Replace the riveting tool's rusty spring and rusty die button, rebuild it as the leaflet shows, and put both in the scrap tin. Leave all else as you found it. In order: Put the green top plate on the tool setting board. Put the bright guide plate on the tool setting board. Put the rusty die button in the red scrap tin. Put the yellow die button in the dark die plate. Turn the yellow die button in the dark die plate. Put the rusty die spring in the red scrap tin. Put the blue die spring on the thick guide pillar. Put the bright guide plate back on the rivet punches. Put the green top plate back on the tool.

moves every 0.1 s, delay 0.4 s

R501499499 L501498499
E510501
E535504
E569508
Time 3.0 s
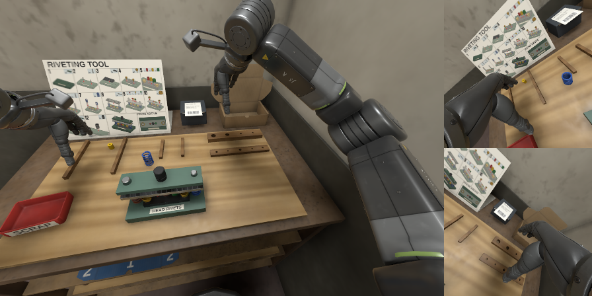C544 R499559361500600500475500597096t515488623i521606624m504606625r487607622l472604602e571547313 L404578326500600500525500403096t515512623i521394624m504394625r488393622l472396602e375572245 E486534

E600511
E617513
E616512
L500499499 E595510
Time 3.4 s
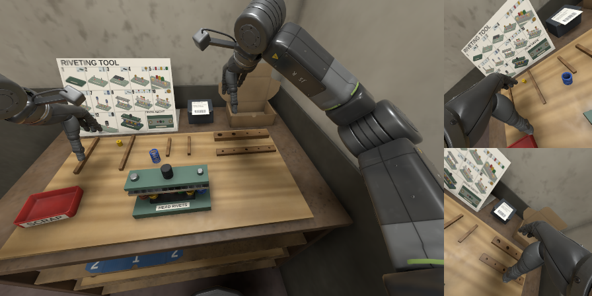C545 R509559360500600500482500598096t515488623i521606624m504606625r487607622l472604602e577547308 L411578332500600500518500402096t515512623i521394624m504394625r488393622l472396602e377572254 E490534

E560506
hold
hold
hold
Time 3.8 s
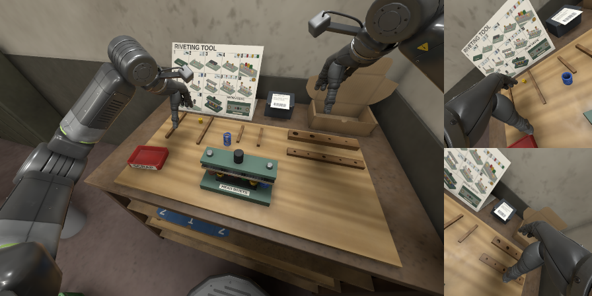C547 R568558342500600500528500596096t515488623i521606624m504606625r487607622l472604602e606546264 L468576360500600500472500404096t515512623i521394624m504394625r488393622l472396602e403570305 E517537

hold
hold
hold
hold
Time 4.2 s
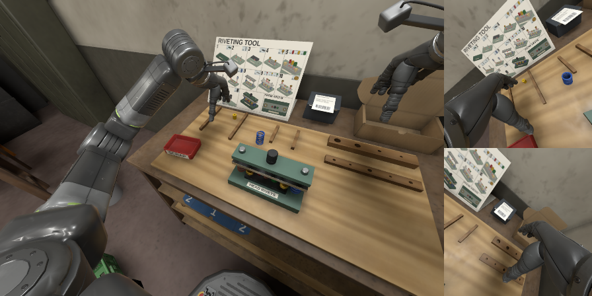C547 R584558331500600500542500591096t515488623i521606624m504606625r487607622l472604602e610546248 L488576363500600500458500409096t515512623i521394624m504394625r488393622l472396602e415570318 E526538

Le494490500
Le488480499
Le485474498
Le487475498
Le489475498
Le491476498
Le491476497
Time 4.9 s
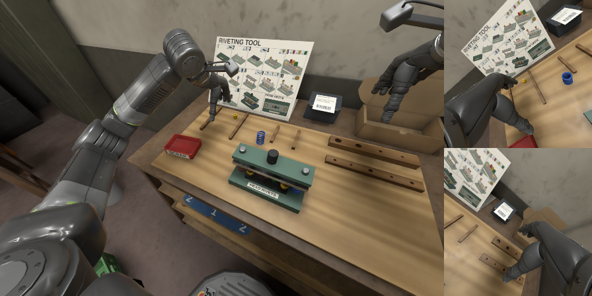C547 R584558330500600500542500591096t515488623i521606624m504606625r487607622l472604602e610546248 L488576364500600500458500409096t515512623i521394624m504394625r488393622l472396602e413567318 E526538

Le493476497
Le493477496
Le495477496
Le498480497
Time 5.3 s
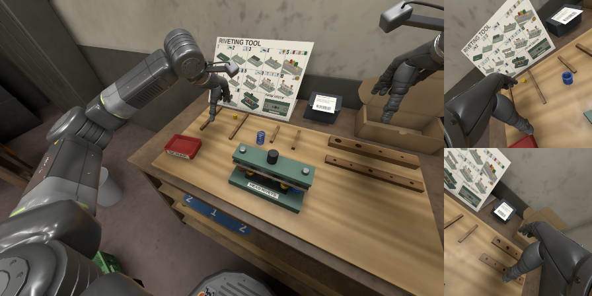C547 R584558330500600500542500591096t515488623i521606624m504606625r487607622l472604602e610546248 L488576364500600500458500409096t515512623i521394624m504394625r488393622l472396602e408556317 E526538

hold
hold
hold
hold
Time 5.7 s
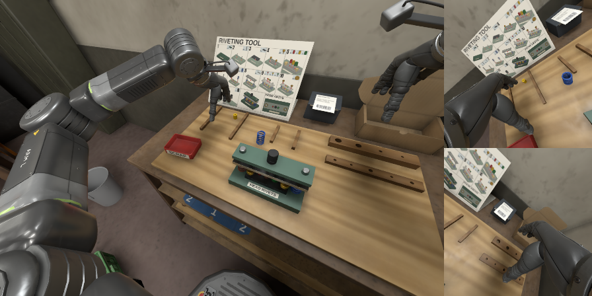C547 R584557330500600500542500591096t515488623i521606624m504606625r487607622l472604602e610546248 L488576363500600500458500409096t515512623i521394624m504394625r488393622l472396602e405547316 E526538

hold
R495500497t500504501i500496501m500496500r500496500l500497502 L497498500
R488501495t500510501i500490501m500490500r500490500l500493504 L493498503501501500500
R476505492t500511501i500488501m500488500r500488500l500491504 L485497507501503500500
R466507490500501500500t500512500i500488500m500488500r500488500l501491504 L478497511500504500500
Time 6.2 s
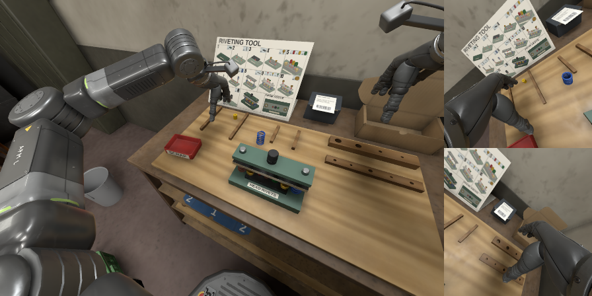C547 R584558330500600500542500591096t515488623i521606624m504606625r487607622l472604602e610546248 L488577364500600500458500409096t515512623i521394624m504394625r488393622l472396602e405544315 E526538

R456510487t500507501i500498500m500499500r500494500l501496502 L474496513500504500500
R451511486500501500500t501527499i500487500m500493500r500496500l500496502e490495511 L475496513500504500500
R449512485t500502500i500498500m500496500r500498500e490487510 L481497509500503500500
R450511484500501500500t501516498i500491500m500493500e487475510 L488498506500502500500
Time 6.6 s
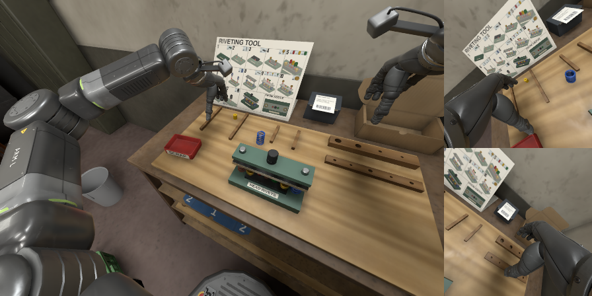C547 R578559329500600500542500591081t515499624i521594626m504595625r488595622l472596607e610546249 L484576366500600500456500410096t515512623i521394624m504394625r488393622l472396602e403545314 E526538

R449512484t500489500i500504500m500499500e484475512
R450511484500501501500m500501500e481476513 L499498500
R449512484500501501500e476481517
R450511485e471479518
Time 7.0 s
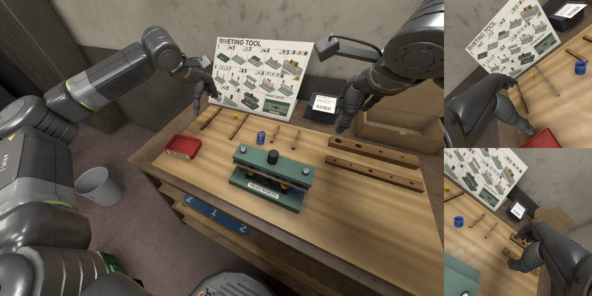C547 R558564323500600500543500590058t515514625i521585626m504588625r488589622l472591609e606544253 L476575370500600500451500413096t515512623i521394624m504394625r488393622l472396602e398546311 E526538

R454510486500501500500e472480516
R460509487e472479513
R471507490e479485509
R482503494
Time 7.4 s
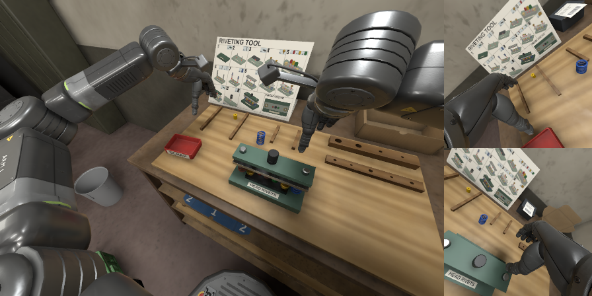C547 R538569317500600500545500589067t515506625i521588626m504588625r488589622l472591609e599534258 L475575371500600500451500413096t515512623i521394624m504394625r488393622l472396602e397546310 E526538

R492500497
hold
hold
hold
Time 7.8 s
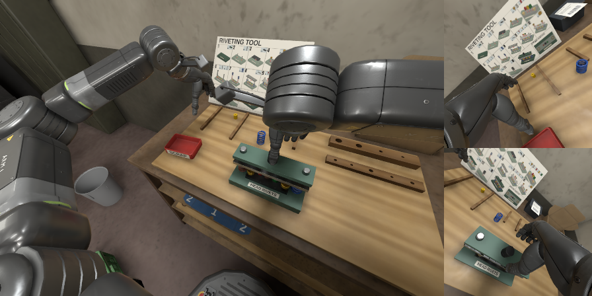C547 R524573313500600500545500589068t515505625i521588626m504588625r488589622l472591609e588527263 L475575371500600500451500413096t515512623i521394624m504394625r488393622l472396602e397546310 E526538

hold
hold
R501499498
R501498498 L500497498
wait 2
R500499498 L501499498
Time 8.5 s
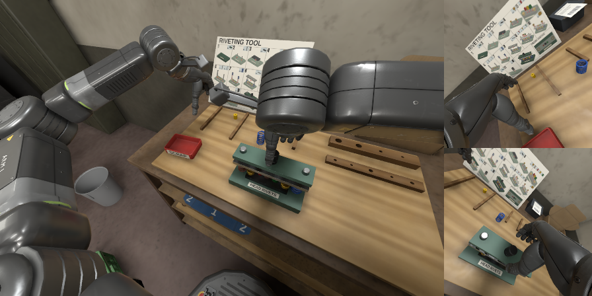C547 R522573312500600500545500589068t515505625i521588626m504588625r488589622l472591609e586526264 L475575371500600500451500413096t515512623i521394624m504394625r488393622l472396602e397546310 E526538

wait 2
R501504499
R501510499
R501520500500501500500
R501526500
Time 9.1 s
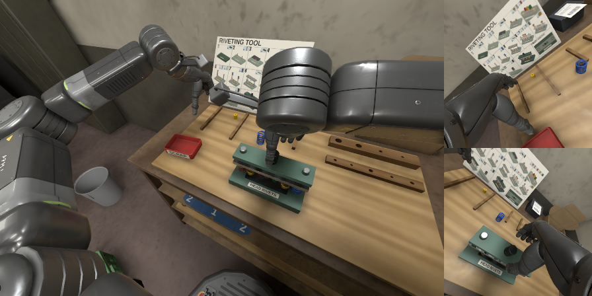C547 R522573312500600500545500589068t515505625i521588626m504588625r488589622l472591609e586526264 L475575371500600500451500413096t515512623i521394624m504394625r488393622l472396602e397546310 E526538

R500526499
R500520499i500499500m500497500r500497500l500497500
R500511499t500506500i500494500m500492500r500492500l500492500
R501505499t500509500i500490500m500488500r500488500l500488500
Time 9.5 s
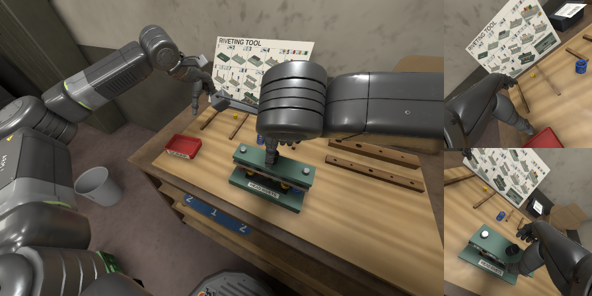C547 R522577312500600500546500589068t515505625i521588626m504588625r488589622l472591609e587528265 L475575371500600500451500413096t515512623i521394624m504394625r488393622l472396602e397546310 E526538

R501501499t500509500i500490500m500488500r500488500l500489500
Rt500508500i500490500m500501500r500495500l500495500
Rt500509499i500496499m500498499r500499500
Rt502533492i499485497m500491497r500496499
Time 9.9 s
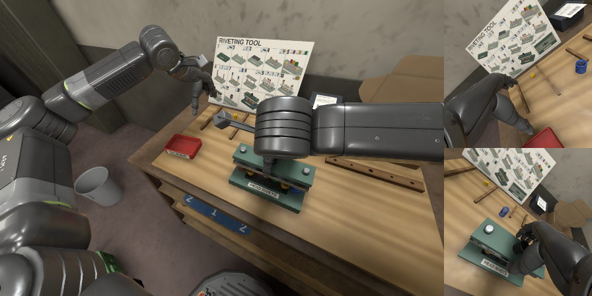C547 R522586312500600500546500589064t515507625i521586626m504585625r488586622l472586609e586533266 L475575371500600500451500413096t515512623i521394624m504394625r488393622l472396602e397546310 E526538

Rt505552480i499473493m500484496r500492498
R500499498t506556475i499468491m500482495r501491498
Rt506557473i499464489m501478494l500499500
R501496499l500496500
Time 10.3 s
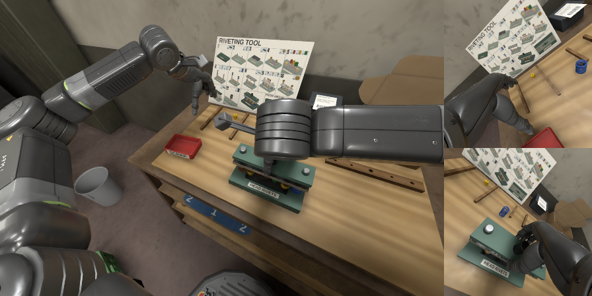C547 R522586313500600500546500589052t516513625i521579626m504580625r487579622l472576609e587533266 L475575371500600500451500413096t515512623i521394624m504394625r488393622l472396602e397546310 E526538

R501493499t506556474
R501486499t505552478i501467491m501480495
R500477499t503547482i502471492m501482495r500493499
R500473498t501541486i501475494m501484496r500494499
R500478498t499535490i500478496m501486497r500495500
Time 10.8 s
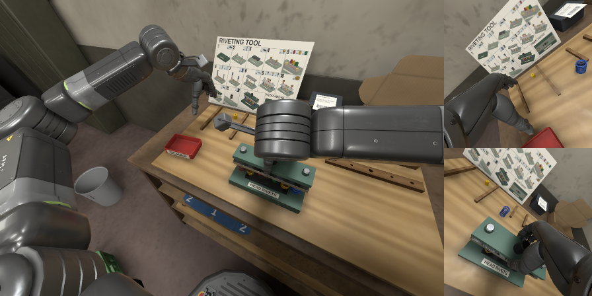C547 R522586312500600500546500589049t516515625i519579625m504579625r488579621l472575609e587533266 L475575371500600500451500413096t515512623i521394624m504394625r488393622l472396602e397546310 E526538

R500482499t499532492i500481496m500488497r500496500
Rt498530493i500482497
R500492499
Rt500536490i500479496m501487497r500495499
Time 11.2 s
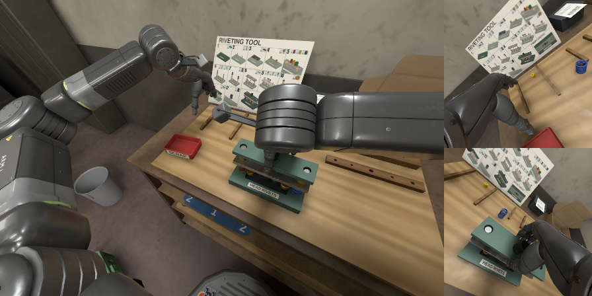C548 R522581312500600500546500589050t517514625i521579626m504578626r487578621l472573609e586530265 L475575370500600500451500413096t515512623i521394624m504394625r488393622l472396602e397546310 E526538

Rt502544486i500475494m501485496r501494499
Rt503549482i500473493m501483495r501493499
Rt503551480i499471492
Rt503550481i499472492
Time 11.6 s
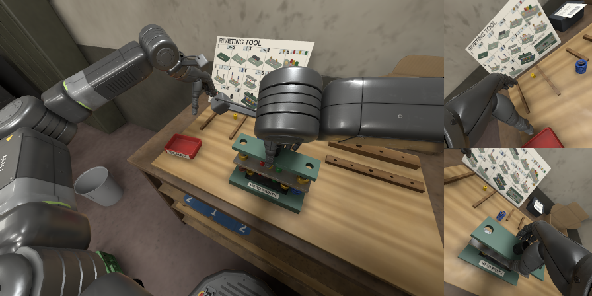C548 R522577312500600500546500589050t515513625i521578626m503578626r487578622l472573609e586528264 L475575370500600500451500413096t515512623i521394624m504394625r488393622l472396602e397546310 E526538

Rt503549481
R501495499t502546484i500474493m500484495
R501492499t502543486i499476494m500485496r500494499
R502488501t501540488i499477495
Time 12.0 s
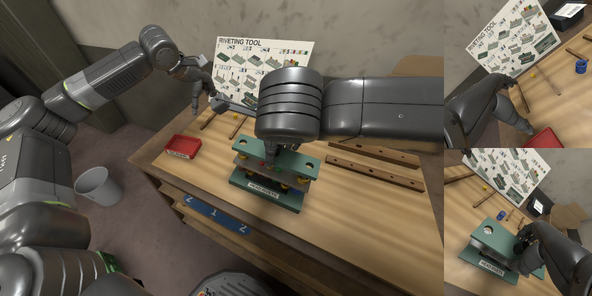C548 R522577312500600500546500589050t516514625i521578626m504578626r488578622l472573609e586528264 L475575370500600500451500413096t515512623i521394624m504394625r488393622l472396602e397546310 E526538

R506488509t501538489i499479495m501486496
R512492518t501536490i500479496m501487497r500495499
R518500529t500535491i500480496
R521508535
R522512538t501536490
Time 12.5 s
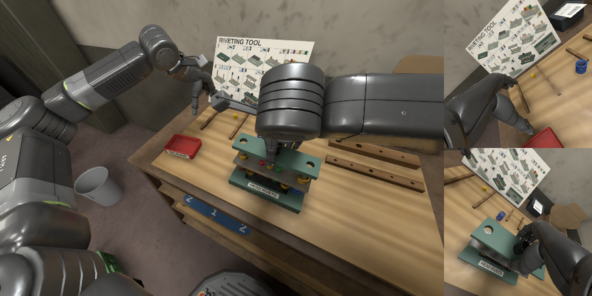C548 R522576313500600500546500589050t516514625i521578626m503578626r488578622l472573609e586527264 L475575370500600500451500413096t515512623i521394624m504394625r488393622l472396602e397546310 E526538

R523514538500499499500t501538489i500479495 L501498498t500498501i500502501m500503500r500503500l500502501
R522512537t501542487i500477495m501485496r500494499 L504497493t500492501i500508501m500508500r500509500l500506503
R522513538t502545485i499475494m501484495 L508497487t500489501i500511501m500512500r500512500l500508504e502496501
R522512538 L517498477t500488500i500512500m500512500r500512500e504494502
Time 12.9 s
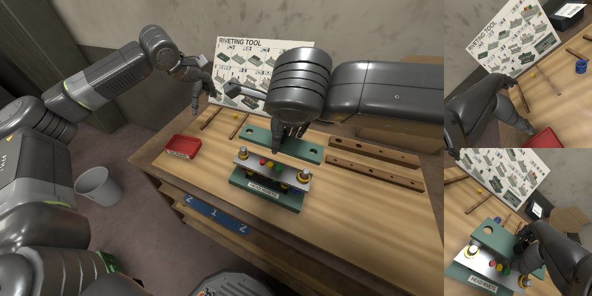C548 R528577323500600500546500589050t515513625i521578626m504578626r487578622l472573609e588530264 L475575370500600500451500413096t515512623i521394624m504394625r488393622l472396602e397546310 E526538

R523513538 L524498468t500494501i500502500m500501500r500505500l500505502
R522512538 L531498460500501500500t501474500i500513501m500507500r500505500l501506503
R522512538500500499500 L534498456t500496500i500504500m500505500
R521513538 L536498455500501500500t501483499i500509500m500506500
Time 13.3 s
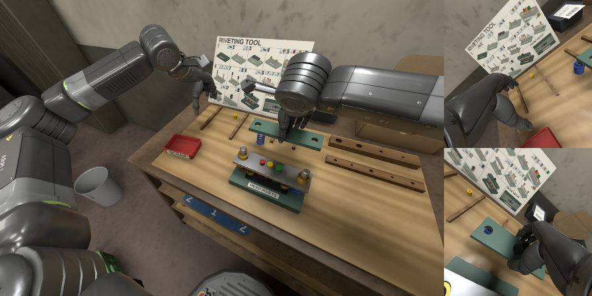C548 R537584339501600499545501589050t515514625i521578626m504578626r487578622l472573609e587535266 L476575368500600500451500413087t515504624i521403626m504402625r488402622l472401605e397545310 E526538

R520514536t502543486i500476494m500485496r501494499 L536497455t499509499i500497499m500501500
R514520525 L536497454e528491514
R507524513 L536497453500501500500e531487513
R502523504 L536498453
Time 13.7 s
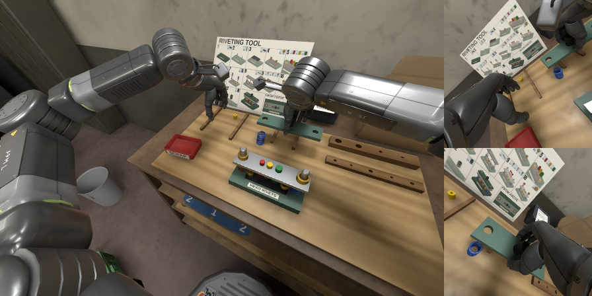C547 R546591356501600498545501589050t515514625i521578626m504578626r487578622l472573609e582541270 L488575355500600500451500413057t516485625i521415626m504411625r488410622l473408608e401544312 E526538

R500515500t501542487 L536497454t500502500
R499509498 L535499454
R499507498t501532492i500482497m500489497r500496499 L535500456500501500500
Rt500511499i500494499m500496499r500499500 L529509462e541495507
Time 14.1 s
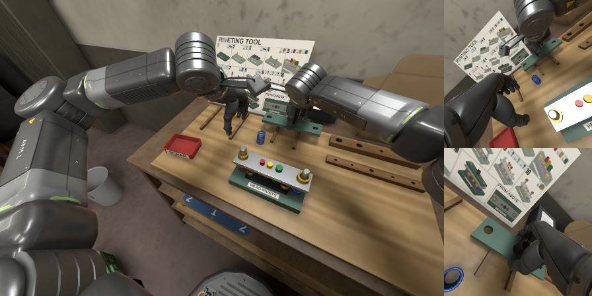C548 R552601366502600498546501589050t516514625i521578626m504578626r488578622l472573609e576548273 L502574337500600500450500413066t515493624i521412625m504412625r488411622l473410609e411540317 E526538

R500498498t500499500i500501500m500501500r500501500l500501500 L523519470e533500505
Rt500499500i500501500m500501500r500501500l500502500 L513521483
Rt500499500i500502500m500502500r500502500l500503500 L506516492
Rt500499500i500502500m500502500r500503500l500503500 L501509497
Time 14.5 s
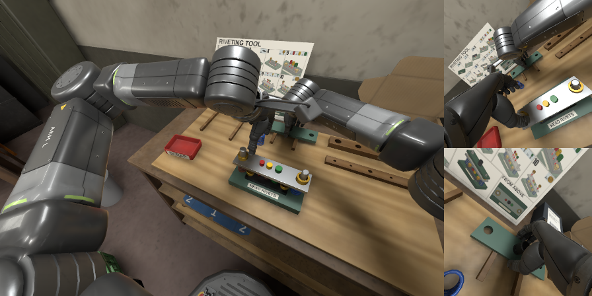C547 R552608368502600499545500589050t515513625i521578626m504578626r488578622l472573609e575552274 L516575320500600501449501414068t515495624i521412625m504412625r488411622l473410609e429536323 E526538

Rt500495499i500505500m500505500r500506500l500507500
Rt500492499i500510500m500509500r500510500l500515500
Rt500494500i500508500l501511500
Rt500498500i500503499m500503499r500503500
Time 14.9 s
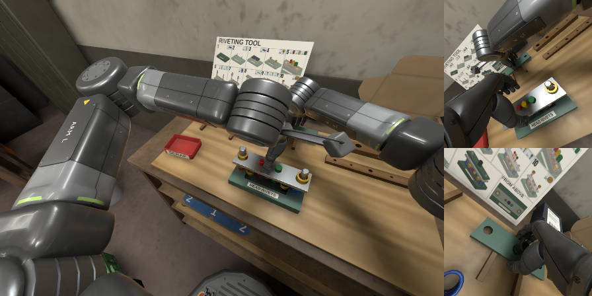C547 R552607368502600499545500589055t516510625i521580626m504580626r488580622l472574609e574551274 L523582312500600501449501414068t515495624i521412625m504412625r488411622l473410609e438537324 E526538

Rt500501500l501501499
Ri500499500
Rl499504499
Rt500501500
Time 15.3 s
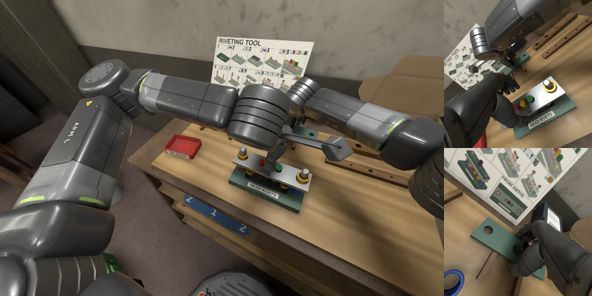C547 R552607368502600499545500589071t515504624i521589626m504588626r488589622l472589609e575551274 L523583312500600501449501414068t515495624i521412625m504412625r488411622l473410609e439537325 E526538

R500496498 L500501499
R500490498 L499504500
R500480499 L499510500
R501468499 L499516500499500500500
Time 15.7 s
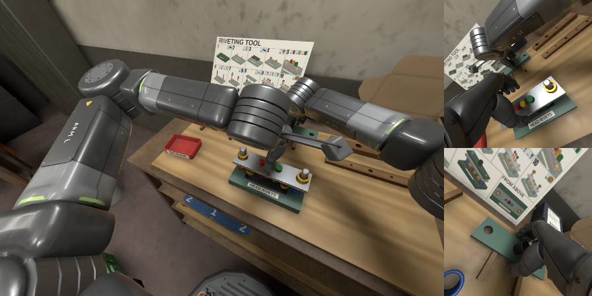C547 R552607368502600499545500589069t515504624i521589625m504588625r488589622l473588609e575551274 L523583312500600501449500414068t515495624i521412625m504412625r488411622l473410609e439537325 E526538

R509463494 L500519499
R523466486 L500516499
R536474478501501501500 L501511498t500494500i500506500m500506500r500506500l500507501
R543480474 L501506498t500489500i500512500m500511500r500511500l500512501
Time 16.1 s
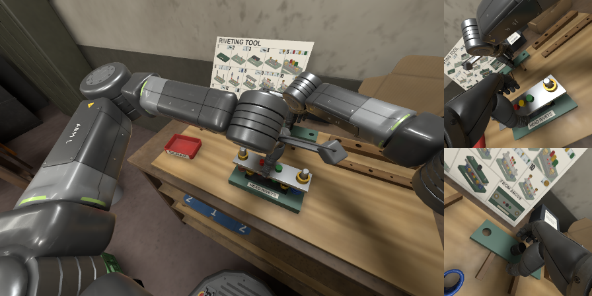C547 R552602368502600499545500589069t515505624i521589625m504588625r488589622l472591609e575550274 L522586312500600500449500414068t515495624i521412625m504412625r488411622l473410609e438539325 E526538

R544484474501501501500 Lt500488500i500512500m500512500r500512500l500512500
R540487477500501501500 Lt500489500i500503500m500510500r500511500l499508499
R531490481500501501500 L499499499t501490499i500505499m500502499r500501500l499501500
R521492487 Lt503466491i500517497m500507497r500504499
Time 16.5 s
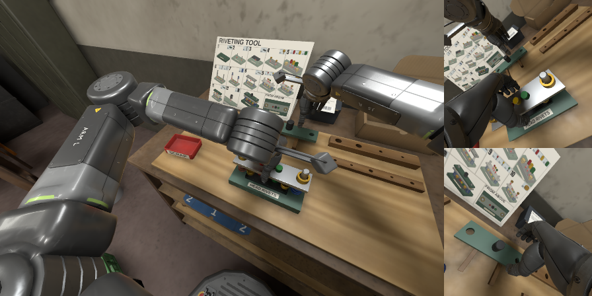C547 R562590362501600500546500589069t515505624i521589625m504588625r488589622l472591609e583543270 L523592312500600499449499414061t515492624i521416625m504415625r488415622l473415610e438543325 E526538

R511495492500501500500 Lt506446478i499528493m500514495r500507498l500498500
Lt506443474i499532491m500517495r501508498
Lt506443473i499535490m501520495l500501500
R500500499 Ll500504500
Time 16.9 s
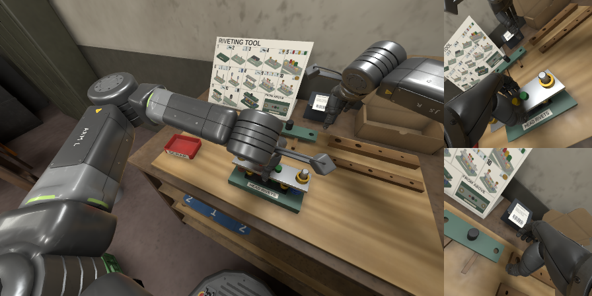C547 R576586354500600500547500588069t515505624i521589625m504588625r488589622l472591609e597540260 L522592312500600500449500414052t515487625i521420625m504420626r487421622l472423609e438544325 E526538

Lr500508499
R500499499 Lt505447476i500533491m500519495
Lt504451480i500530492m500517495r500507499
Lt503455484i500528494m501516496r501506499
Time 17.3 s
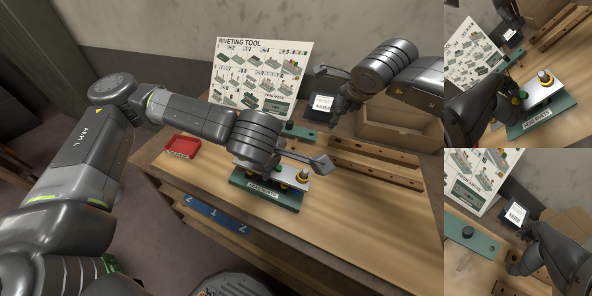C547 R578585353500600500548500588069t515505624i521589625m504588625r488589622l472591609e600540258 L522592312500600499448499414049t515484624i520420625m504420625r488421621l472423609e438544326 E526538

L499499500t502458486i500526495m501515497
Lt502460487i500525495
Lt501461488i499524495m500514497r500505500
Lt501462488i499523495
Lt501460487i499524495
Lt502457485i500526494m501515496r500506499
L500495500t503453482i500528493m501516495r500507499
L500490500t503452481i499529492m500517495
L500481499
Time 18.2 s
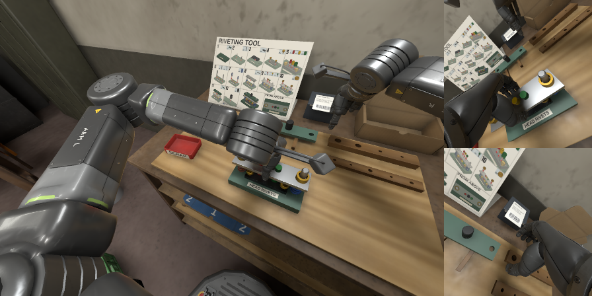C547 R578585353500600500548500588069t515505624i521589625m504588625r488589622l472591609e599540258 L522592313500600499449500414050t516485624i521420625m504421626r487421622l472426609e437544326 E526538

L500471499i499529493r501507499
L500467498e499481497
L500465498t502453482m501516496e499481497
L500471499e498486498
L500480499t501455484i500528494e499493499
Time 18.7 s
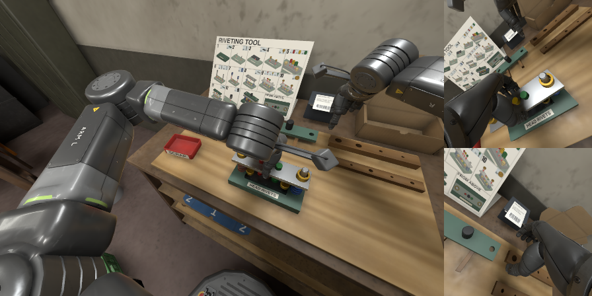C548 R578585353500600500548500588069t515505624i521589625m504588625r488589622l472591609e599540258 L522589312500600499449499414049t516485624i520420625m503421625r487421622l472426609e437542325 E526538

L500489499e500495499
Lt501456485i500526494m501515496r500506499e500498500
Lt501457485
Lt501458486i500525494
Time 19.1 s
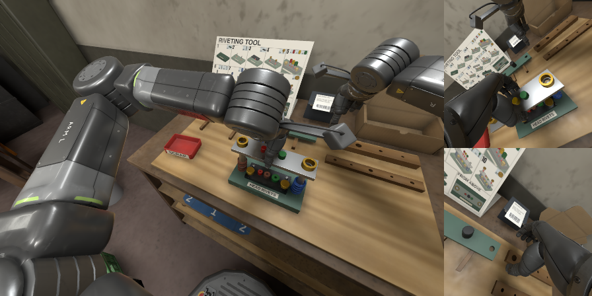C548 R578585353500600500548500588069t515505624i521589625m504588625r488589622l472591609e600540258 L522578312500600499449500414049t515485624i520420625m504421626r488421622l472426609e437536324 E526538

hold
hold
hold
Lt502459487i499524495m500514497r501506499
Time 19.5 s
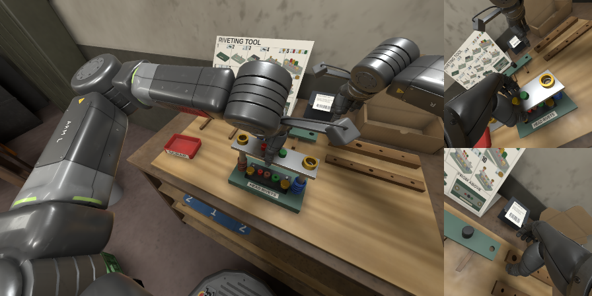C548 R578585353500600500548500588069t515505624i521589625m504588625r488589622l472591609e599539258 L522577312500600499449499414049t514485624i521421626m504421626r487421622l472426609e437535324 E526538

hold
L500497498
hold
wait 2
L499491499
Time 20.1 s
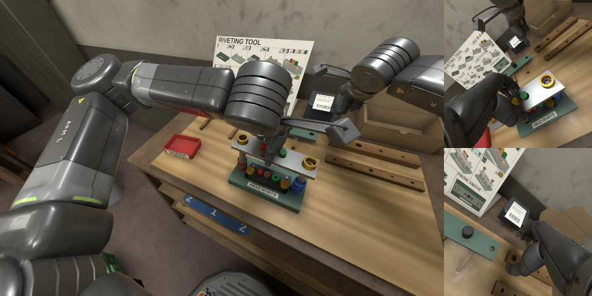C548 R578585353500600500548500588069t515505624i521589625m504588625r488589622l472591609e600539258 L522577312500600499449500414050t514485624i521421626m504421626r488421622l472426609e437535324 E526538

L499486501
L495479507
L491479516t502460488r500505499
L484488527e473502497
L480501536500500499500e466512497
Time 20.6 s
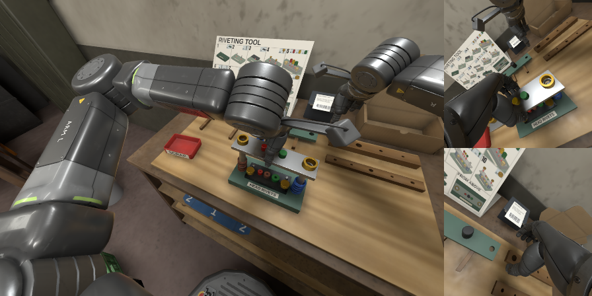C548 R578585353500600500548500588069t515505624i521589625m504588625r488589622l472591609e600539258 L522577312500600499449499414050t514485624i521421626m504421626r488421622l472426609e437535324 E526538

L477510541e464517496
L477512541e466518495
L477511540501500499500t502458486m501514496e469515493
L477511540e471513492
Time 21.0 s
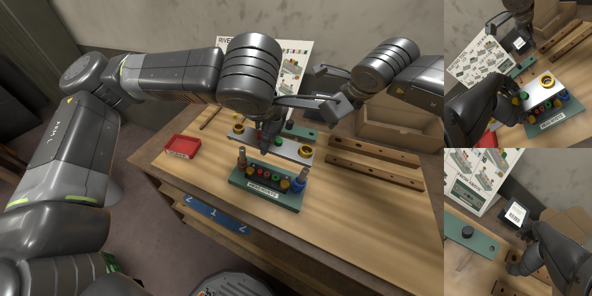C548 R578585353500600500548500588069t515505624i521589625m504588625r488589622l472591609e599540258 L519571318500600500449500414050t514486625i521421626m504421626r488421622l472426609e431534323 E526538

L477511540500499499500e475512492
L478511540500499499500t503455485i500526494m501515496r500506499e480512493
L478512540e484512494
L479511540e485509494
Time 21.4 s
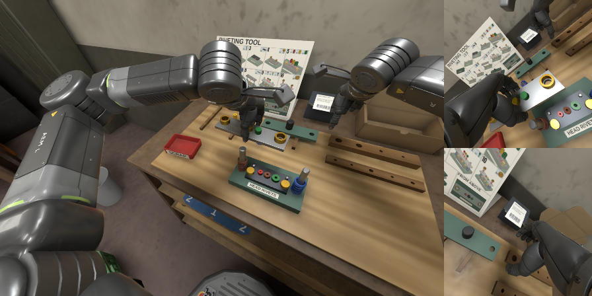C548 R578585353500600500548500588069t515505624i521589625m504588625r488589622l472591609e600540258 L510577335501600499449500414050t514486624i521421626m504421626r488421622l472426609e418541320 E526538

L478510540501500499500
L478511539
L479515537500499499500t503456485i499525494m500515496
L482520533
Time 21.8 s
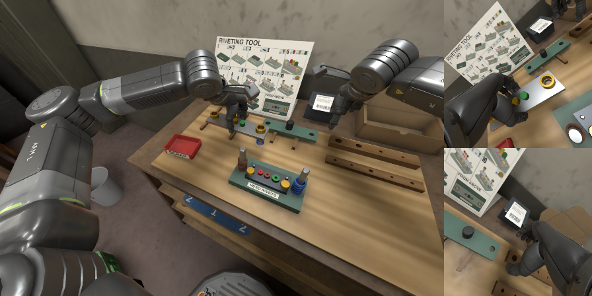C548 R578585353500600500548500588069t515505624i521589625m504588625r488589622l472591609e600540258 L500584352502600499449500414050t514485624i522421626m505421626r487421622l472426609e409546317 E526538

L488527522
L495530509
L500525500
L501517498e502505501
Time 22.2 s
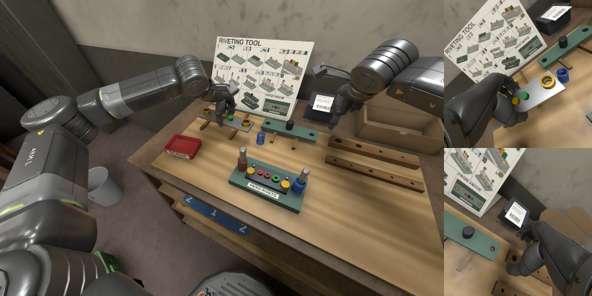C548 R578585353500600500548500588069t515505624i521589625m504588625r488589622l472591609e600540258 L491591368503600499450501414050t514485624i522421626m505421626r487421622l472426609e405550315 E526538

L501509497e502502501
L501507498t503466491i499519496m500511497r500504500e502501501
L501502498t501488498i500507499m500504499r500501500
L500498498t500501500i500499500m500499500r500499500l500499500
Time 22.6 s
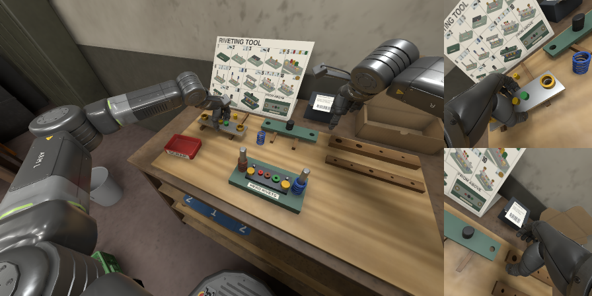C548 R578585353500600500548500588069t515505624i521589625m504588625r488589622l472591609e600540257 L488604374503600498450500413050t514485624i521421626m504421626r487421622l472426609e404555315 E526538

L500498498500500500500t500501500i500499500m500499500r500499500l500498500
Lt500501500i500499500m500498500r500498500l500497500
Lt500501500i500498500m500498500r500497500l500497500
Lt500505500i500495500m500495500r500495500l500493500
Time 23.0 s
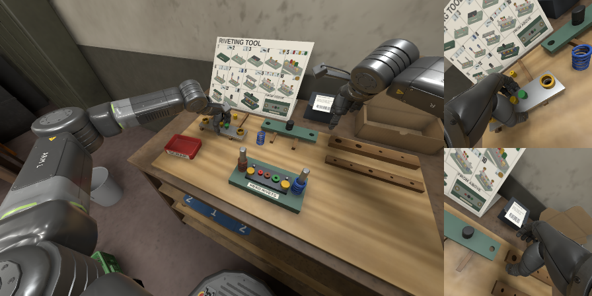C547 R579585353500600500548500588069t515505624i521589625m504588625r488589622l472591609e600540258 L488607375504600499450501413051t514486624i521421626m504420626r487420622l472426609e405556315 E526538

Lt501510500i500490500m500491500r500490500l500486500
Lt501507500i500492500m500493500r500492500l501490500
Lt501502500i500497500m500498500r500497500
L501496499t500499500i500502500r500502500l500498500
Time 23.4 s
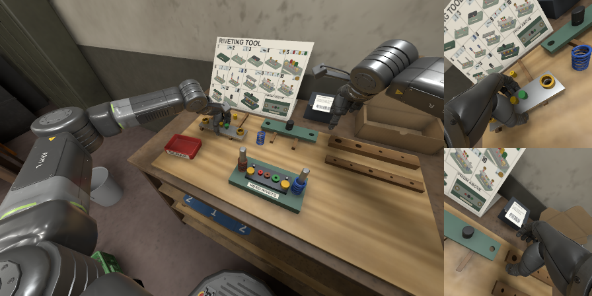C547 R579585353500600500548500588069t515505624i521589625m504588625r488589622l472591609e600540258 L488607374504600499450501413056t514489624i521418626m504418626r487418622l472423609e404556315 E526538

L501491499
L501482499t500499500
L500473499
L500471498
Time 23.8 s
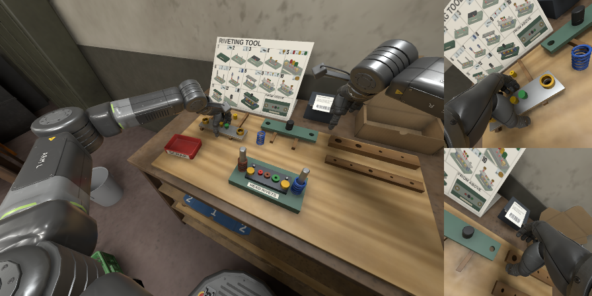C547 R578585353500600500548500588069t515505624i521589625m504588625r488589622l472591609e600540258 L488607374504600499450501413072t515496624i521409626m504410626r487409622l473411609e404556315 E526538

L500477498m500501499
L500486499
L500493499
hold
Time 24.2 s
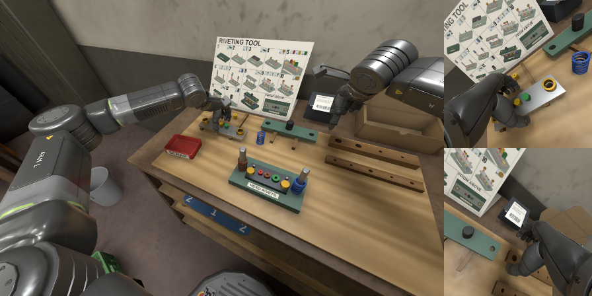C547 R578585353500600500548500588069t515505624i521589625m504588625r488589622l472591609e600540258 L488601374504600499450501413069t515495624i521411626m504411626r487411622l472411609e404554315 E526538

hold
hold
hold
hold
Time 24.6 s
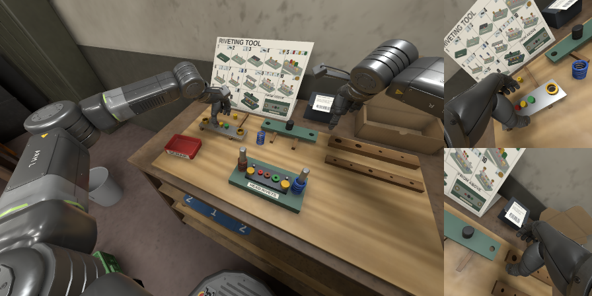C547 R579585353500600500548500588069t515505624i521589625m504588625r488589622l472591609e600540258 L488595374504600499450501413068t515495624i521411626m504412625r487411622l472411609e404552315 E526538

L501498499
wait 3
Li499499500
Lt500504500i498495500m500511498r500507499l501500500
Lt500510500i496489500m500533482r501528490l502518502
Lt500515499i495486498m501539463r502545467l506543489
Lt500513499i496490498m502527458r502537453l506548463
Lm501511474r502517462l502526453
Lm501503490r501503482l501505468
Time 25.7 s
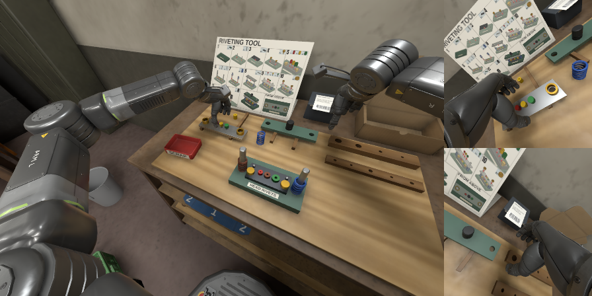C547 R578585353500600500548500588069t515505624i521589625m504588625r488589622l472591609e600540258 L488595374504600499450501413068t515497625i520408626m504420623r487417621l473412610e405552315 E526538

Lm501501494l499497488
Lr500500495l501500495
L501495498t500490502i500505502m500500497l500500496
L501490497t500485502i500511502
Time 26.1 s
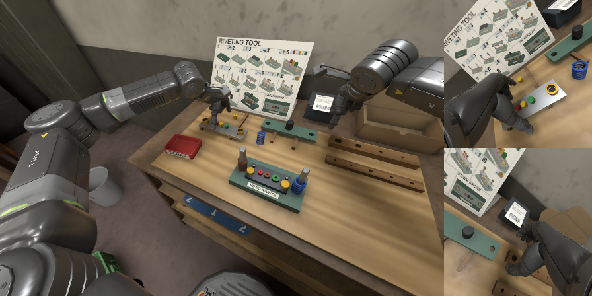C547 R578585353500600500548500588069t515505624i521589625m504588625r488589622l472591609e600540258 L488595374504600499450501413072t515512623i515395624m506456579r490460572l478463568e405552315 E526538

L505484490500503500500t500485498i500511501
L511481479500506500500t500489493i500511496
L518481466501509501500t501490486i500510491
L523483457501512501500t501490485i500512484e502492501
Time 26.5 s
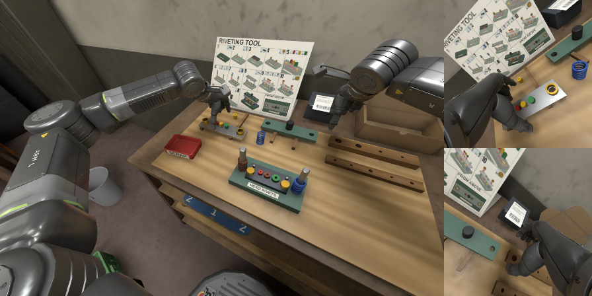C547 R579585353500600500548500588069t515505624i521589625m504588625r488589622l472591609e600540258 L488594374504600499450501413064t515506624i515398625m506456574r490460567l479461560e405552315 E526538

L526486452500513501500t501489489i501511486e506492503
L527487451500513501500t500495495i501510492e508492504
L527487450500514501500t500497499i501503498
L527486450500514501500t501496500i501504500
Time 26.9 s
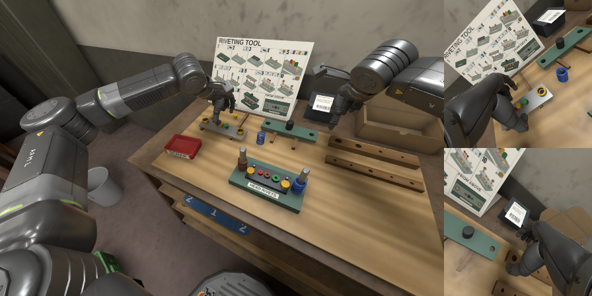C547 R578585353500600500548500588069t515505624i521589625m504588625r488589622l472591609e600540258 L493588365503600500442502418038t516489614i515416619m506456574r490460566l478461559e405550315 E526538

L526487450500514500500i500503500
L527487451500514500500
L526489451500514501500t499500499i500503499e522490508
L527492450501514501500t500493498i502509497m500500497r500499498l501499498e526490509
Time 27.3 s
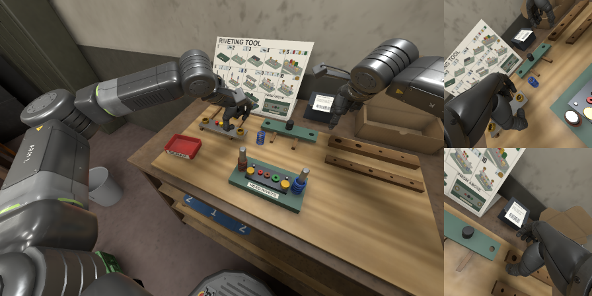C547 R578585353500600500548500588069t515505624i521589625m504588625r488589622l472591609e600540258 L504583346502600500428501431025t516481607i517426608m506456574r490460566l478461559e407547317 E526538

L524505454501512501500t500499500i500499500m500501500r500499500l501500500e525496508
L520523463500510500500i499497501m500500501e521507507
L513537476499507500500r500500501
L505543488
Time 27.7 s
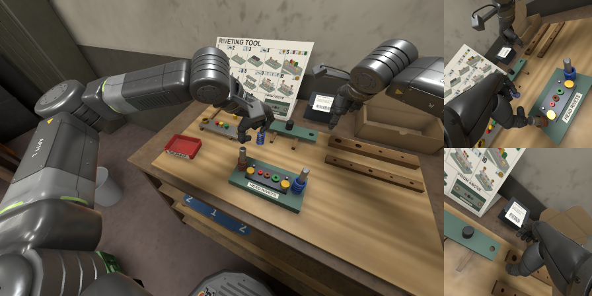C547 R578585353500600500548500588069t515505624i521589625m504588625r488589622l472591609e600540258 L514579327501600500416501446019t517477606i517431607m506456574r490460566l478461559e414544320 E526538

L501538496
L500526499
L500513499
L500505499
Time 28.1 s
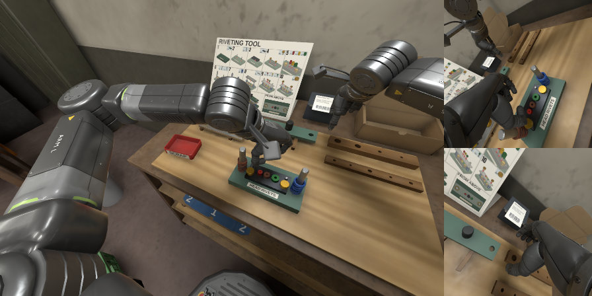C547 R578586353500600500548500588069t515505624i521589625m504588625r488589622l472591609e599540258 L522589314500600500410500457018t517476606i517430608m506456574r490460566l479461559e423545323 E526538

hold
hold
hold
hold
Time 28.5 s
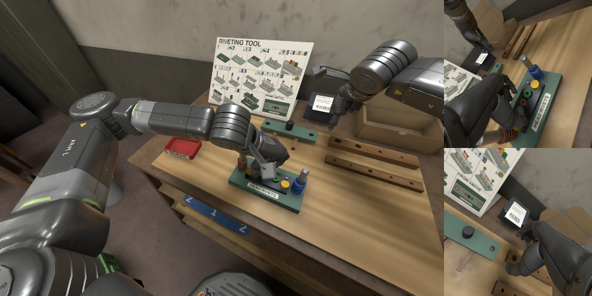C547 R578585353500600500548500588069t515505624i521589625m504588625r488589622l472591609e600540258 L522599314500600500410500457019t517477606i517430608m506456575r490460566l479461559e423552323 E526538

hold
L499504499
L499510500
L499516500
L500516499t500497500i500503500
L500511499t501495500i501505500
L500505499i501505500
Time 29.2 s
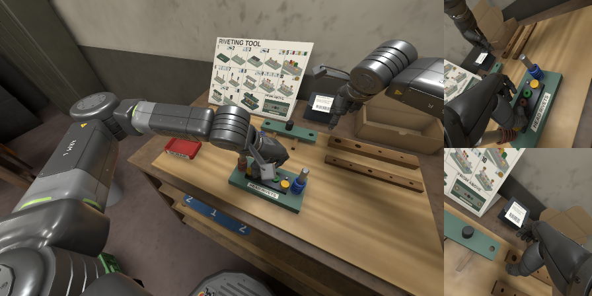C547 R579585353500600500548500588069t515505624i521589625m504588625r488589622l472591609e600540258 L522599314500600500410500457019t517477606i517430608m506456575r490460566l479461559e423553323 E526538

Li500505500
Li500505500
Lt500498500i500504500
Lt500497500i501504500
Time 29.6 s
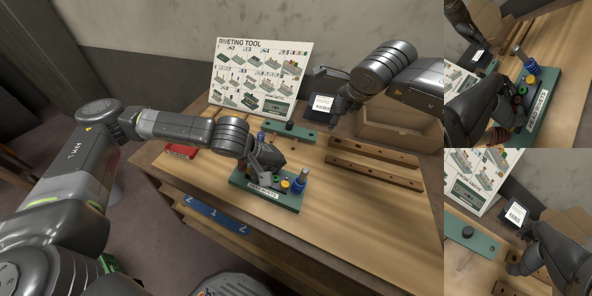C547 R578586353500600500548500588069t515505624i521589625m504588625r488589622l472591609e600540258 L522606314500600500410500457015t517474606i517432608m506456575r490460566l479461559e422556323 E526538

Lt500496500i501504501
Lt499500500i501504501
Lt501493497i501506497m500500498r500500499l500500499
Lt501484492i502513491m500500497r500500497l500500498
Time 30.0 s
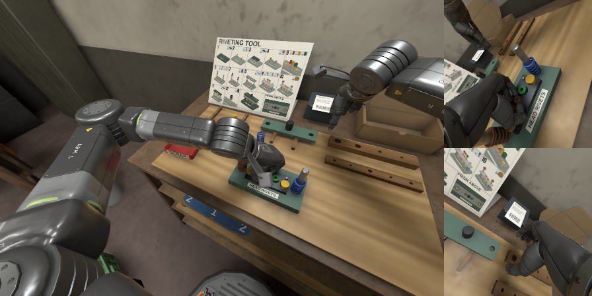C547 R579585353500600500548500588069t515505624i521589625m504588625r488589622l472591609e600540258 L522606314500600500410500457009t518471606i518438607m506456574r490460566l479461559e422556323 E526538

Lt503478487i504518486m500500497l500500497
L499500499500496500500i504518488m500500497r500500497
L499500499500488501500t503477487i505521487m500500497r500500497l501499497
L499500499500482501500m500500497r500500497e514499503
L499501499500479501500m500500497r500500497l501499498
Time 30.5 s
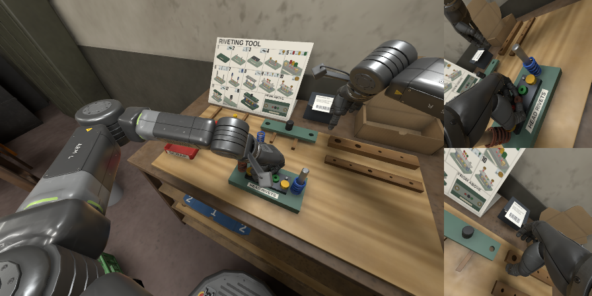C547 R578586353500600500548500588069t515505624i521589625m504588625r488589622l472591609e600540258 L522606314500600500410500457005t518469606i518441607m506456573r490460565l479461558e422556323 E526538

L499501499500479500500i505521486m500500497r500500497l500500498
L499501499500479500500
L499501499500478500500m500500497r500499498l500500498
L498501499500478501500
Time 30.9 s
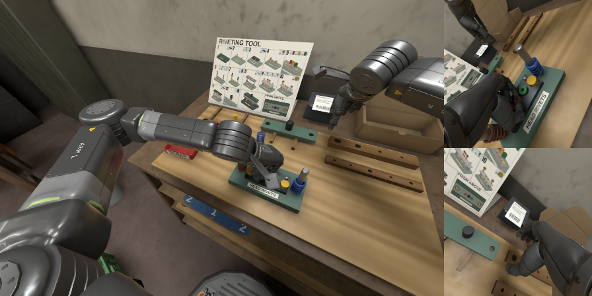C547 R579585353500600500548500588069t515505624i521589625m504588625r488589622l472591609e600540258 L521606314500600500416500445004t516467607i518441608m506456569r490460561l479460555e425556324 E526538

L498501499500478501500e522500503
L498501499500478501500m500499498r499499499l500499499
L498501499500478501500
L499500499500478500500
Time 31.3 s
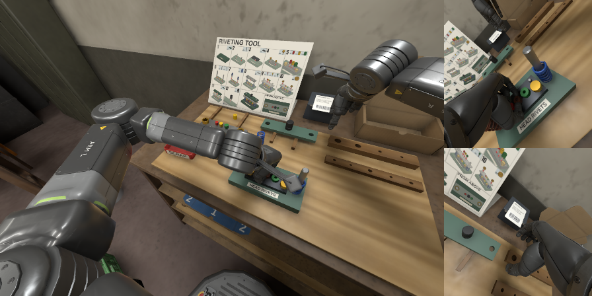C547 R578585353500600500548500588069t515505624i521589625m504588625r488589622l472591609e600540258 L521605314501600500435501424004t514467607i518440608m506456565r490460558l479460553e431557325 E526538

L499498498500482500500t506478486r500499499l500499500
L499493498
L500488499
L500484499e501485501
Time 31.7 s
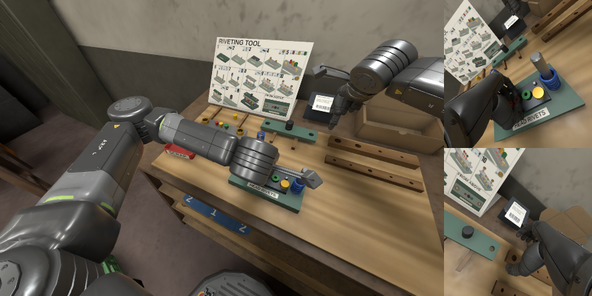C547 R578585353500600500548500588069t515505624i521589625m504588625r488589622l472591609e599540258 L521605314500600501460501408004t516467607i518440608m506455563r490458557l479459551e440557326 E526538

L500477499e502472500
L500466499e501464499
L500456499e498456497
L498448500500499500500e496449493
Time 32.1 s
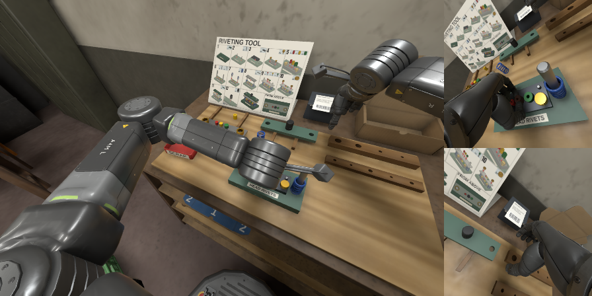C547 R578585353500600500548500588069t515505624i521589625m504588625r488589622l472591609e599540258 L521603314500600501475501403004t518467607i518441608m506455562r490458556l478458551e444557326 E526538

L490448504500496500500e487452491
L478455511500491500500e477459489
L466472518500486500500e466473491
L457491523500483500500e461487491
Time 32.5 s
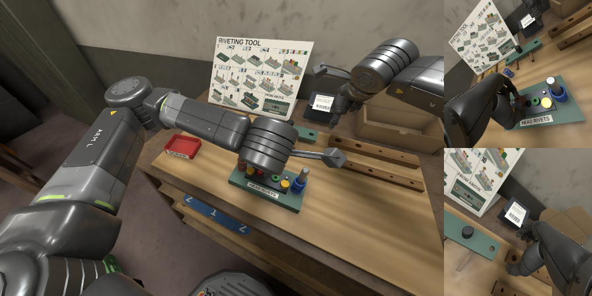C547 R578585353500600500548500588069t515505624i521589625m504588625r488589622l472591609e599540258 L521591313500600501474501403004t519467607i518441608m506455562r490458556l478458551e444544326 E526538

L452505526500481500500e458495491
L450513526500480500500e459502491
L451514526500480500500e460510492
L452515526500480501500e463516493
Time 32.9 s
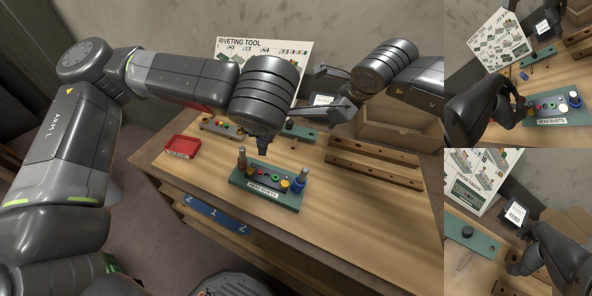C547 R578585353500600500548500588069t515505624i521589625m504588625r488589622l472591609e599540258 L513574318500600501485501401004t519467607i518441608m506455562r490458556l478458551e436527322 E526538

L452514526500480501500t501479487i505521485e465516491
L452513526500480500500e465516489
L452513525501480500500e468515488
L451514525501480501500e471515487
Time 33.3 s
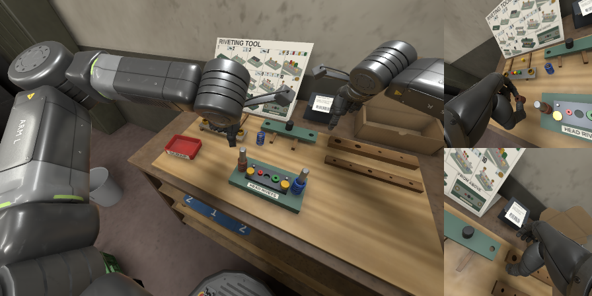C547 R579586353500600500548500588069t515505624i521589625m504588625r488589622l472591609e600540258 L494578328501600501512500401004t519467607i518441608m506455562r490458556l478458551e419528318 E526538

L452514525501480501500e474514487
L453514526500480500500e475514486
L458518523500483500500
L467525518501486501500
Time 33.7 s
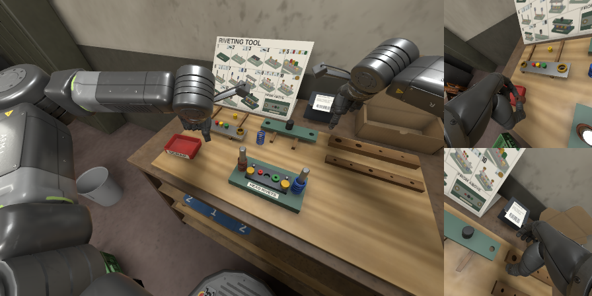C547 R578585353500600500548500588069t515505624i521589625m504588625r488589622l472591609e600540258 L474584339501600500540500408004t518467607i518441608m506455562r490458556l478458551e405534313 E526538

L479528511501491501500
L491522505
L497512501
hold
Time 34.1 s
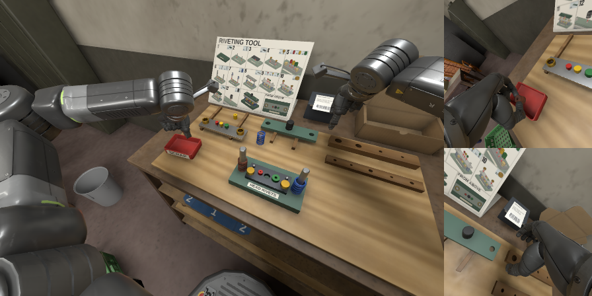C547 R579585353500600500548500588069t515505624i521589625m504588625r488589622l472591609e600540258 L455591349501600500562500422004t518467607i518441608m506455562r490458556l478458551e395540307 E526538

L500499498500499500500
hold
L501499499
hold
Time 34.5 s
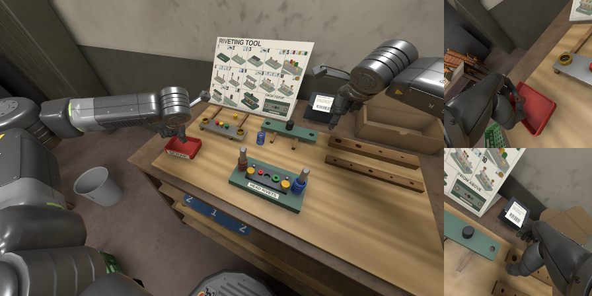C547 R579585353500600500548500588069t515505624i521589625m504588625r488589622l472591609e600540258 L449601352500600501568501427004t518467607i518441608m506455562r490458556l478458551e393544307 E526538

hold
hold
L500504497
L500511497501501500500
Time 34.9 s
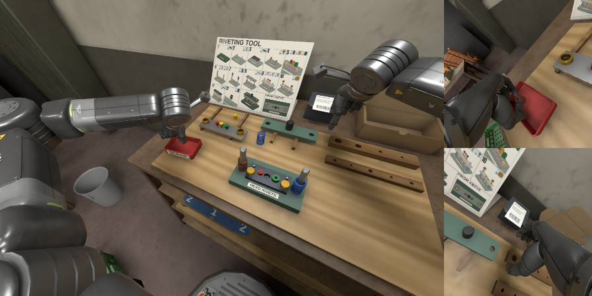C547 R579585353500600500548500588069t515505624i521589625m504588625r488589622l472591609e600540258 L449601352500600501569500428004t518467607i518441608m506455562r490458556l478458551e393544307 E526538

L499518497
L500521498
L500517499
L501510499t501484491i504517489
L500502499t500494497i501506497
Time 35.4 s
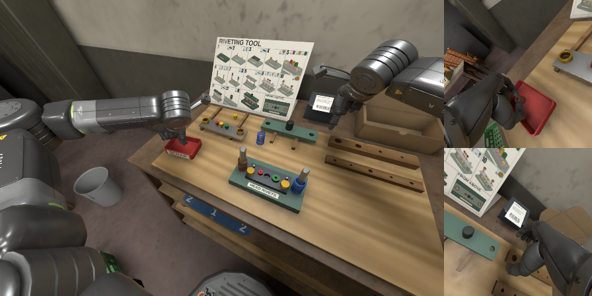C547 R579585353500600500548500588069t515505624i521589625m504588625r488589622l472591609e600540258 L449603352500600501569501427004t518467607i518441608m506455562r490458556l478458551e393545307 E526538

L500498498t500501500i500499500
Lt500502500
Lt500502500i500498500
Lt500503500i500498500
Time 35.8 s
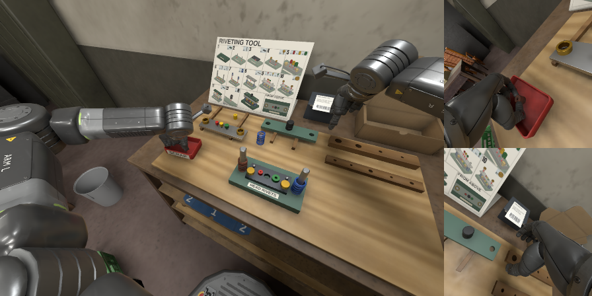C547 R579585353500600500548500588069t515505624i521589625m504588625r488589622l472591609e600540258 L449610352500600501568501427004t518467607i518441608m506455562r490458556l478458551e393547307 E526538

Lt500506500i499494500m500500502r500501501l500501501
Lt499506500i499493499m500501506r500503503l500500503
Lt499503500m500502507r500501506l501502505
Lm500501507r500501505l500501503
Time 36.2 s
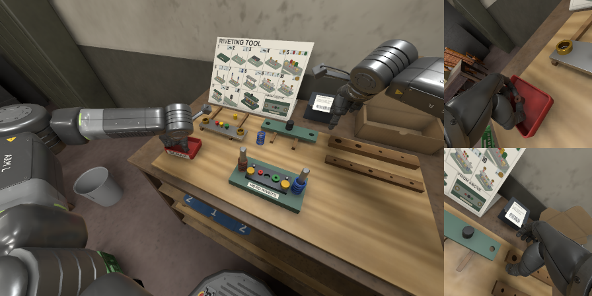C547 R579585353500600500548500588069t515505624i521589625m504588625r488589622l472591609e600540258 L449610352500600501568501427007t518469607i518439608m506455562r490458556l478458551e393547307 E526538

L501495499m500500506l501502503
L501490499r500500502l501502503e500494500
L503482501500501500500t500502499i500498500r500500502l501501503e503491501
L507475504500504501500r500500502
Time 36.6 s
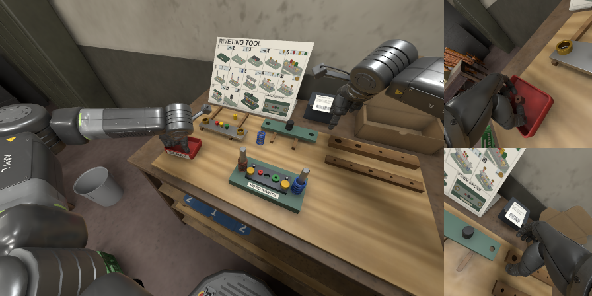C547 R579585353500600500548500588069t515505624i521589625m504588625r488589622l472591609e600540258 L449610352500600501568501427016t517475607i517432608m506457568r490460560l478459554e393547307 E526538

L514475510500509501500t500501500i500499500r500500502
L521485517500515502500l500500501
L527494521499518502500
L529498523500519502500r500500501
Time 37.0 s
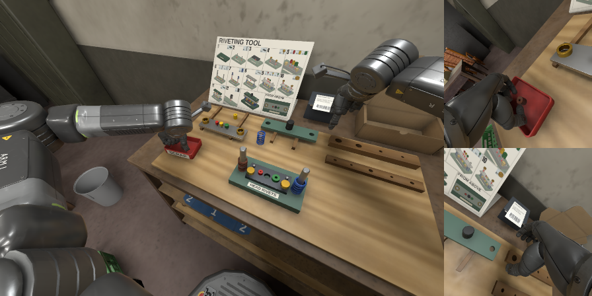C547 R579585353500600500548500588069t515505624i521589625m504588625r488589622l472591609e600540258 L449607352500600501568501427017t517476606i517431607m506457574r490460564l479462558e393545307 E526538

L529497523500519502500
L529497522500519502500e519495511
L529497522500520502500e518494510
L529497522501520502500e517495509
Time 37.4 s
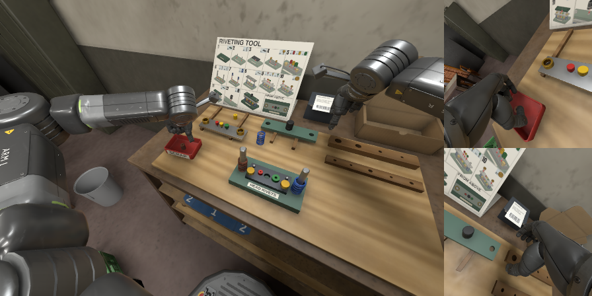C547 R579585353500600500548500588069t515505624i521589625m504588625r488589622l472591609e600540258 L457601358498600500554502416019t517477606i517429607m506457574r490460566l479461559e397543310 E526538

L529498522501519501500
L529497523500519501500
L529498522500520502500
L529497522500520502500
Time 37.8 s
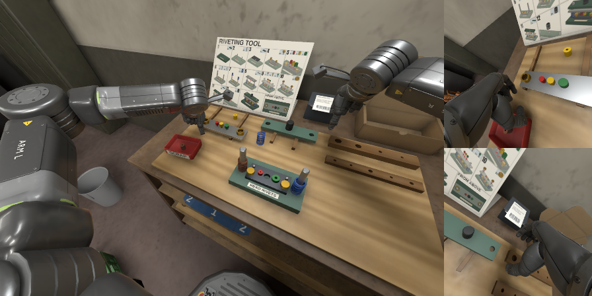C547 R579585353500600500548500588069t515505624i521589625m504588625r488589622l472591609e600540258 L468600368495600501530502404019t517477606i517429607m506457574r490460566l479461560e404541314 E526538

L529497522501519502500
L529497522500519501500e523500508
L529497522500519501500e525500508
L528496522501519502500e527501508
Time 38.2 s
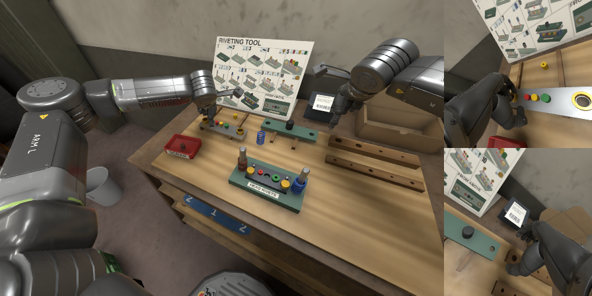C548 R578585353500600500548500588069t515505624i521589625m504588625r488589622l472591609e600540258 L479599378493600502503502400019t517477606i517429607m506457574r490460566l479461560e412541318 E526538

L527500521501519502500
L525503519501517501500
L519508514500512501500
L510511507500507501500
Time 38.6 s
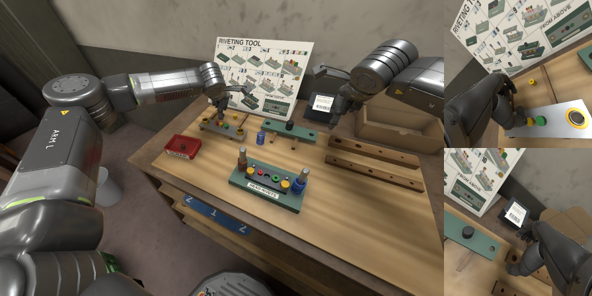C547 R578585353500600500548500588069t515505624i521589625m504588625r488589622l472591609e600540258 L491599388491600503476501403019t517477606i517429607m506457574r490460566l479461560e421541322 E526538

L503509502
L500505499
hold
hold
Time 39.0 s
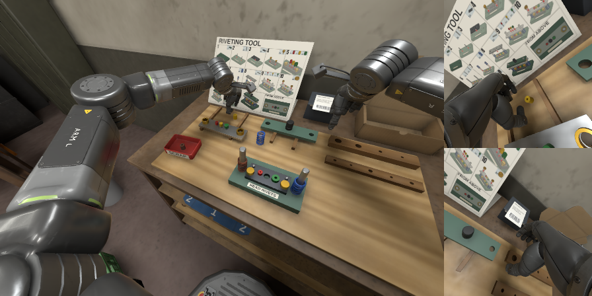C547 R578585353500600500548500588069t515505624i521589625m504588625r488589622l472591609e600540258 L500601396490599506454500411019t517477606i517429607m506457574r490460566l479461560e430543324 E526538

hold
hold
L500504498
L499510498
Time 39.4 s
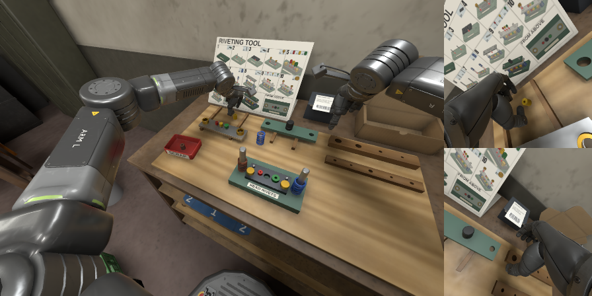C547 R578585353500600500548500588069t515505624i521589625m504588625r488589622l472591609e600540258 L501604397489599506452500412019t517477606i517429607m506457574r490460566l479461560e432545325 E526538

L499515498
L500516499t500497500i500503500
L500512499t500495500i500505500
L500505499
L500500499i500505500
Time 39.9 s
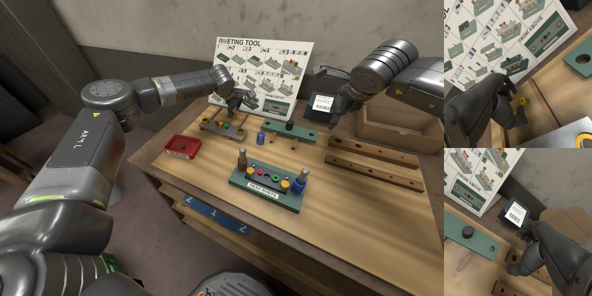C547 R578585353500600500548500588069t515505624i521589625m504588625r488589622l472591609e600540258 L501607396489599506452500412019t517477606i517429607m506457574r490460566l479461560e432546325 E526538

Li500505500
Lt500498500i500505500
Lt500497500i500505500
Lt500497500i500505500
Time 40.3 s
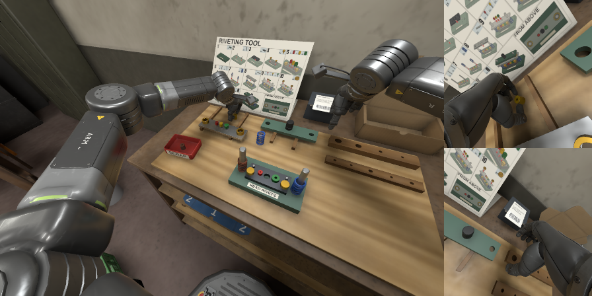C547 R578585353500600500548500588069t515505624i521589625m504588625r488589622l472591609e600540258 L501611396489599506452500412012t517472606i517434608m506457574r490460566l479461560e432549325 E526538

Lt501497500i501505500
Lt501498498i501503498r500500499
Lt501493496i501506496m500500497r500500497l501499498
Lt501490495i502509494l501500497
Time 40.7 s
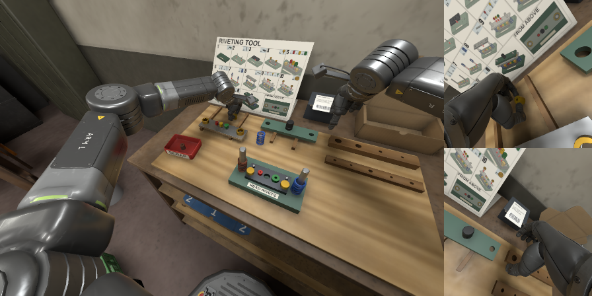C547 R578585353500600500548500588069t515505624i521589625m504588625r488589622l472591609e600540258 L501611396489599506452500412006t517470607i518440608m507457574r490460566l479461560e432549325 E526538

L500496498m500500497r500500497l501500497
L500490498t500489495i502512494m500500497r500500497l500500497e501494500
L500480497m500500497r500500497e501489500
L501468495500499500500m500500497r500500497l500500498e500485499
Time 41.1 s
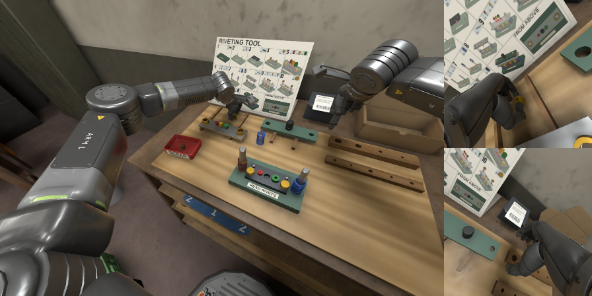C547 R578585353500600500548500588069t515505624i521589625m504588625r488589622l472591609e600540258 L501611396489599506452500412004t518468606i518441608m507456572r490460564l479461558e432549325 E526538

L504466483500498500500t501490495m500500497r500500497l500499498e495483497
L508474464500495500500
L511485450500493500500m500500497r500499498l500499498
L512490445500492500500
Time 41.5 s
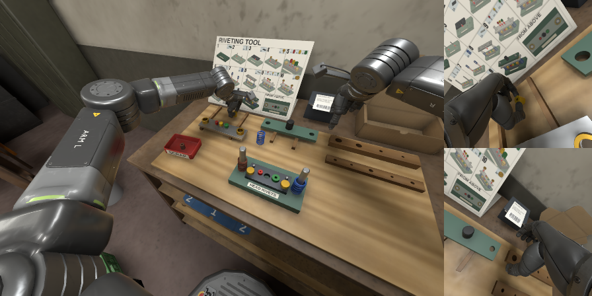C548 R578585353500600500548500588069t515505624i521589625m504588625r488589622l472591609e600540258 L501606396489599506452500412004t517468606i518441608m507456568r490460561l479461555e431546324 E526538

L513492444500492500500
L513492444500492500500m500499499r499499499l500499499e506488499
L513492444499492500500e509486499
L513491444499492501500
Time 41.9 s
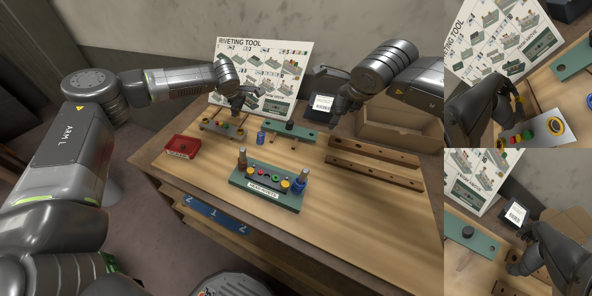C547 R578585353500600500548500588069t515505624i521589625m504588625r488589622l472591609e600540258 L504597382489599506459501409004t517468607i518441608m507456565r490460558l479460552e428540323 E526538

L513491444499492501500m500499499r500498499
L513492444500492500500
L513493443500492500500
L513492443499492500500e530486499
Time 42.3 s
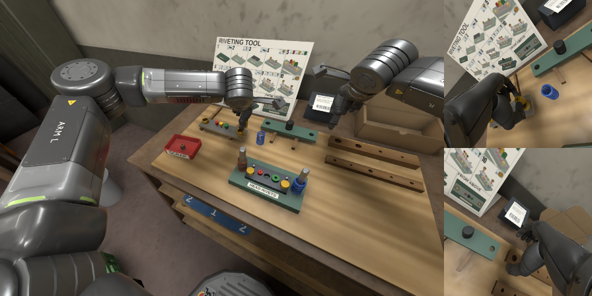C547 R578585353500600500548500588069t515505624i521589625m504588625r488589622l472591609e600540258 L509595360489599505469501405004t517468607i518441608m507455563r490459557l478459551e428535323 E526538

L513493444499492501500
L513496444499492501500
L512507450500493500500
L509521463500495500500
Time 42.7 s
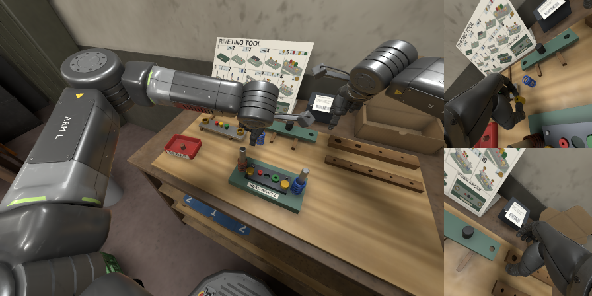C547 R578585353500600500548500588069t515505624i521589625m504588625r488589622l472591609e600540258 L514592338489599504480501402005t517468607i518441608m507455562r490457556l478459551e436532323 E526538

L505527477499497500500
L502523489
L500513496
Le502501500
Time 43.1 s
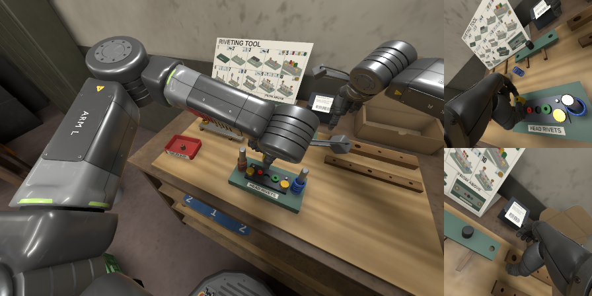C547 R578586353500600500548500588069t515505624i521589625m504588625r488589622l472591609e599540258 L519593318488599503490502401005t517468607i518441608m507455562r490457556l478459551e450528323 E526538

L499500499
hold
hold
hold
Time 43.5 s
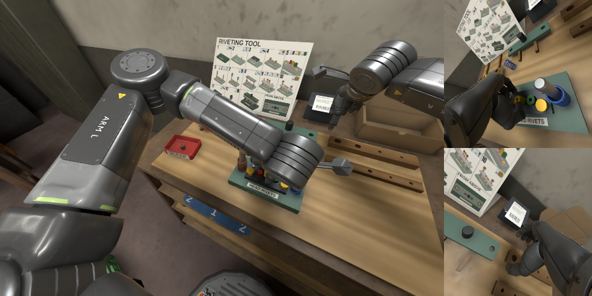C547 R578586353500600500548500588069t515505624i521589625m504588625r488589622l472591609e599540258 L521601314488599502492501400005t517468607i518441608m507455562r490457556l478459551e457533323 E526538

hold
hold
L499500500
hold
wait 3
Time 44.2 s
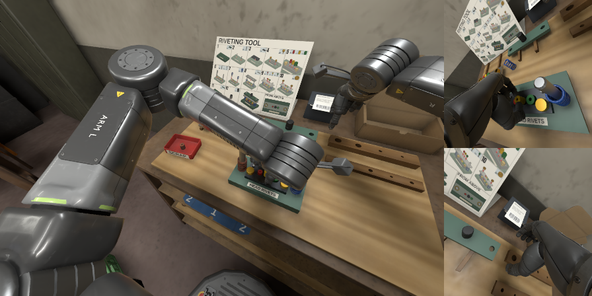C547 R578585353500600500548500588069t515505624i521589625m504588625r488589622l472591609e599540258 L520601313488599501492500400005t517468607i518441608m507455562r490457556l478459551e456532323 E526538

L500499499501499500500
L500500499502499500500
L500502499
L499503499501500500500
L499504499i503513492
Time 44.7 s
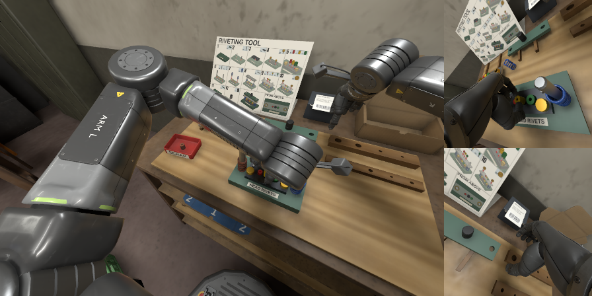C547 R578585353500600500548500588069t515505624i521589625m504588625r488589622l472591609e599540258 L520601314488599501492500400005t517468607i518441608m507455562r490457556l478459551e456532323 E526538

L500505499
L500505499
L500505499
L500497499
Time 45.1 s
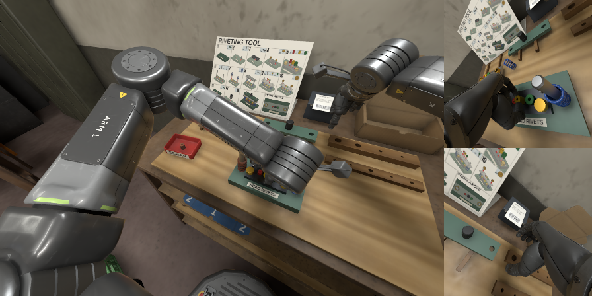C547 R578585353500600500548500588069t515505624i521589625m504588625r488589622l472591609e599540258 L520602314488599503492502400005t518468607i518441608m507455562r490457556l478459551e457533323 E526538

hold
hold
hold
hold
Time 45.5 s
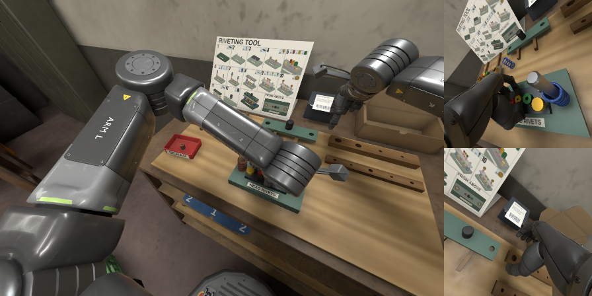C547 R578585353500600500548500588069t515505624i521589625m504588625r488589622l472591609e599540258 L520605314488599503493502400005t517468607i523441608m507455562r490457556l478459551e458534323 E526538

hold
L499499499500504500500t503487493i499515490
L500500500500511500500t503486492i499516489
L500501500500517500500
L499501500501519500500
L500501500501520500500
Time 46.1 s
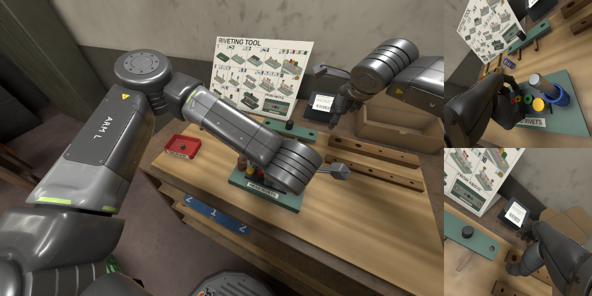C547 R578585353500600500548500588069t515505624i521589625m504588625r488589622l472591609e599540258 L520603314488599503492502400004t517467607i523441608m507455562r490457556l478459551e458534323 E526538

L500501500500520500500
L500501500500520500500
L500501499500520499500
L500501499500516499500
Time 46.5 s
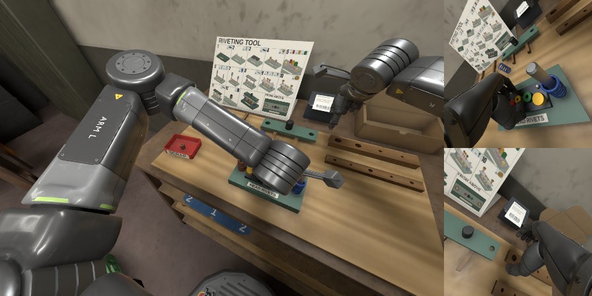C547 R578585353500600500548500588069t515505624i521589625m504588625r488589622l472591609e600540258 L520604314489599506473503404005t519468607i518441608m507455562r490457556l478459551e453534324 E526538

L499501499500509500500
L499502499
hold
hold
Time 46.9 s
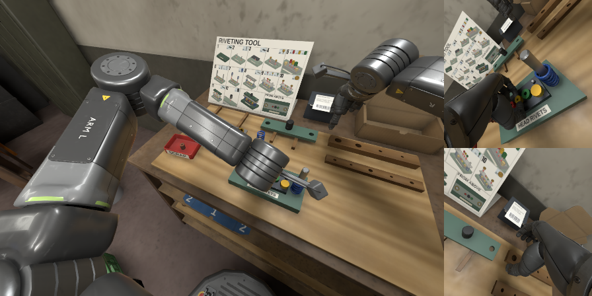C547 R578585353500600500548500588069t515505624i521589625m504588625r488589622l472591609e599540258 L521605314491599509447503415005t519468607i518441608m507455562r490457556l478459551e445535324 E526538

hold
L500501499499497500500t500481489i505520486
L499501499499493500500t500480489
L499501499500488500500t500480488i505521485
L499501499500486501500
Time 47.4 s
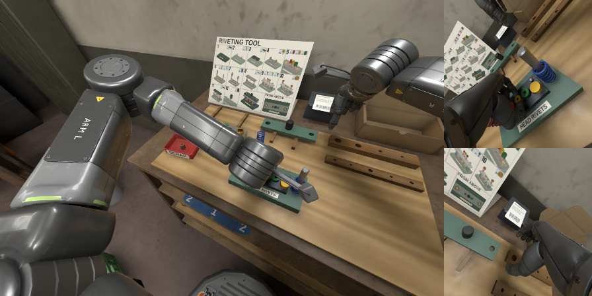C547 R578585353500600500548500588069t515505624i521589625m504588625r488589622l472591609e600540258 L521605314492599510441503420005t520468607i518441608m507455562r490457556l478459551e442535325 E526538

L499501499500486501500
L499500499500486500500
L499499499500502500500
hold
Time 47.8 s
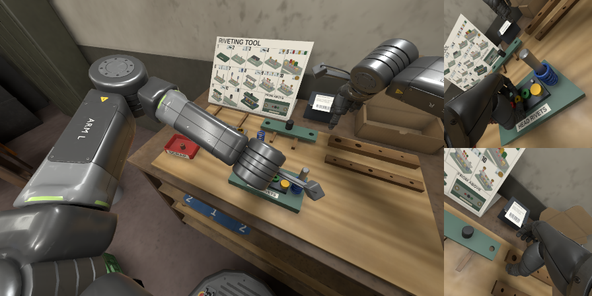C547 R578585353500600500548500588069t515505624i521589625m504588625r488589622l472591609e599540258 L521605314491599509449503414005t518468607i518441608m507455562r490457556l478459551e444536325 E526538

hold
hold
hold
L499499499500498500500
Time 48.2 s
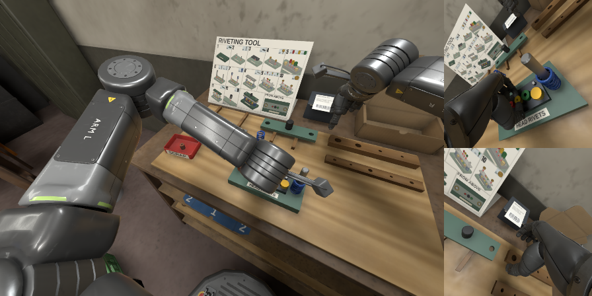C547 R578585353500600500548500588069t515505624i521589625m504588625r488589622l472591609e599540258 L521605314490599508454503411005t518468607i518441608m507455562r490457556l478459551e448536325 E526538

L499500499500493500500
L499501499500487500500
L499502499500484500500
L500502499500483500500
L499502499500483500500
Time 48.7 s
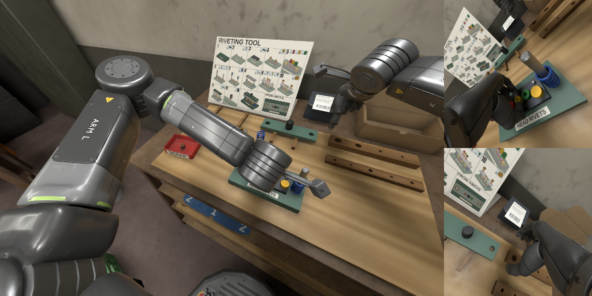C547 R578585353500600500548500588069t515505624i521589625m504588625r488589622l472591609e599540258 L521605314490599508455503411005t518468607i518441608m507455562r490457556l478459551e447536325 E526538

L499502499500484500500
L499502499500490500500
hold
hold
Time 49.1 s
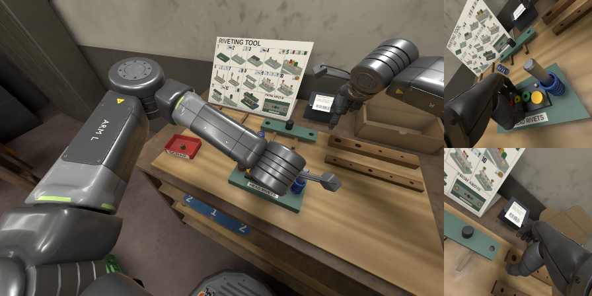C547 R578585353500600500548500588069t515505624i521589625m504588625r488589622l472591609e600540258 L521605314489599506475503403005t517468607i518441608m507455562r490457556l478459551e452537325 E526538

L499498499
L500497499
hold
L500498499500499500500
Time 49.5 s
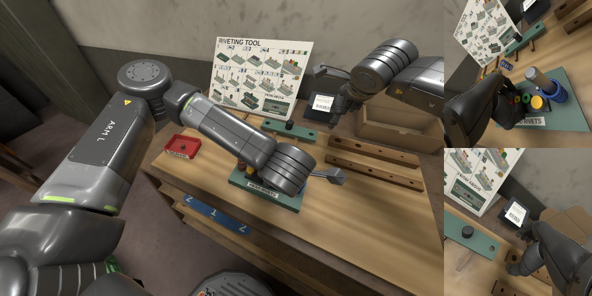C547 R578585353500600500548500588069t515505624i521589625m504588625r488589622l472591609e599540258 L521605314489599505486503401005t517468607i518441608m507455562r490457556l478459551e456538324 E526538

hold
hold
hold
L500501499
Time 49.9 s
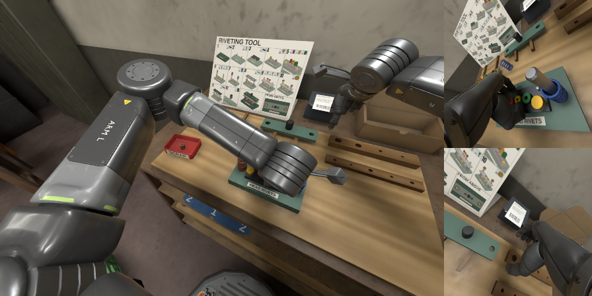C547 R578585353500600500548500588069t515505624i521589625m504588625r488589622l472591609e599540258 L520604314488599504486503401005t518468607i518441608m507455562r490457556l478459551e456538324 E526538

L500503499
hold
L500502499
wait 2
L500499499
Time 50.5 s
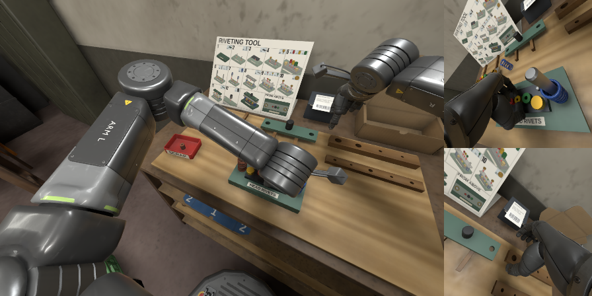C547 R578585353500600500548500588069t515505624i521589625m504588625r488589622l472591609e600540258 L520605314488599504487503401005t518468607i518441608m507455562r490457556l478459551e456539324 E526538

hold
hold
hold
hold
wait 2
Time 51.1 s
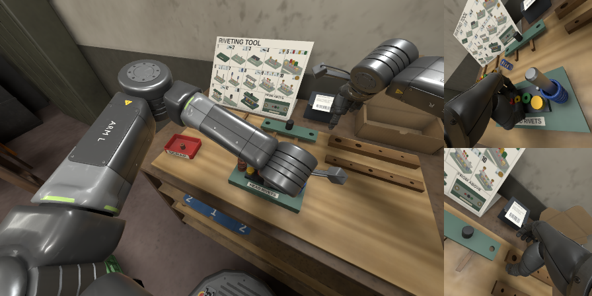C547 R578585353500600500548500588069t515505624i521589625m504588625r488589622l472591609e599540258 L520605314488599504487502401005t518468607i518441608m507455562r490457556l478459551e456539324 E526538

hold
Lt501485492i503516490
Lt500495498i501505498
L500499499t500501500i499500500
Lt500502500i499499500
Lt500503500i499498500
Li500498500
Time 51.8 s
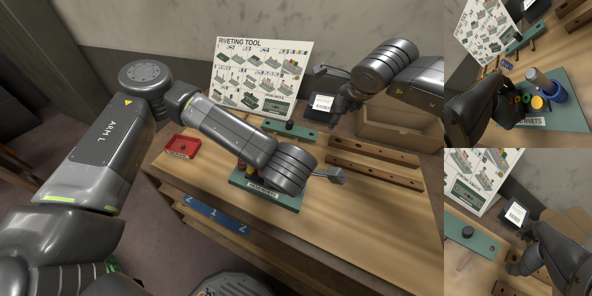C547 R578585353500600500548500588069t515505624i521589625m504588625r488589622l472591609e600540258 L520605314488599504487503401005t517468607i519441608m507455562r490457556l478459551e456539324 E526538

Lt500506501i499492499m500501502r500501502l500501501
Lt500504499i499494499m500502507r500502504
Lt500501499m500502507r500501503l501502505
Lm500501507r500501506l501501504
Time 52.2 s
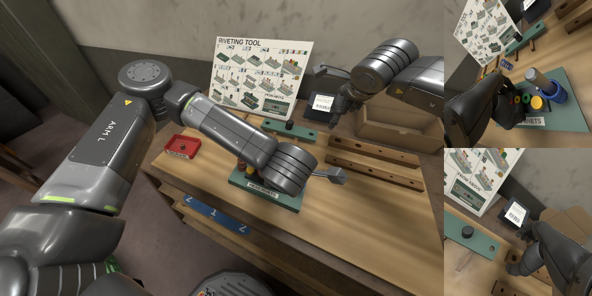C547 R578585353500600500548500588069t515505624i521589625m504588625r488589622l472591609e599540258 L521605314488599504487502401008t517470607i518439609m507455562r490457556l478459551e456539324 E526538

Lm500500505
Lr500501505l500500502
Lm500499502r500500502
Lr500500502l500500502
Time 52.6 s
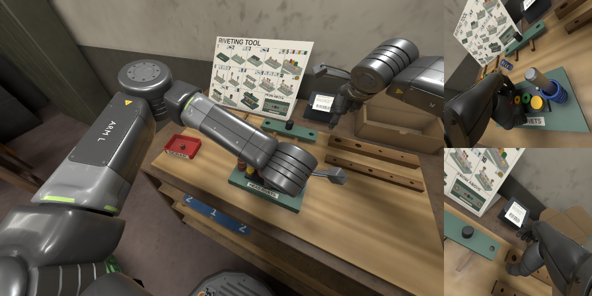C547 R578585353500600500548500588069t515505624i521589625m504588625r488589622l472591609e599540258 L520605314488599504487502401014t517474606i517433608m507457569r490459560l478461554e456539324 E526538

hold
Ll500500502
L499500499500502500500
L500501499500504500500l501500501
L500502500500508500500
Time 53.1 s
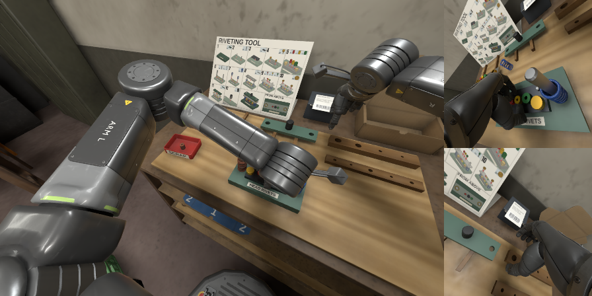C547 R578585353500600500548500588069t515505624i521589625m504588625r488589622l472591609e599540258 L520605314488599504487502401014t517473606i517433608m507456574r490460566l478461558e456539324 E526538

L500501500500513500500
L499500500499517501500
L499500500499520501500
L499500499499521500500
L499500499499521500500i500500501e476497501
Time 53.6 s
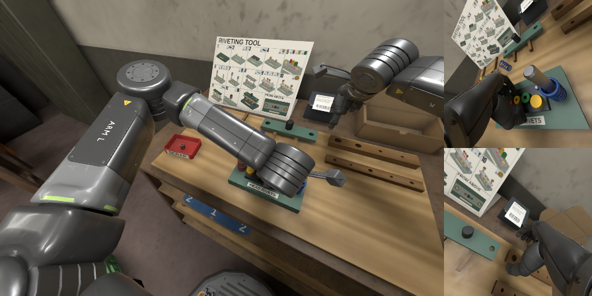C547 R578585353500600500548500588069t515505624i521589625m504588625r488589622l472591609e599540258 L521605314488599505482503402014t517473606i517433607m507456574r490460566l479461559e455539325 E526538

L500500499499521500500
L500499499499519501500
L500500499499515500500
L500500499500511500500
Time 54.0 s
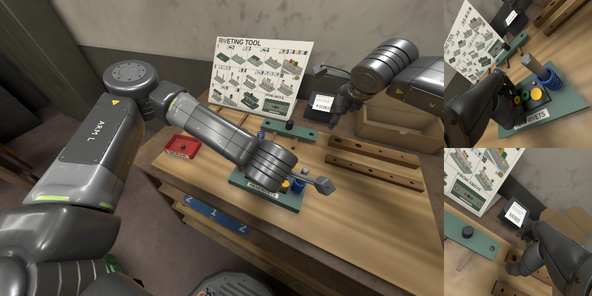C547 R578585353500600500548500588069t515505624i521589625m504588625r488589622l472591609e599540258 L521605314489599507457501410013t517473606i517433607m507456574r490460566l479461559e448538325 E526538

L500500499500506500500
hold
Li500499501
Li500500501
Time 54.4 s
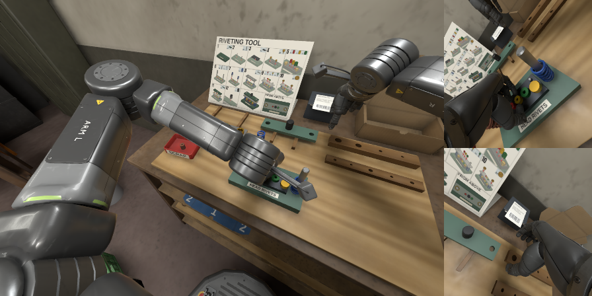C547 R578585353500600500548500588069t515505624i521589625m504588625r488589622l472591609e600540258 L521605314491599508436500423013t517473606i517433608m507456574r490460566l479461559e440538325 E526538

Lt500495500i500505500
hold
Li500505500
Lt500501500i500504500
Lt500503500i500504501
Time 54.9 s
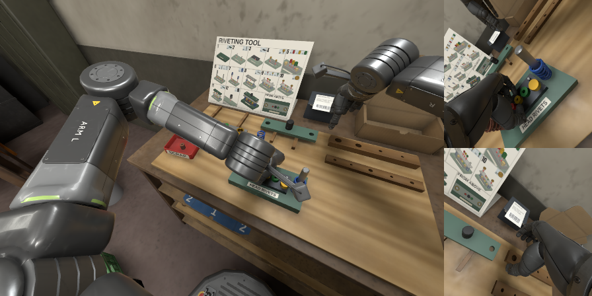C547 R578585353500600500548500588069t515505624i521589625m504588625r488589622l472591609e600540258 L521605314491599509431500427013t517473606i517434608m507456574r490460566l479461559e438538325 E526538

Lt500502500i500500501
Lt501494498i501504498m500500499r500500499l500500499
Lt501488495i502509494m500500497r500500497l500500497
Lt502485493i503513492
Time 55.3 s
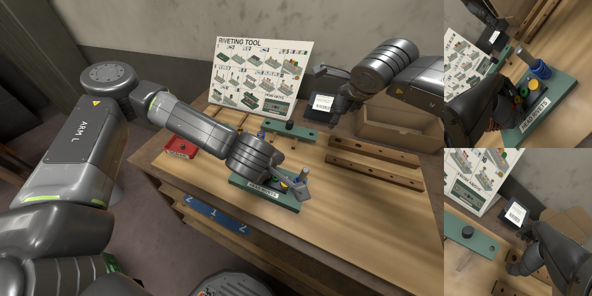C547 R578585353500600500548500588069t515505624i521589625m504588625r488589622l472591609e600540258 L521605314491599509432500427007t517470606i518440607m507456574r490460566l479461559e438538325 E526538

Lt501487494m500500497r500500497l501500497
Lt501485493i500515492m500500497r500500497
L500500498m500500497r500500497l501499498
Li496514492m500500497r500500497l500500498
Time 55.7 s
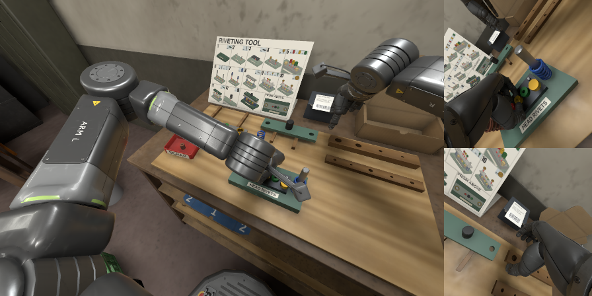C547 R578585353500600500548500588069t515505624i521589625m504588625r488589622l472591609e600540258 L521605314491599509432500427005t518468606i519441607m507456572r490460564l479461557e438538325 E526538

Lt503486492m500500497r500500497l500500498
hold
L499500500500499500500t503483490i502518489m500500497r500499498l500499498
L499501500500494500500t503481488i504519487
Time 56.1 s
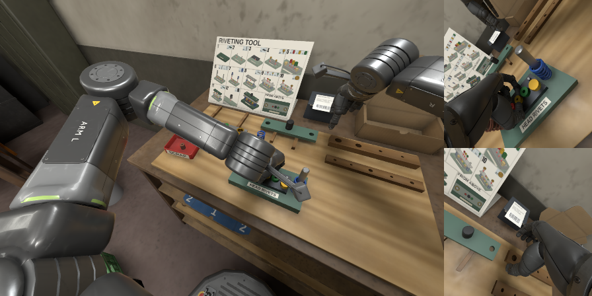C547 R578585353500600500548500588069t515505624i521589625m504588625r488589622l472591609e600540258 L521605314491599509432500427004t517467607i524441608m507456568r490460561l479460555e438538325 E526538

L499501499500489501500t502480488i504520487m500499498r499499498
L500500499500486501500r499499499l500499499
L500500500500487500500m500499499
L499501500500490500500
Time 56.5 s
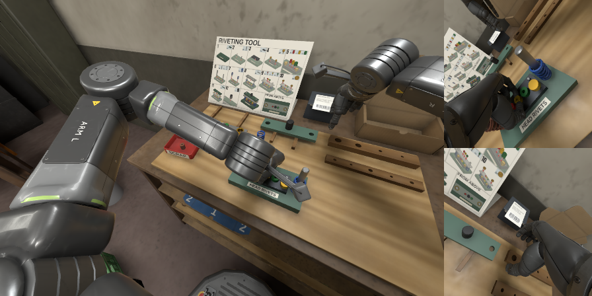C547 R578585353500600500548500588069t515505624i521589625m504588625r488589622l472591609e600540258 L521605314491599508432500426004t518467607i519441608m507456565r490459558l479460552e438538325 E526538

L499501500500493500500r500498499
L499501500500494500500
L499499499500502500500
hold
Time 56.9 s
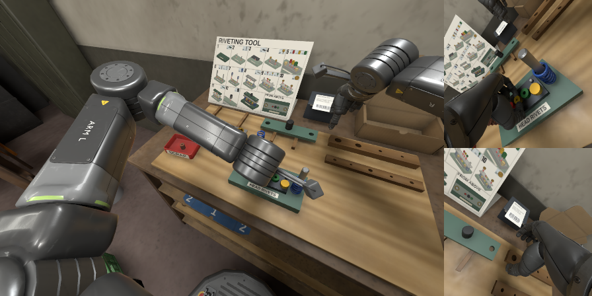C547 R578585353500600500548500588069t515505624i521589625m504588625r488589622l472591609e599540258 L521605314490599507445500416005t518468607i518441608m507455563r490459557l478458551e443538325 E526538

hold
hold
hold
L499500499500496500500
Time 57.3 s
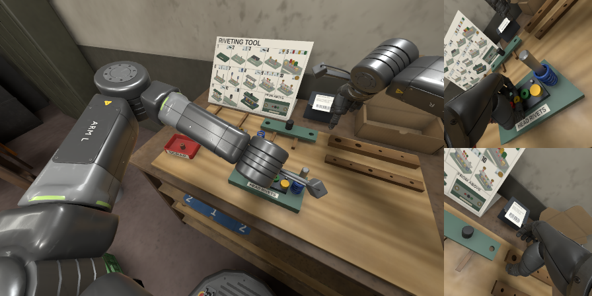C547 R578585353500600500548500588069t515505624i521589625m504588625r488589622l472591609e599540258 L521605314490599507447500415005t518467607i518441608m507455563r490457556l478458551e444539325 E526538

L499501499500490500500
L499502499500486500500
L499502499500484500500
L499502499500482500500
L499502499500482500500
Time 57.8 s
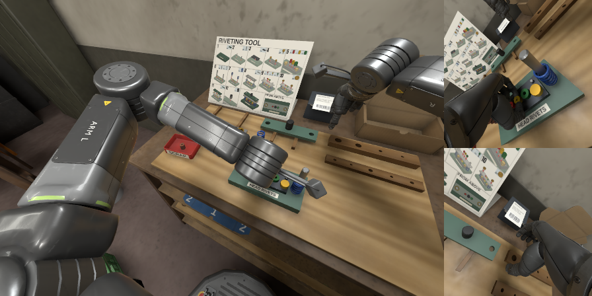C547 R578585353500600500548500588069t515505624i521589625m504588625r488589622l472591609e599540258 L521605314490599506449500414005t517467607i518441608m507455563r490457556l478458551e444539325 E526538

L498501500499485500500
hold
L498501500500497501500
hold
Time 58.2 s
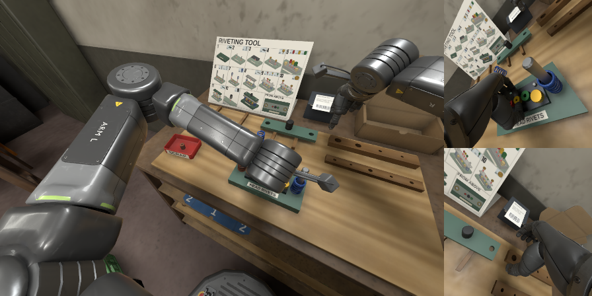C547 R578585353500600500548500588069t515505624i521589625m504588625r488589622l472591609e599540258 L521605314489599504469501405005t516467607i518440608m507455563r490457556l478458551e450540325 E526538

hold
L499498499
hold
hold
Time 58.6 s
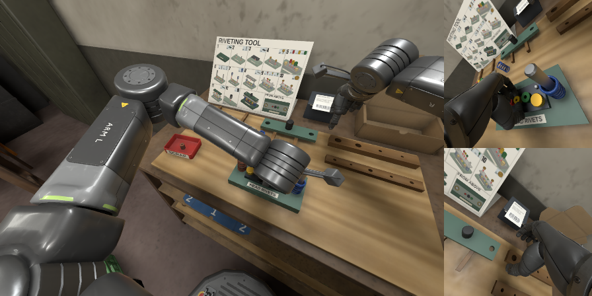C547 R578585353500600500548500588069t515505624i521589625m504588625r488589622l472591609e599540258 L521605314489599503478501402005t516467607i518440608m507455563r490457556l478458551e453540325 E526538

hold
hold
L499499500t502489494i502511494
L499500500t499500500i500501500
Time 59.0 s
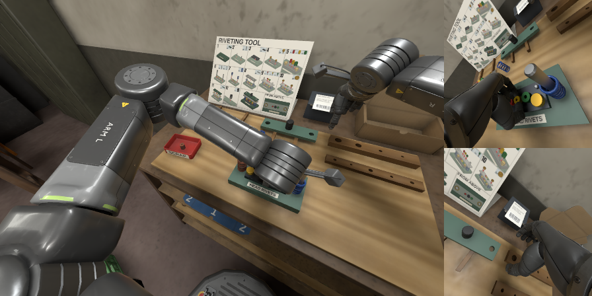C548 R578585353500600500548500588069t515505624i521589625m504588625r488589622l472591609e599540258 L521605313488599503479500402005t517468607i518441608m507455563r490457556l478458551e453540325 E526538

Lt500501500i500499500
Lt500502500i500498500
Lt500503500i500497500
Lt500503500i500497500
L500500499t499508499i498490500m500501504r500502503l500501503
Lt499509499i498489500m500502507r500503504
Lt500504500i499490500m500502507r500502506l501502506
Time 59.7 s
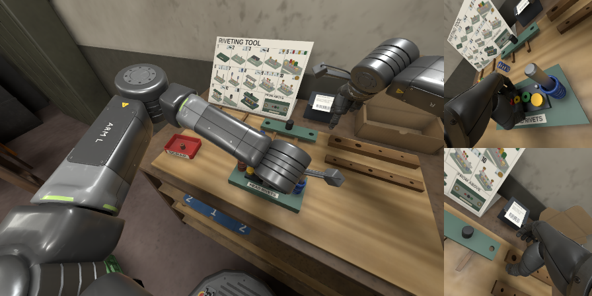C547 R578585353500600500548500588069t515505624i521589625m504588625r488589622l472591609e599540258 L521605314488599503479501402007t517469607i518440608m507455563r490457556l478458551e453540325 E526538

Lt501499500i499494500m500500506r500501503
L499497499m500500504r500500502l500500503
L499492499i499499501m500500503r500500502l500500502
L500483499t500499500i500502501l500500502
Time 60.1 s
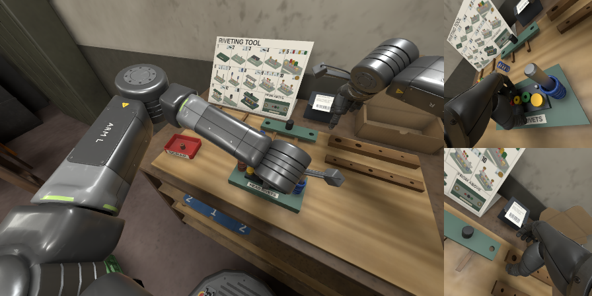C547 R578585353500600500548500588069t515505624i521589625m504588625r488589622l472591609e599540258 L521605314488599503479500402018t516477606i517431607m507456567r490459559l478459553e453541325 E526538

L500475499i501504500r500500502
L500473499r500500502
L499478500i500502500r500500502
L499487500i500501500
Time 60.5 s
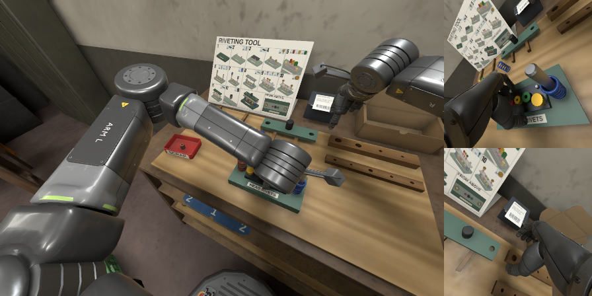C547 R578585353500600500548500588069t515505624i521589625m504588625r488589622l472591609e599540258 L520604314488599503479500402020t517476606i516426607m507457573r490460563l478460558e453540325 E526538

L500494499i500501500
L500498499
hold
hold
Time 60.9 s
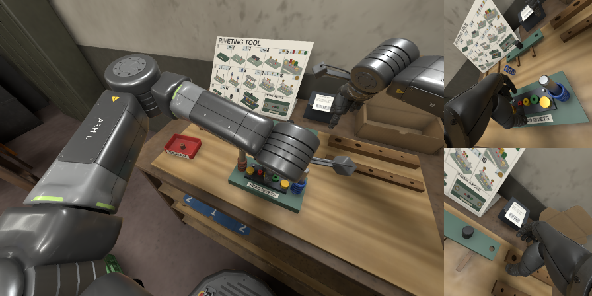C547 R578585353500600500548500588069t515505624i521589625m504588625r488589622l472591609e599540258 L521595314488599503479500402017t517476606i517430608m507457574r490460565l478461559e452535324 E526538

hold
Lt500502504i499496506m499500505r500500501
Lt501511513i500485515m499498521r500502512l501502506
Lt500525517i501473516m498477542r499492538l501500526
Lt499531511i504471508m498445543r496459553l497476545
Lt499523503i505482501m499447526r498432538l492441537
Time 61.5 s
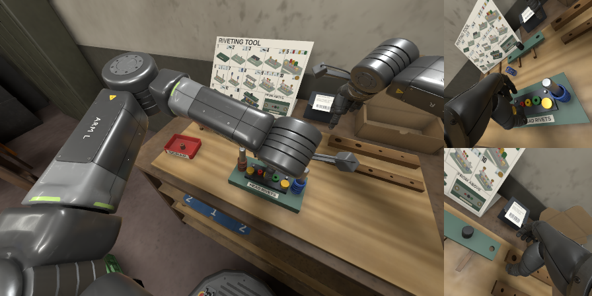C547 R578585353500600500548500588069t515505624i521589625m504588625r488589622l472591609e599540258 L521594314488599503479500402017t517476606i517430608m507457574r490460566l478461559e452535324 E526538

Lt498511499i503493499m500465507r499450515l493439514
Lt498505499m500484500r500474499l497465496
Lr500491498l500488495
Ll500494497
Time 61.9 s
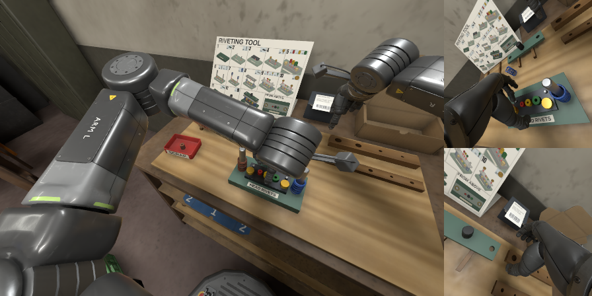C547 R578585353500600500548500588069t515505624i521589625m504588625r488589622l472591609e599540258 L521594314488599503479500402068t517500624i518401625m504433619r489450608l479459590e452535324 E526538

L499498499t500493502i500503501m500502500r500502500l500498499
L496495501500502499500t500488501i500508501m500508499r500509500l500504502
L490490504499504498500t500488501i500511501m500511500r500512500l500508504
L482481508498509496500t500489500i500512500m500512500r500511500e460493499
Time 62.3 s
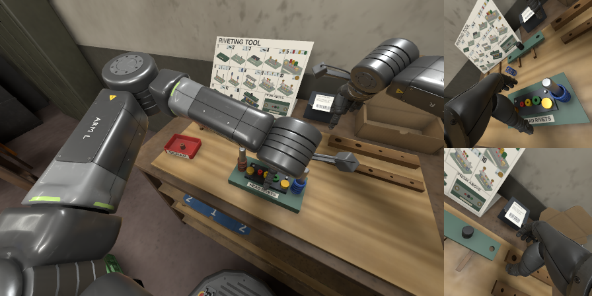C547 R578585353500600500548500588069t515505624i521589625m504588625r488589622l472591609e599540258 L521594314488599503479500402096t515512623i521394624m504395626r487396622l472399604e452535324 E526538

L474473512498512495500t500489500i500511500m500512500r500512500l500506503e441492497
L470469515498514494500t500489500i500511500m500512500r500512500l501507503e433495492
L470470515498514494500t500488500i500511500m500512500r500512500l501508502
L477476511498511495500t500498500i500501500m500501500r500504500l500510501
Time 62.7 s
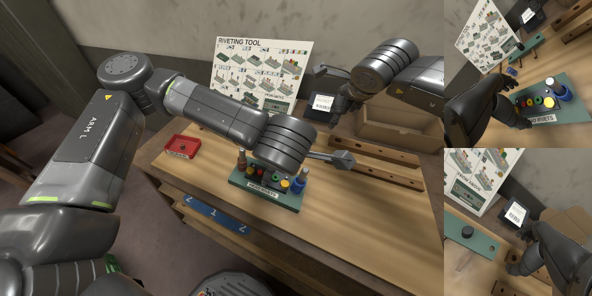C547 R578585353500600500548500588069t515505624i521589625m504588625r488589622l472591609e599540258 L519592314489599503476500403084t515501625i521403626m504402625r487403622l472401605e448534324 E526538

L486484506499508497500t501485498i500507499m500503499r500504500l500509500
L494492502t500499500i500505500m500505500r500503500l500502500
Lt500499500m500505500l500504500
Lt500497500i500502500m500501500l500503500
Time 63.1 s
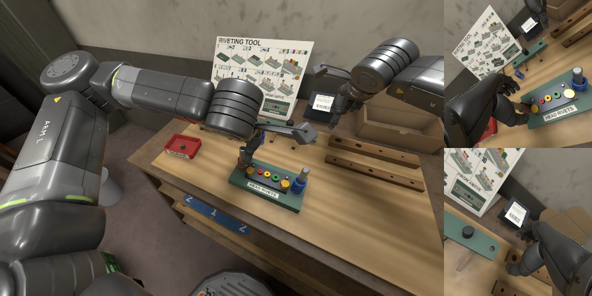C548 R578585353500600500548500588069t515505624i521589625m504588625r488589622l472591609e600540258 L509581320497600501459500409055t515488625i521418626m504418625r487418622l473411609e424532321 E526538

Lt500501500i501500500m500501500
hold
Lt500503500
hold
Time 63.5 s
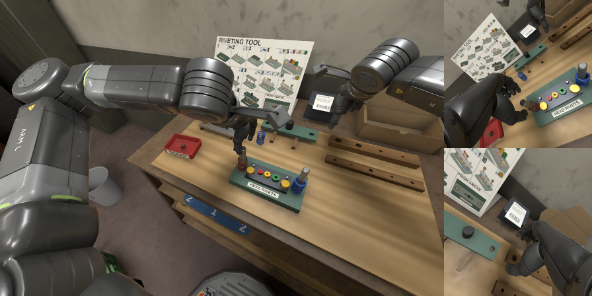C548 R578585353500600500548500588069t515505624i521589625m504588625r488589622l472591609e600540258 L505577322500600500453500412044t515482624i521423625m504422625r487423622l473418609e416533318 E526538

Li499500500
hold
hold
hold
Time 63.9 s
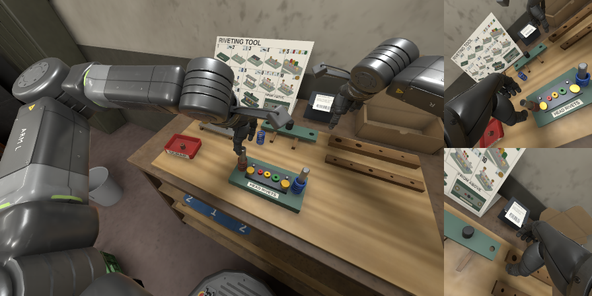C548 R578585353500600500548500588069t515505624i521589625m504588625r488589622l472591609e600540258 L505577322500600500453500412044t515483624i521424625m504423625r487423622l473421609e416533318 E526538

hold
L501499498
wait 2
L500499499
hold
L500501499
L500505499
L499512500
L499521500500501500500
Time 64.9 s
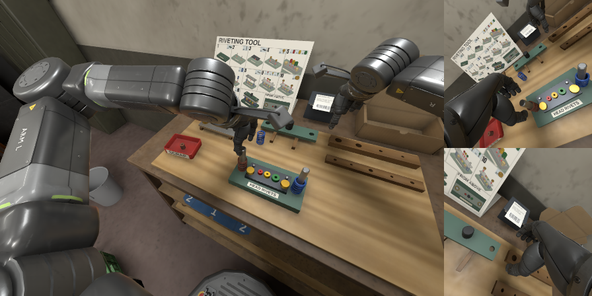C548 R578585353500600500548500588069t515505624i521589625m504588625r488589622l472591609e600540258 L505577321500600500453500412044t515483624i521424625m504423625r487423622l473421609e416533319 E526538

L499528500
L500532499
L500528499
L500522498e500510502
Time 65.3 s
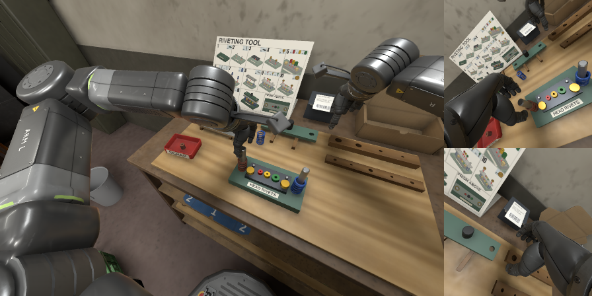C547 R578585353500600500548500588069t515505624i521589625m504588625r488589622l472591609e600540258 L505581322500600500453500412044t515483624i521424625m504423625r487423622l473421609e416534319 E526538

L500514498500500500500t500495500i500506500m500505500r500506500l500506500e501504501
L500507499t500489500i500511500m500511500r500512500l500511500
Lt500489500i500511500m500512500r500511500l500511500
Lt500497500i500502500m500501500r500505500l500505500
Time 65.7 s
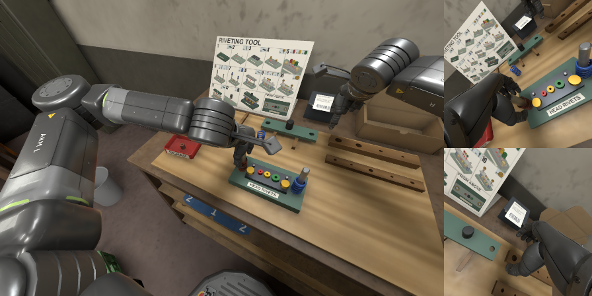C548 R578585353500600500548500588069t515505624i521589625m504588625r488589622l472591609e600540258 L505593322500600500452500412044t515483624i521424625m504423625r487423622l473421609e416541320 E526538

Lt501493498i500504499m500501499r500504500l500504500
Lt501486496i500507498m500502499
Lt501485496i500509498m500504499
Lt501486496i500510497m500505498r500501500l500502500
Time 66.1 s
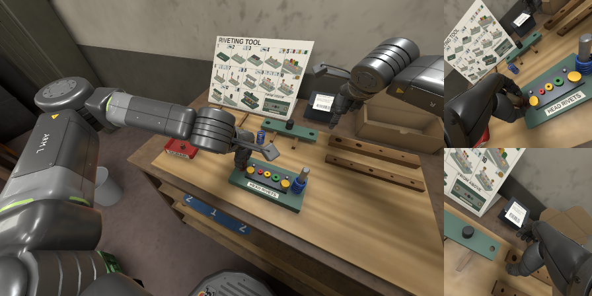C548 R578585353500600500548500588069t515505624i521589625m504588625r488589622l472591609e600540258 L505596322500600500452500412025t515474624i521434626m504434626r487434622l472432609e416542320 E526538

Lm500506498r500502500l500502500
hold
L500493499
L500485498
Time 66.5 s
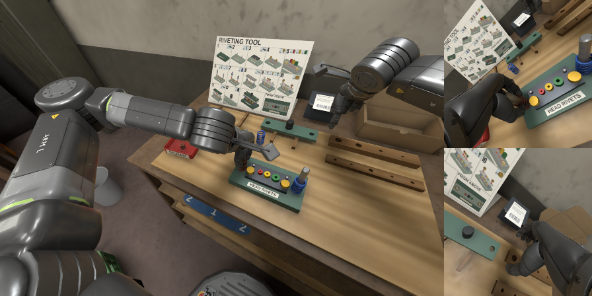C548 R578585353500600500548500588069t515505624i521589625m504588625r488589622l472591609e600540258 L505596322500600500452500412023t515471623i521434625m504432625r487437622l472435609e416542320 E526538

L500473499
R499499499t500504500i500497500m500497500r500498500l500498500 L500463499
R494499499t500510500i500492500m500492500r500492500l500492500 L501456499
R487500500t500502500i500497500m500496500r500494500l500494500 L501453499e501476495
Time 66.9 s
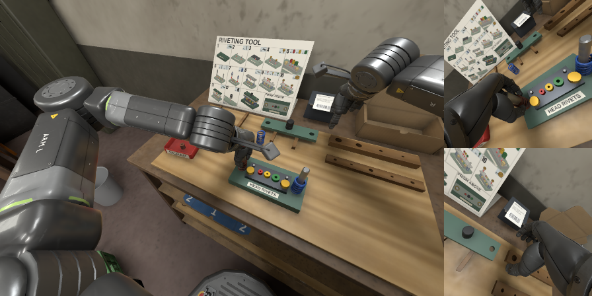C548 R578585353500600500548500588069t515505624i521589625m504588625r488589622l472591609e600540258 L505594322500600500452500412022t515471624i521434625m504433625r487439622l472437609e416542320 E526538

R474501501t500516499i500493500m500496500r500494500l500496500 L498452500
R461502502t499502500i500498500r500498500l500498500 L493456503
R450503503t500504500i500495500m500495500r500495500l500496500 L479481510
R446502503i500496500m500495500 L464506518
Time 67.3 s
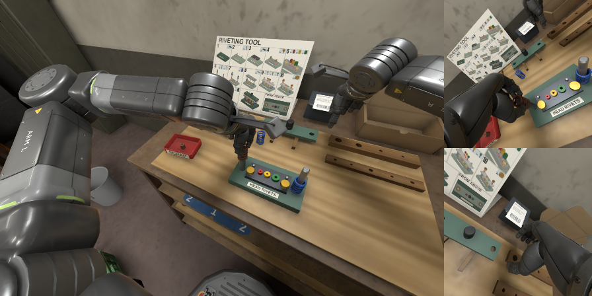C548 R577585353500600500548500588057t515511624i521583625m504583625r488584622l472584609e599540258 L505580322500600500452500412022t515471624i521434625m504433625r487439622l472437609e415536319 E526538

R444502504t501515498i500492499l500498500 L455523522
R443502504t503535490i499482496m500492498 L453525523
R443503503t500497500i500501500m500499500 L454524522
R445504503t499484503 L455523522
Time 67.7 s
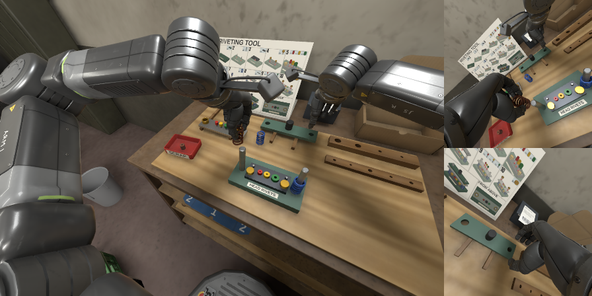C547 R561587354500600500548500588048t515517624i521579625m504579625r488579622l472580609e593539264 L499568325500600500452500412022t515471624i521434625m504433625r487439622l472437609e412530316 E526538

R450507502 L456523522500499500500
R458510502 L456524522
R475512501 L460522520
R489512500e490514505 L464519517
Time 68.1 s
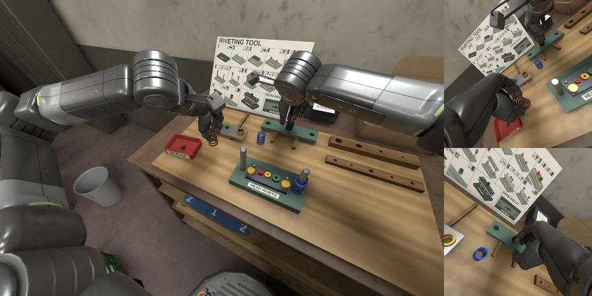C547 R538588356500600500548500588027t516531622i521571624m504574625r488577622l472579609e580539271 L481578334500600499452500412022t515471624i521434625m504433625r487439622l472437609e393542307 E526538

R499507499 L474513512
L484507507
L493502503
hold
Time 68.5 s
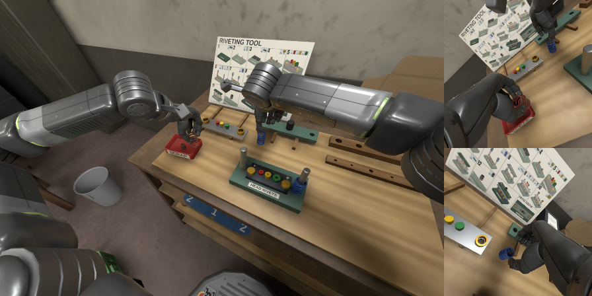C547 R524593357500600500548500588044t515517624i521576625m504576625r488577622l472579609e567541276 L464588343500600499453499412022t515471624i521434625m504433625r487439622l472437609e381549294 E526538

hold
hold
hold
hold
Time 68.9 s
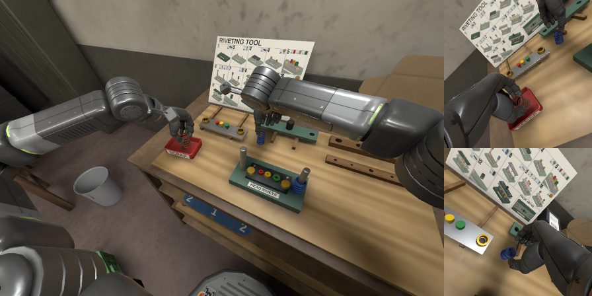C548 R524594357500600500548500588044t515517624i521576625m504576625r488577622l472579609e567544276 L458591346500600499453499412022t515471624i521434625m504433625r487439622l472437609e376551288 E526538

hold
L501497499
hold
L501498499
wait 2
L501504498501500500500
L501510497502501500500
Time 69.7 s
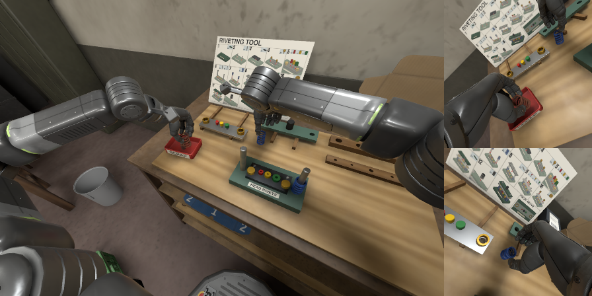C548 R524594357500600500548500588044t515517624i521576625m504576625r488577622l472579609e567543276 L458591346500600499453499412022t515471624i521434625m504433625r487439622l472437609e376551288 E526538

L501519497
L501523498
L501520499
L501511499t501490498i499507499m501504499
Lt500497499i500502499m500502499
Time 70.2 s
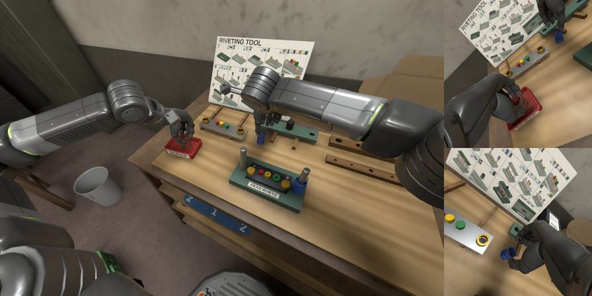C548 R523594357500600500548500588044t515517624i521576625m504576625r488577622l472579609e567543276 L458593346500600500452500412022t515471624i521434625m504433625r487439622l472437609e376551288 E526538

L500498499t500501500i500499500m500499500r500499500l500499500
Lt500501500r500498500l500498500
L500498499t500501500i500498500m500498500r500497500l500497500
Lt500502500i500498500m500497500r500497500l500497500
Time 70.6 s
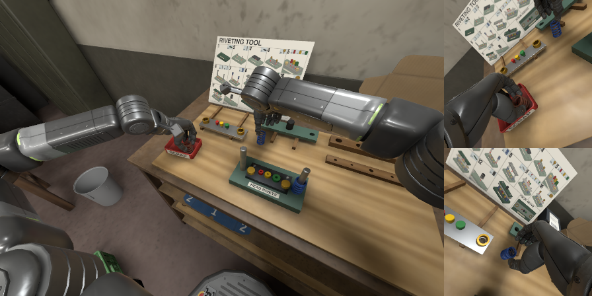C548 R524594357500600500548500588044t515517624i521576625m504576625r488577622l472579609e567543276 L458601345500600501452501412023t515471624i521434625m504433625r487439622l472437609e376552287 E526538

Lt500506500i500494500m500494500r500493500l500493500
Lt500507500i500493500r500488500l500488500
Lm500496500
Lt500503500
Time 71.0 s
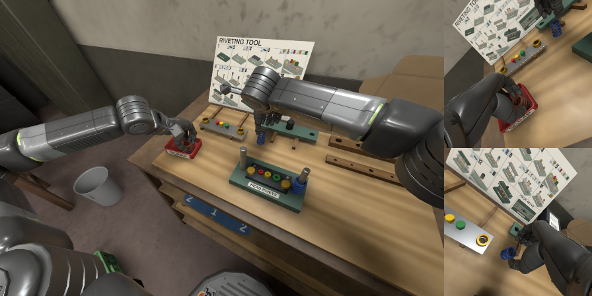C548 R524594357500600500548500588044t515517624i521576625m504576625r488577622l472579609e567544276 L458601345500600501452501412026t515473624i521432625m504431625r487437622l472435609e376552287 E526538

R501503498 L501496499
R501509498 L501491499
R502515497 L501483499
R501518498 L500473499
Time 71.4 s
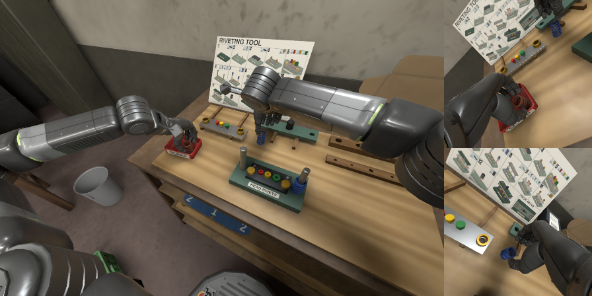C548 R524594357500600500548500588044t515517624i521576625m504576625r488577622l472579609e567544276 L458601345500600501452501412039t515480624i521425625m504425625r487426622l472423609e376552287 E526538

R501515498t500507500i500495500m500495500r500494500l500494500e500515501 L501468506
R500509499t500513500i500489500m500489500r500489500l500488500 L501468518
Rt500511500i500489500m500489500r500488500l500489500 L502475528499501500500e511491517
Rt500504499i500498500m500499500r500494500l500495500 L502485533e512491517
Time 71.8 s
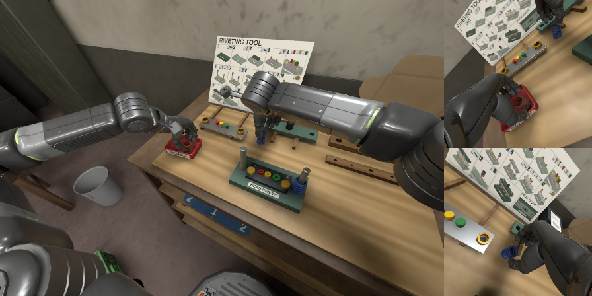C548 R524597356500600500548500588044t515517624i521576625m504576625r488577622l472579609e567545276 L458598345500600501452501412041t515481624i521425625m504425625r487424622l472422609e376552287 E526538

R501499498t501510497i500497499m500499499r500496500l500497500 L502493529
Rt501516495i499494498m501497498 L501498520500501501500
Rt501515496i499492498m501495498 L501497510
Rm500494498 L501498503
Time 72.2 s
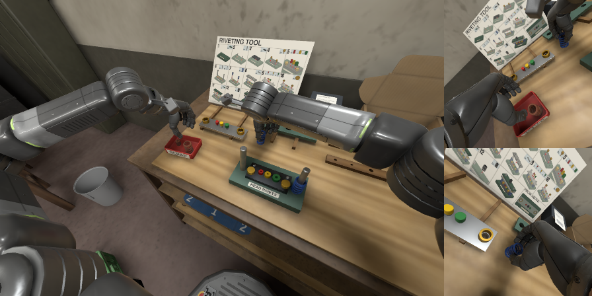C547 R524602356500600500548500588025t515527625i521567625m504567625r488567622l472569609e567549277 L458587352500600500452500412041t515481624i521425625m504425625r487424622l472422609e379550291 E526538

Ri500491498l500499500
hold
hold
R500493499
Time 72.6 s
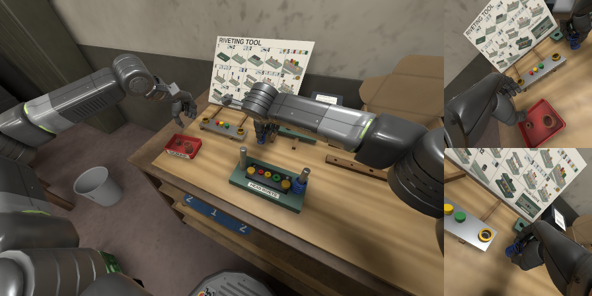C548 R524602356500600500548500588023t515530623i521568625m504568625r488563622l472566609e568549276 L458585361500600499450499413041t515481624i521425625m504425625r487424622l472422609e382548296 E526538

R500485499
R499471496500499500500
R496461491
R489458479500497500500
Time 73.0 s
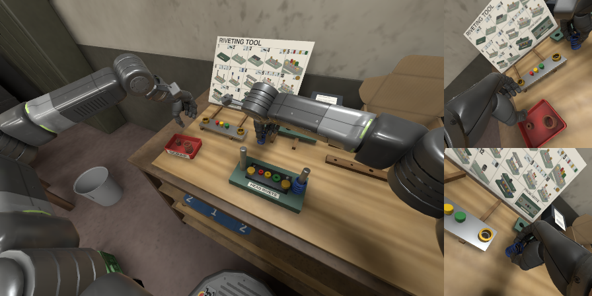C548 R524602356500600500548500588023t515530624i521567625m503568625r488563622l472565609e568549276 L459585361500600500451500413041t515481624i521425625m504425625r487424622l472422609e382548296 E526538

R481462467500494500500
R477466459500493500500
R477467457500493500500
R476467457500493500500e503472492
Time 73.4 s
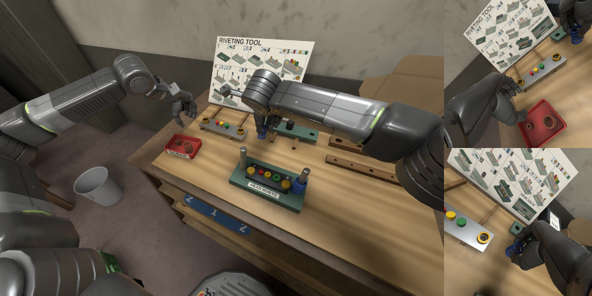C548 R523593355500600500547500588023t515530624i521567625m503568625r488563622l472565609e568544276 L459585361500600500451500413041t515481624i521425625m504425625r487424622l472422609e382548296 E526538

R476469458500492500500e501470491
R477472459500493500500e497465490
R479479463499494500500e497471490
R487493475499496500500e497485495
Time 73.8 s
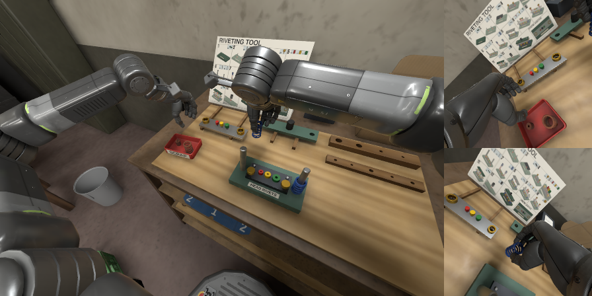C548 R515579341500600501540499592023t515530624i521567625m503568625r488563622l472565609e572535273 L459585361500600500451500413041t515481624i521425625m504425625r487424622l472422609e382548296 E526538

R494505488
R499508496
hold
hold
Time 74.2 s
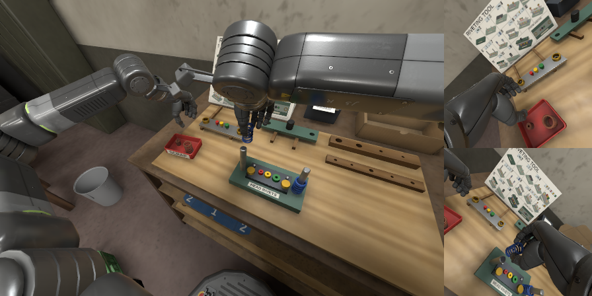C547 R506568325500600501531499595023t515530624i521567625m503568625r488563622l472565609e572522269 L459585361500600500451500413041t515481624i521425625m504425625r487424622l472422609e382548296 E526538

hold
hold
hold
R500501499501499500500
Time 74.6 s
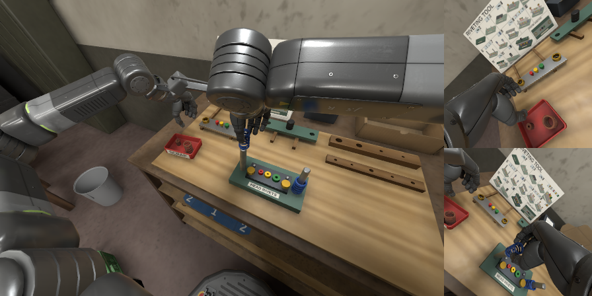C548 R504570322500600500529499596023t515530624i521567625m503568625r488563622l472565609e572522269 L459585361500600500451500413041t515481624i521425625m504425625r487424622l472422609e382548296 E526538

R500502498502499500500
R500505498
R500507498502500500500
R500511498
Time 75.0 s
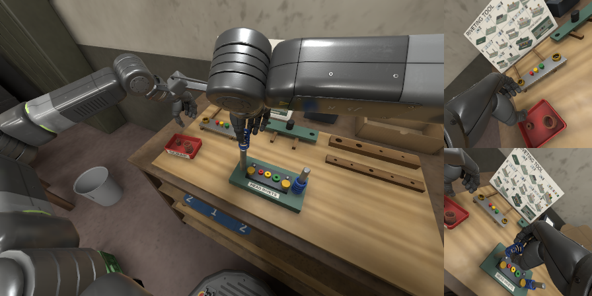C548 R504570322500600500529499596023t515530624i521567625m503568625r488563622l472565609e572522269 L459585361500600500451500413041t515481624i521425625m504425625r487424622l472422609e382548296 E526538

R500513498
R500520499
R500526499
R501533499e501522507
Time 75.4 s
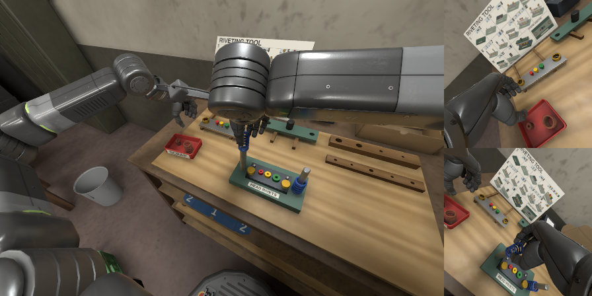C548 R504572322500600503528497596023t515530624i521567625m503568625r488563622l472565609e572523269 L459585361500600500451500413041t515481624i521425625m504425625r487424622l472422609e382548296 E526538

R501534499e503531508
R501533498e501532508
R500528498t500513496m501494498e501530506
R500519499e501524504
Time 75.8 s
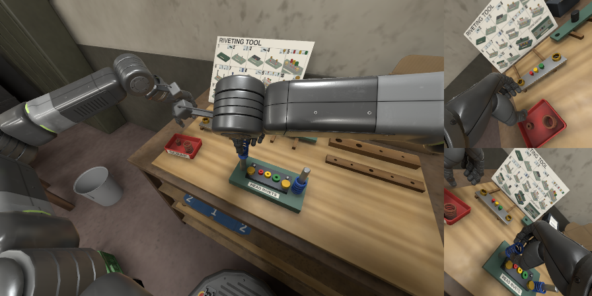C548 R504582322500600503528497596023t515530624i521567625m503568625r488563622l472565609e572527271 L459585361500600500451500413041t515481624i521425625m504425625r487424622l472422609e382548296 E526538

R500509499t500510498i499493499m501495499e499517503
Rt500503499i500498499m500498499
Rt501500500i500501500m499500500r500501500l500501500
R501497499t501499500i500502500m499502500r500502500l500502500
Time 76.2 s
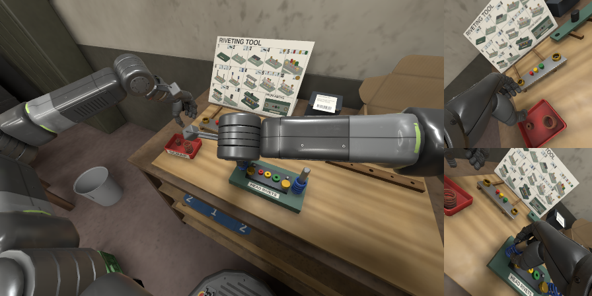C548 R504595322500600503528497596023t515530624i521567625m504568625r488563622l472565609e573538274 L459585361500600500451500413041t515481624i521425625m504425625r487424622l472422609e382548296 E526538

Rt500499500i500502500m500502500r500503500l500503500
Rt500498500i500502500m500503500r500503500l500503500
Rt500494500i500505500m500505500r500507500l500507500
Rt500492500i500505500m500505500r500510500l500510500
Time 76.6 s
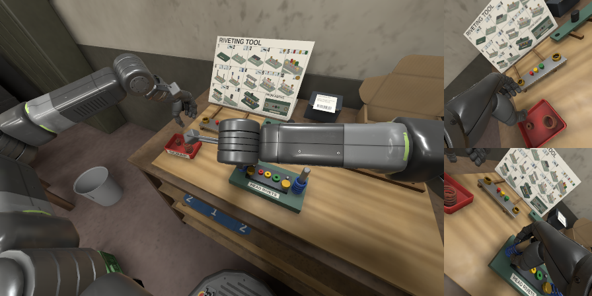C548 R504596322500600503528497596025t515528624i521568625m503568625r488564622l472565609e573543274 L459585361500600500451500413041t515481624i521425625m504425625r487424622l472422609e382548296 E526538

Ri500504500
Rt500496500
hold
hold
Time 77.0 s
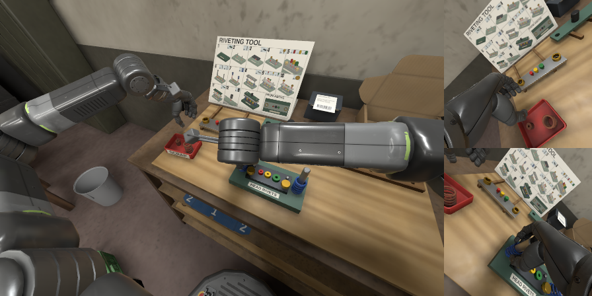C548 R504596322500600503528497596034t515524624i521572625m503573625r488570622l472572609e573542274 L459585361500600500451500413041t515481624i521425625m504425625r487424622l472422609e382548296 E526538

Rl501500500
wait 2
R500493499 L505500501t500507500i500494500m500494500r500494500l500494500
R500486499 L512503504t500512500i500489500m500489500r500489500l500489500
R501473499 L523508508t500512500i500489500m500489500r500489500l501490500
R502463499 L533512512i500493500
R508456499500502501500 L541516516l500498499
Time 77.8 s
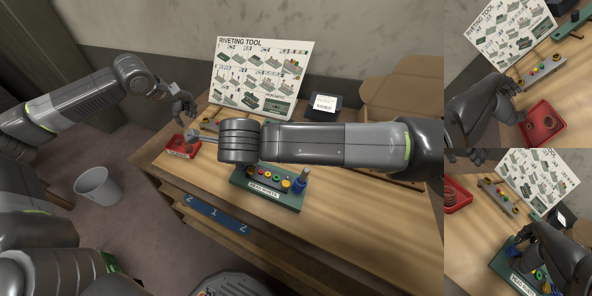C548 R504596322500600503528497596042t515519624i521575625m503575625r488576622l473578609e573542274 L459585361500600500451500413041t515481624i521425625m504425625r487424622l472422609e382548296 E526538

R518459499500504501500 L545517518
R534474500500507500500 L544516517e536499527
R548488501499510500500 L539514515e533498522
R556497502499512500500 L528510510
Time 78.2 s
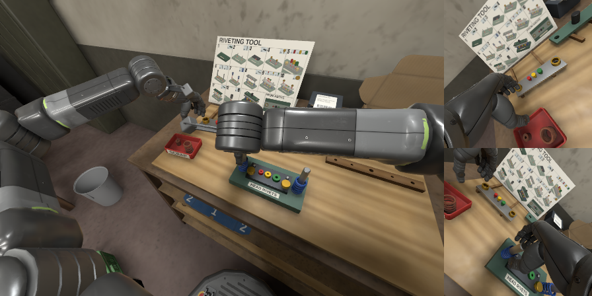C548 R504587322500600503528497596042t515519624i521575625m503575625r488576622l473578609e574537273 L467588365500600500451499413066t515493624i521413625m504413625r487412622l473411609e388547302 E526538

R556498502499513500500 L518506506
R555499502499513500500 L508502502
R555499502499513500500
R556499502500513500500
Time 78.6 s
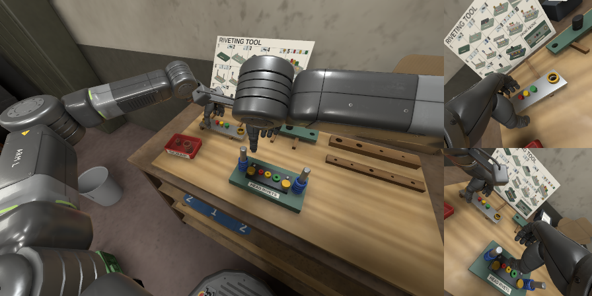C548 R516576322500600503537497593042t515519624i521575625m503575625r488576622l473578609e581532269 L483595372500600499451499413067t515495624i521412625m504412625r487412622l473412610e402547313 E526538

R556499502500513500500
R552498502500511500500
R546498502499510500500
R533499501499507500500
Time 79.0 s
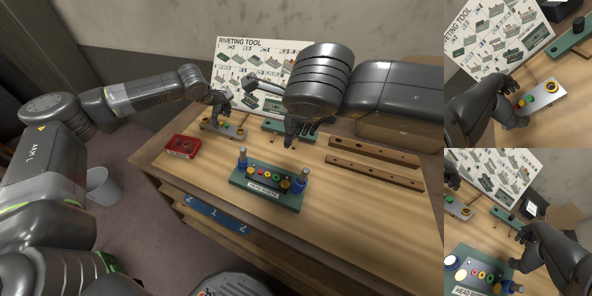C548 R538576324500600501553499585042t515519624i521575625m503575625r488576622l473578609e593533262 L488597374500600500451499413067t515495624i521412625m504412625r487412622l473412610e406547316 E526538

R520499500500505500500
R509499499
hold
R501499499
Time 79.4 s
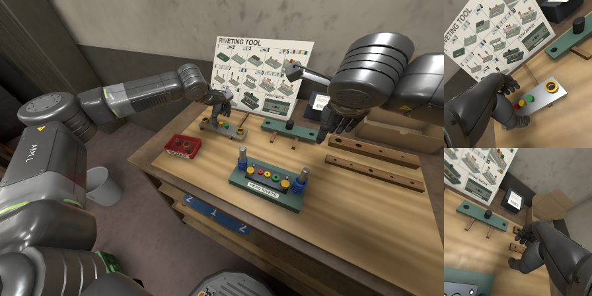C547 R559575326500600501566500575042t515519624i521575625m503575625r488576622l473578609e602534254 L488597374500600500451500413067t515495624i521412625m504412625r487412622l473412610e406547316 E526538

hold
hold
L501502499
L501507498500501500500
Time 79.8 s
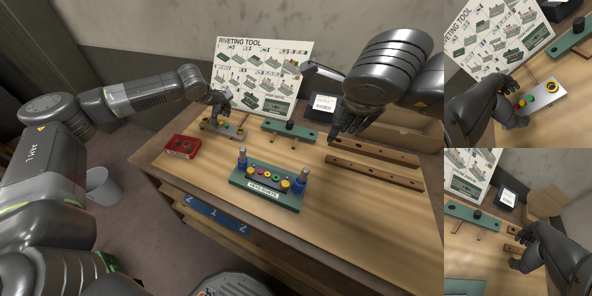C547 R564575326500600501569500572042t515519624i521575625m503575625r488576622l473578609e604534252 L488597374500600500451500413067t515495624i521412625m504412625r487412622l473412610e406547316 E526538

L500514498
L500518498500501500500
L500518499
L500514499t500495500i500503500m500503500r500502500l500499500
L500508499t500490500i500508500m500508500r500508500l500505500
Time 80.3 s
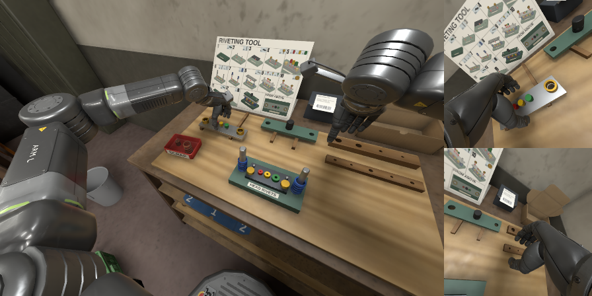C547 R564575326500600501569500572042t515519624i521575625m503575625r488576622l473578609e604534252 L488600374500600500450500413067t515495624i521412625m504412625r487412622l473412610e406548316 E526538

L501503498t500486500i500512500m500512500r500511500l500509499
Lt500488500i500512500m500512500r500512500l499509499
Lt501491500i499504500m500501500r500502499l499502499
L500499498t503466492i499515498m501506498r500504499
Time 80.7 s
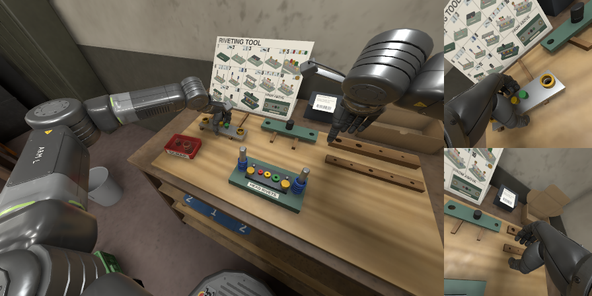C548 R564575326500600501569500572042t515519624i521575625m503575625r488576622l473578609e604534252 L488606374500600500449500414063t515492624i521414625m504414625r487413622l473413610e406551316 E526538

Lt506446478i499526493m501512496r501507499
Lt507443473i499531491m501515495r501508499
Lt507442472i499535490m500519495l500501500
Lm500520495l500504500
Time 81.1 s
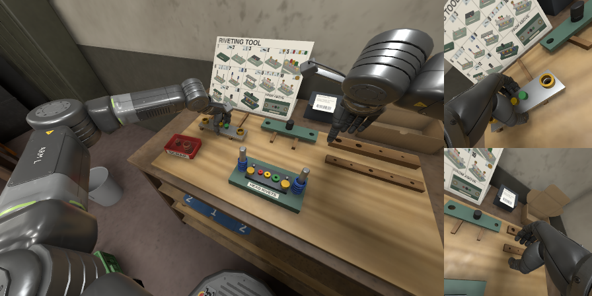C548 R564575326500600501569500572042t515519624i521575625m503575625r488576622l473578609e604534252 L488607374500600500449500414052t515487625i521420626m504420626r487421622l472422609e406551316 E526538

hold
Lt506445473i500534490m501519495
R499499502t500494500i500506500m501506500r500505500l500506500 L500497499t504450478i501531492m501517496
R497501508500498500500t500488500i500512500m501511500r500511500l500512500 L500492499t503453481i501529493m501516496r501507499
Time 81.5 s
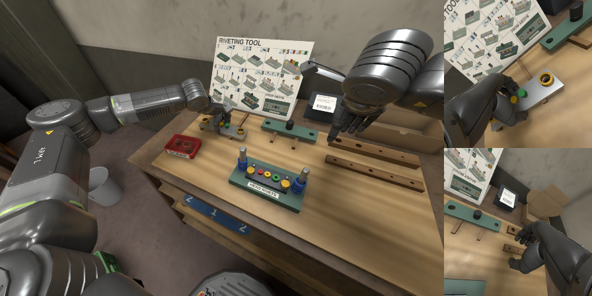C547 R564575326500600501569500572042t515519624i521575625m503575625r488576622l473578609e604534252 L488607374500600500449500414049t516483624i520419625m503420625r487420622l472422609e406551316 E526538

R495504519500496500500t500488500i500512500m500511500r500511500l500509500 L500485499t503455483i500528494
R491507531500493500500m500507500 L501476499501500499500t502456484i500527494m501515497
R488509542500492500500l500502499 L502466499t502457485r500506499
R485511549500490500500 L502461497t502458485i500526494e500485499
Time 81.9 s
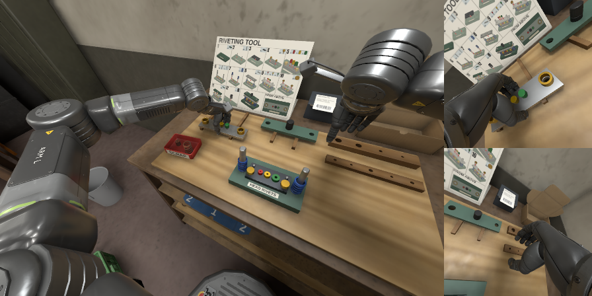C547 R564575327500600501569500573049t515515624i521579625m504579625r488579622l473582609e604534253 L488607374500600499449499414049t516483624i521419626m503420625r487420622l472425609e406551316 E526538

R485512553501489500500l500501500 L507457488m500514496
R485512554501489500500l500499501 L515462474t501459486i499525495
R486517549502490500500l500500501 L522470461t501458485
R489525539502492500500l500501500 L524477457t502457484i499526494m501515496
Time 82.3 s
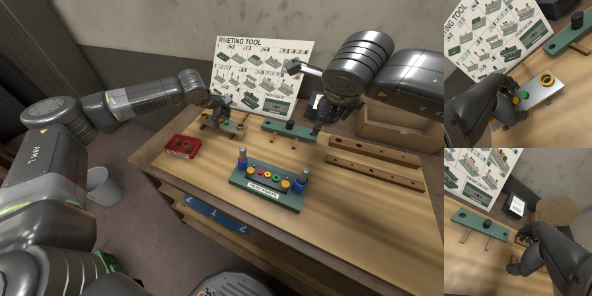C548 R560579341500600499562501579068t515506624i521588625m504588625r488588622l473589609e598536259 L488599374500600500449500414049t516484625i522419626m504420626r488420622l472425609e405549315 E526538

R493527525501495499500 L524479456500499500500
R497522512501497500500 L525479456t502455484i499527494e514486505
R499514503 L525479455e518486506
L524480455e520485506
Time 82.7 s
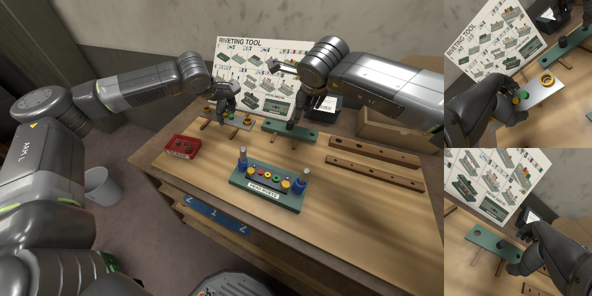C548 R554586362500600499549501587068t515505624i521588625m504588625r488588622l472589609e583541269 L494587363500600500449500414049t516484624i521419626m504420625r487420622l472425609e406544315 E526538

L524480455e523485506
L523480456499499501500e526482506
R500499499 L524480456e529482506
L524480456e531482505
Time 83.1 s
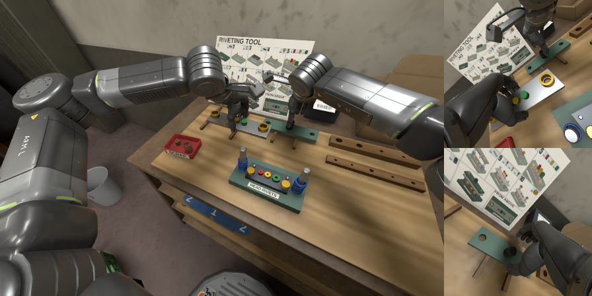C548 R552594367500600500546500589068t515505624i521588625m504588625r488588622l472591609e577546273 L503580346500600500450500413049t516484625i521419626m504420625r487420622l472425609e411539317 E526538

L525480456e534482504
L524481456500499500500e536480501
L520491462e532484500
L513509475e522497502
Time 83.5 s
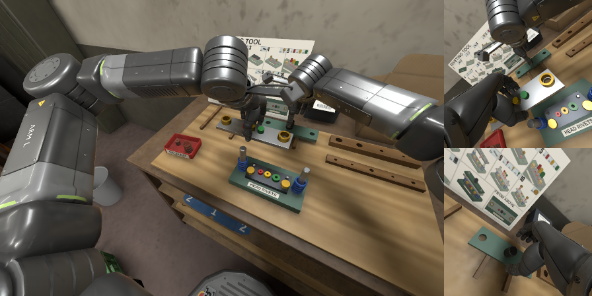C548 R552594367500600500546500589068t515505624i521588625m504588625r488588622l472591609e577546273 L513574329500600499451499413049t516484625i521419626m504420625r487420622l472425609e421532319 E526538

L506519488t501455483e511506504
L502518496
L500507499
hold
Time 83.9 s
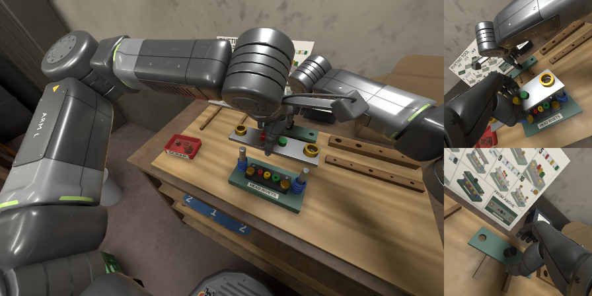C547 R552594367500600500546500589068t515505624i521588625m504588625r488588622l472591609e576547273 L522570314500600500452500412049t516484625i521420626m504420625r487420622l472425609e435525321 E526538

L500497498
hold
hold
hold
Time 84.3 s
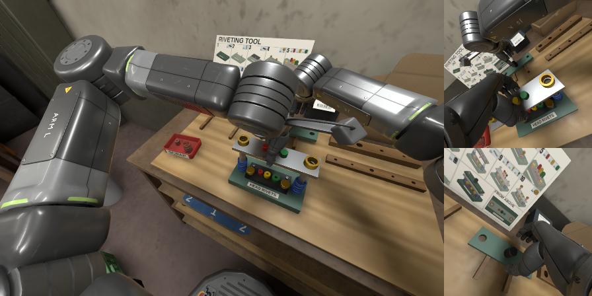C548 R552594367500600500546500589068t515505624i521588625m504588625r488588622l472591609e576546273 L522577312500600499452499412049t514484624i521420626m504420625r487420622l472425609e438527321 E526538

Lt502456484i500526494
hold
hold
hold
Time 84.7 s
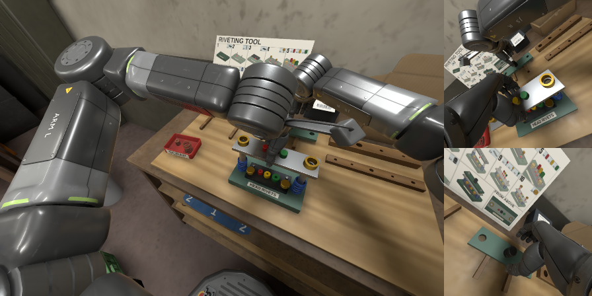C548 R552594367500600500546500589068t515505624i521588625m504588625r488588622l472591609e576546273 L522577312500600499452499412049t514484624i521420626m504420625r487420622l472425609e438527322 E526538

hold
L500497499500500499500
L499499498
L499501498500501498500
L499501498
L499502499
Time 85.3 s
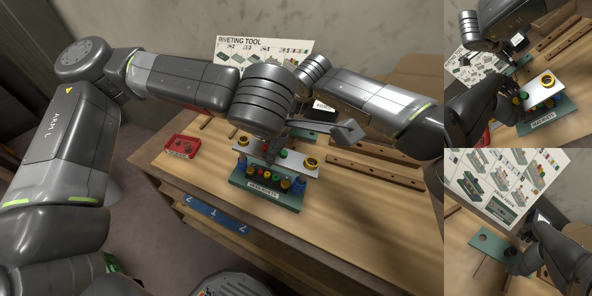C548 R552594367500600500546500589068t515505624i521588625m504588625r488588622l472591609e576546273 L522577312500600499452499412049t514484624i522420626m504420625r487420622l472425609e438527322 E526538

L500502499
L501502498
L501502498
L500501498t503457484i499525494
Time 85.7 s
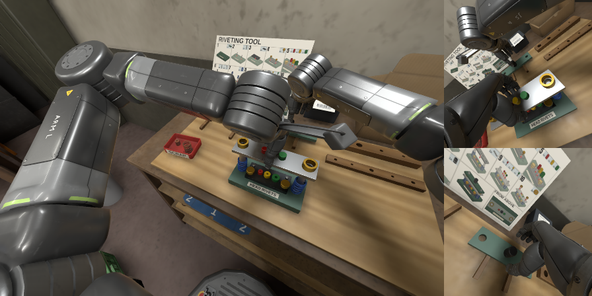C548 R552594367500600500546500589068t515505624i521588625m504588625r488588622l472591609e576546273 L522579312502600499451500413049t514484624i522420626m504420625r487419622l472425609e436529322 E526538

L500501499
R500498498 L500499499
Lt504456484m500515496
hold
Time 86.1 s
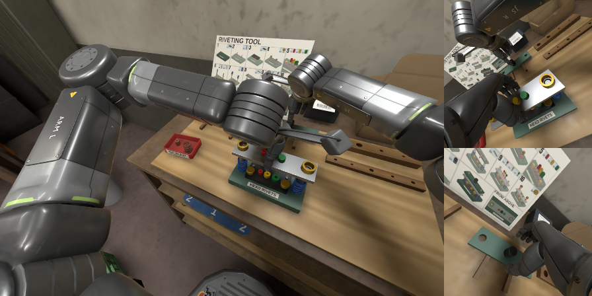C548 R552594367500600500546500589068t515505624i521588625m504588625r488588622l472591609e576546273 L522582312502600499451500413049t514484624i522420626m504420625r487419622l472425609e436530322 E526538

hold
L500500498
L500505498
L500510498
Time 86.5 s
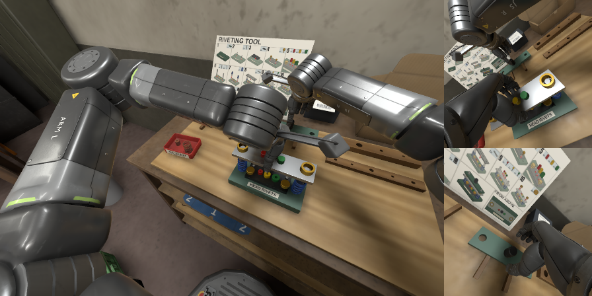C548 R552594367500600500546500589068t515505624i521588625m504588625r488588622l472591609e576546273 L522583312502600499451500413049t514484624i521420626m504420625r487420622l472425609e436531323 E526538

L501512499
L501511498
L500509498
L500504498e501502500
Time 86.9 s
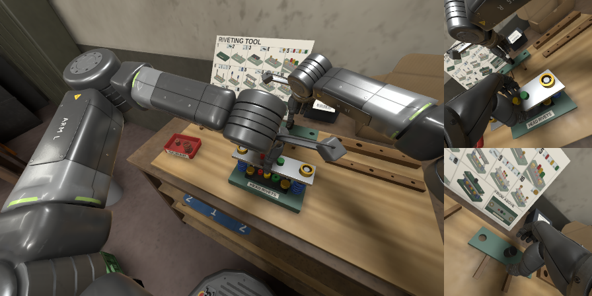C548 R552594367500600500546500589068t515505624i521588625m504588625r488588622l472591609e576546273 L522585312502600499451500413049t515484624i521420625m504420625r487420622l472425609e436532323 E526538

L500504499t502465490i499519496m500511497r500504500e500501500
L501500499t500488498i500507499m500504499r500502500e499498500
L500498499499500500500t500501500i500499500m500499500r500499500l500499500e498500500
Lt500501500i500499500m500499500r500499500l500498500
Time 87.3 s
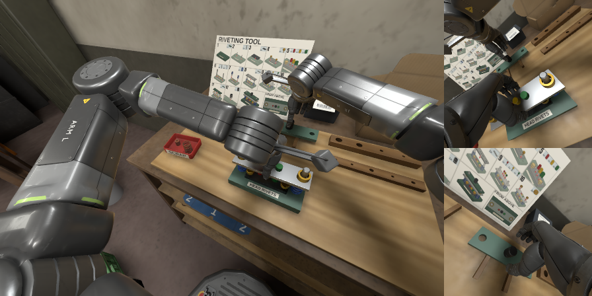C548 R552594367500600500546500589068t515505624i521588625m504588625r488588622l472591609e576546273 L522591312502600499451500413049t515484624i521420625m504420625r487420622l472425609e437536324 E526538

Lt500501500i500498500m500498500r500498500l500497500
Lt500501500i500498500m500498500r500497500l500497500
Lt500505499i500495500m500495500r500494500l500493500
Lt500511499i500490500m500490500r500490500l500488500
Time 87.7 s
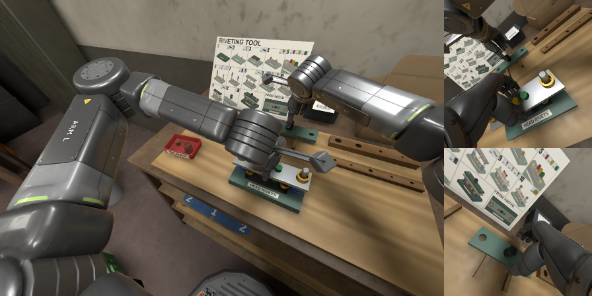C547 R552594367500600500546500589068t515505624i521588625m504588625r488588622l472591609e576547273 L522592312502600498451500413053t515487624i521418625m504418625r487419622l472424609e437536324 E526538

Lt500508500i500493500m500492500r500493500l501492500
Lt500503501i500498500m500497500r500498500
Li500502500m500502500r500502500l501499500
Li500503500m500503500l500499500
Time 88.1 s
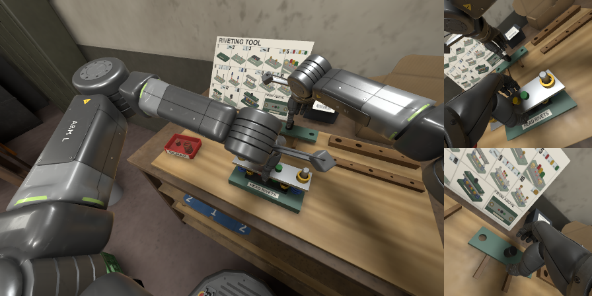C548 R552594367500600500546500589068t515505624i521588625m504588625r488588622l472591609e576547273 L522592312502600498451500413061t515490624i521414625m504414625r487414622l472417609e437536324 E526538

L500499498t501499500l500499500
Ll500499500
hold
L500499499
hold
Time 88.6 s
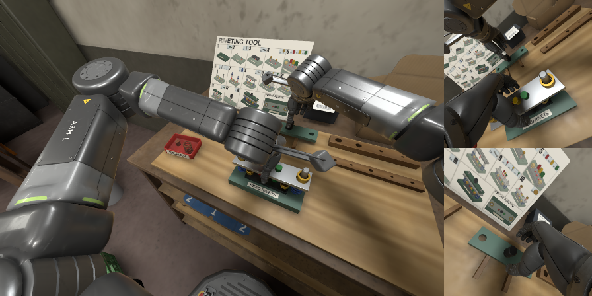C548 R552594367500600500546500589068t515505624i521588625m504588625r488588622l472591609e576547273 L522592312502600498451499413070t514496625i521411625m504410625r487410622l473410609e437536324 E526538

hold
R500503498 L500493499
R500509498 L500485499t500503500i500496500m500497500r500497500l500496498
R500519498500500499500 L499472499t500506500i500494500m500495500r500495500l500494498
R500526498 L495463499
R500525498 L479464500
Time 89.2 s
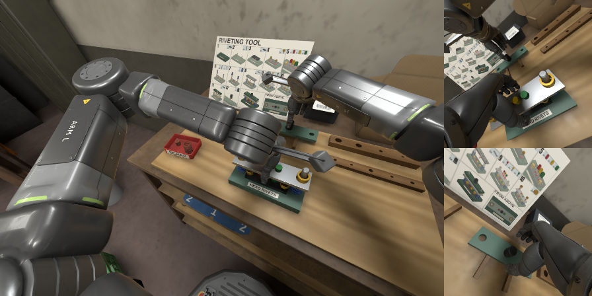C548 R552594367500600500546500589068t515505624i521588625m504588625r488588622l472591609e576547273 L522592312502600498451499413069t515495625i521412625m504411625r487410622l473410609e437536324 E526538

R500519498t500504500i500497500m500497500r500498500l500496501 L462471502e456489490
R500510499t500510500i500492500m500492500r500492500l500491501 L450478503
R499505499t500513500i500488500m500488500r500489500l500488500 L447481503
Rt500512500i500488500m500488500r500488500l500490499 L447483504
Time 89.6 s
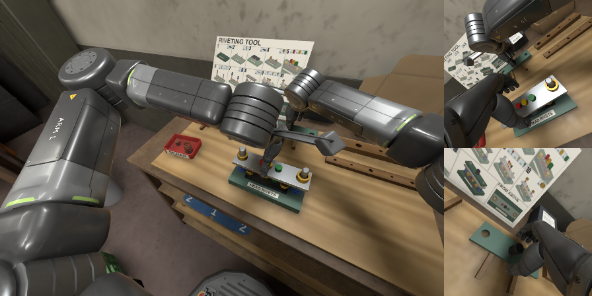C548 R552603367501600500546500589068t515505624i521588625m504588625r488588622l472591609e576550273 L520581312502600498451500413079t515500625i521406626m504406625r487406622l473406607e435532323 E526538

Rt501510499i500496499m500499499r500498499l500498499 L448484504
Rt503534492i499485497m500494498r500496499 L448484503
Rt506553479i499474494m500488496r500493498 L447483503
Rt507557474i499469492m500484496 L451484503
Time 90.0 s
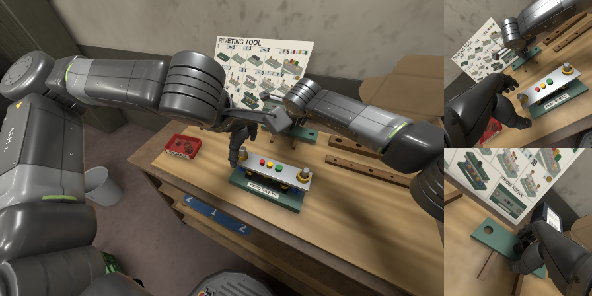C548 R552607367501600500546499589053t515513624i521580626m504580626r488580622l472579609e576553273 L501572314503600498451500413080t515501625i521406626m504406625r487406622l473405607e415530317 E526538

Rt507557472i499466490m501480495r501491499l500499500 L458486503
Ri499465490l500496500 L470490502
L481493501
Rt506555474i500466491 L491496500
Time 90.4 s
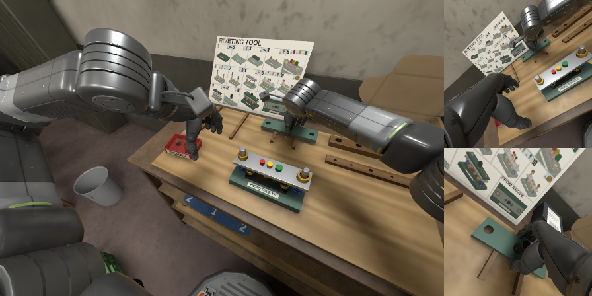C547 R552607367501600500546500589050t515516624i521580625m504580625r487580622l472579609e577553274 L479566315503600498451500413080t515501625i521406626m504406625r487406622l473405607e392536305 E526538

Rt506553477i500468492m500482496r500492499
Rt505549480i499471493m500483496
Rt504546483i499473494m500485496r500493499
Rt504543485i499475495
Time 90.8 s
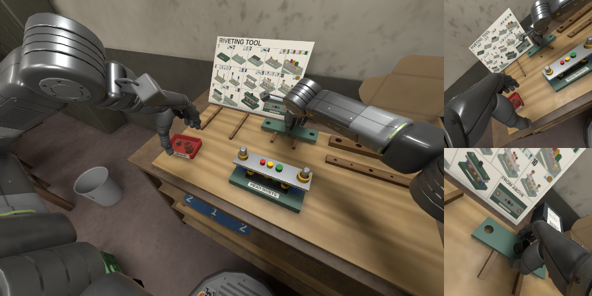C547 R552607367501600500546500589049t515516624i520580625m504580625r488580622l472575609e577553274 L468563316502600498451500413080t515501625i521406626m504406625r487406622l473405607e381542294 E526538

Rt503541486i500476495m500486497r501494499
Rt503539488i500477496
R500495499t502540487i500476495
R500488498t503544484i499474494m501485496
R500476498t503546483i499472494m501484496r500493499
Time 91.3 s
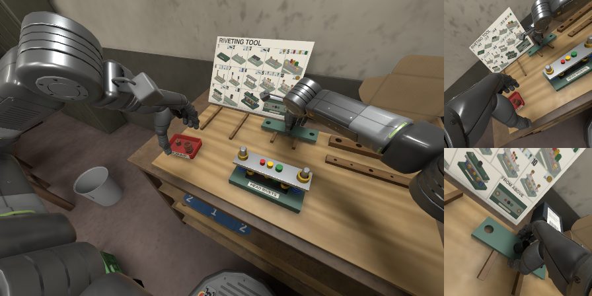C547 R552607367501600500546500589050t516516624i521580625m504580625r487580622l472575609e577553274 L468563316502600498451499413080t515501625i521406626m504406625r487406622l473405607e381542294 E526538

R498463495t503548481i499471493
R491459483t503549481
R484461469t503548481e515484492
R479467460e518486490
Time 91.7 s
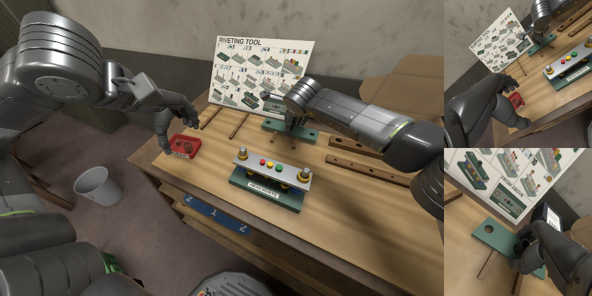C548 R552606366501600499546500589050t516516624i521580625m504580625r488580622l472575609e576553273 L468563316502600498451499413080t515501625i521406626m504406625r487406622l473405607e381542293 E526538

R477472458e516486490
R476477457e512486492
R476477457e509486493
R477476457e507485493
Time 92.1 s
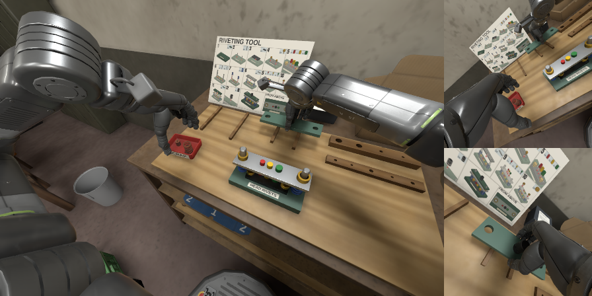C548 R548593359501600500546499589050t516516624i520580625m504580625r487580622l472575609e581546271 L468563316502600498451500413080t515501625i521406626m504406625r487406622l473405607e381542293 E526538

R477477456e503484495
R476477456t502547482
R476478456
R476477457
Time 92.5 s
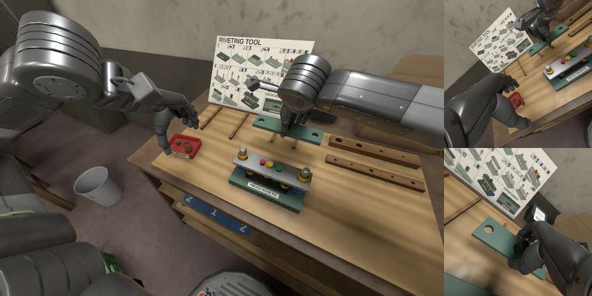C548 R538584342501600501546499589050t516516624i520580625m504580625r487580622l472575609e587541267 L468563316502600498451499413080t515501625i521406626m504406625r487406622l473405607e381542293 E526538

R477478459e494480498
R480486465i500472494e494478497
R486497474e495484498
R493506485e496496501
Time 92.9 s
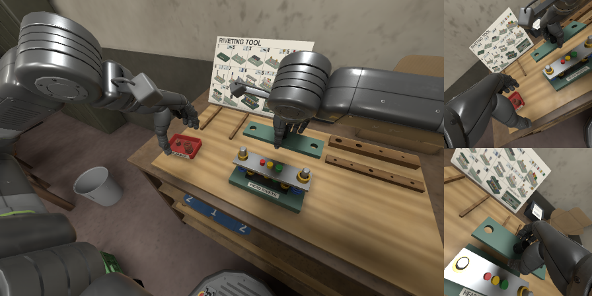C548 R529577325501600501546499589050t516516624i520580625m504580625r487580622l472575609e588535266 L468563316502600498451499413080t515501625i521406626m504406625r487406622l473405607e381542293 E526538

R498507494e499504502
R500503499t502546483i500473494e500502501
hold
hold
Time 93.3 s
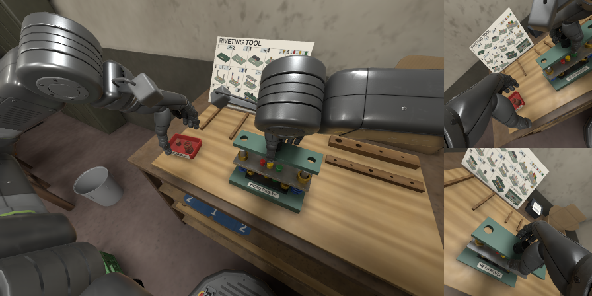C547 R522575313501600501546499589050t515516624i521580626m504580625r487580622l472575609e586528265 L468563316502600498451499413080t515501625i521406626m504406625r487406622l473405607e381542294 E526538

hold
hold
hold
R501497499500499500500
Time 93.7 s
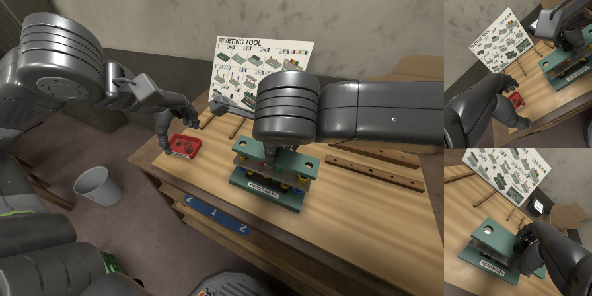C548 R522578312501600500546500589050t515516624i522580626m504580625r487580622l472575609e586529265 L468563316502600498451499413080t515501625i521406626m504406625r487406622l473405607e381542294 E526538

R501499498500499501500t501545483i499474494m500485496
R502501498
R501501498501499501500
R501501499
R500501499
R501501499
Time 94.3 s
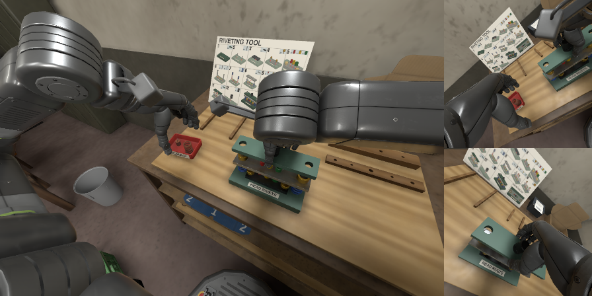C548 R522578312500600500545500589050t515516624i522580626m504580625r487580622l472575609e586529265 L468563316502600498451499413080t515501625i521406626m504406625r487406622l473405607e381542294 E526538

R500501498
R501501498
R500501498
R500500498
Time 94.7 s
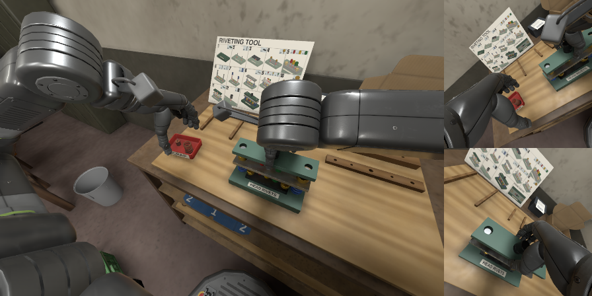C548 R522580312499600501545500590050t514516624i522580626m504580625r487580622l472575609e587531265 L468563316502600498451499413080t515501625i521406626m504406625r487406622l473405607e381542294 E526538

hold
hold
hold
R501495499
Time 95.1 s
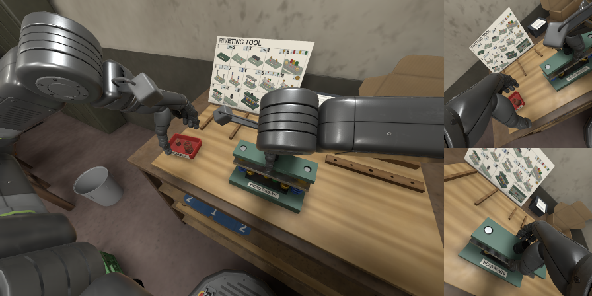C548 R522583312499600501545500589050t514516624i522580626m504580625r487580622l472575609e587532265 L468563316502600498451499413080t515501625i521406626m504406625r487406622l473405607e381542294 E526538

R501496499
R501498499t503545483i499473494m501484496r501493499
R500501498
R500503498
R500505498t502536490i499480496m500488497r500495500
Rt500513498i500493499m500496499r500498500
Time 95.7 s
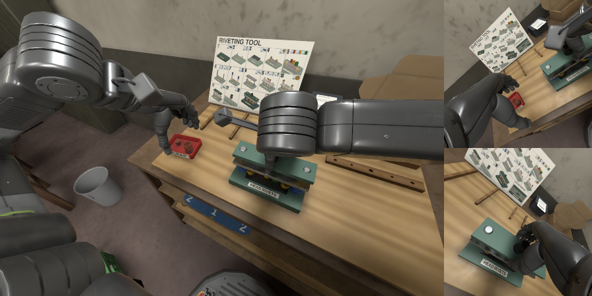C548 R522583312499600501545500590050t514516624i522580626m504580625r487580622l472575609e587532265 L468563316502600498451499413080t515501625i521406626m504406625r487406622l473405607e381542294 E526538

R500498498t500499500i500501500m500501500r500501500l500501500
Rt500499500i500501500m500501500r500501500l500502500
Rt500499500i500502500m500502500r500502500l500503500
R501499499t500499500i500502500m500502500r500503500l500503500
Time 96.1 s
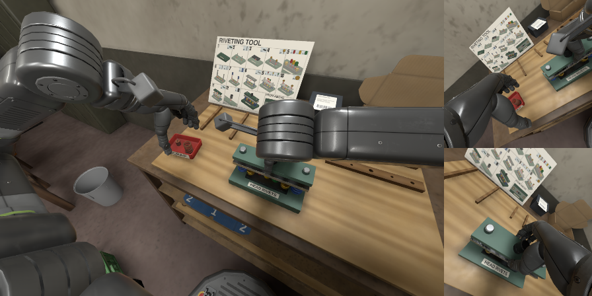C547 R522586312499600501545499589050t515515624i521580626m504580625r488581622l472575609e587534266 L468563316502600498451499413080t515501625i521406626m504406625r487406622l473405607e381542294 E526538

Rt500495499i500505500m500505500r500506500l500507500
Rt500490499i500510500m500510500r500510500l500513500
Rt500492500i500507500m500507500r500507500l501510500
Rt500497501i500502500m500502500r500502500l501503500
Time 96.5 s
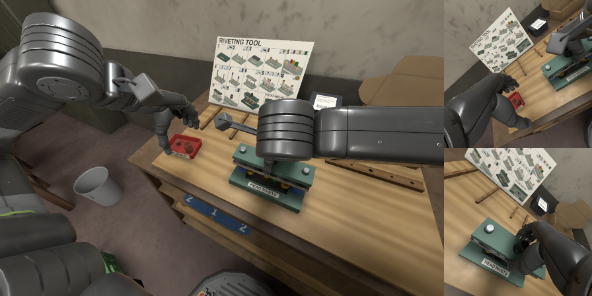C547 R522586313499600501545499590056t515513624i521583626m504583626r488582622l472577609e587534266 L468563316502600498451499413080t515501625i521406626m504406625r487406622l473405607e381542294 E526538

R500496498i500497500m500498500r500498500l500501500
R500490498t500501500m500497500
R500478499t500493500i500506500m500506500r500506500l500507497
R501465499t500490500i500510500m500510500r500510500l500509496
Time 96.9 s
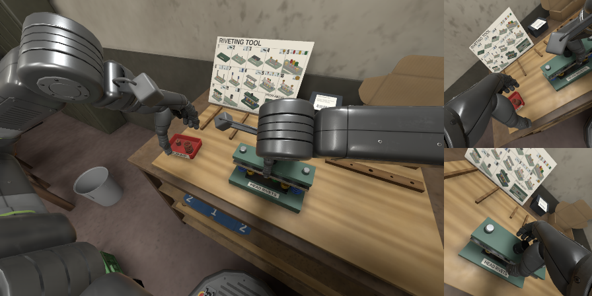C547 R522586313499600501545500590073t515504624i521591626m504591626r488592622l473590609e587534266 L468563316502600498451499413080t515501625i521406626m504406625r487406622l473405607e381542294 E526538

R507458495
R518460488
R531469481
R542480476
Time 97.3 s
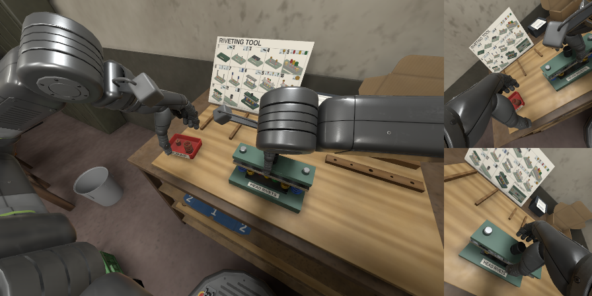C547 R522580313499600501545500590078t515500625i521593626m504593626r488594622l473593608e587532266 L468563316502600498451499413080t515501625i521406626m504406625r487406622l473405607e381542294 E526538

R546488474
R544491475
R535493479
R523495485
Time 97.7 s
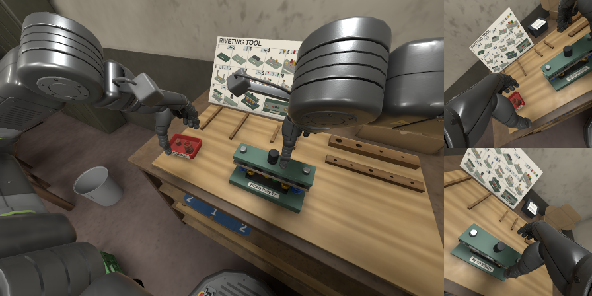C547 R531566308499600501545499589090t515495625i521599626m504599626r488600622l473598606e593525259 L468563316502600498451499413080t515501625i521406626m504406625r487406622l473405607e381542294 E526538

R513497491
hold
hold
hold
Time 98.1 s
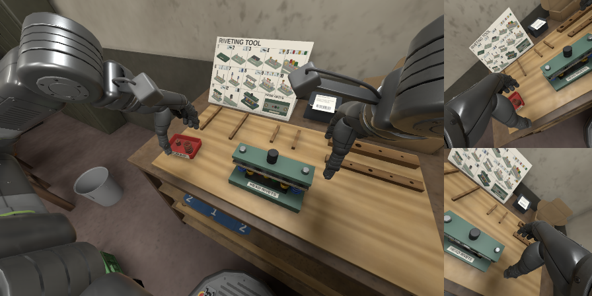C547 R547563299499600501545499590090t515495625i521599626m504599626r488600622l473598606e607526246 L468563317502600498451499413080t515501625i521406626m504406625r487406622l473405607e380542294 E526538

R501499499
hold
hold
hold
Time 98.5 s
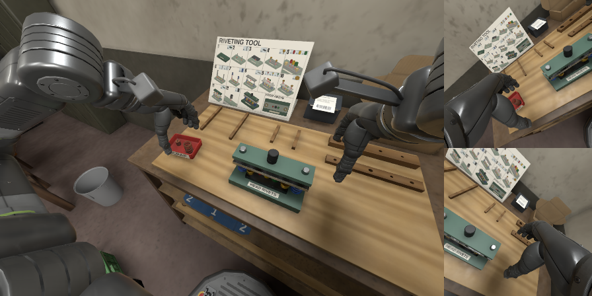C547 R549563298499600501544500590090t515495625i521599626m504599626r488600622l473598606e610526243 L468563317502600498451499413080t515501625i521406626m504406625r487406622l473405607e381542294 E526538

hold
hold
hold
hold
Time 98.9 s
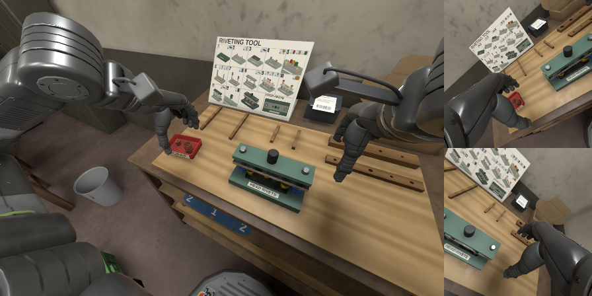C547 R549563298499600501545500590090t515495625i521599626m504599626r488600622l473598606e610526243 L468563317502600498451499413080t515501625i521406626m504406625r487406622l473405607e381542294 E526538

hold
hold
hold
hold
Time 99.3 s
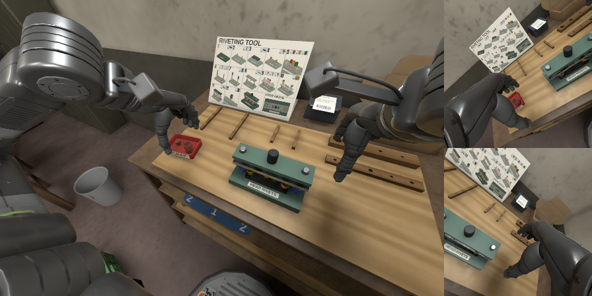C547 R549563298499600501545500590090t515495625i521599626m504599626r488600622l473598606e610526243 L468563317502600498451499413080t515501625i521406626m504406625r487406622l473405607e381542294 E526538

done
